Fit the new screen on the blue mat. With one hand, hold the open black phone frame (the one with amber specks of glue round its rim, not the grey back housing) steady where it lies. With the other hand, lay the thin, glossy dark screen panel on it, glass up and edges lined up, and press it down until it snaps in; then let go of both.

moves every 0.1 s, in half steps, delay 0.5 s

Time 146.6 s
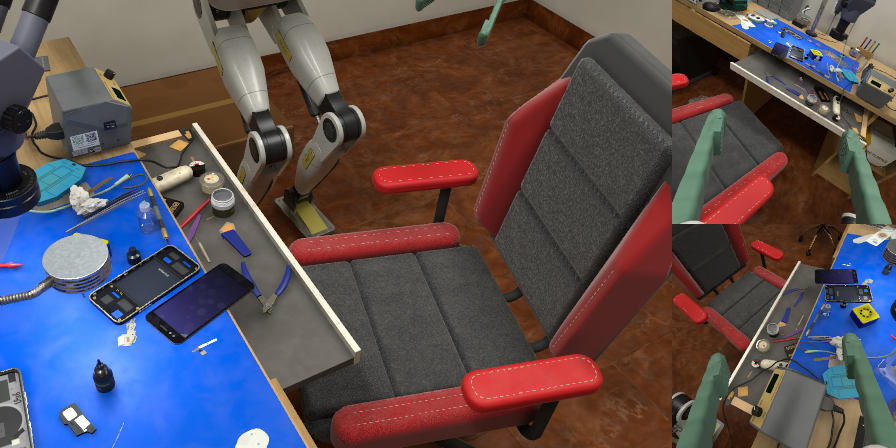C543 R408627505564566460451495413124e332608599 L562643544441539430420484558124e639656648

hold
R508504490502502499500 L496502493
R522512475504508499500 L486506483498502501500
R533518463506512498500 L478508474497502502500
R539522454506514498495 L475510471497502502497
R546524447508516497500 L469510465496504501500
R554528437509520499500e505494412 L462512455494504502500
R560532428509524499500e513496397 L455516448495504503500
R563534426511526498496e518498391 L453518445495506503496
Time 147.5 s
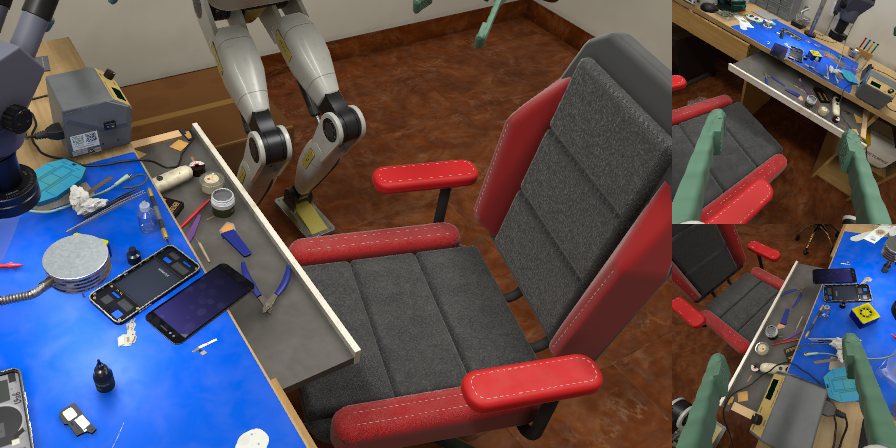C543 R411629501562566459447497415124e332608595 L560644542440538430421484559124e638657647

R562534427511528498500e530502383 L452516443494506502500
R562532427509528499497 L450516444492504503500
R562532427509530499500 L450516444492504503500
R563532426511530498497 L452518443494504502497
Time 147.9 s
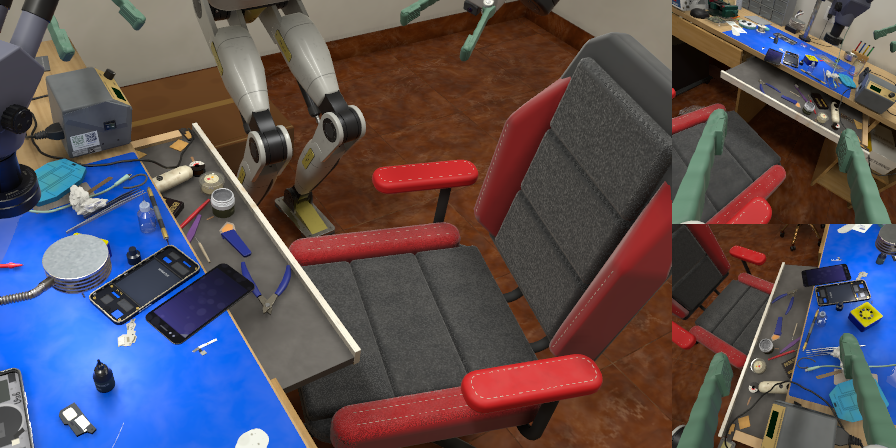C543 R422634489558569455437503423119e333606580 L552647533437535430423485562121e633662638

R562530424509532499500 L452518443492502503500
R559532426510534500497 L450518444492502503500
R555528431508534502500e589514396 L450516444492502503500
R549524437508532502500e585496416 L450516444492502503495
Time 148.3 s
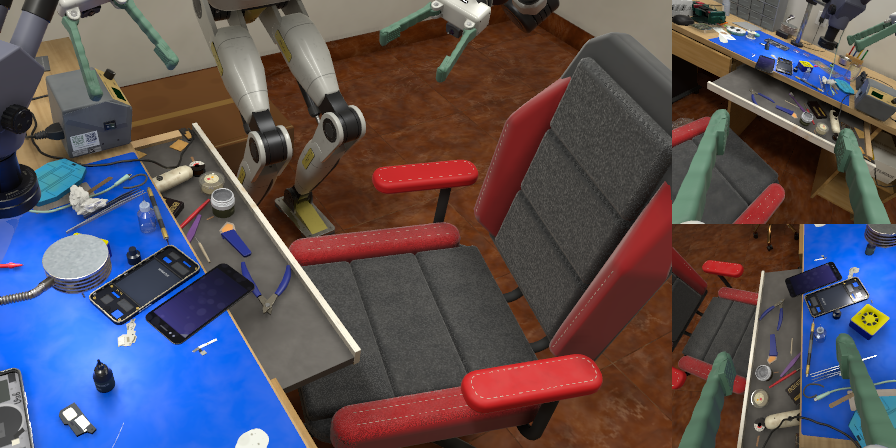C543 R436642473549572451422510438112e340607554 L541650520433530432426486566117e624668627

R541518446506530501500e574484435 L449516445494502502500
R535518455506526501495e563480450 L449516445495502503500
R531516457506526501500e565470456 L449516445493502504500
R533516453505528504497e570458457 L450516444492502503495
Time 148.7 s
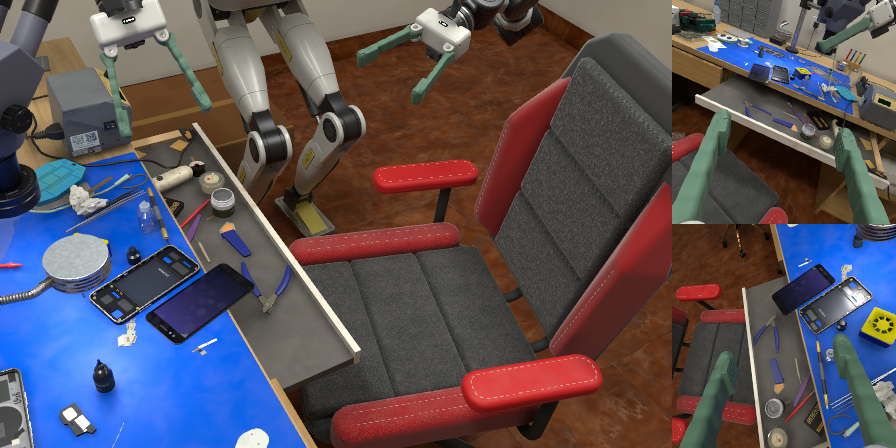C543 R448648459539575447412515456106e356611528 L532654509431526433428488569114e614672618

R535516452505532504500e585452457 L451516446492500503500
R533516453505534504497e590452461 L451516446492500503500
R530514455505534504500e591450467 L449516445492500503500
R526512460506536505497e599448474 L449516445492498503494
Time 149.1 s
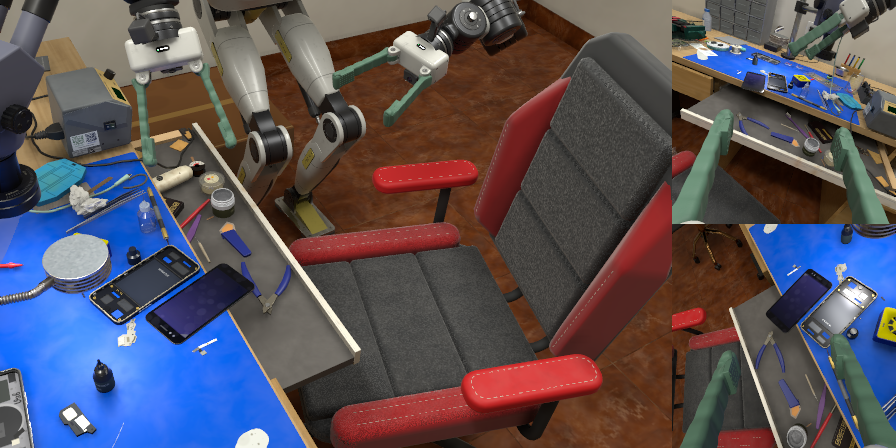C543 R459654445526579445404517479101e373609513 L519658495428521434431490572109e604674609

R524510464506536505500e604452478 L447516447494498502500
R521508467504536507497e602456486 L450514447494496502496
R516504470504534507500e602456494 L447512447492496503500
R510504476503534508497e605462499 L446518449492494503496
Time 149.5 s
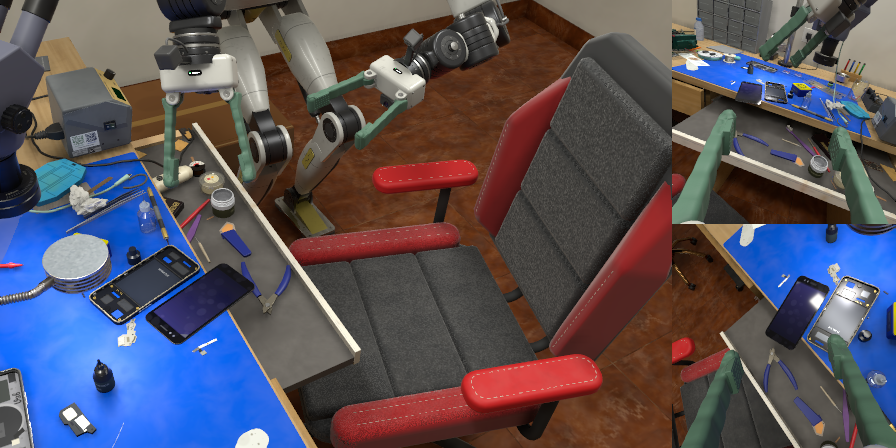C543 R467657435510582444401515504095e391600504 L508662483427516434432493573104e593674601

R508500480503534508500e607466505 L446514449492492503500
R506500484503534508500e608474509 L447514454494492502497e445480477
R504496488503530508500e598484513 L454510461494490502500e458476478
R501494494502524506500e581490513 L461506468494488502500e465482485
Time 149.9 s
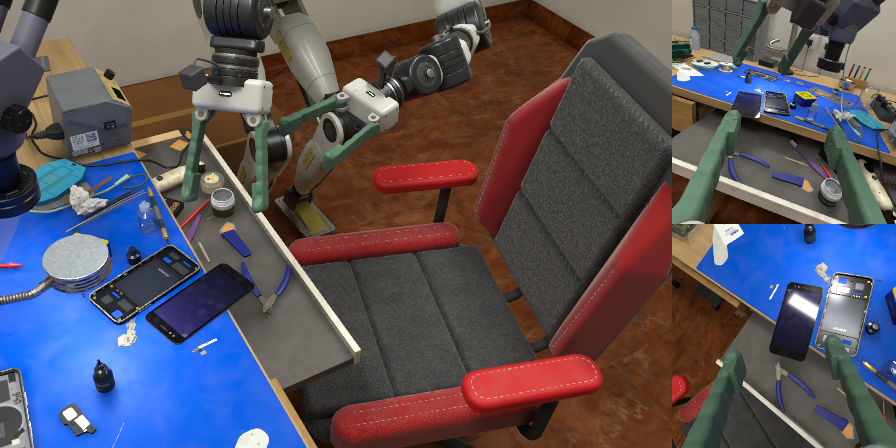C543 R472660427492585448405510531089e413589500 L496665471427511433432496573094e581671593

R498498497502518506500 L473508477497490502500e472490490
R498498497501514504497e553500510 L481504486498492501500e481494493
R499498498499510503500 L490502492498496501500
R502496499
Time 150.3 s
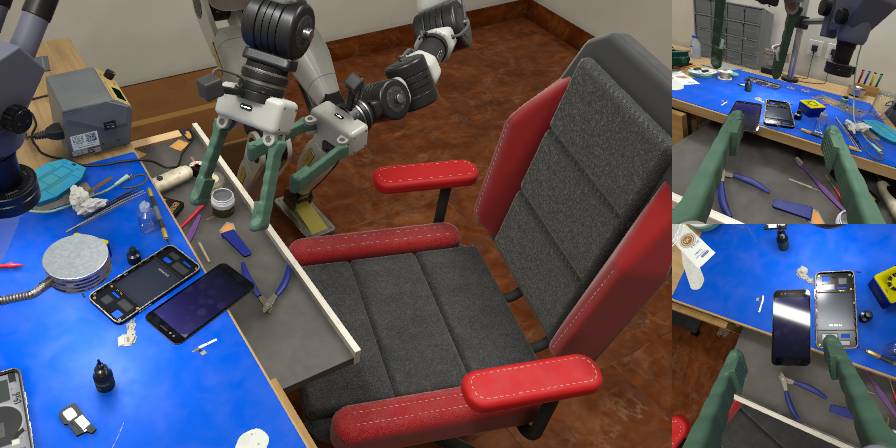C543 R474660423475586455416504554086e436582501 L484668460430506429429499570087e568668586

hold
hold
hold
L500500500
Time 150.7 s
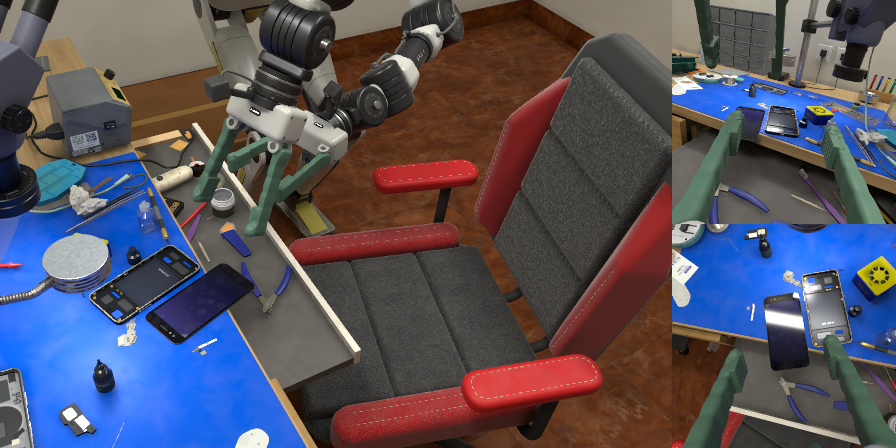C543 R473659422466585460424500565086e451581503 L478670456434504425425500566087e562664584

hold
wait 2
R500508500501500502500 L500508500e506504498
R500522500e502518496 L500522500e516514492
R502540499e494530492 L502540499e524530489
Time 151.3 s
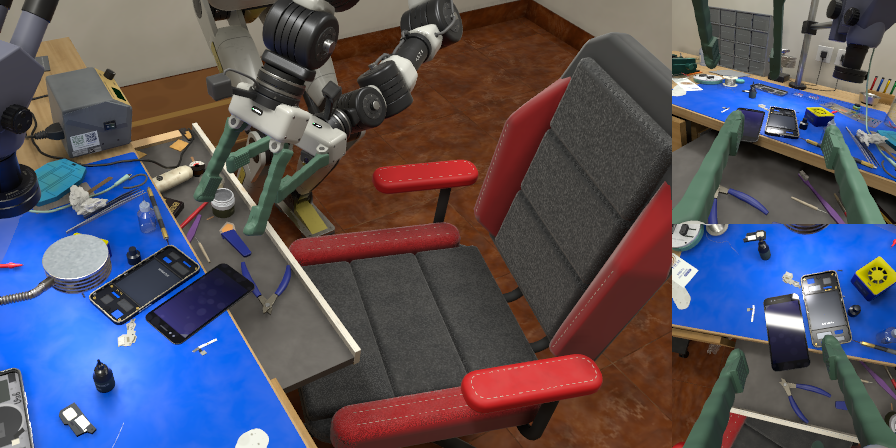C543 R474659422466585460425500566083e453581504 L478670455434503425425500566087e561664584

R501552497e492538488 L501550497e523540487
R500558500e491542487 L501556497e518544488
R500548500e492536488 L500546500e519544489
R500540500e493532490 L498542501e519542489
R500534500e492530491 L500536500e521540488
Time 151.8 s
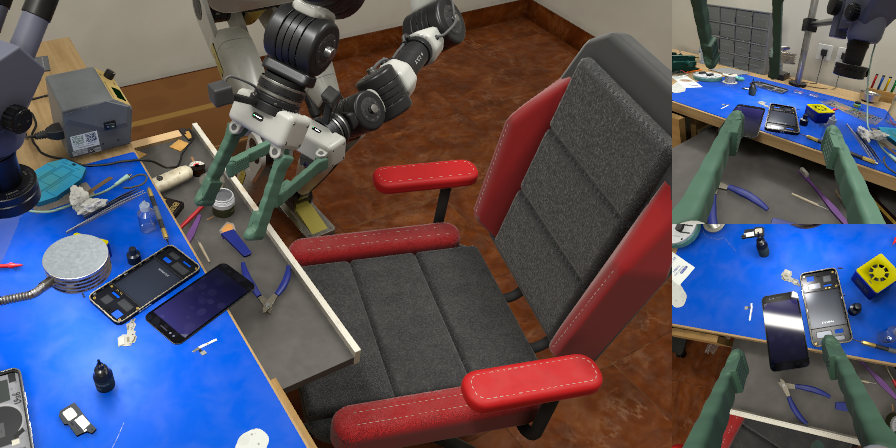C543 R474663422465585460425500566083e453583503 L478673455434503425425500566087e563666583

R500528500e491526494 L500526500e523538487
R499512503e491514497 L500512500e523526487
R499498503500500500500 L499500503e512506492
hold
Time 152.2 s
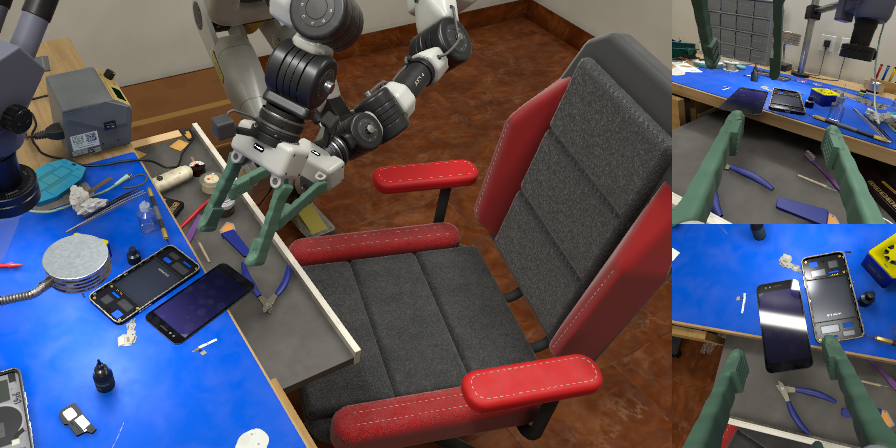C543 R474674422465585460425500566083e452592501 L478685455434503425425500566087e567675580

L498498501
hold
hold
R499512498
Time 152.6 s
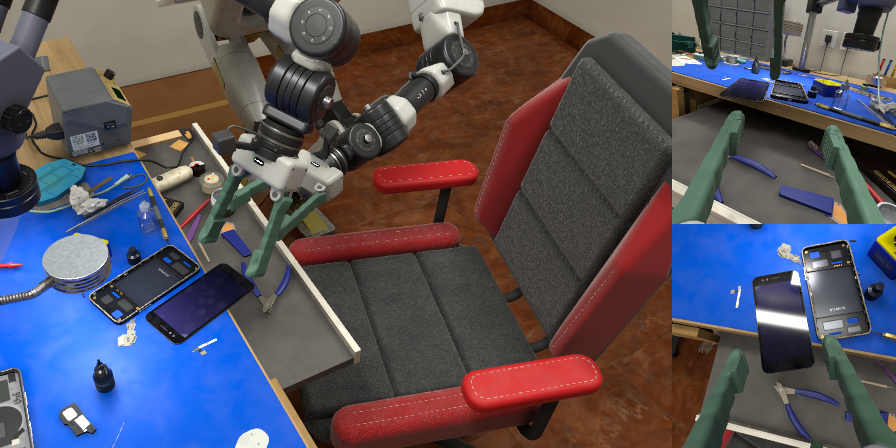C543 R474679422465585460424500565083e450597499 L478690455434503425425500566087e572683577

R497526499
R498542497
R499550496
R499544498
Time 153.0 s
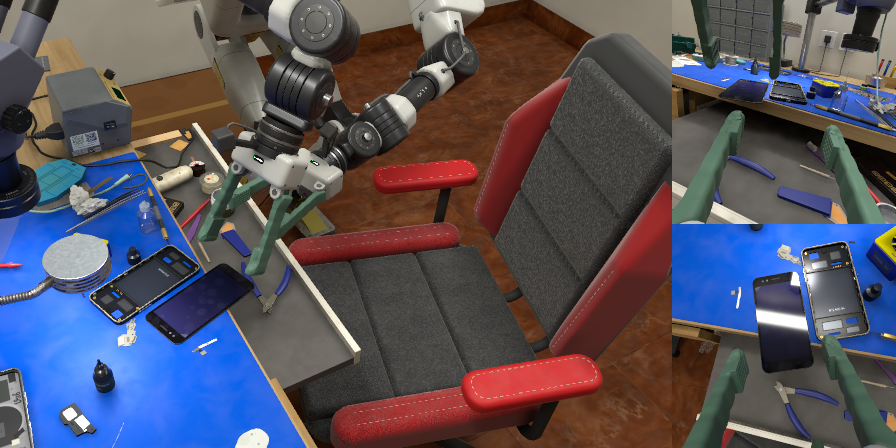C543 R474678422465585460424500566083e450597499 L478689455434503425425500566087e572682577

R498532501
R500518500
hold
R502502499
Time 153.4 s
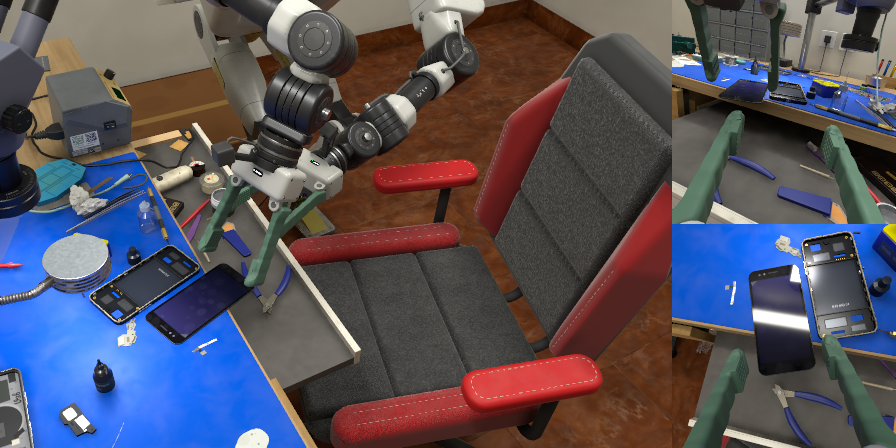C543 R473685422465585460425500566083e450600498 L478689455434503425425500566087e572682577

R501500502500500500479
hold
R500500500
hold
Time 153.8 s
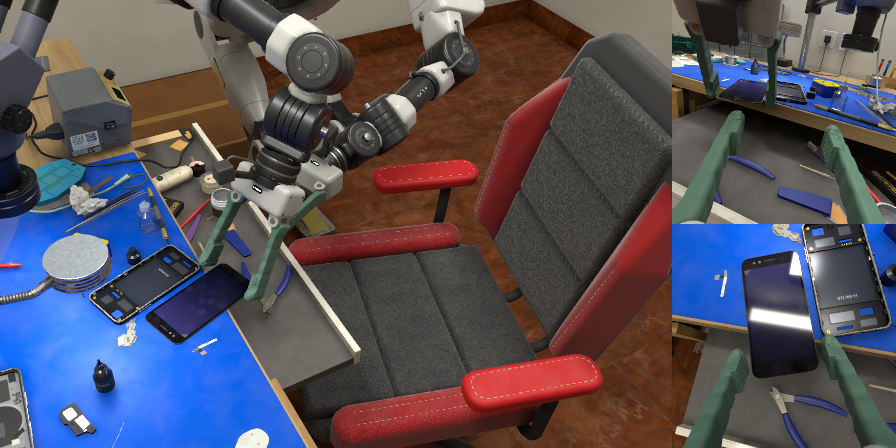C543 R473691421465585460425500566083e449604497 L478689455434503425425500566087e572682577

hold
hold
R502500499
R507500493500502500500
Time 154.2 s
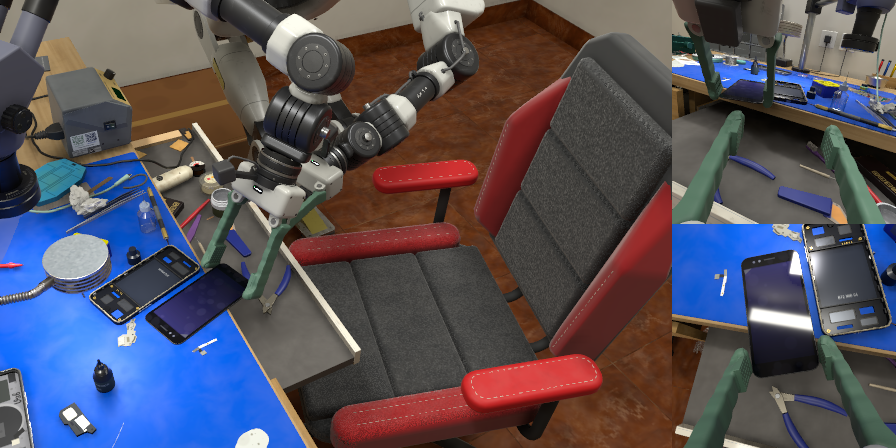C543 R473691422465585460425500566074e449604497 L478689455434503425425500566087e572682577

R512500489500506500500
R517500489500508500500
R517500489500508500500
R515500490500508500500
R513500491498506501510
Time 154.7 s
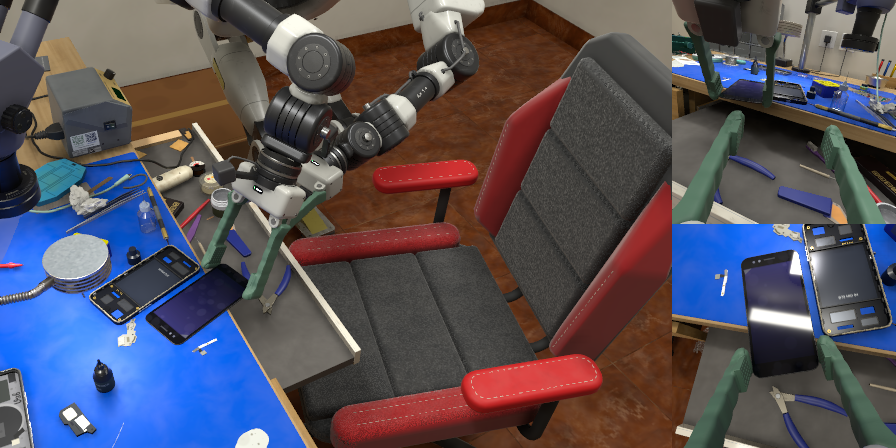C543 R473691421465585460425500566074e450604497 L478689455434503425425500566087e572682577

hold
hold
hold
R502496499
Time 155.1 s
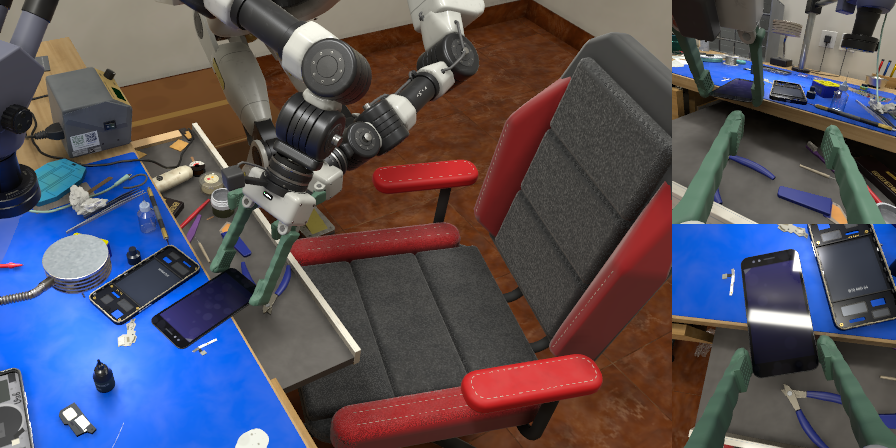C543 R477691419463585463429500570074e458607498 L478689455434503425425500566087e572682577

R502482499
R494470499500500500482
R475468495
R454474493500498500460
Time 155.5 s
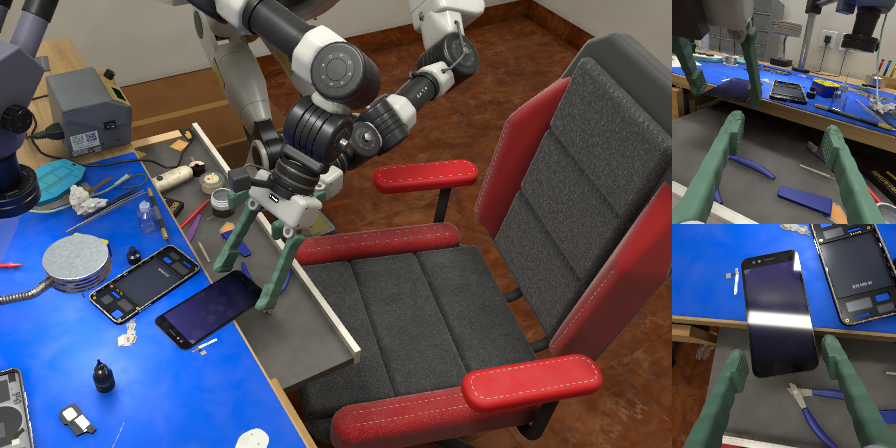C543 R478691418462585463430500572084e462609498 L478689455434503425425500566087e572682577

R443484490500494500500
R436490491502494499461
R430496489502496499500e427478496
R426498487500494500500
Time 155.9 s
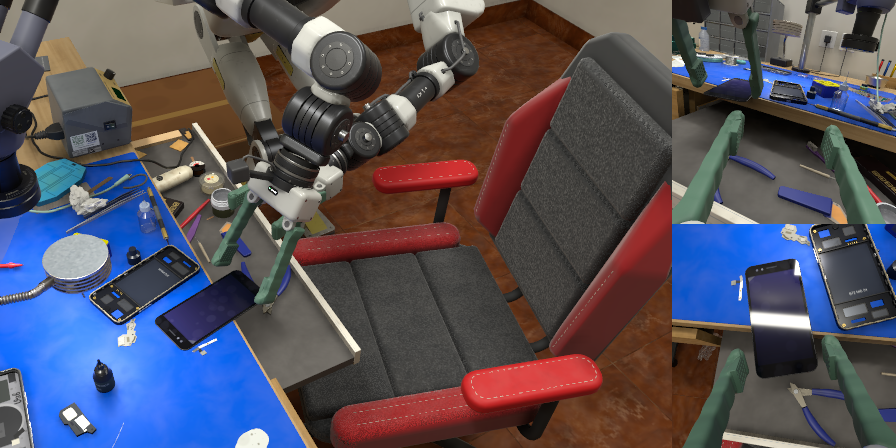C543 R477687418462585463430500571084e462608499 L478689455434503425425500566087e572682577

R423500487500494500500
R421502486500496500500
R423508490500496500500
R429514492
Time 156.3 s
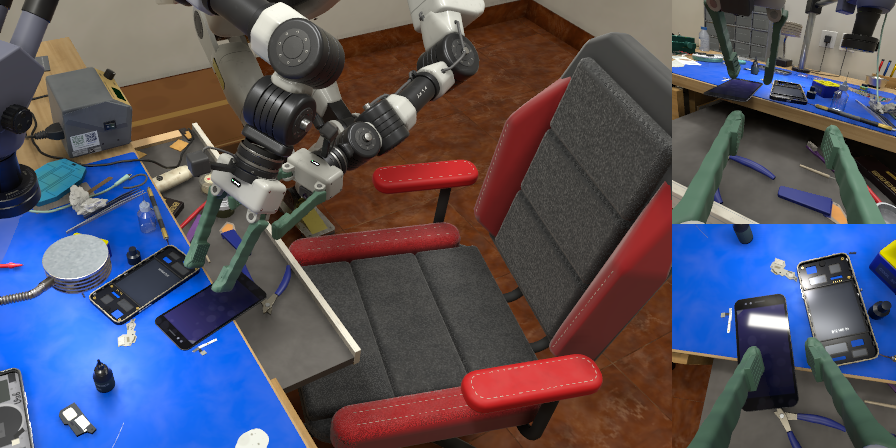C543 R464683415463585462428500569041e449602497 L478689455434503425425500566087e572682577

R448514494e447516500
R467510498
R484506498500500500500
hold
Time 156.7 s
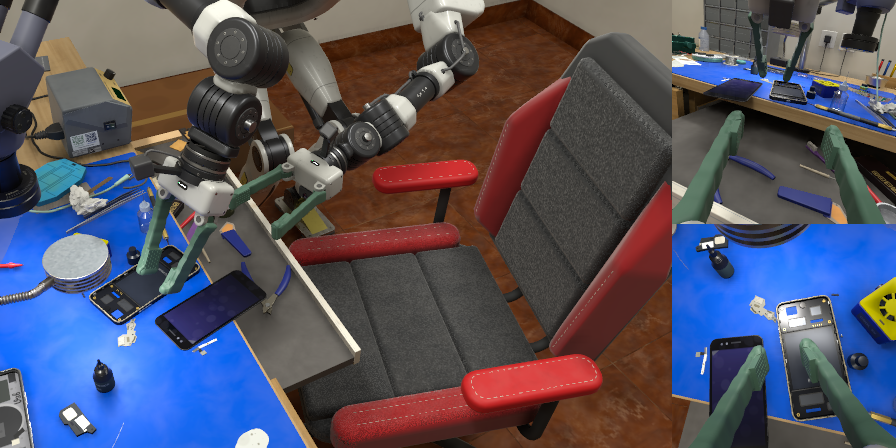C543 R447684412465585460425500566036e433600496 L478689455434503425425500566087e572682577

hold
hold
R500506500
R500512500
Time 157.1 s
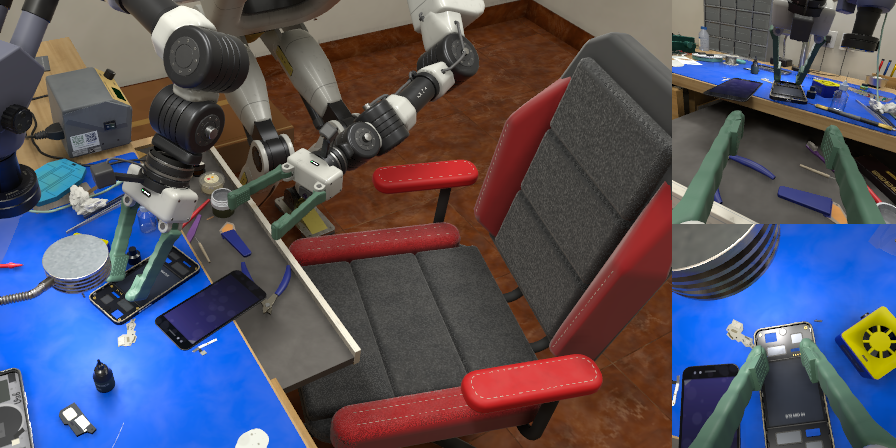C543 R437686411465585460424500565036e422602496 L478689455434503425425500566087e573683577

R498514501
R498512501500500500512
R501508502
hold
hold
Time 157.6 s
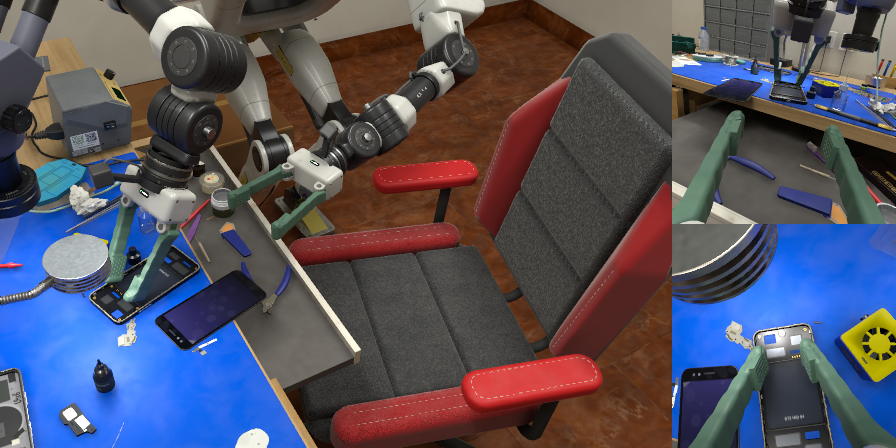C543 R437687411465585460424500565036e421602496 L478689455434503425425500566087e572682577

hold
hold
hold
hold
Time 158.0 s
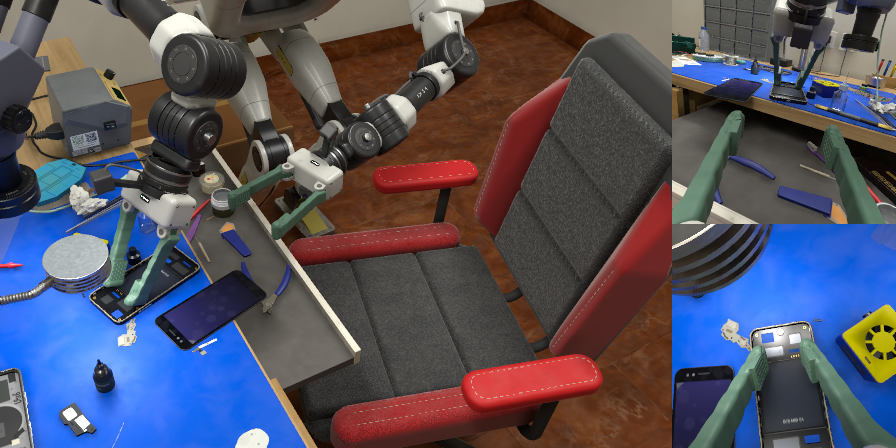C543 R437689411465585460424500565036e421603496 L478689455434503425425500566087e573683577

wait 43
R499502498500502500500
R498502497500504500500
R499502496500506500500
R501504497500506500500
R501504497
hold
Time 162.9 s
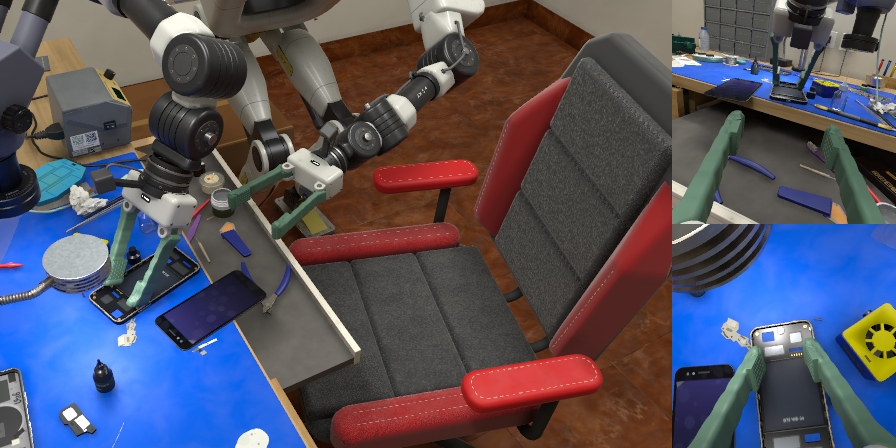C543 R437689412466585460424500565043e421603496 L478689455434503425425500566087e573683577

hold
hold
hold
R501506497500504500500
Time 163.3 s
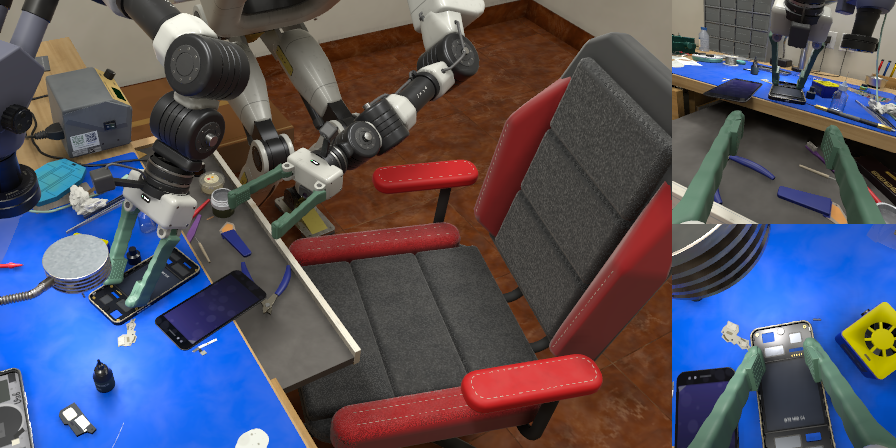C543 R437688411464585461427500568045e423604495 L478689456434503425425500566087e572682577

R502506496500508500500
R504506495500508500500
R505506497500506500500
R508508502
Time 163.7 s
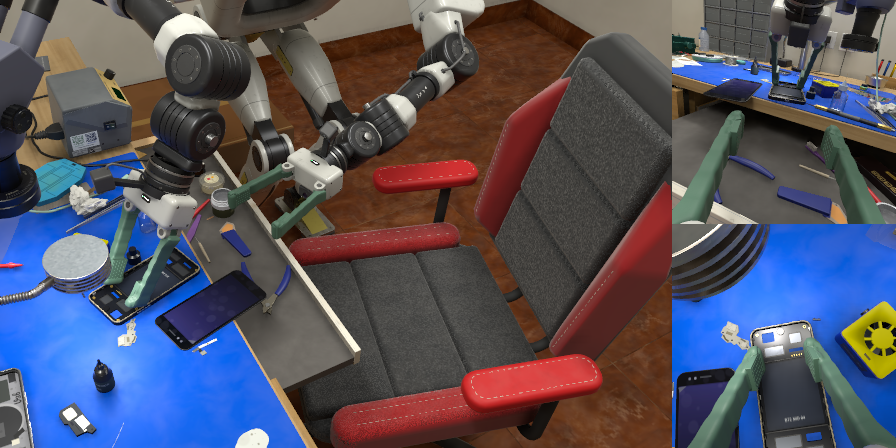C543 R437688411464585461427500568045e423604495 L478689456434503425425500566087e572683577

R516508509
R522508514
R521508517503496501500
R521508517
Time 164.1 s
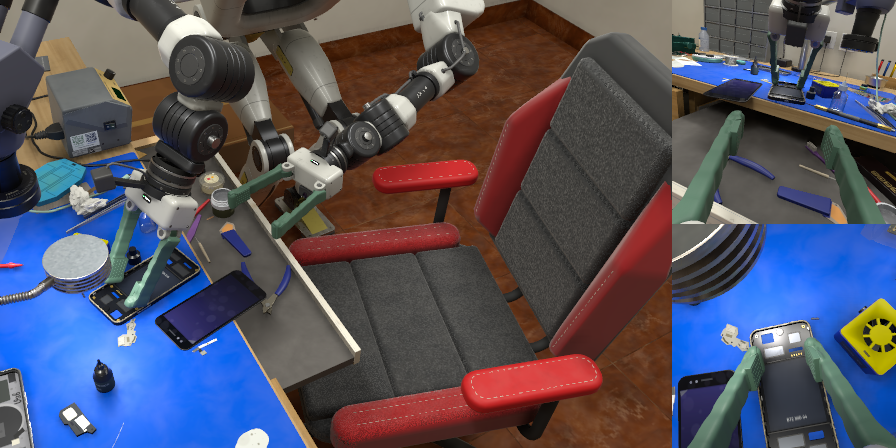C543 R437688411462585463430500571047e425604495 L478689456434503425425500566087e572683577

R520508518502494499500
R521508520500494500500
R522508521503494501500
R521508520503492501500
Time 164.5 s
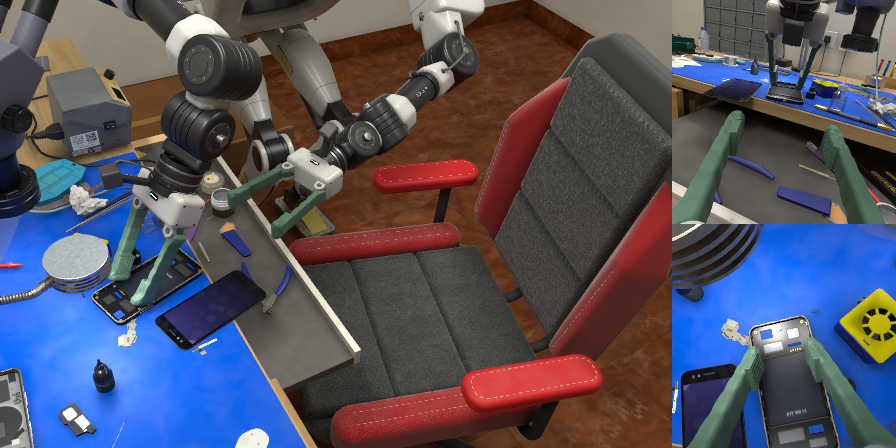C543 R439688413462585463431501573047e426604495 L478689456434503425425500566087e573683577

R518508516502492499500
R511508509
hold
hold
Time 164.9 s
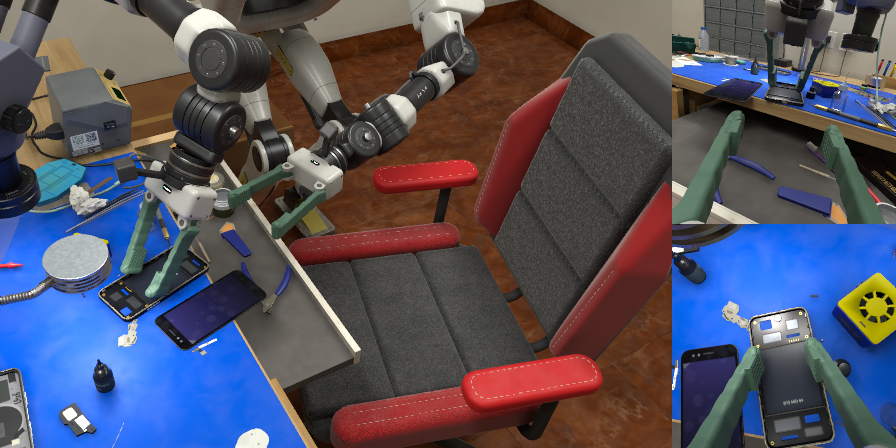C543 R443688417463584461428501570047e425603495 L478689456434503425425500566087e573683577

R501508502503500501490
R501508502503500501490
R501508502501500502490
R500504500500500500493
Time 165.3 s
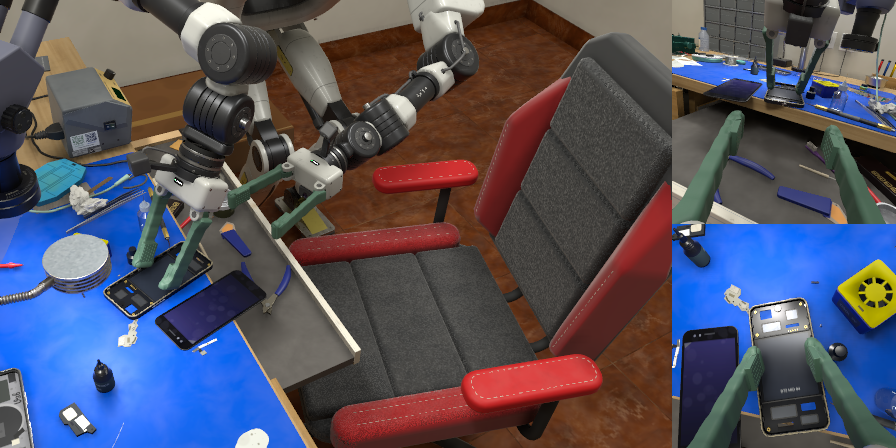C543 R446688420465585460425501567047e423602496 L478689456434503425425500566087e573683577

R501500502
R507496510500498500500
R517492522
R525492529e508486504
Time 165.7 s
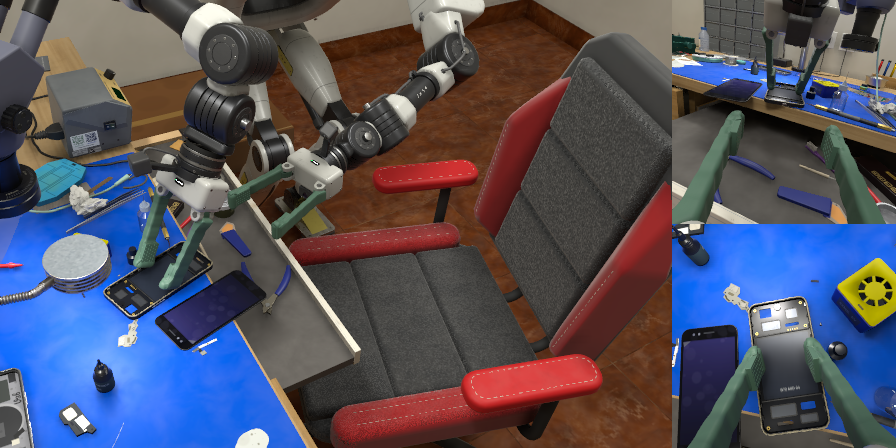C543 R447688420465585461426500567041e424602496 L478689456434503425425500566087e573683577

R530498533e512486504
R527504530e514490503
R524508525e514492503
R519508521e511494502
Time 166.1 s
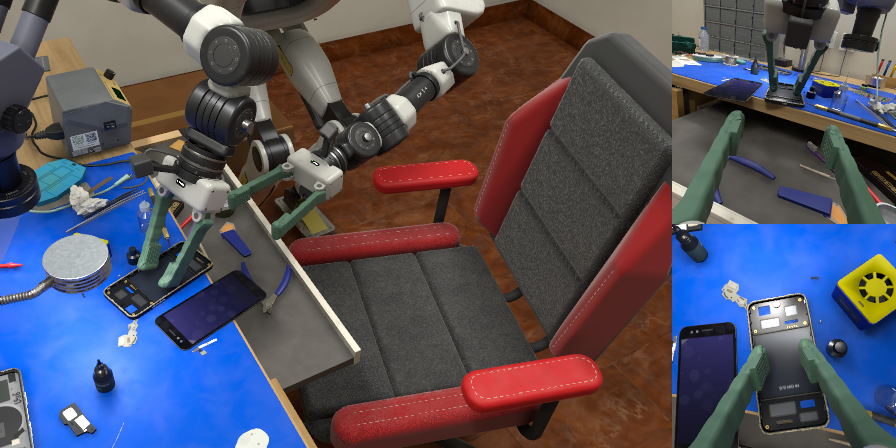C543 R447689421465585460425500566034e424602496 L478689455434503425425500566087e573683577

R514504517
R512502514
R511502512
R512502511
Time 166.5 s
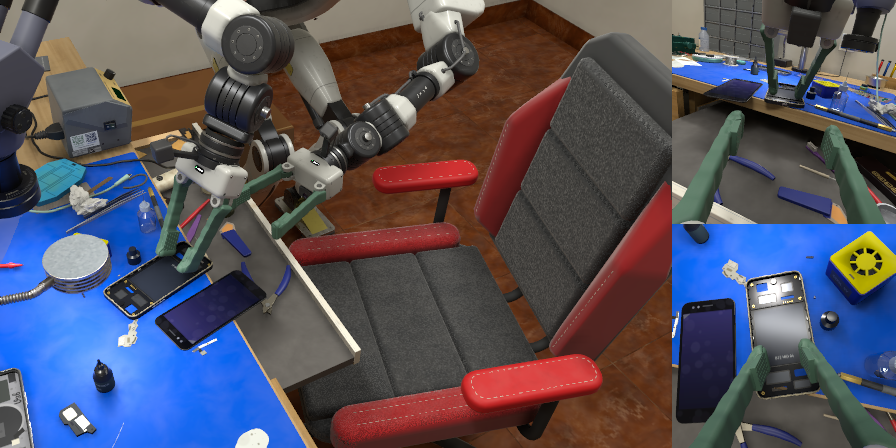C543 R453688428465585460425500566034e426599497 L478689455434503425425500566087e572682577

R513502513e509490503
R512502514e512488504
R512502514
R515502514
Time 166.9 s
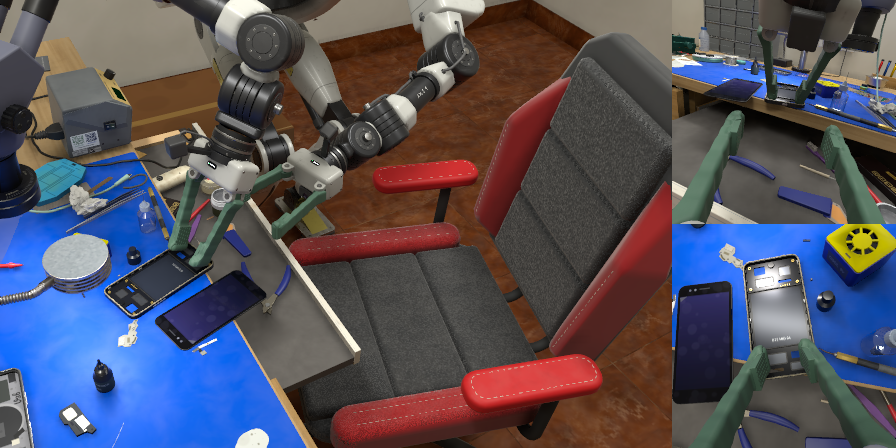C543 R456689432465585460425500566034e428598497 L478689455434503425425500566087e573683577

R515500514
R516500516e511490505
R516500516e513488505
R515500514e509492503
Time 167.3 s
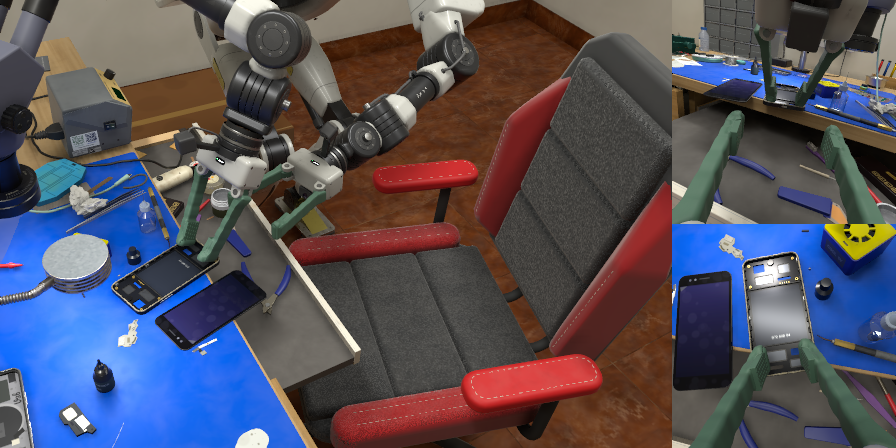C543 R459689434465585460425500566034e430597498 L478689455434503425425500566087e572682577

R512498514e509492503
R504492507
R498486497500500500516
R490486490
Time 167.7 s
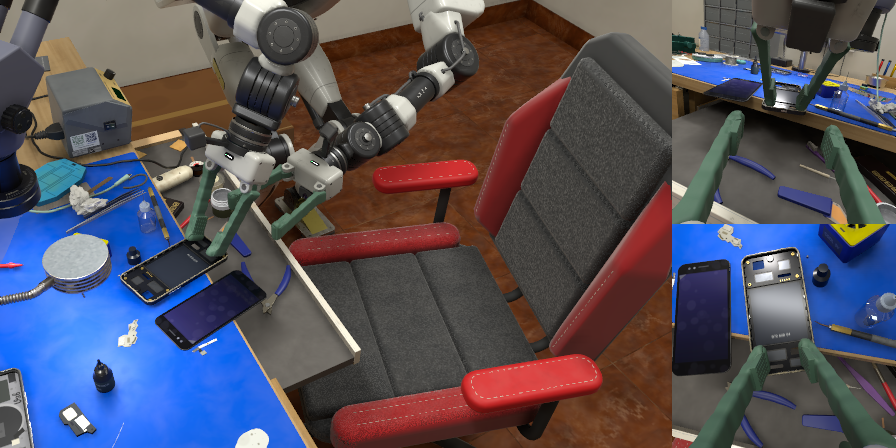C543 R462689438465585460425500566034e432596498 L478689455434503425425500566087e573683577

R485488486500500500540
R485492486500500500540
R488496486500500500536
R493498490
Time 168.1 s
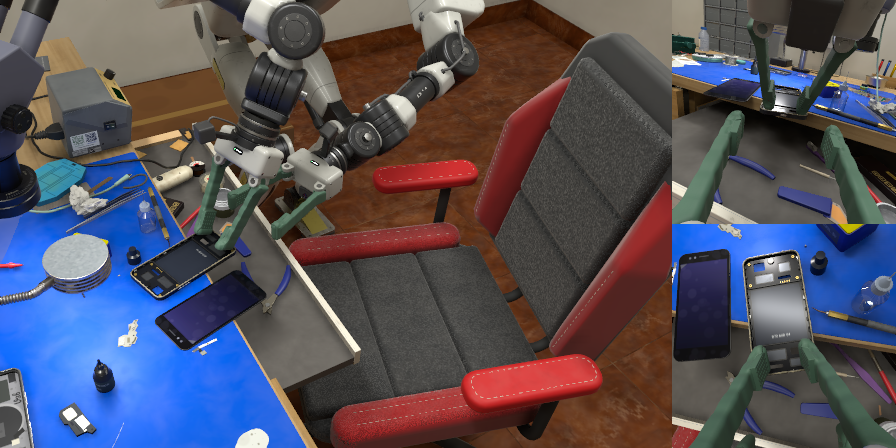C543 R464688440465585460425500566034e433594499 L478689455434503425425500566087e572682577

hold
hold
hold
R500504500 L492508498500494500500
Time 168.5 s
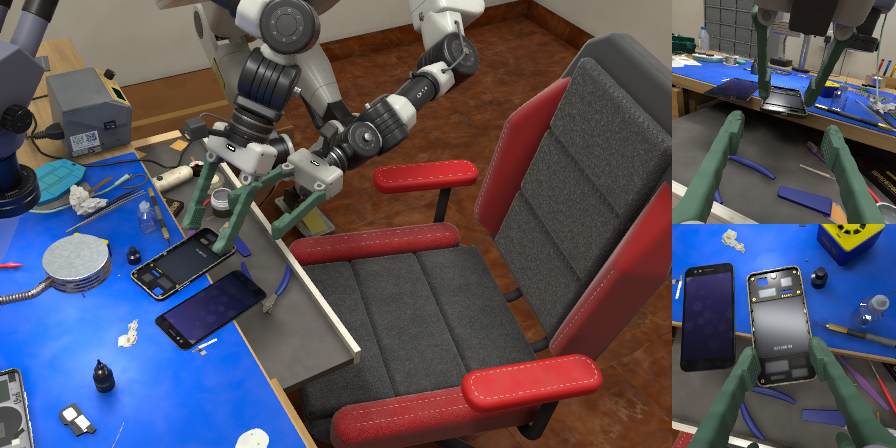C543 R462686438465585460425500566062e431593499 L478689455434503425425500566087e572682577

R500506500 L483514497500492500500
L486510497500494500500e477514506
R500502500 Le484516508
L500500500e487518509
L496502498499498498500e483514507
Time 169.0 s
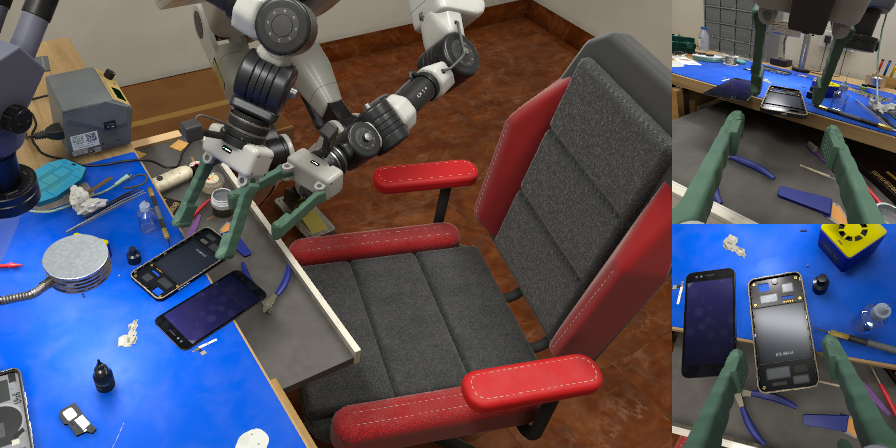C543 R461686436465585460425500566085e431593499 L478689455434503425425500566087e572682577

R499504498 L486510493499494498500e473510504
R499508498 L480512489500492500500e466504499
R498510501501502502500 L482510488e469498497
R500508500 L487504487
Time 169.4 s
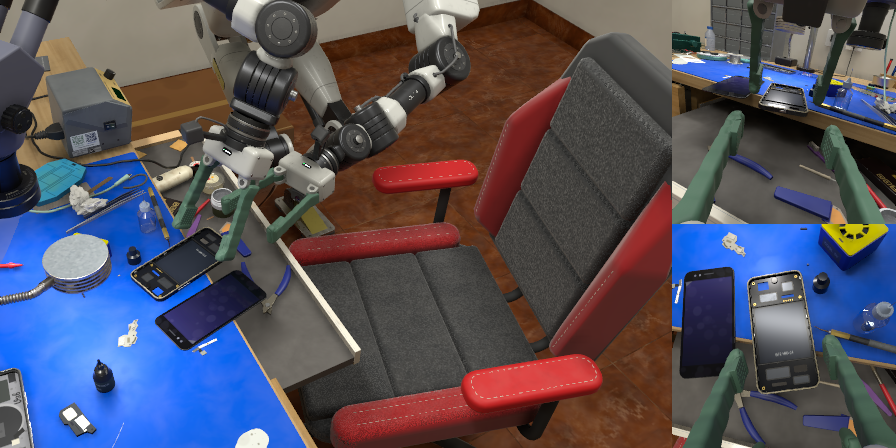C543 R461686436465585460425500566085e431594499 L476691455438503422422500562087e568685578

R500508500500500500500 L489500488
R500508500 L492500488
R500506500 L492500491
R501504502 L496500493
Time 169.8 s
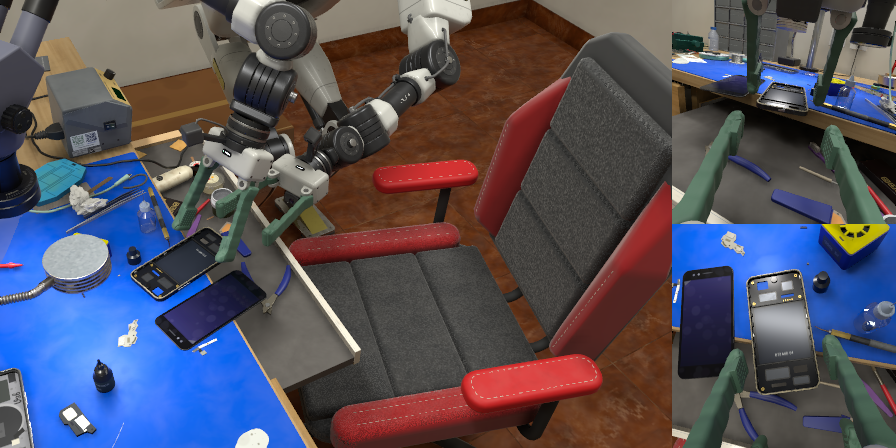C543 R461687436465585460425500566085e431594499 L473693453440503420420500560087e563688579

hold
R500502500
R500500500500500500477
R500500500
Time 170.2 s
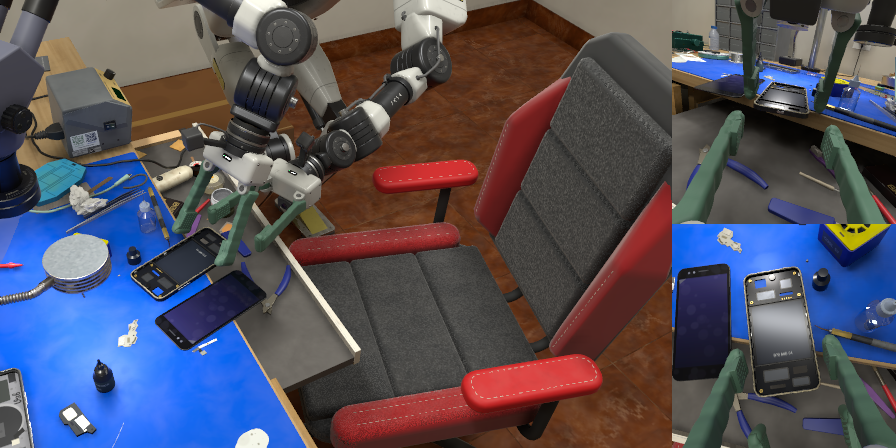C543 R461689436464585461425500567085e432595498 L471693451441503420420500559087e558685578

hold
hold
hold
hold
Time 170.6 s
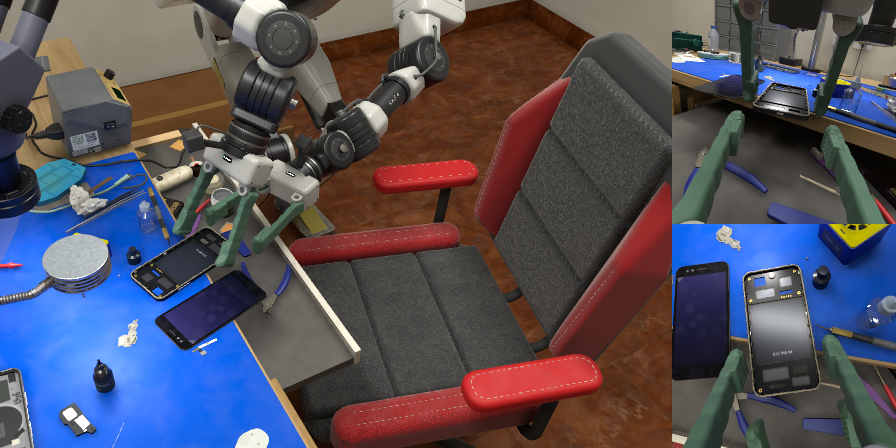C543 R461690436464585461425500567085e432595498 L470693450441503420419500559087e557685577

hold
R502500503500498500500
R506500508500494500500
R507500510500492500500
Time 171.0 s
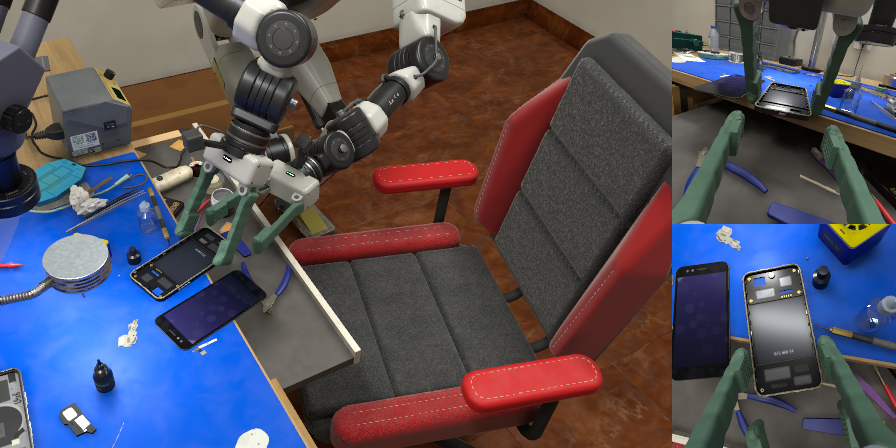C543 R461690436464585461425500567074e432595498 L470693450441503420419500559087e557685577

R508500512500492500500
R509500513500492500500 L499500498
R508500516500492500500
R510500515502494499500
R511500517e506488505
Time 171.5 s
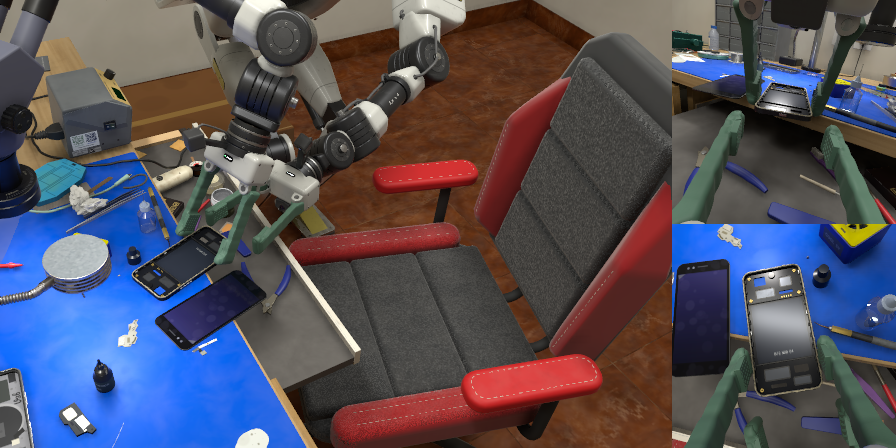C543 R461690437465585460424500565074e431595498 L470693450441503420419500559087e557685577

R514500517e511490505
R511500517
R507500510
hold
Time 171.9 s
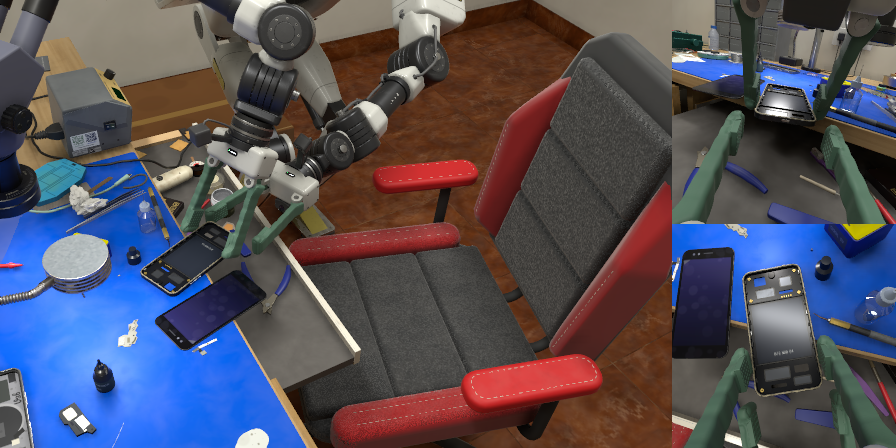C543 R463690440468584457420500560074e429594499 L470693450441503420419500559087e557684577

hold
L500500500500500500479
hold
hold
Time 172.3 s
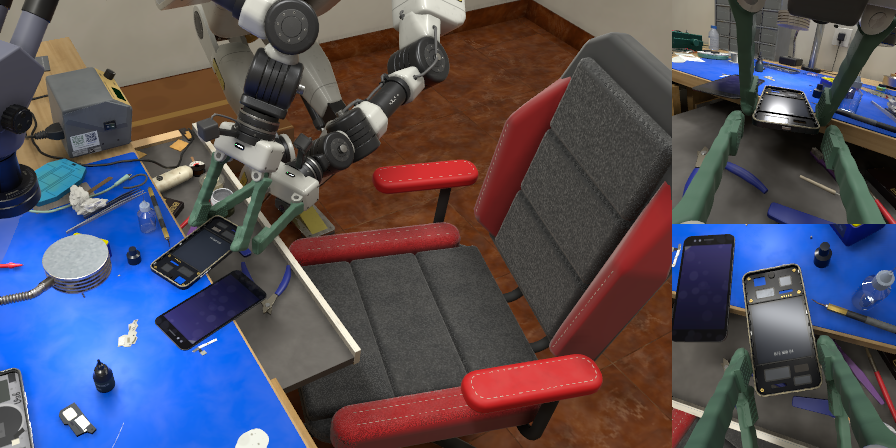C543 R466690444469585458419500559074e431593499 L470693450441503420419500559087e557685577

hold
hold
hold
hold
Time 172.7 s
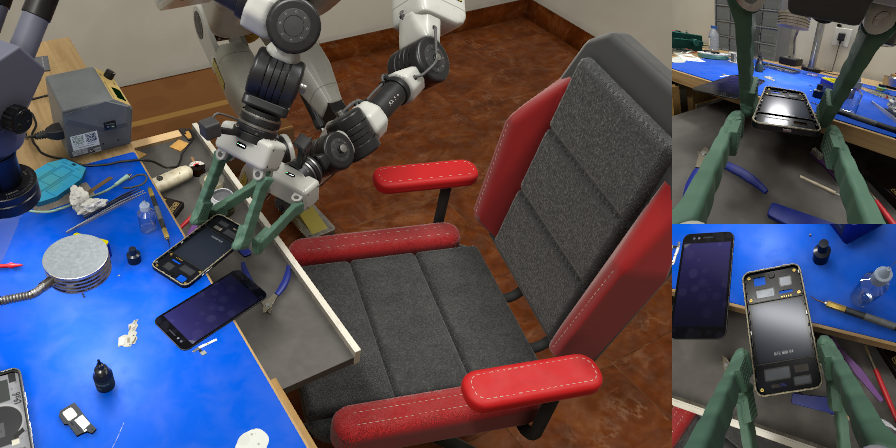C543 R466690444469585458419500559074e431593499 L470693450441503420419500559085e557685577

L502500499500498500490
hold
hold
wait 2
R498500501500500500510
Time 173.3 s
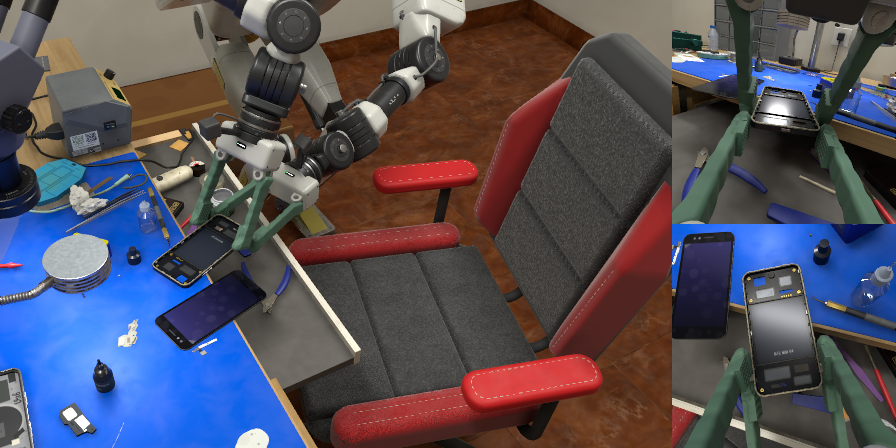C543 R466690444469585458419500559074e431593499 L470693450441503420420500559074e557685577

hold
hold
hold
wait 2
R501494497
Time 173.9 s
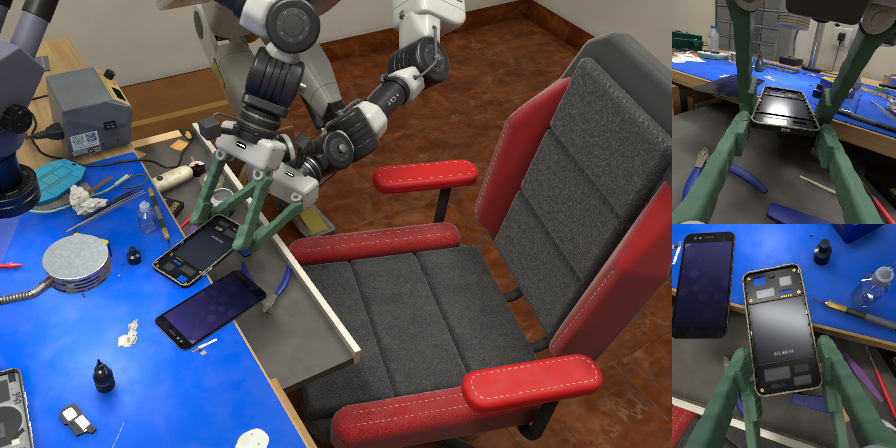C543 R466690444469585457419500559074e431593499 L470693450441503419419500559074e557685577

R499480496
R498470489
R502470474500504500500
R507480461500508500500
R514490449498510501500
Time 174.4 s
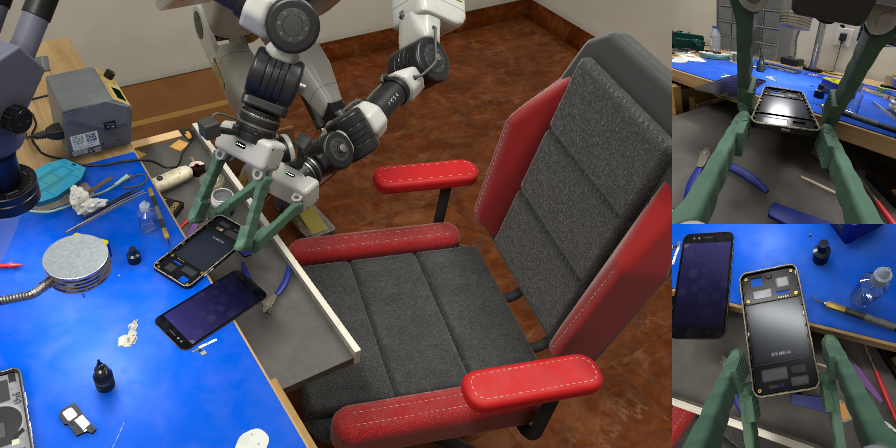C543 R466690444469585458419500559084e431593499 L470693449441503419419500559074e557685577

R516496441498512501500
R518500437500512500500
R520504433500510500500
R523508434498510501500e589530503
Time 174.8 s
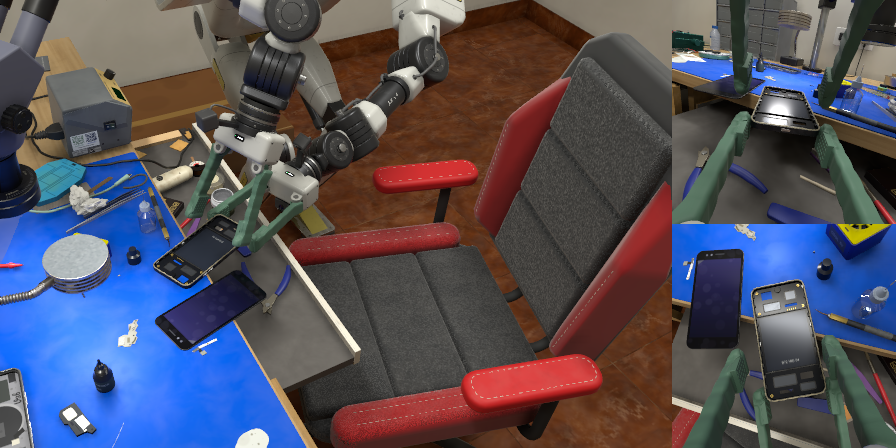C543 R466684441469585458420500560084e431591500 L470693450441503419419500559074e557685577

R523510441498508501500e589532507
R521508457e559536501 L501500502
R514512474497500499500
R507508488 L498500501
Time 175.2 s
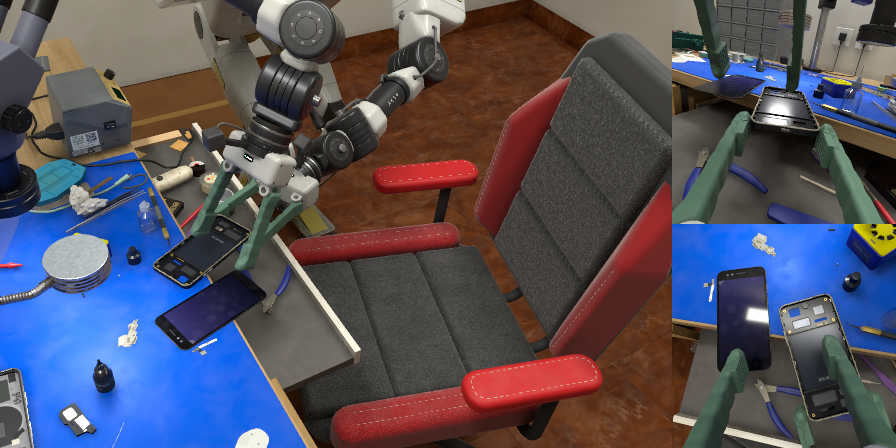C543 R470683427464585462426499567084e443595499 L470693450441503419419500559074e557685577

hold
hold
hold
hold
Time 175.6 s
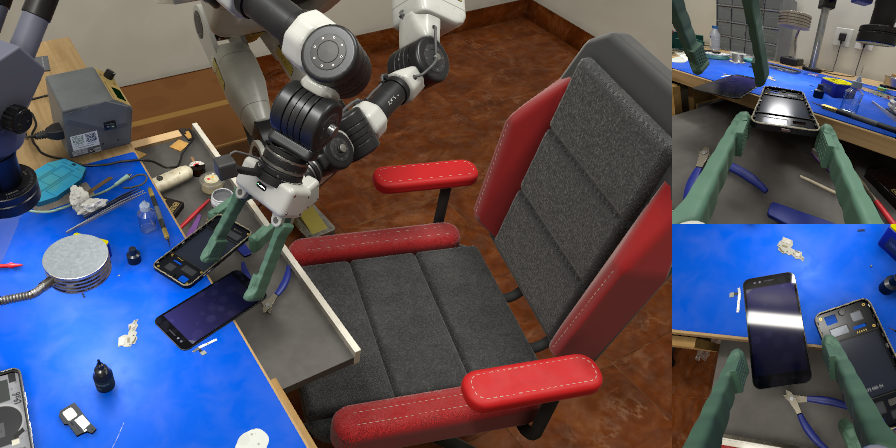C543 R474685416462585464430499571084e460603500 L470693450441503419419500559074e557685577

R499510498 L500500500
R498520497
R498524497
R499518498
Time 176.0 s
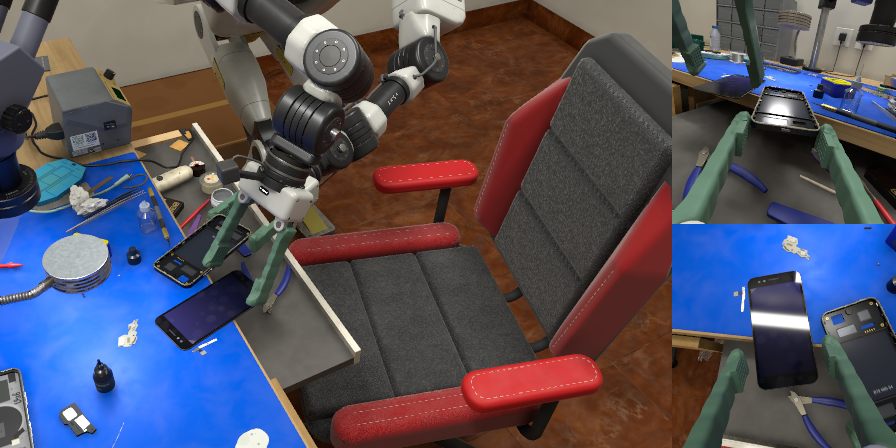C543 R475686415462585463429499571084e462605500 L470693450441503419419500559074e557685577

R500510500
hold
hold
R501500502500500500478
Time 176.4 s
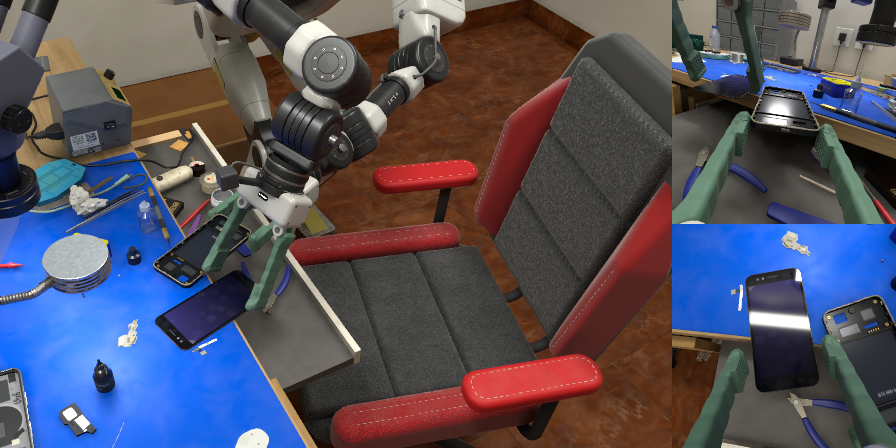C543 R475689415462585463429499571084e462606499 L470693450441503419419500559074e557685577

hold
R500500500
hold
hold
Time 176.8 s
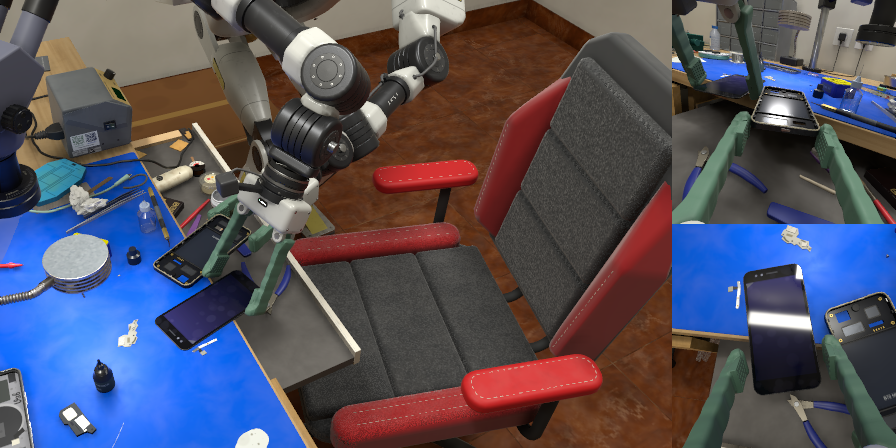C543 R475691415462585463429500571084e461608499 L470693450441503419419500559074e557685577

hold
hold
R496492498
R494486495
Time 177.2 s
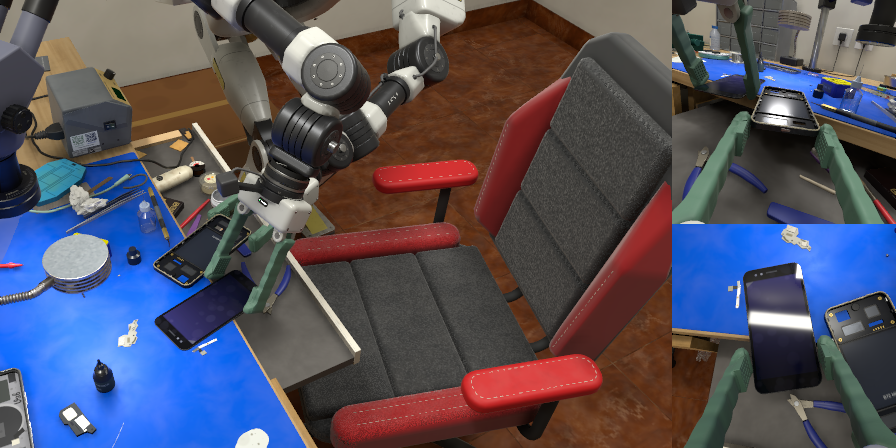C543 R475691415462585463429500571074e461608499 L470693450441503419419500559074e557685577

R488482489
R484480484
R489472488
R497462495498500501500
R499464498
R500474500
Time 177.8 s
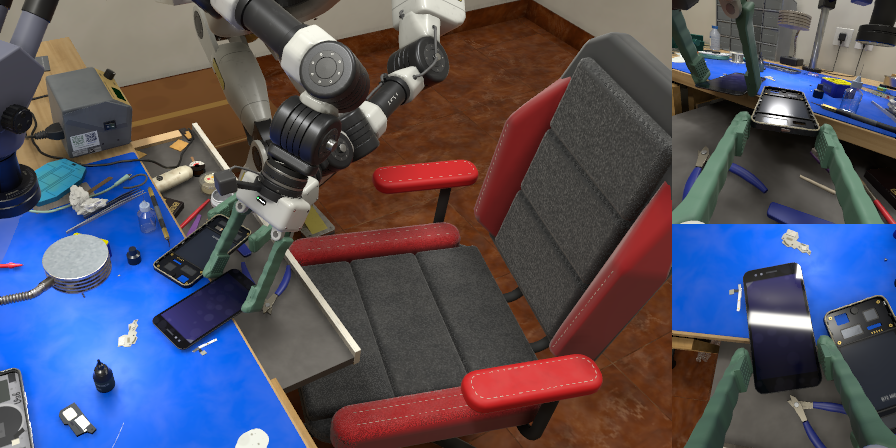C543 R474689414462585463429500571074e461607499 L470693450441503419419500559074e557685577

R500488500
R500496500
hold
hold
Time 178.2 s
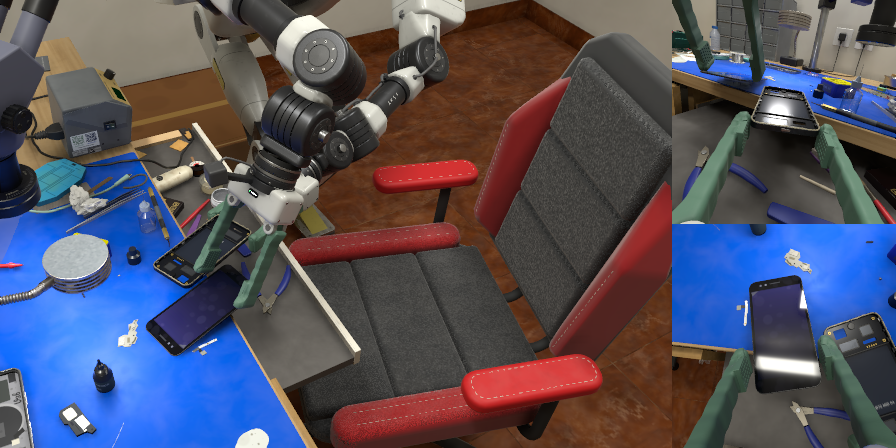C543 R472683412462585463429500571075e461605499 L470693450441503419419500559074e557685577

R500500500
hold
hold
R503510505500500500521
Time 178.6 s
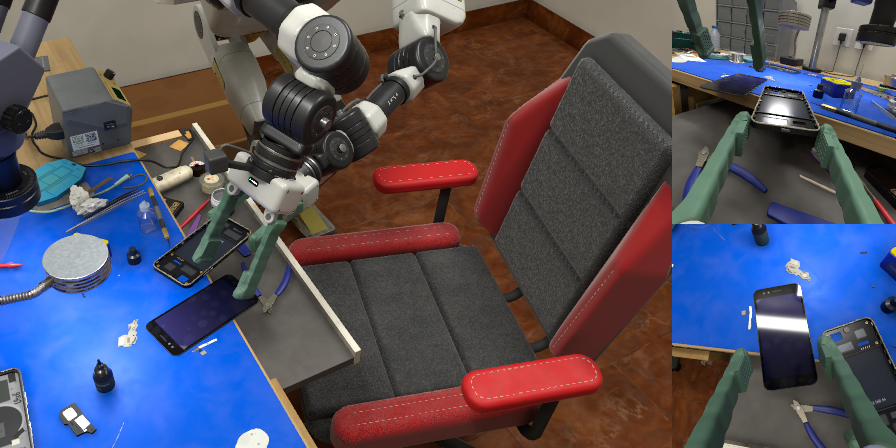C543 R472679412462585463429500571075e462604500 L470693450441503419419500559074e557685577

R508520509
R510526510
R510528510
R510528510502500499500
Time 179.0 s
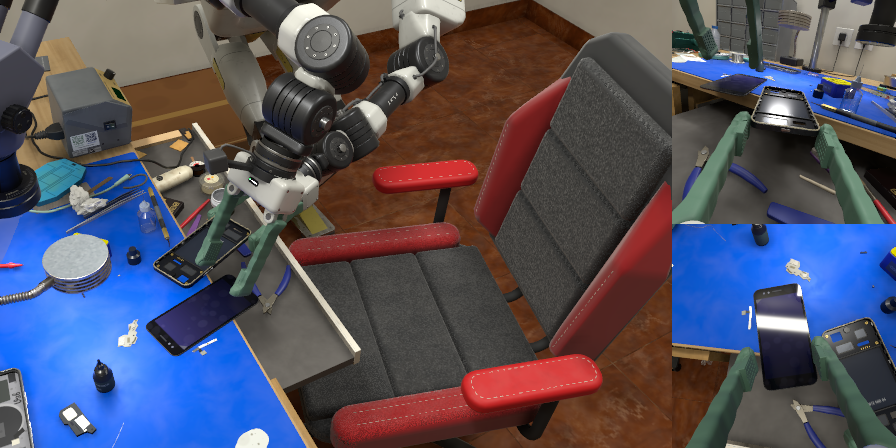C543 R472679412462585462429500571062e462604500 L470693450441503419419500559074e557685577

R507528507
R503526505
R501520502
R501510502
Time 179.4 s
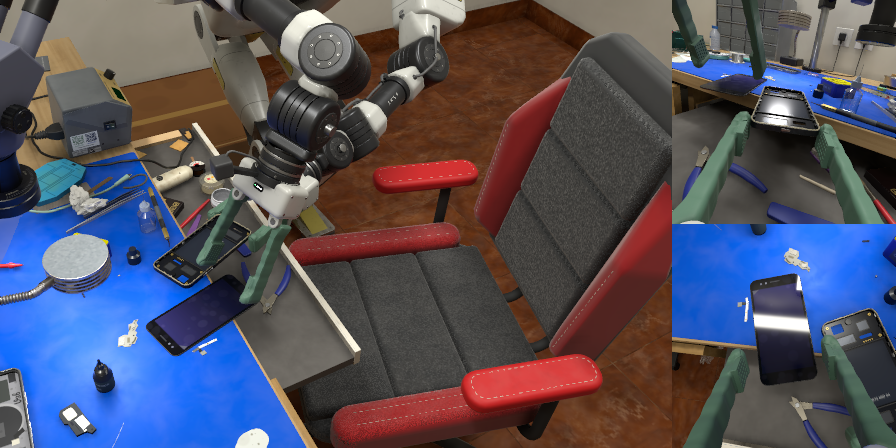C543 R474684414462585462429500571083e461605500 L470693450441503419419500559074e557685577

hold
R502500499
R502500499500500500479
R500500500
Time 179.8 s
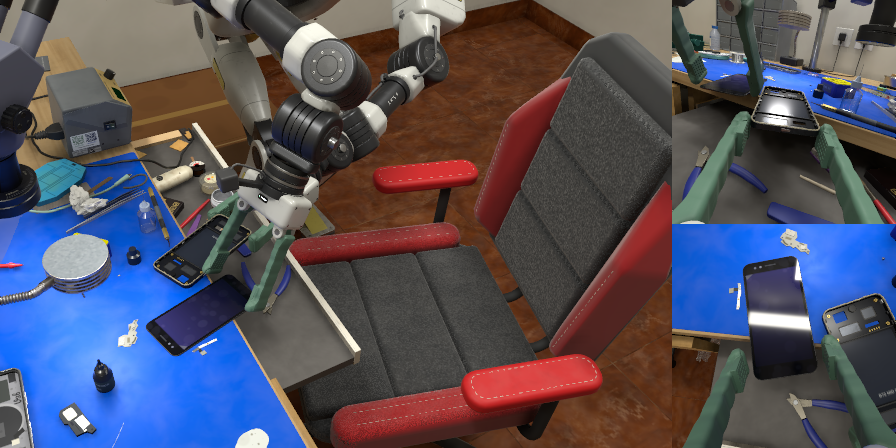C543 R475690415462585463429499571083e461607499 L470693450441503419419500559074e557685577

hold
hold
hold
R506500505
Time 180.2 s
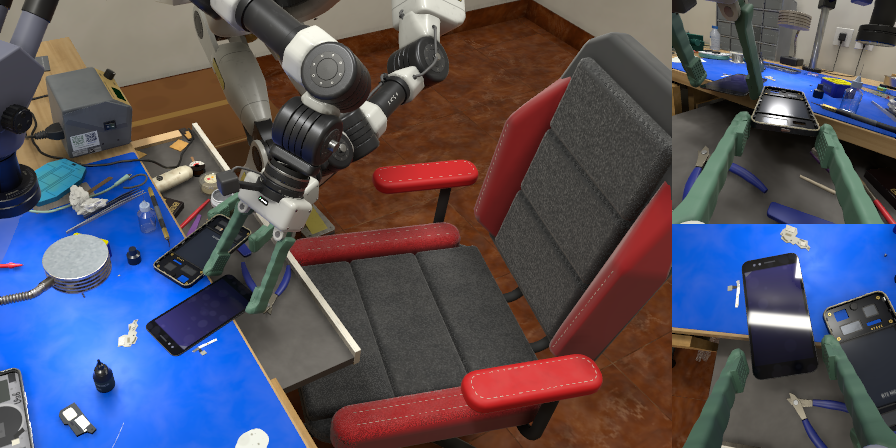C543 R475690415462585463429500571083e461608498 L470693450441503419419500559074e557685577

R511500509
R512500511
R511500509500500500510
R506500505
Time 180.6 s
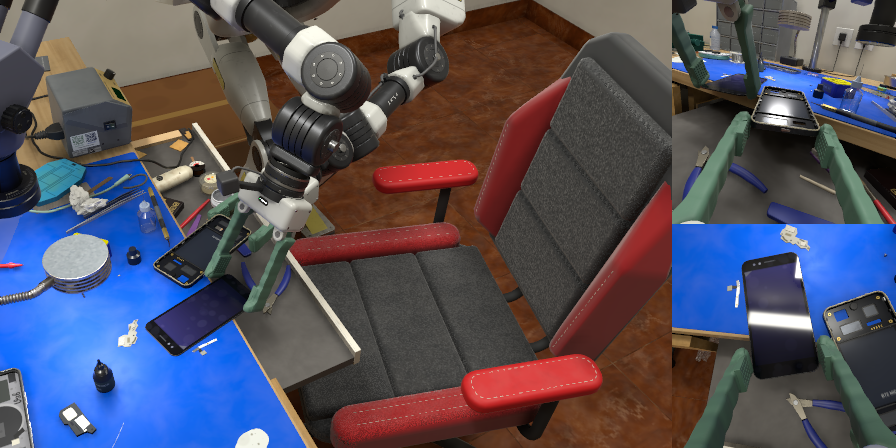C543 R475690415462585463429500571073e461608498 L470693450441503419419500559074e557685577

hold
R500500500
hold
R494500495
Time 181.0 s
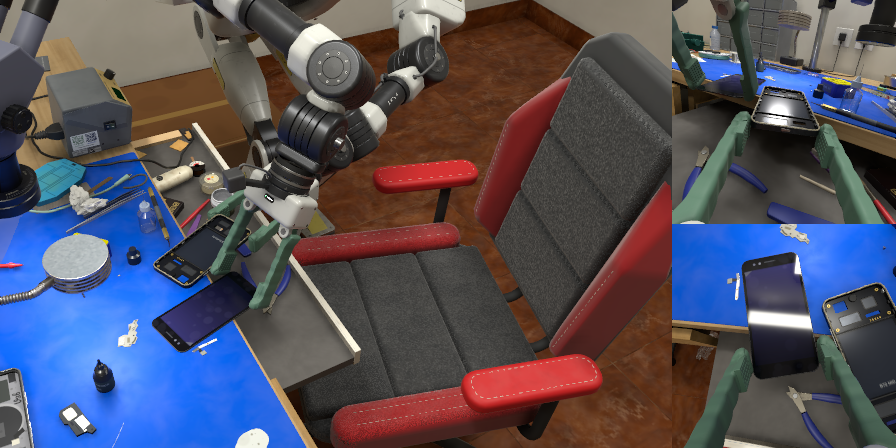C543 R477690417462585463429500571073e461607499 L470693450441503419419500559074e557685577

R488500489
R485500488
R488500489
R493500493
hold
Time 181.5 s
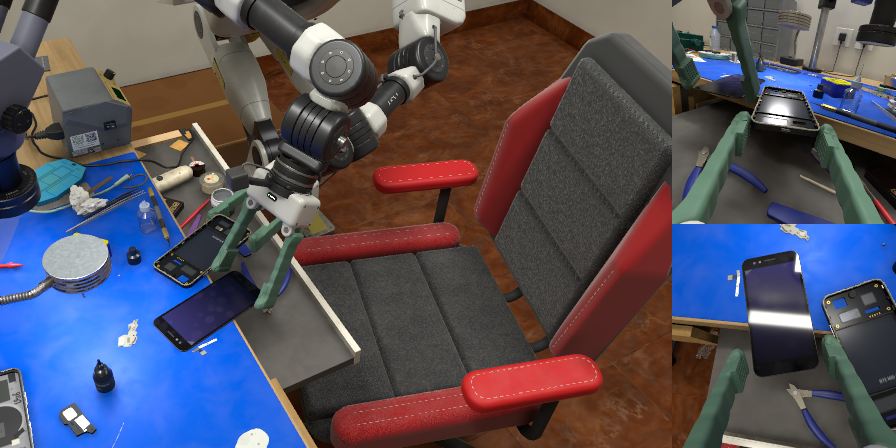C543 R478690418462585463429500571083e462607499 L470693450441503419419500559074e557685577

hold
R502500499500500500479
hold
R500500500
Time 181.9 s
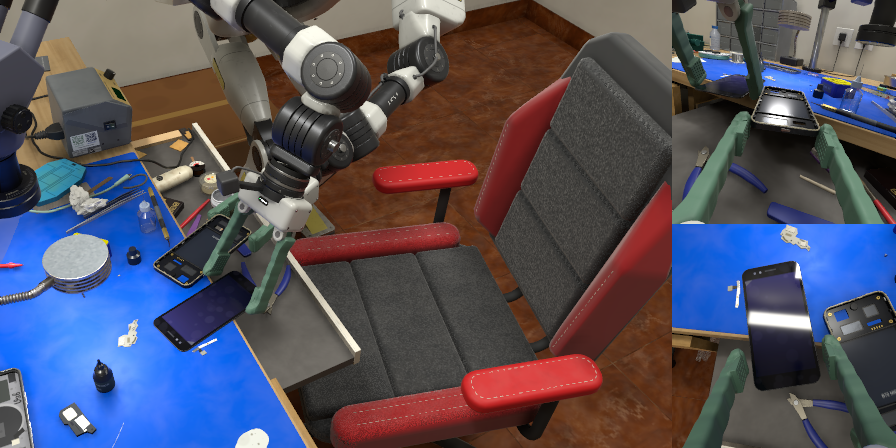C543 R475690415462585463429500571083e461608498 L470693450441503419419500559074e557685577

hold
hold
hold
R499496498
R498488497
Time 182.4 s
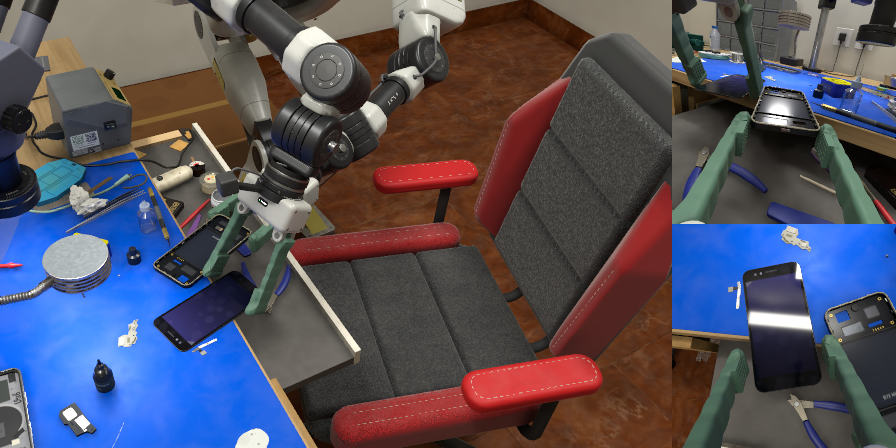C543 R475690415462585463430500571080e461608498 L470693450441503419419500559074e557685577

R493484493
R487484487
R487478487
R493468493
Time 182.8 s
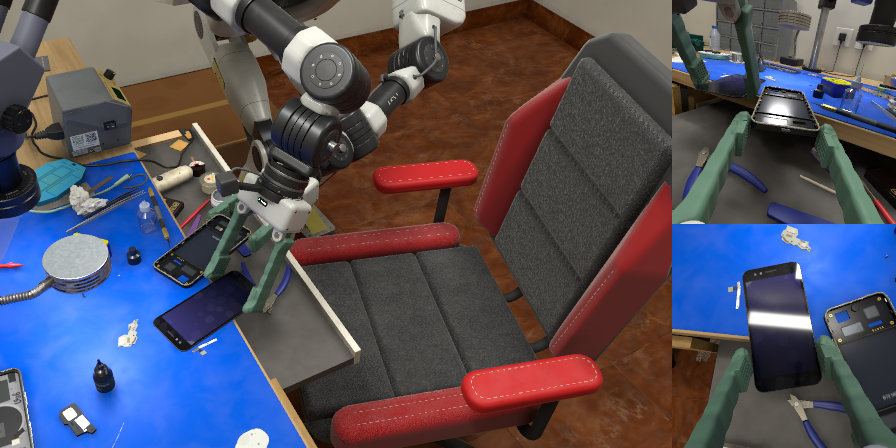C543 R475690415462585463429500571073e461608498 L470693450441503419419500559074e557685577

R496464498
R500470500e504478507
R500482500
hold
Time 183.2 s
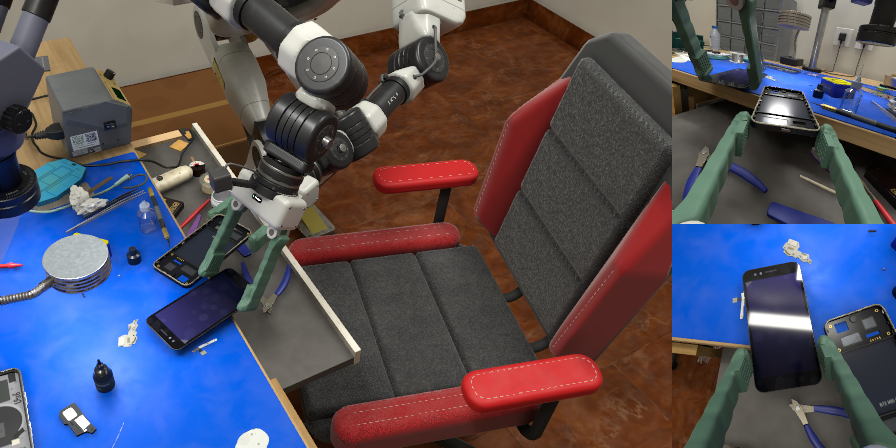C543 R473687413463585463429500571073e461608499 L470693450441503419419500559074e557685577

hold
hold
hold
R501500504
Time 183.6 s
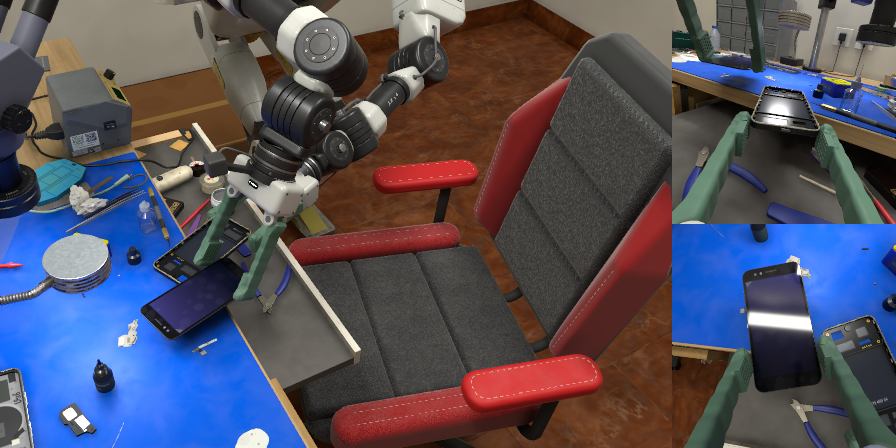C543 R472680412463585463429500571073e462604500 L470693450441503419419500559074e557685577

R500500510500498500500
R494500516
R493502522500496500500
R494500526500496500500
R493500529502496499500
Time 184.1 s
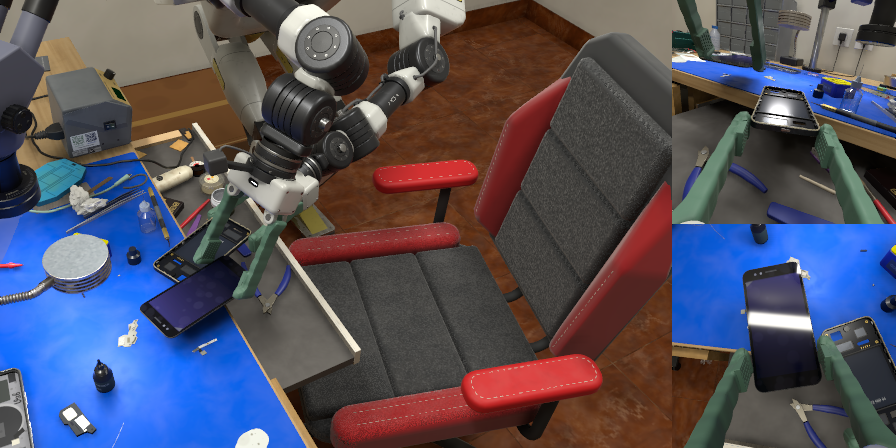C543 R472680412462585463429500571073e462604500 L470693450441503419419500559074e557685577

R491500530502496499500
R491502533502494499500
R490502536500494500500
R490502538500494500500
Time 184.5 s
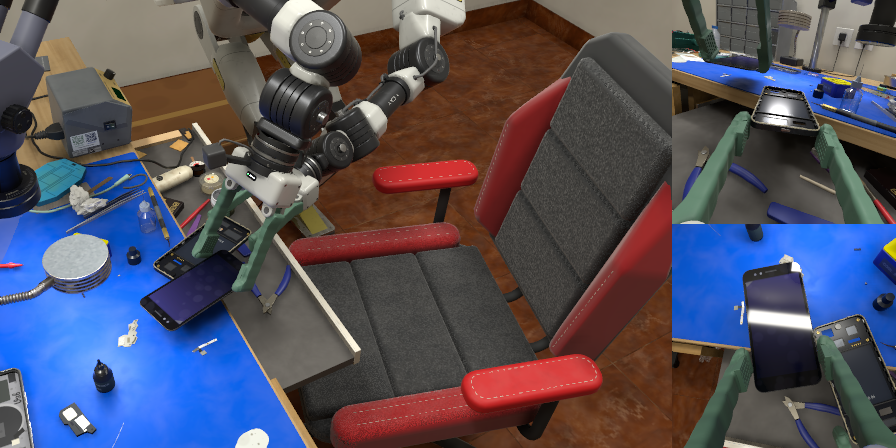C543 R471680416463585462428500569073e456600500 L470693450441503419419500559074e557685577

R491502540502494499500
R489502541502494499500
R490504543501494502500
R491506544501494502500
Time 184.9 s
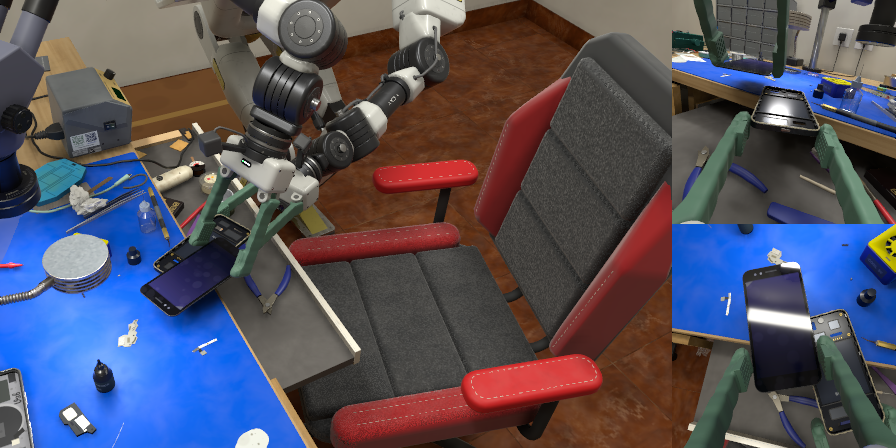C543 R469680423465585460425500566073e447595500 L470693450441503419419500559074e557685577

R491508544502494499500
R493514543502494499500e475490505
R501522533
R507528522501498502500
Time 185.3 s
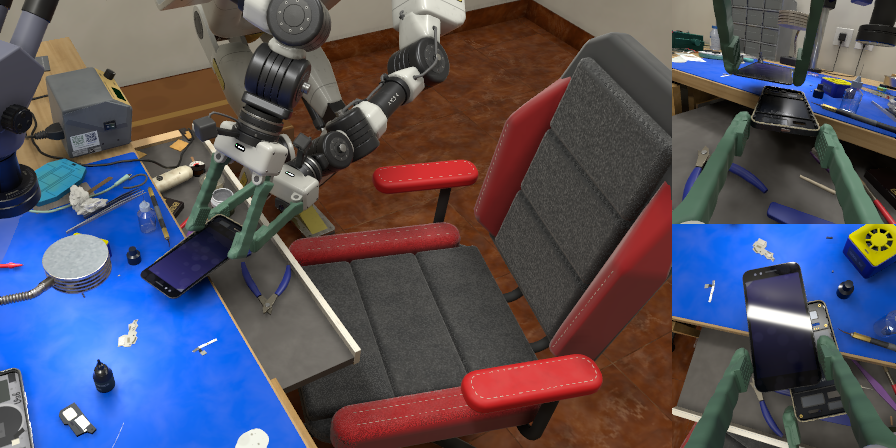C543 R467681432467585458422501562073e437591500 L470693450441503419419500559074e557685577

R508528512
R506518508
R503510505
R501504502500500500510
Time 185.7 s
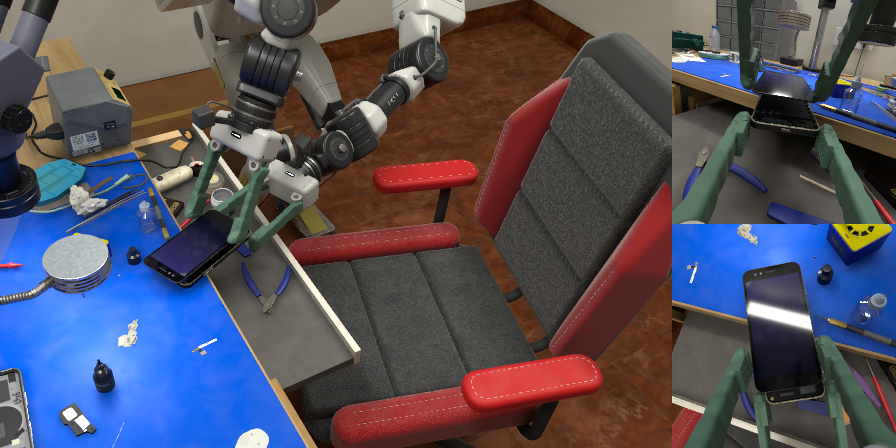C543 R465683442469585457419501558073e430589501 L470693450441503419419500559074e557685577

R500502500
hold
hold
hold
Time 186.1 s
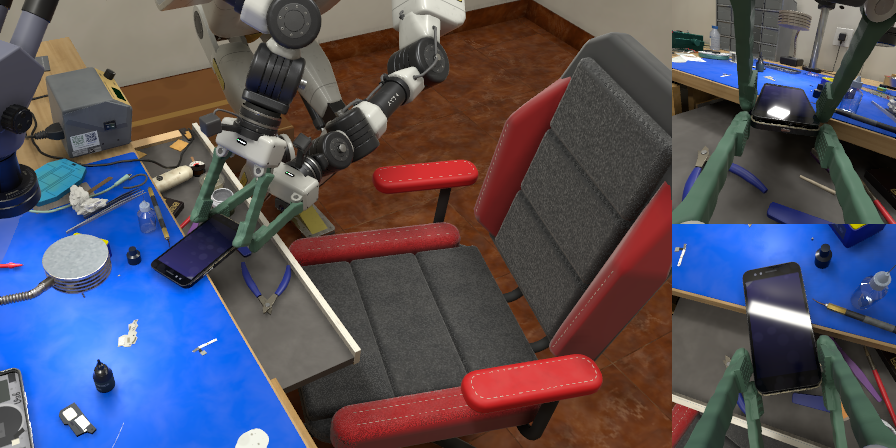C543 R466688444469585457419500558073e431591500 L470693450441503419419500559074e557685577

R500500500
hold
R497500495
R493498490
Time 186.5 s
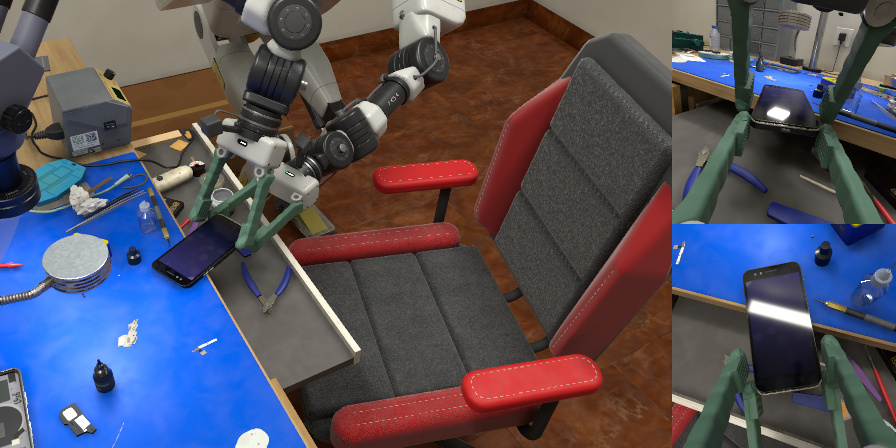C543 R467689445469585457419500558083e432591500 L470693450441503419419500559074e557685577

R494500492
hold
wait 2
R500498500
R500498500500500500479
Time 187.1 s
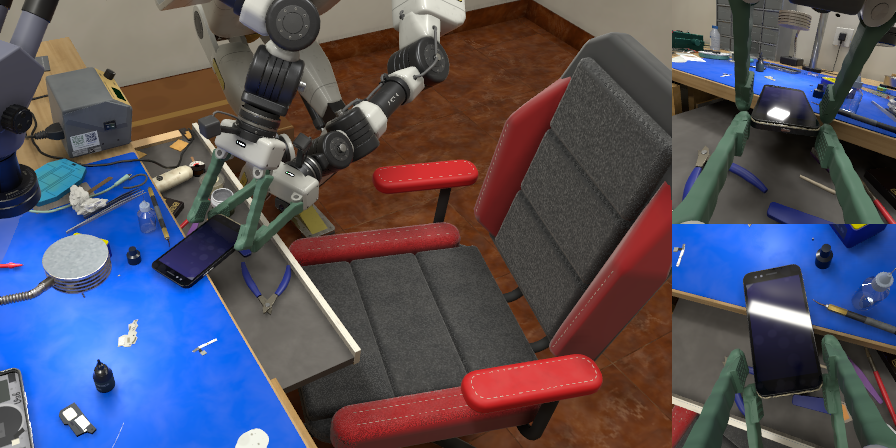C543 R466689444469585457419500558083e431591500 L470693450441503419419500559074e557685577

hold
hold
hold
hold
hold
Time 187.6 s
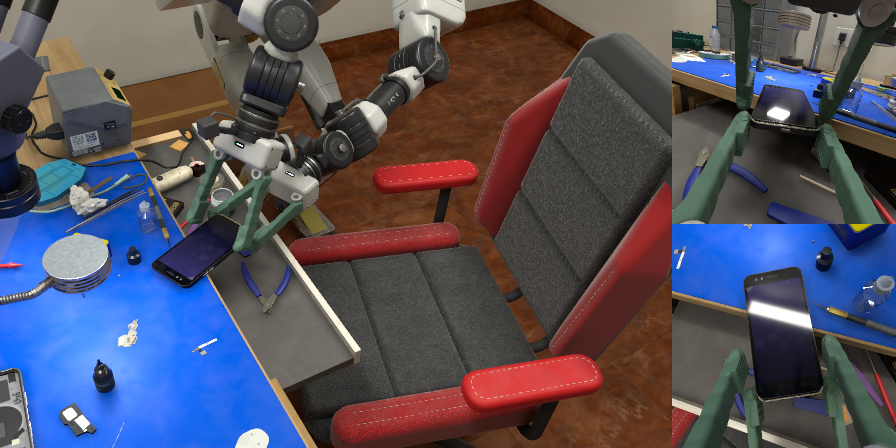C543 R466688443469585457419500558083e431591500 L470693450441503419419500559074e557685577

hold
R501500502
R502500503
hold
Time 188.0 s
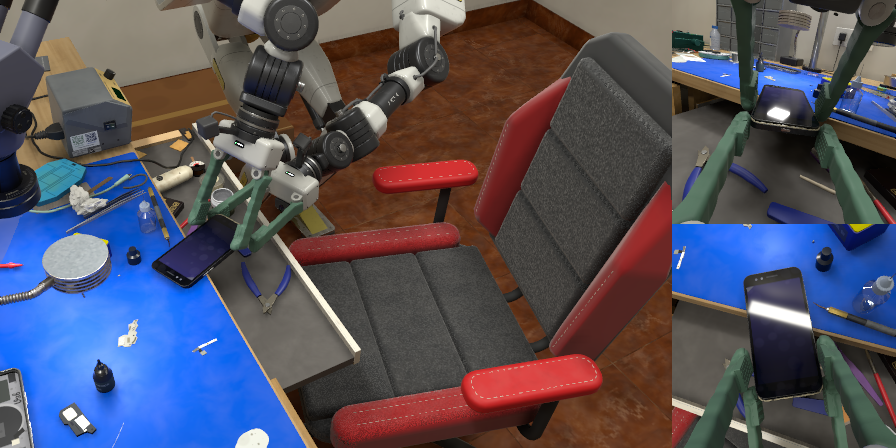C543 R466688443469585457419500558073e431591500 L470693450441503419419500559074e557685577

R502498503500500500510
R502500503500500500509
hold
R500500500
R499498498
R498486497
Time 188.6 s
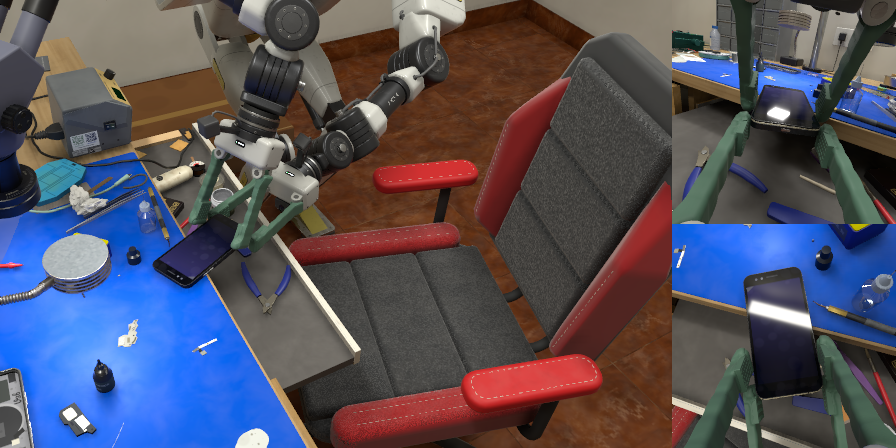C543 R466688444469585457419500558073e431591500 L470693450441503419419500559074e557685577

R497476495500500500488
R491478487
R483486478500500500482
R478494471
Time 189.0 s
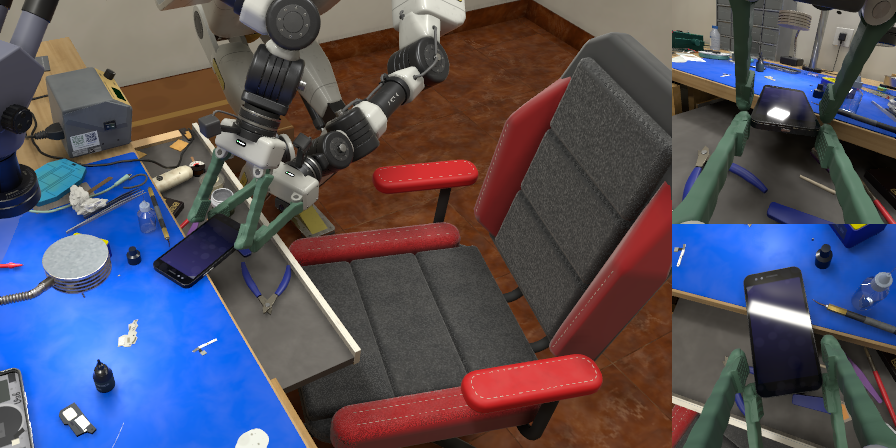C543 R466688444469585457419500558082e431591500 L470693450441503419419500559074e557685577

R478498471500500500481
R478500471
R482502474500500500491e492504498
R487510480e497502499
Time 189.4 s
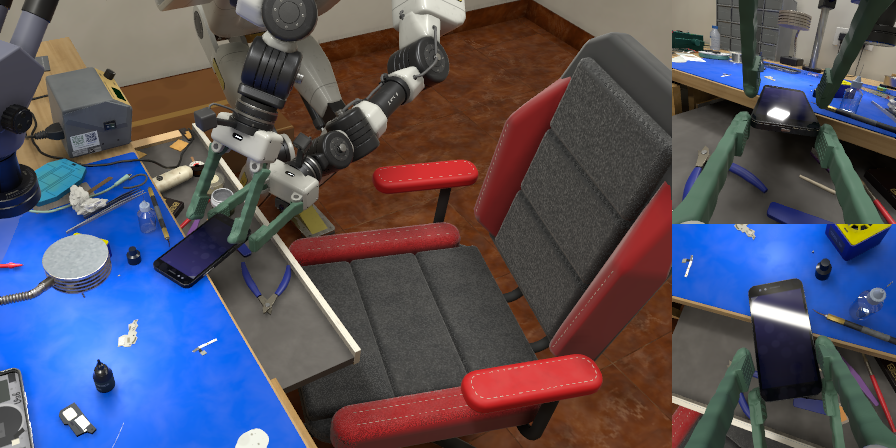C543 R465684442469585457419500558068e430590501 L470693450441503419419500559074e557685577

R492514488
R497512495
R499508498
R500508500
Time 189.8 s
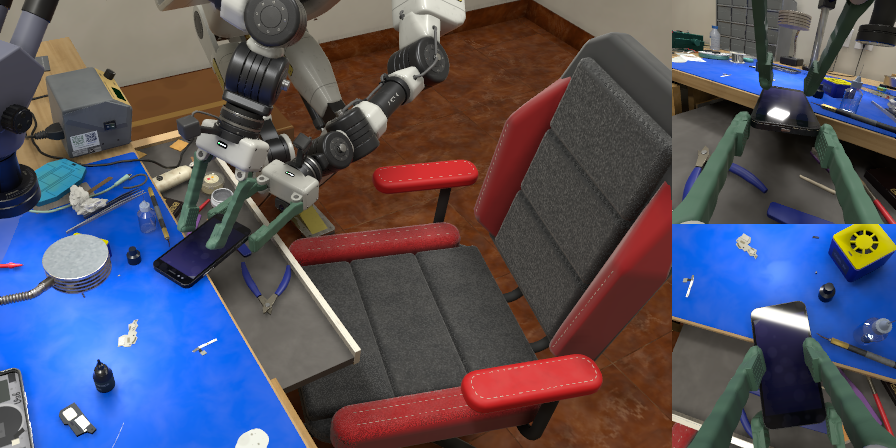C543 R460684435469585458419499558041e427591500 L470693450441503419419500559074e557685577

R500506500
R500504500
hold
hold
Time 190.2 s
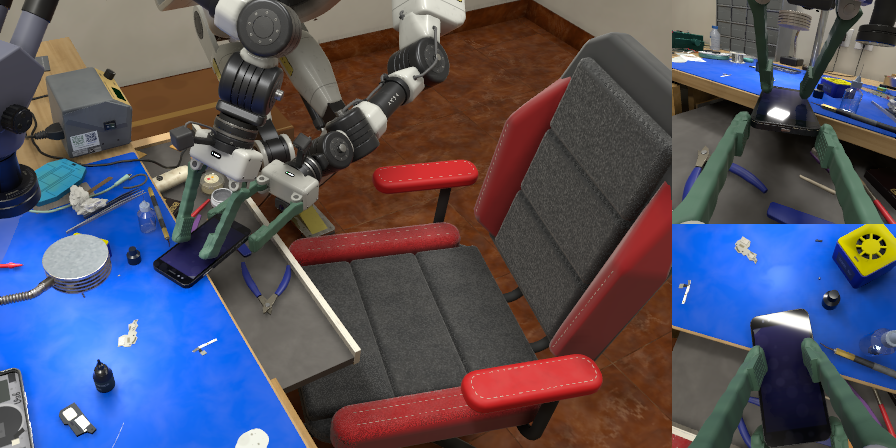C543 R459686433469585458419499558040e427592500 L470693450441503419419500559074e557685577

R500506500
R499512498
R499516498500500500500
R499522498
R498526497
R498530497
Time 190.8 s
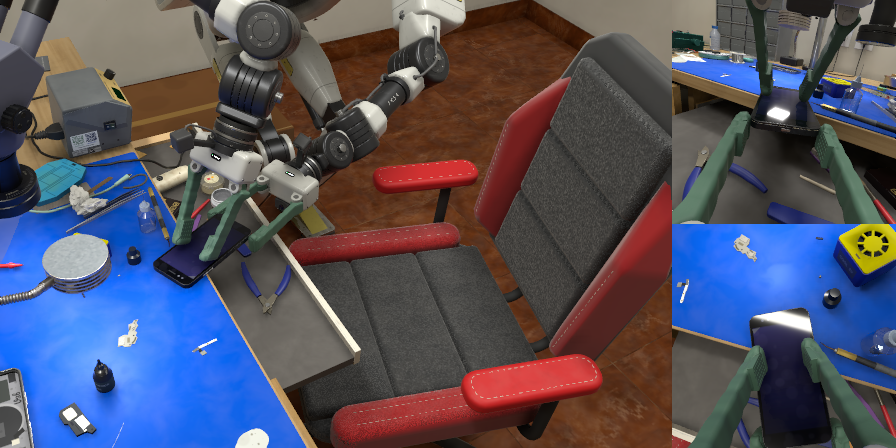C543 R459687433469585457419500558040e427593500 L470693450441503419419500559074e557685577

R498532497
hold
hold
hold
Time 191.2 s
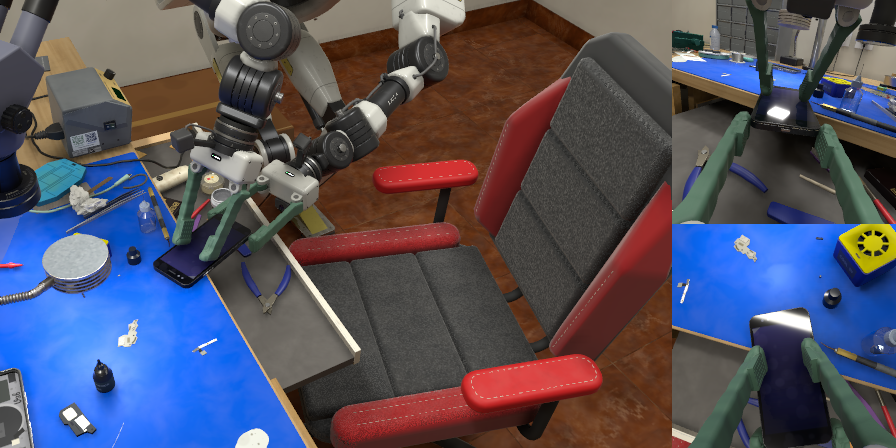C543 R459687433469585457419500558040e427593499 L470693450441503419419500559074e557685577

R498534497
R498536497
R497538495e495524489
R497540495e491530487
Re494530487
R497542495
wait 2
R498530497
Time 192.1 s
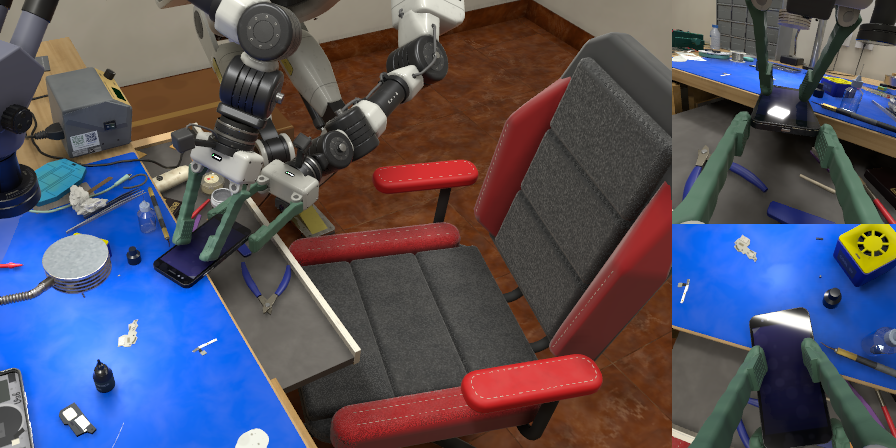C543 R459687433469584456419500558040e427594499 L470693450441504419419500559074e556684577

R499520498
R497508499
R499498503
R503490505
R507484510500500500525
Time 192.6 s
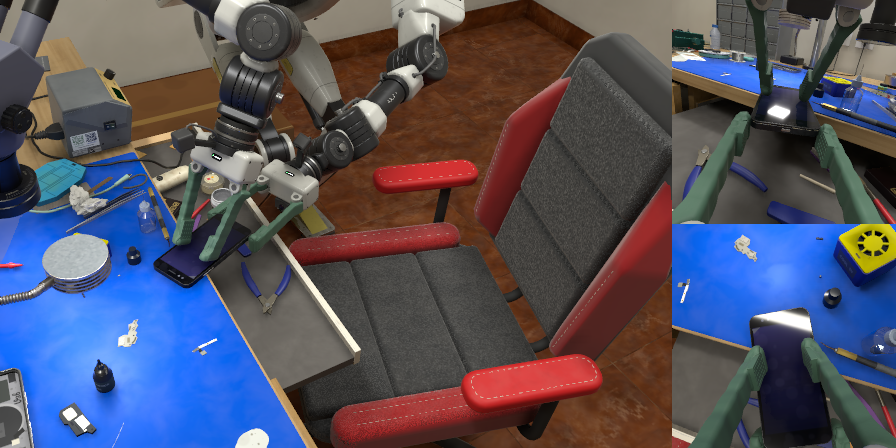C543 R459687433469584456419500558040e426596498 L470693450441504419419500559074e556684577

R511486517
R517492522500500500540
R520496523500500500540
R518498524500500500532e513488505
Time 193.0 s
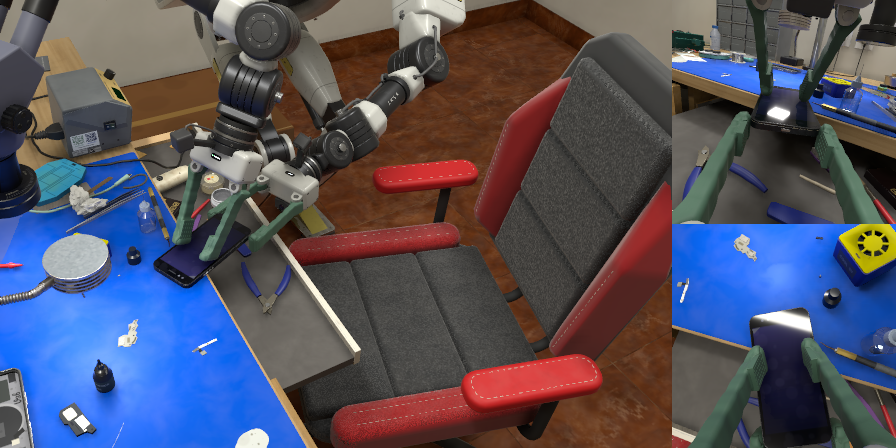C543 R459687433469585457419500558040e425595498 L470693450441503419419500559074e557685577

R517500525e516486506
R517504525
R513512520
R508520512
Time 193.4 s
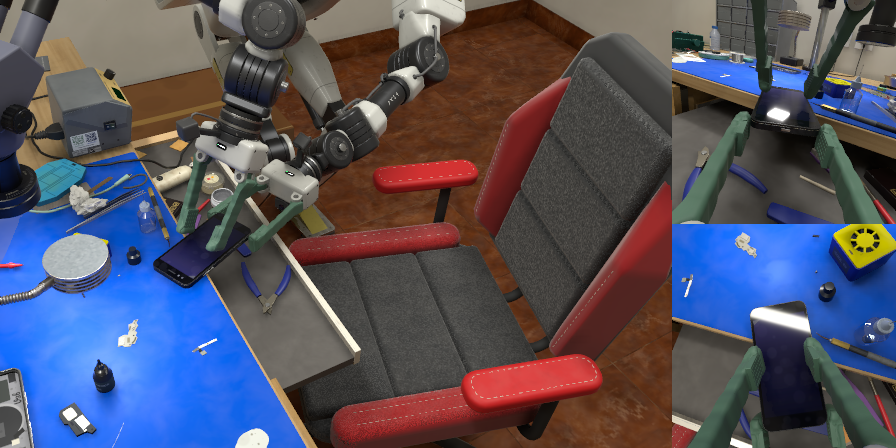C543 R461684437469585457419500558051e426593499 L470693450441503419419500559074e557685577

R505520504
R501516502
hold
R500504500
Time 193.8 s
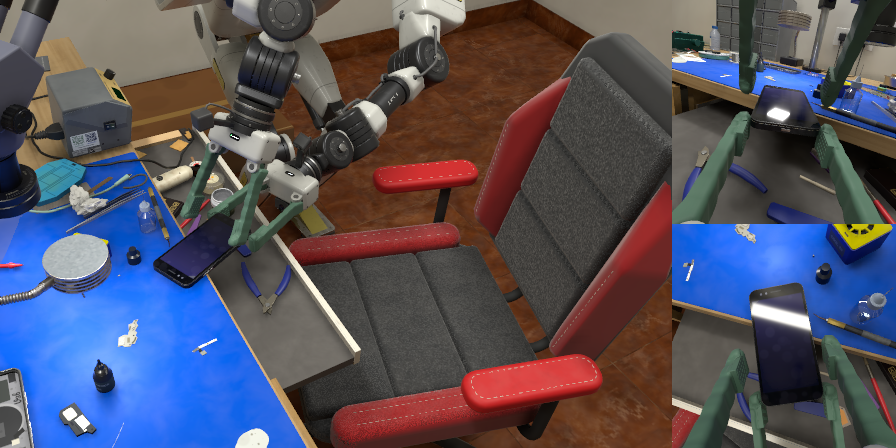C543 R465684442469585457419500558083e429591500 L470693450441503419419500559074e557685577

R500502500500500500479
hold
R500500500
hold
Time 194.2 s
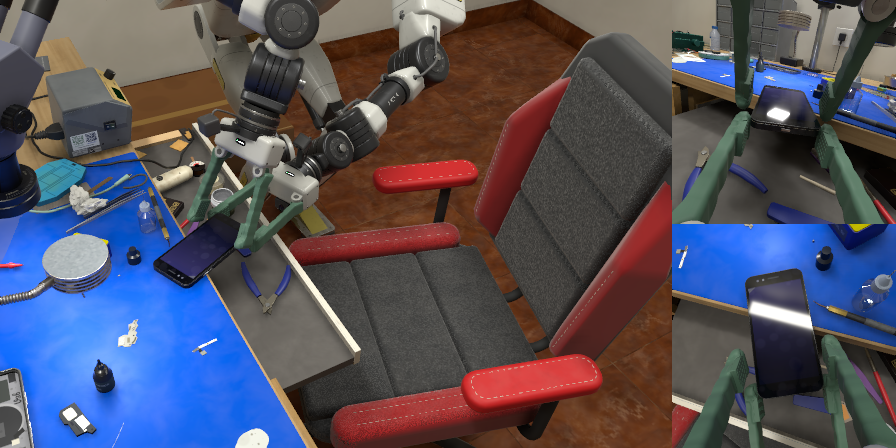C543 R466688444469585457419500558083e430593499 L470693450441503419419500559074e557685577

hold
hold
hold
R500498500
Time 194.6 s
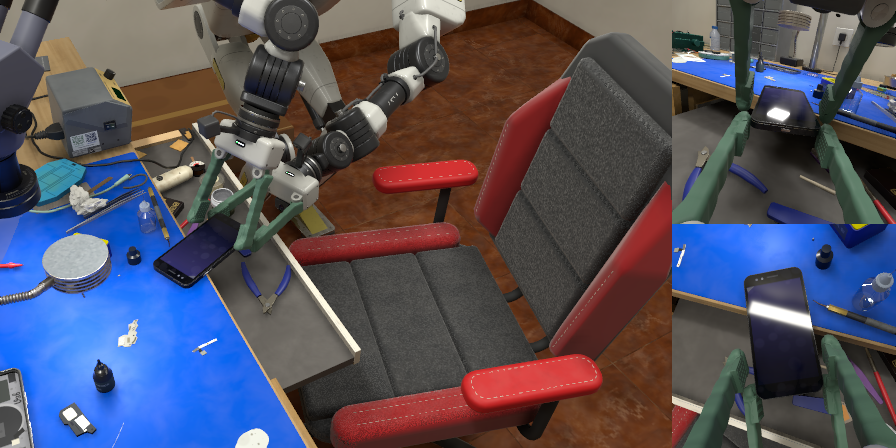C543 R466689444469585457419500558080e430593499 L470693450441503419419500559074e557685577

R500496500
hold
R500496500
R500498500
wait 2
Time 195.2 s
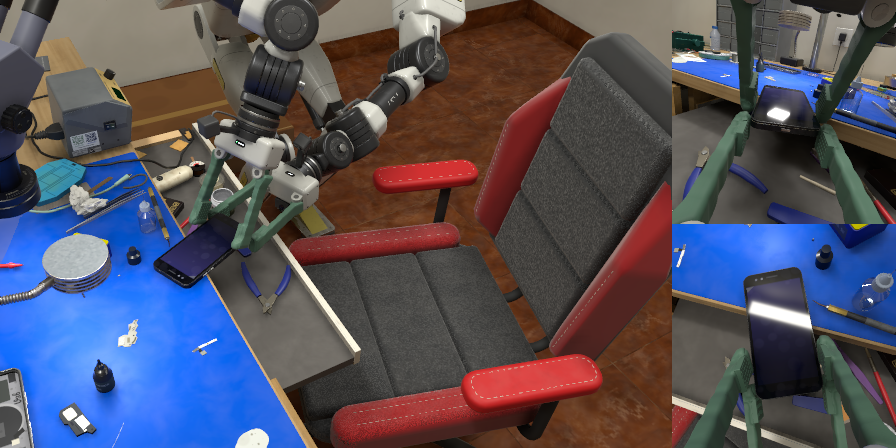C543 R466688444469585457419500558073e430593499 L470693450441503419419500559073e557685577

R500492500
R500486500
R500484500
R500488500
R500500500
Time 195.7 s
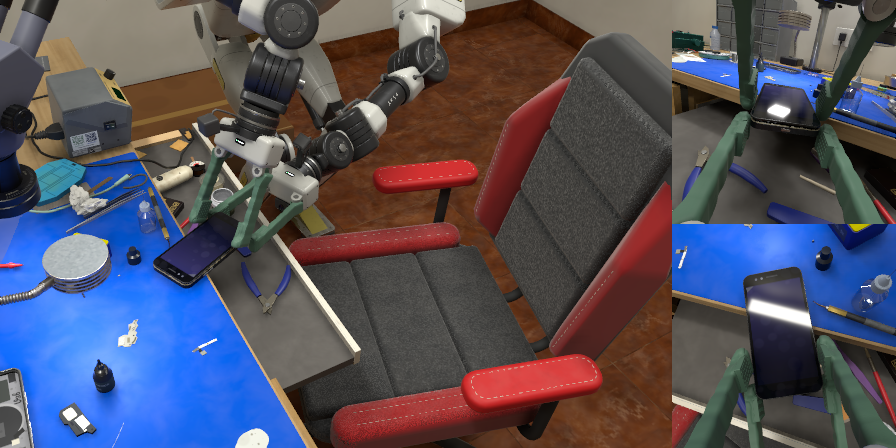C543 R466688444469585457419500558073e430593499 L470693450441503419419500559073e557685577

R500512500e507500500
R500516500
R500512500
R500510500
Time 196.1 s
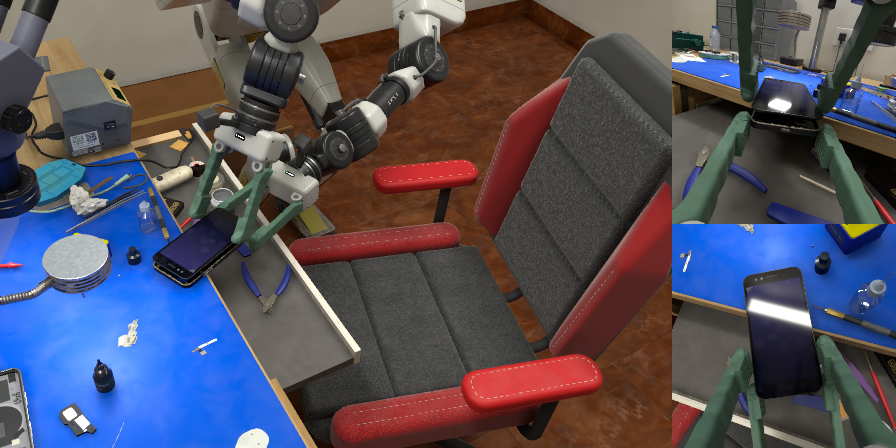C543 R466685444469585457419500558073e429592500 L470693450441503419419500559073e557685577

R500506500
hold
hold
hold
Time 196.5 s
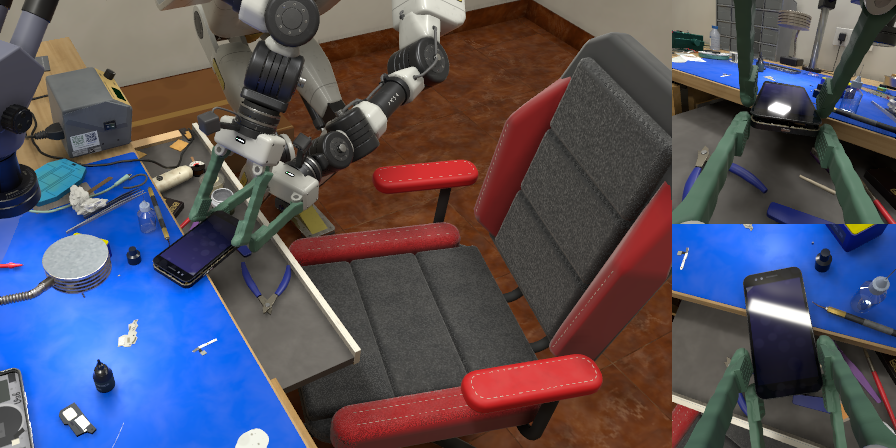C543 R466687444469585457419500558073e430592500 L470693450441503419419500559074e557685577

R500500500500500500510
R500500500500500500509
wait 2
R500498500
R499488498
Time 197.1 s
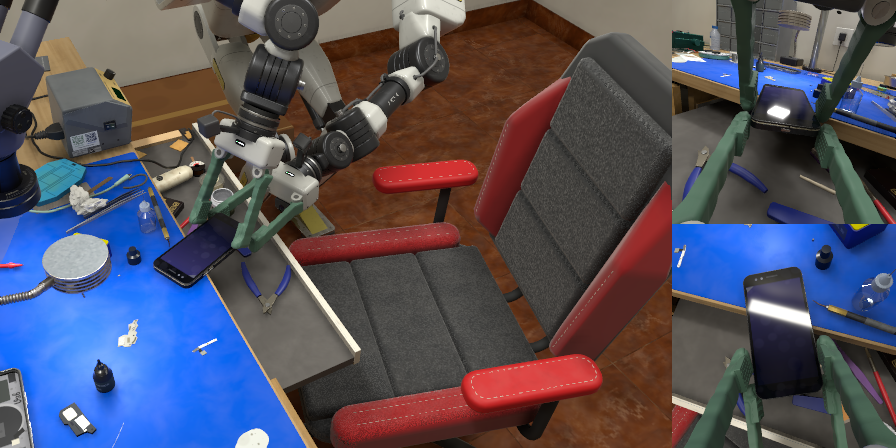C543 R466688444469585457419500558073e430593499 L470693450441503419419500559073e557685577

R498478497500500500487
R492478488
R484484480500500500482
R480492475
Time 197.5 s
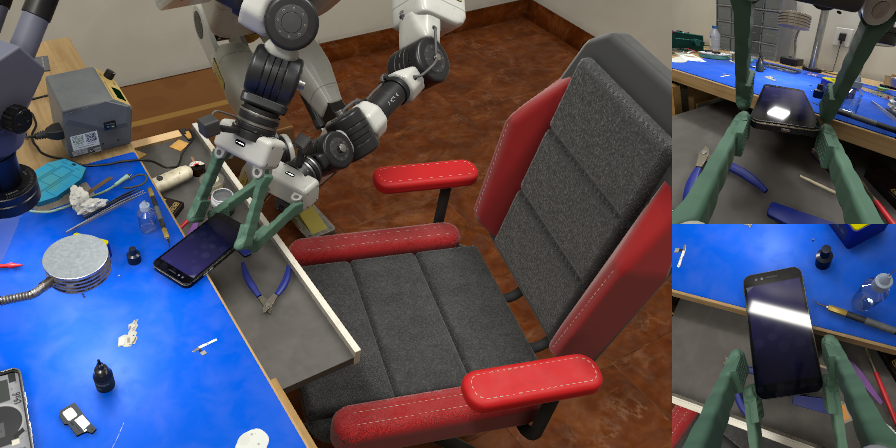C543 R466688444469585457419500558083e430593499 L470693450441503419419500559073e557685577

R482498474500500500481
R482502474
R482504476500500500491
R486508483
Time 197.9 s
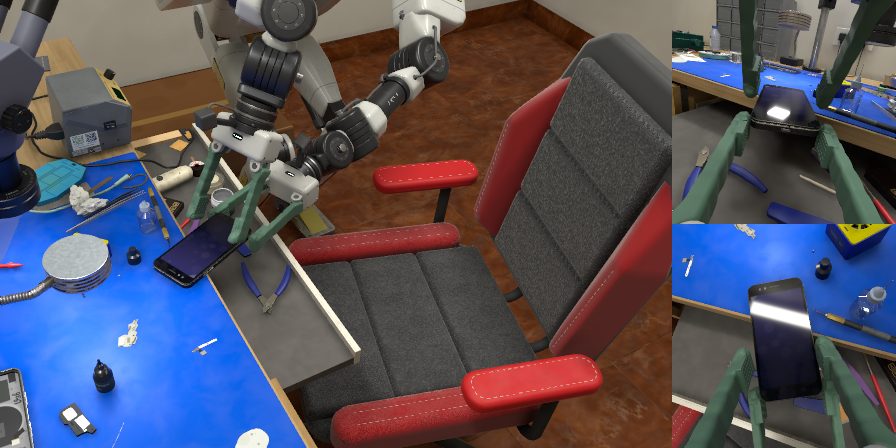C543 R465684442469585457419500558068e429591500 L470693450441503419419500559074e557685577

R493514490
R497512495
R499508498
R500506500
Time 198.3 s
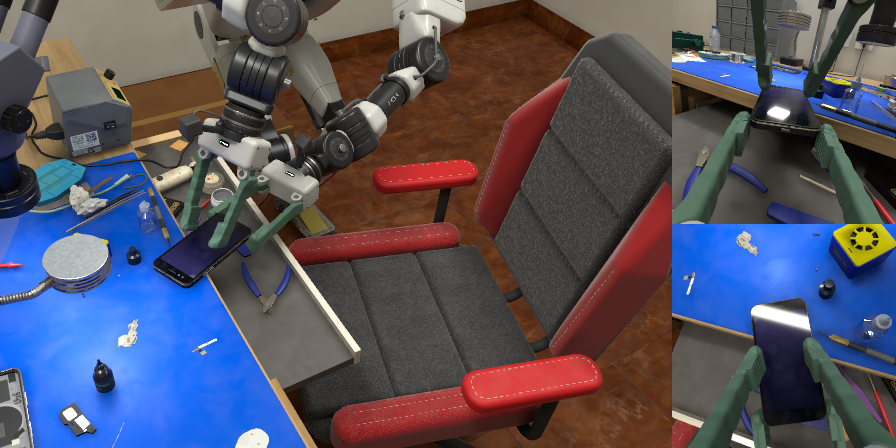C543 R461684436469585457419500558041e427592500 L470693450441503419419500559073e557685577

R500506500
hold
hold
R500508500
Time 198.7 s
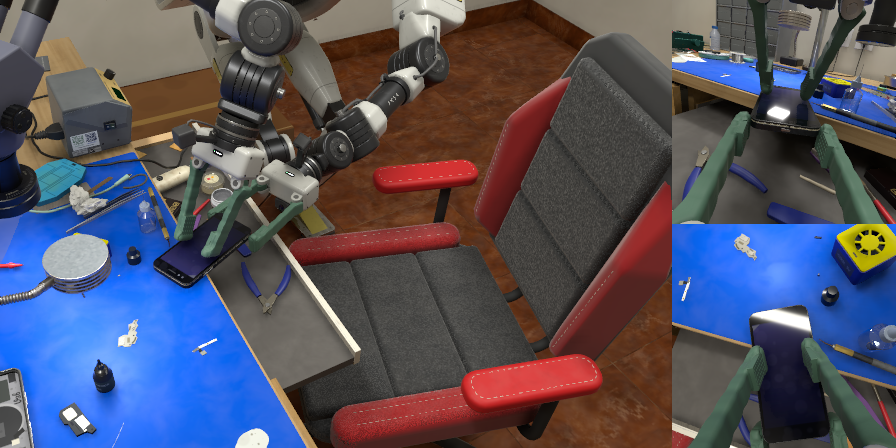C543 R459686434469585457419500558040e426594499 L470693450441503419419500559073e557685577

R500512500
R499516498
R499520498
R499526498e505506497
R498528497
hold
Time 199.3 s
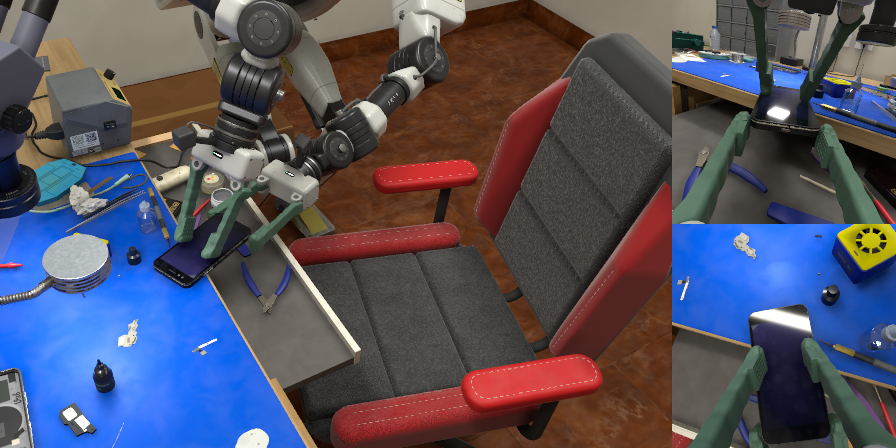C543 R459687434469585457419500558040e425594499 L470693450441503419419500559074e557685577

R498528497
hold
hold
R501520497
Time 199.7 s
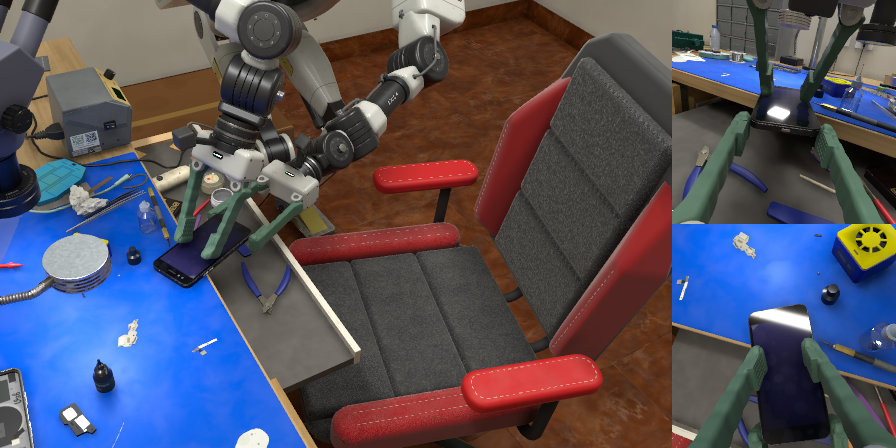C543 R459687434469585457419500558040e426594499 L470693450441504419419500559074e556685577

R501512497
R502504499
R501496502
R506488505
R511482512500500500525
R516486520
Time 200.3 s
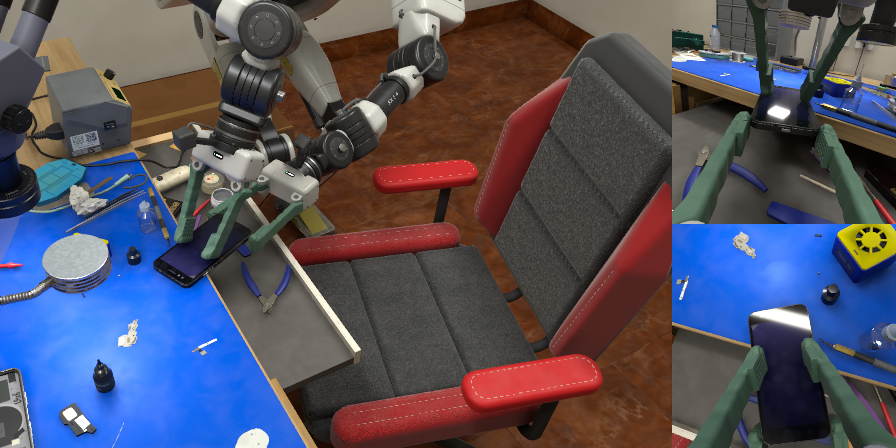C543 R459687434469585457419500558040e426594499 L470693450441504419419500559074e556685577

R518494526498500501540
R519498528500500500540
R521500527500500500540
R517510522500500500540
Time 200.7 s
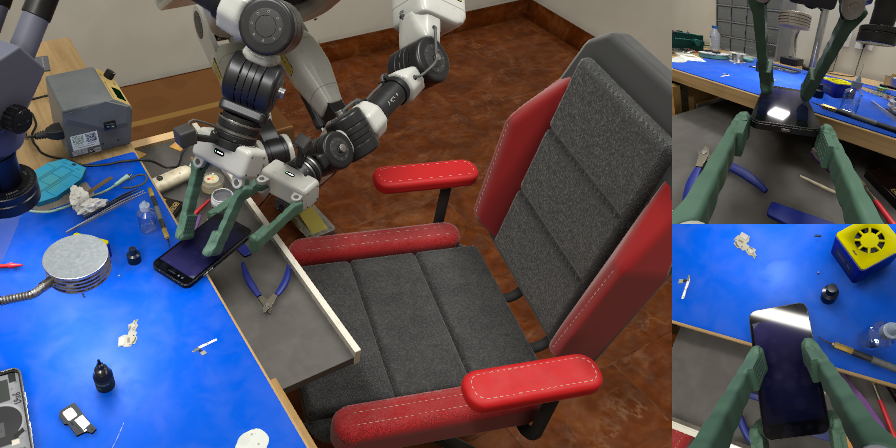C543 R460686435469585457419500558040e426593499 L470693450441503419419500559074e557685577

R511520517500500500535
R506522508
R502518503
hold
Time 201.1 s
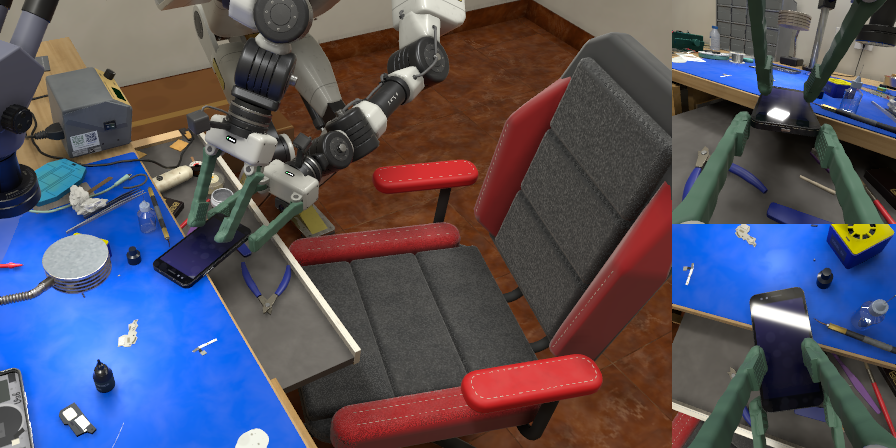C543 R464684441470585457418500558043e427592500 L470693450441503419419500559073e557685577

hold
R500500500500500500479
hold
hold
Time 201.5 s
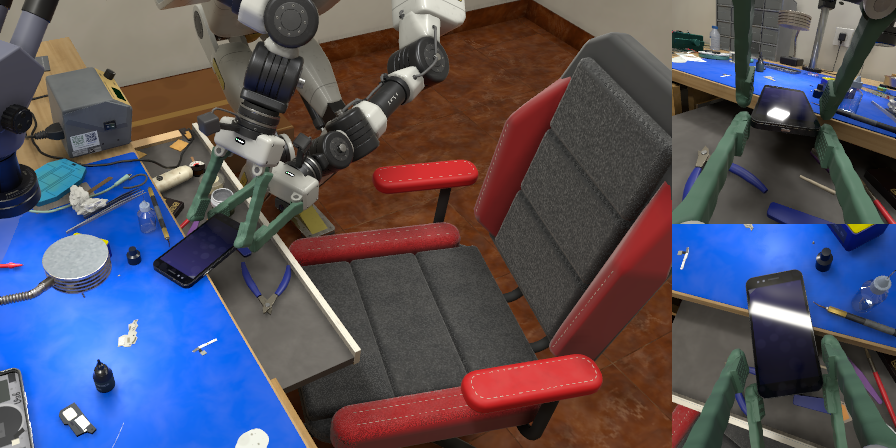C543 R466688444469585456418500558083e429593499 L470693450441503419419500559074e557685577

hold
hold
hold
hold
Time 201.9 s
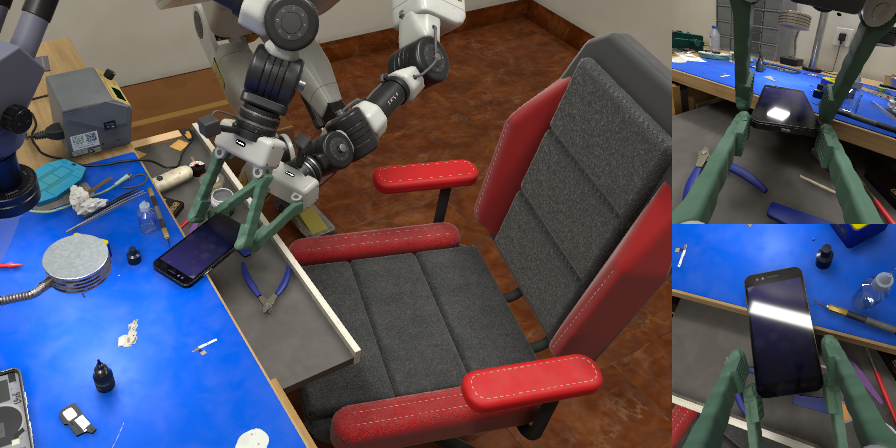C543 R466688444469585457418500558082e430593499 L470693450441503419419500559073e557685577

hold
R500498500
R500496500e505492504
hold
R500498500
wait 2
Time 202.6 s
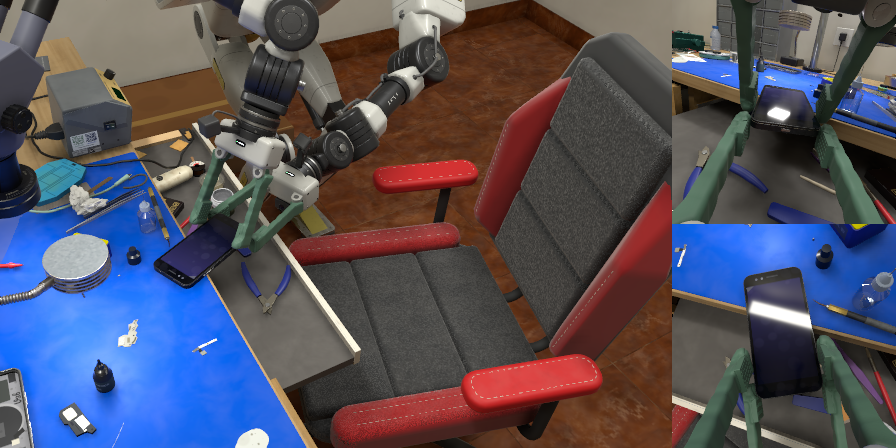C543 R466688444469585457418500558073e430593499 L470693450441503419419500559073e557685577

hold
R500492500
R500484500
R500482500
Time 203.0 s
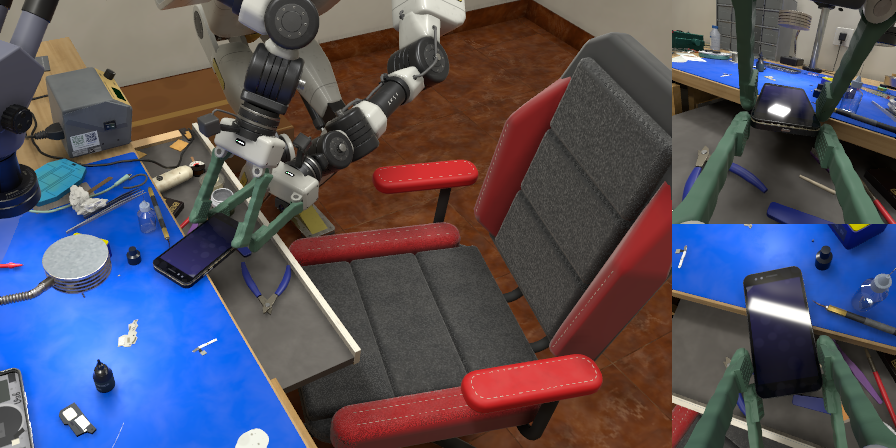C543 R466688444469585457418500558073e430592500 L470693450441503419419500559073e557685577

R500486500
R500496500
R500506500
R500512500
R500514500
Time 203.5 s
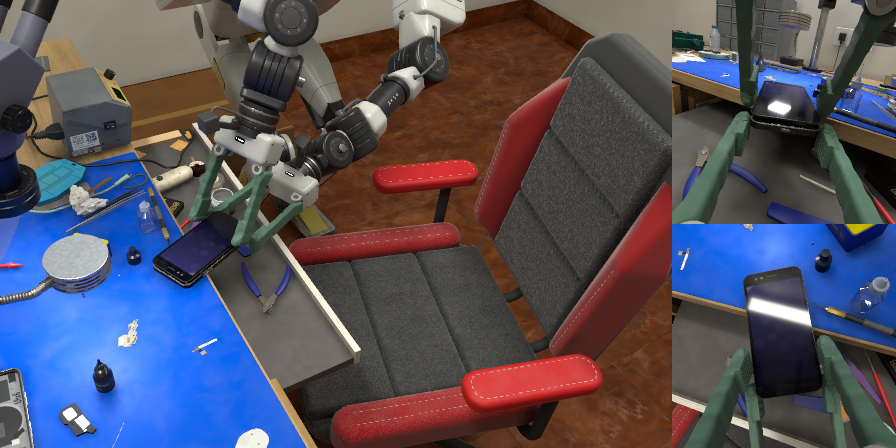C543 R466686444470585457418500558073e430591500 L470693450441503419419500559073e557685577

R500512500
R500508500
R500506500
R500504500
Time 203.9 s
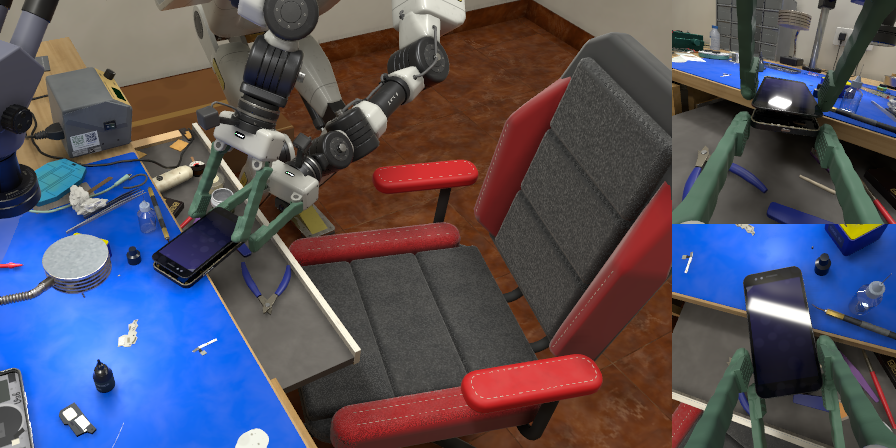C543 R466685444470585457418500558073e429591500 L470693450441503419419500559073e557685577

R500502500
R500502500500500500510
R500500500500500500509
hold
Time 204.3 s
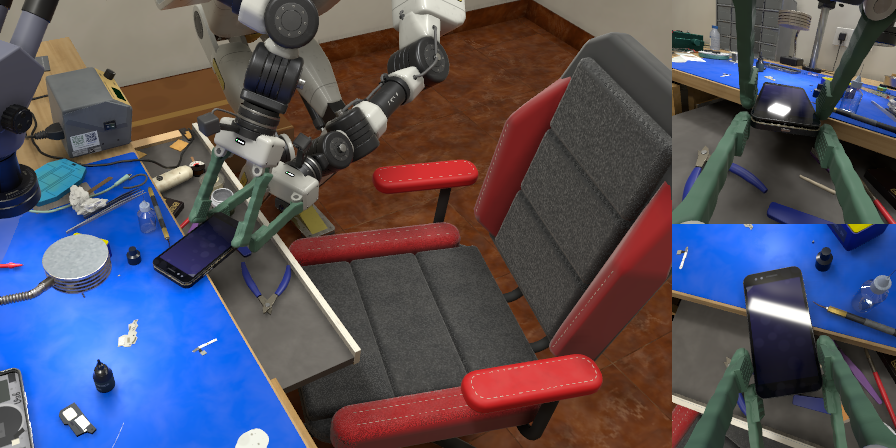C543 R466688444469585457418500558073e430592500 L470693450441503419419500559073e557685577

hold
R500498500
R499488498
R498480497500500500489
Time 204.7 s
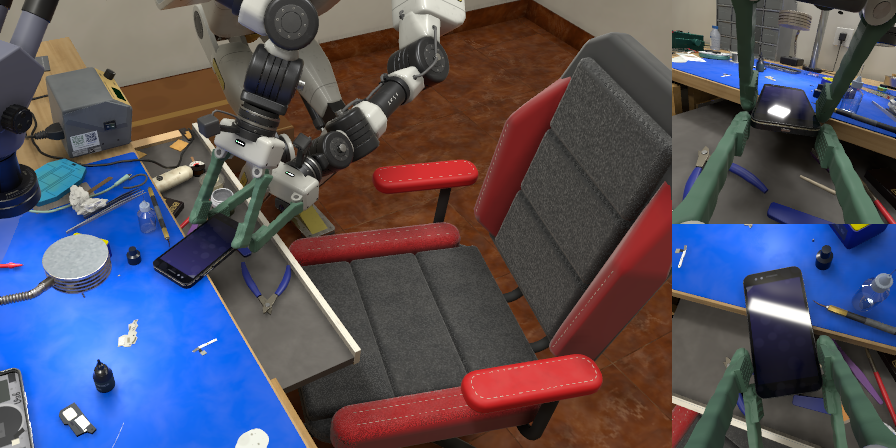C543 R466688444469585457418500558073e430593499 L470693450441503419419500559073e557685577

R490478490
R485482481500500500482
R482492476
R483498475500500500479
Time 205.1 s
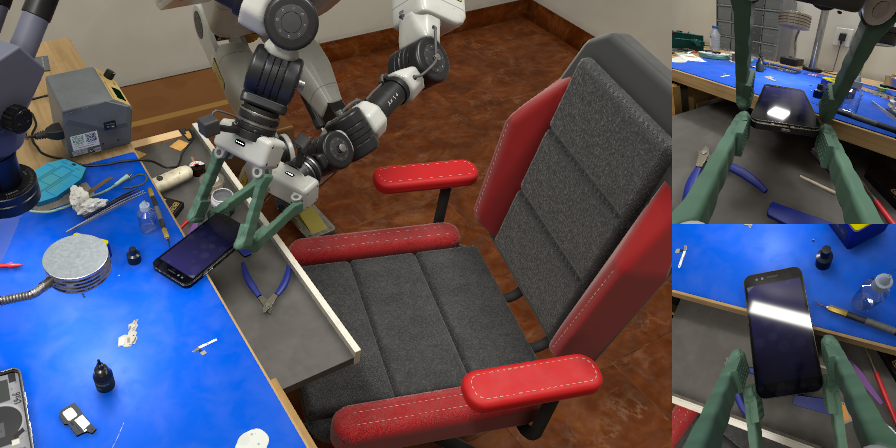C543 R466688444469585457418500558082e430593499 L470693450441503419419500559073e557685577

R483502475
R483504475500500500491e497500499
R489508483
R494512492
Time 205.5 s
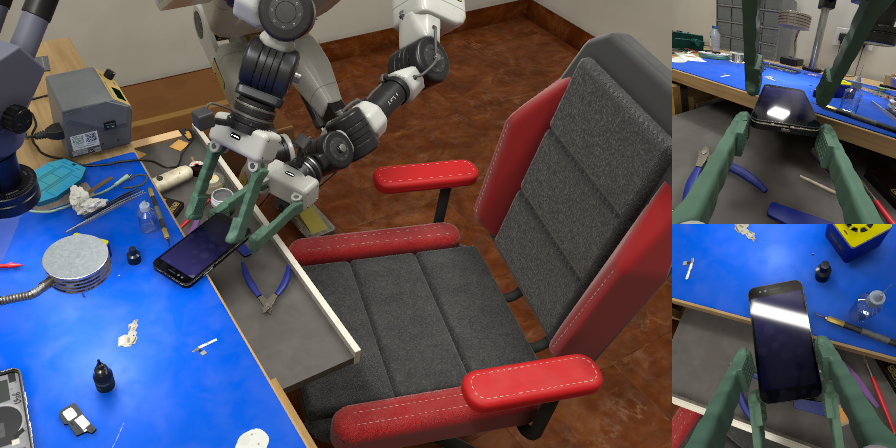C543 R464684441470585457418500558064e428591500 L470693450441503419419500559073e557685577

R496514498
R499508498
R500504500
R500504500
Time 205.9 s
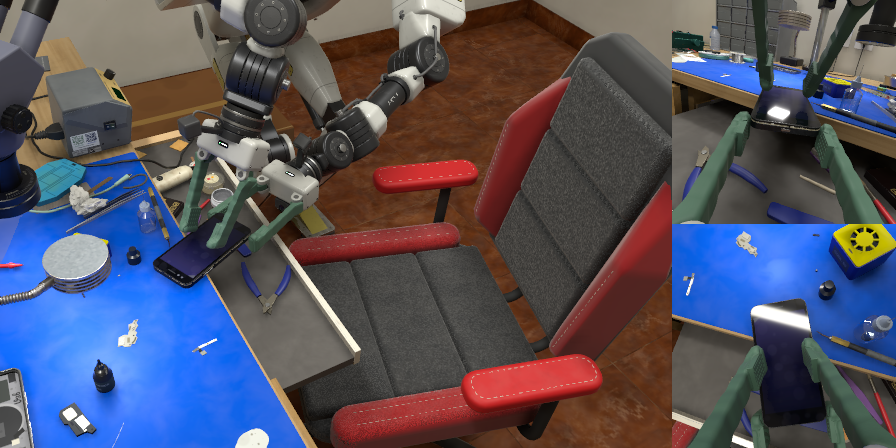C543 R460684436470585457419500558040e426592500 L470693450441503419419500559073e557685577

R500504500
hold
hold
R500506500
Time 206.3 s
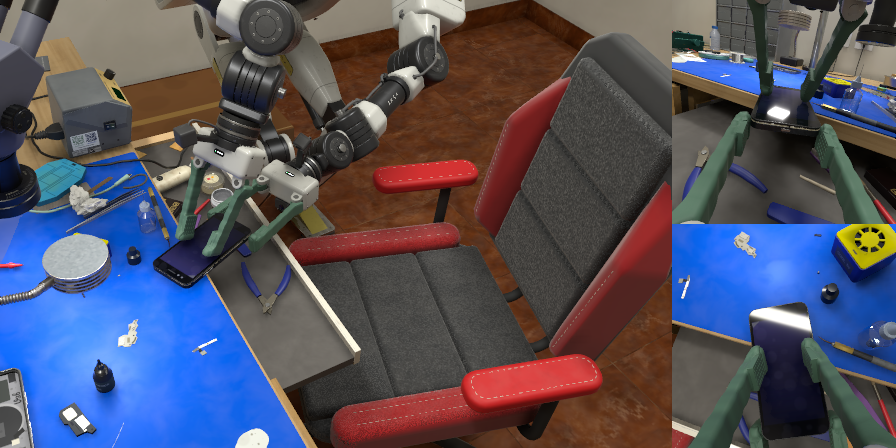C543 R460686435470585457419500558040e426593499 L470693450441503419419500559073e557685577

R499510498
R499514498
R499518498
R499524498
R498528497
R497530495
R497534495
hold
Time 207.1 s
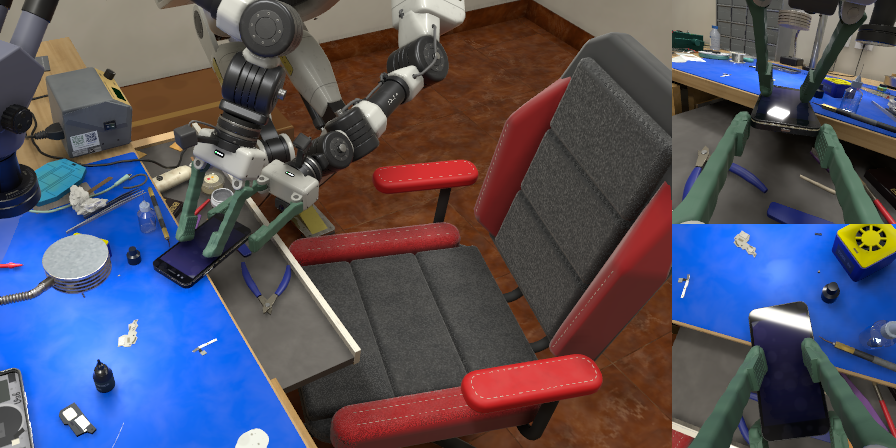C543 R460687435470585457418500558040e426594499 L470693450441503419419500559074e556684577

hold
hold
R497528495
R498522497
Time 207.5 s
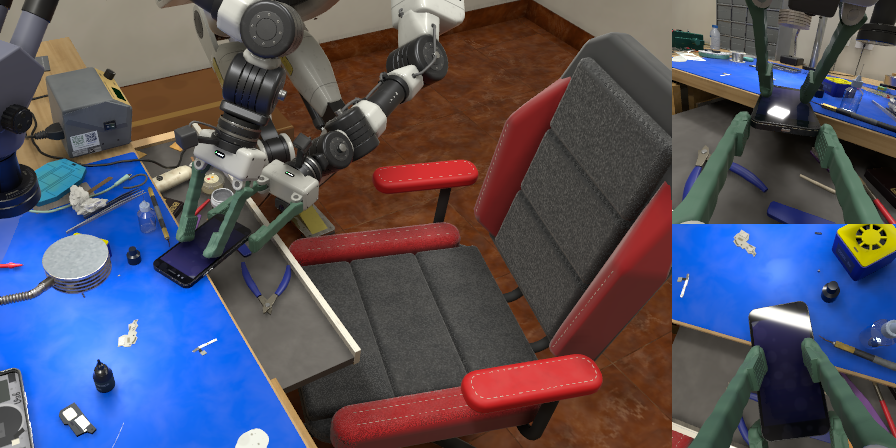C543 R460687435469585456418500558040e426594499 L470693450441504419419500559074e556684577

R498516497
R499508498
R499502498
R500496500500500500505
R503488505
R511484512500500500539
R515486519
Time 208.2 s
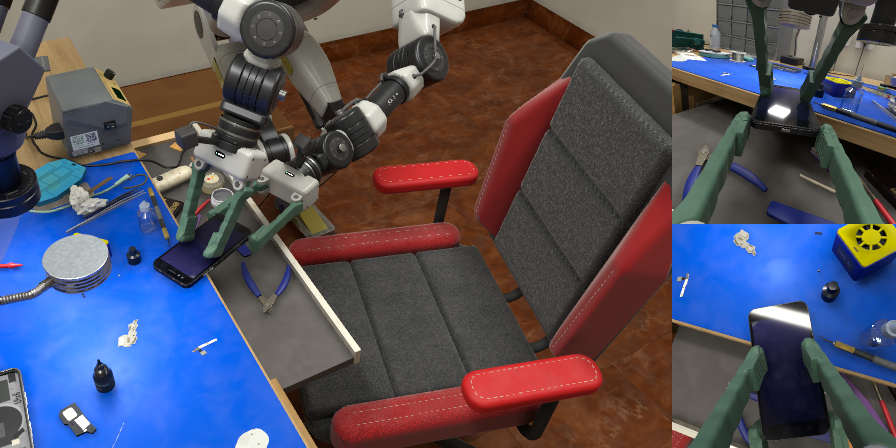C543 R460687435469585457418500558040e426594499 L470693450441504419419500559074e556685577

R517492525
R518498526
R521502527
R516512520e516496502
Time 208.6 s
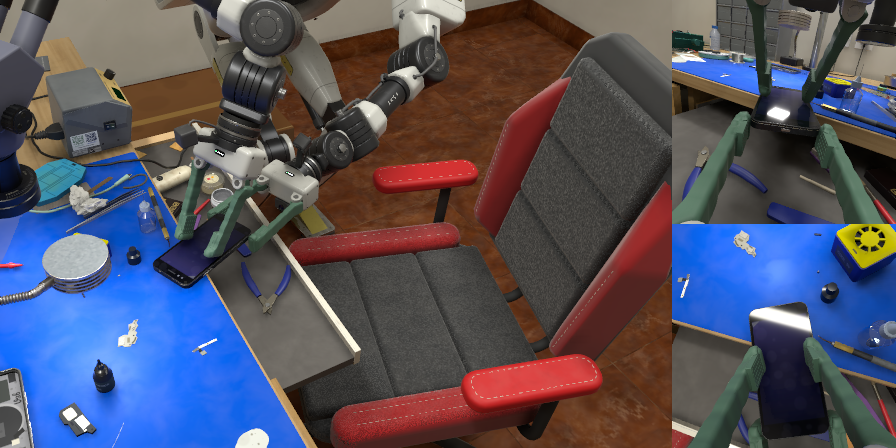C543 R460686435469585457418500558045e426593499 L470693450441503419419500559074e557685577

R510520515
R506520508
R502516503
R500510500
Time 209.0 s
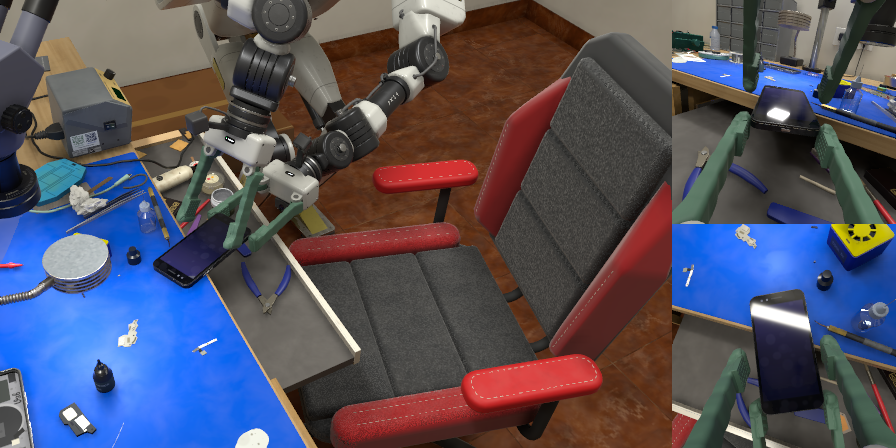C543 R463684440469585457418500558080e428592500 L470693450441503419419500559073e557685577

hold
hold
hold
R500500500500500500488
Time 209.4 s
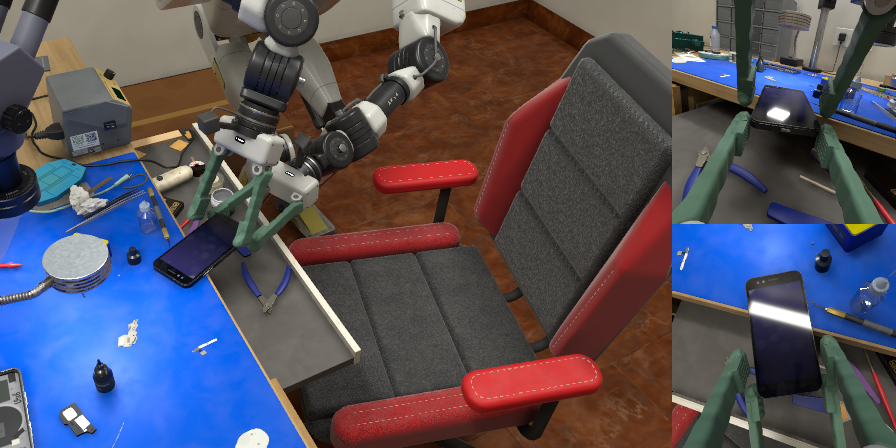C543 R466687444469585457418500558080e430592500 L470693450441503419419500559073e557685577

hold
hold
hold
hold
R500500500500500500494
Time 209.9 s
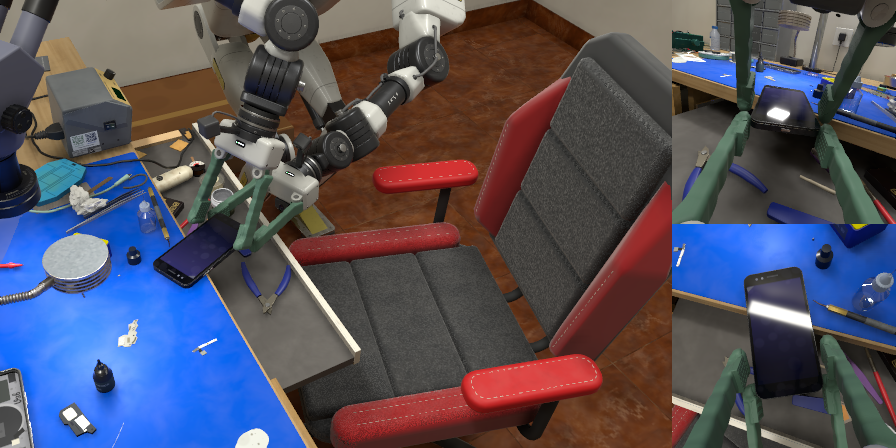C543 R466689444469585457418500558080e430593499 L470693450441503419419500559073e557685577

hold
R500498500
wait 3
R500500500 L500500500500500500512
hold
hold
L500500500
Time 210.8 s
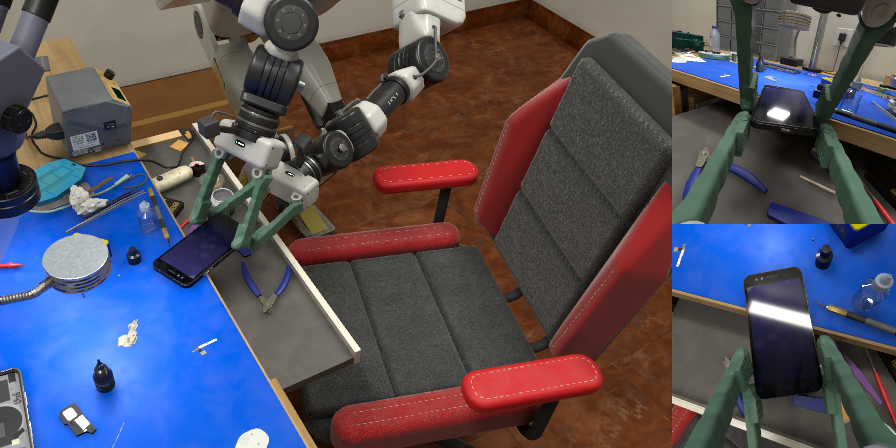C543 R466689444469585457418500558073e430593499 L470693450441503419419500559073e557685577

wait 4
R499500498
R494500492500502500500 L503500505
R487498485 L507500510
R481498479500504500500 L511498512
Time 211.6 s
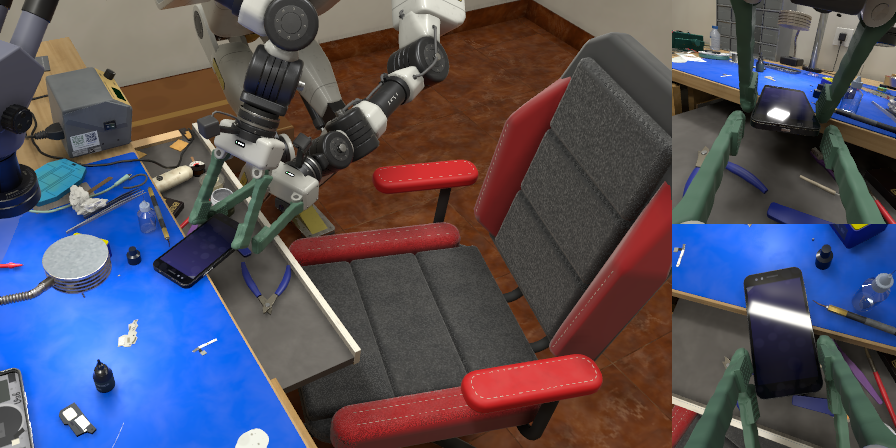C543 R466689444469585457418500558073e430593499 L470693450441503419419500559086e557685577

R482496476500506500500 L513496515
R483496475498508501500 L513496520
R482494474498510501500 L515494522
R477494470500514500500 L515492522
R473494467500514500500 L516490523
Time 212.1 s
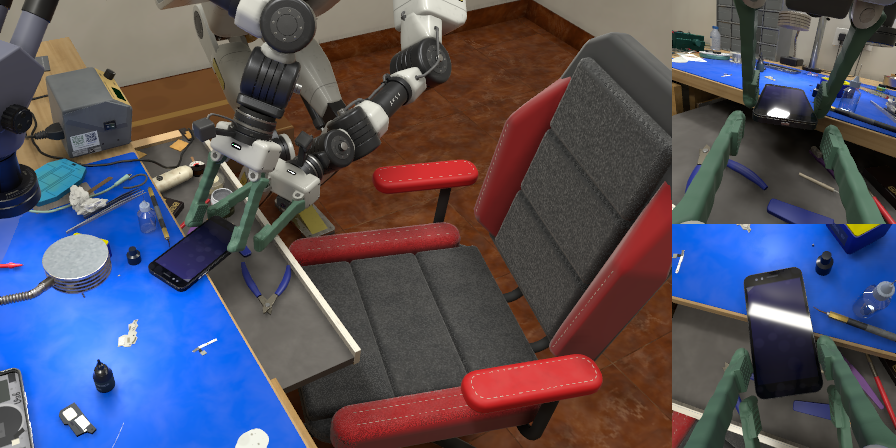C543 R464688441469585458419500559073e429593499 L471693451441503419419500559086e558686578

R470496467497510499500 L518488524
R468498466497506499500 L518484524
R470500470498504501500 L517482525
R474504476498504501500 L517482525
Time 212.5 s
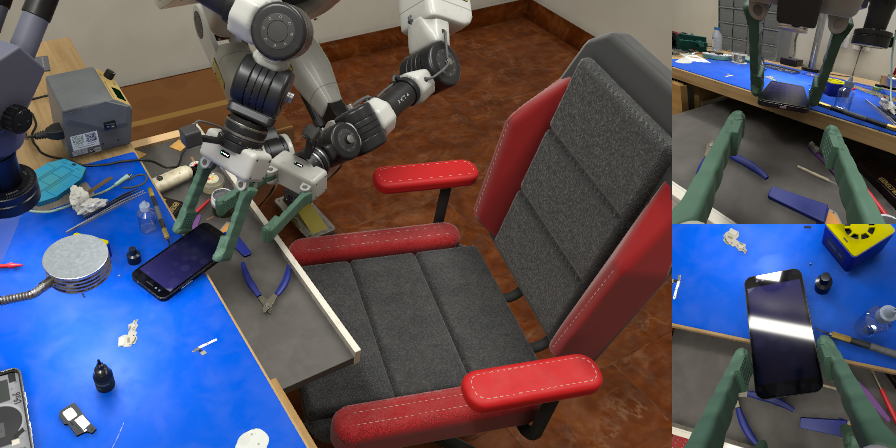C543 R460687435466585460424500565073e430594499 L474692456441503419419500559086e564689580

R484508484e502502499 L516484520
R492508491500500500500 L510488515
R498504497 L503494508
hold
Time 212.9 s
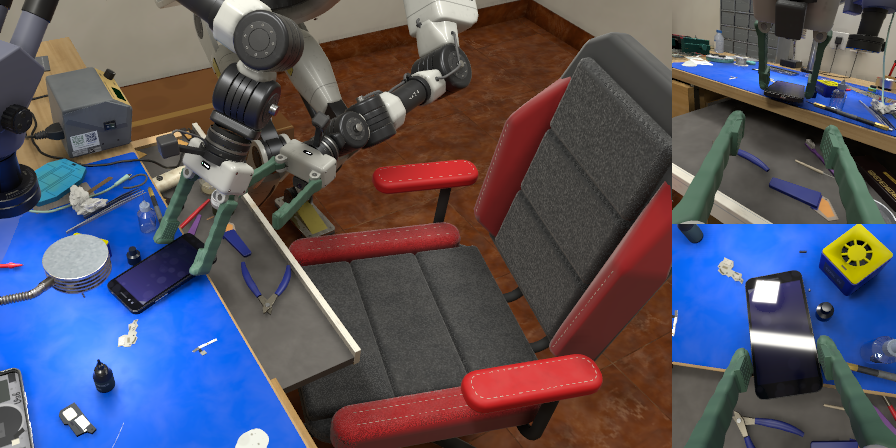C543 R453687428463585462429500570073e429596498 L478688461441503419419500559086e571691583

hold
hold
R500500500500500500510
R500500500500500500508
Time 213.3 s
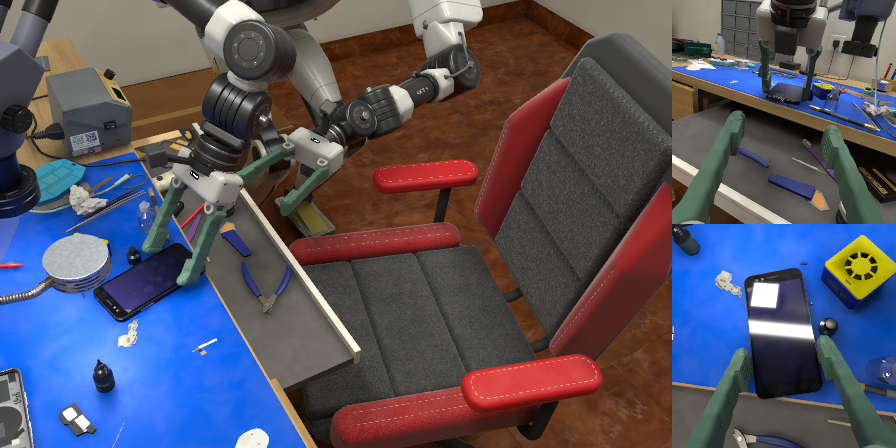C543 R450688425462585463430500571073e429597497 L481685465441503419419500559086e576693585

hold
hold
R500498500
R503488501
R506476501
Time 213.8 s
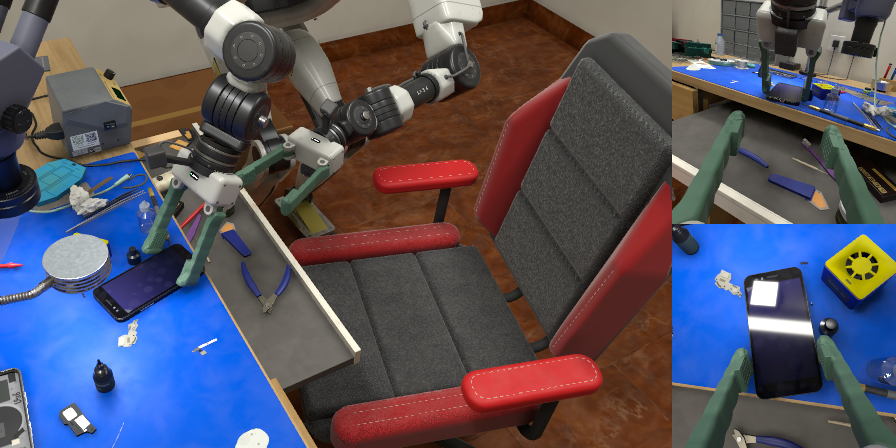C543 R450689425462585463429500571073e429598497 L481686465441503419419500559086e577693585

R511466498
R515460494500500500503
R520456491500500500503
R527454486
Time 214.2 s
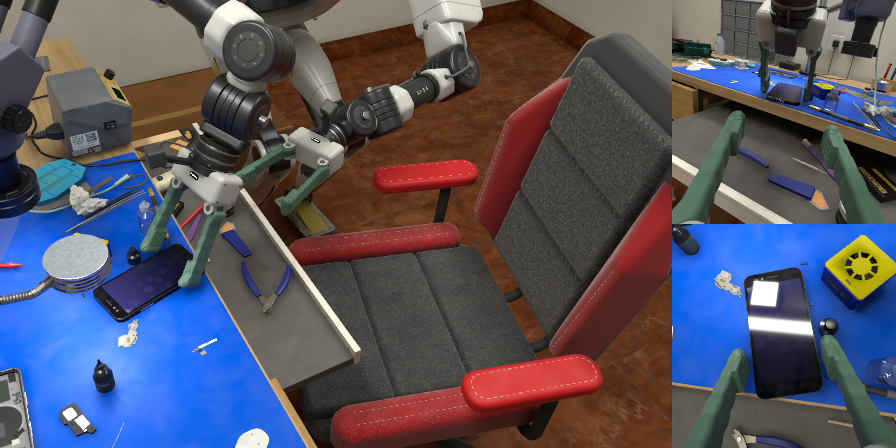C543 R450688425462585463429500571082e429597497 L481686465441503419419500559086e577693585

R530454484e546482510
R534454482e557482512
R534456482e557486512
R529462483e553492510
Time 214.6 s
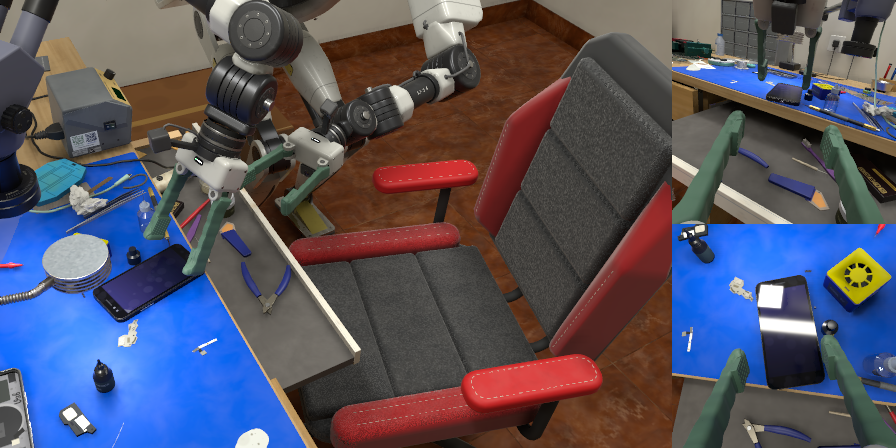C543 R453680424463585463429500571084e431595498 L481686465441503419419500559086e577693585

R523474487e539498507
R514484493e525500505
R507494496e514500503
hold
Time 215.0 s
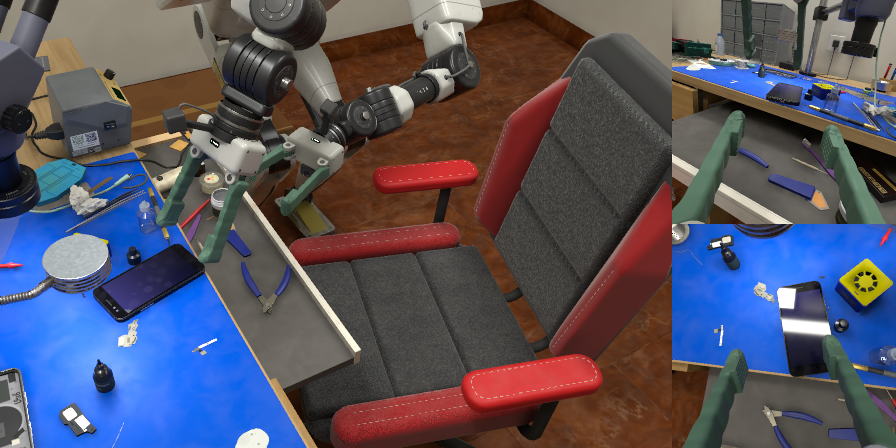C543 R460670421463585463429500571085e441591501 L481686465441503419419500559086e577693585

hold
hold
R500500500
L500500500
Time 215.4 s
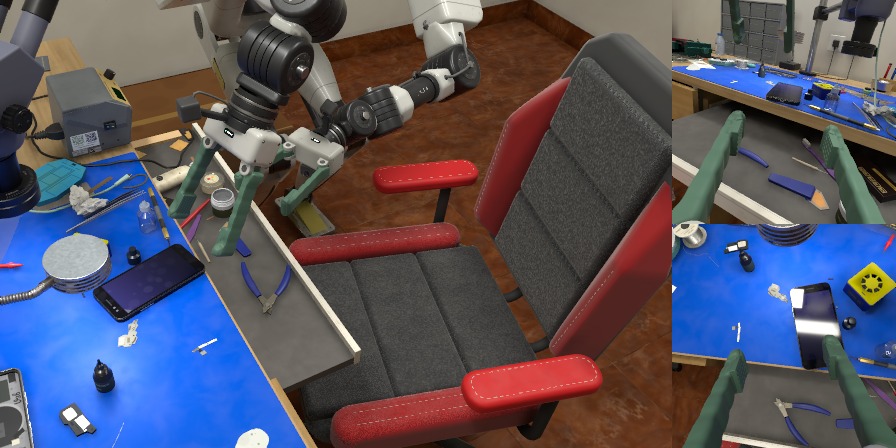C543 R464665418463585463429500571085e450590503 L481686465441503419419500559086e577693585

hold
hold
hold
hold
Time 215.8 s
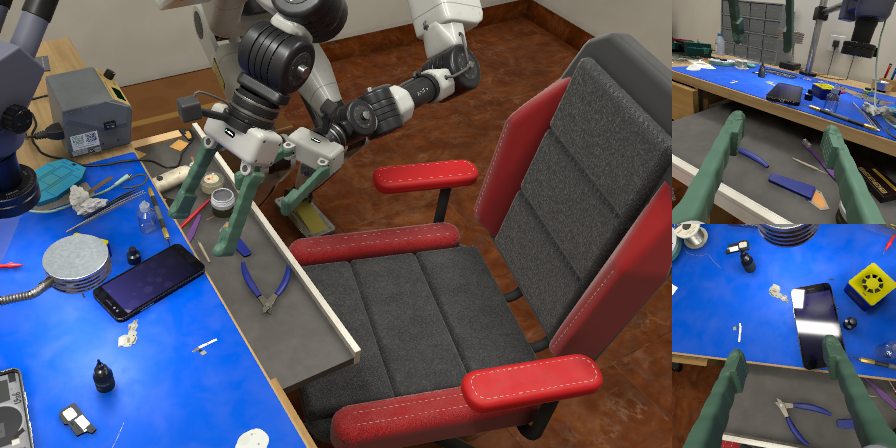C543 R464665418463585463429500571085e450590503 L481686465441503419419500559086e577693585

hold
hold
hold
hold
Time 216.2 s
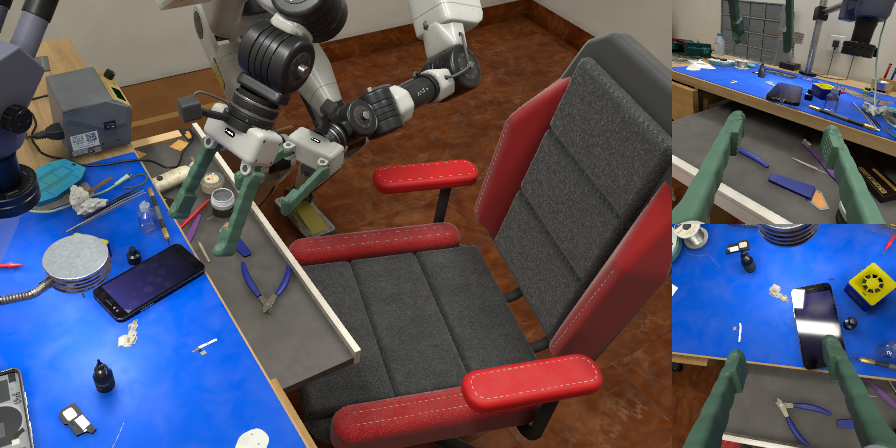C543 R464665418463585463429500571085e450590503 L481686465441503419419500559086e577693585

done
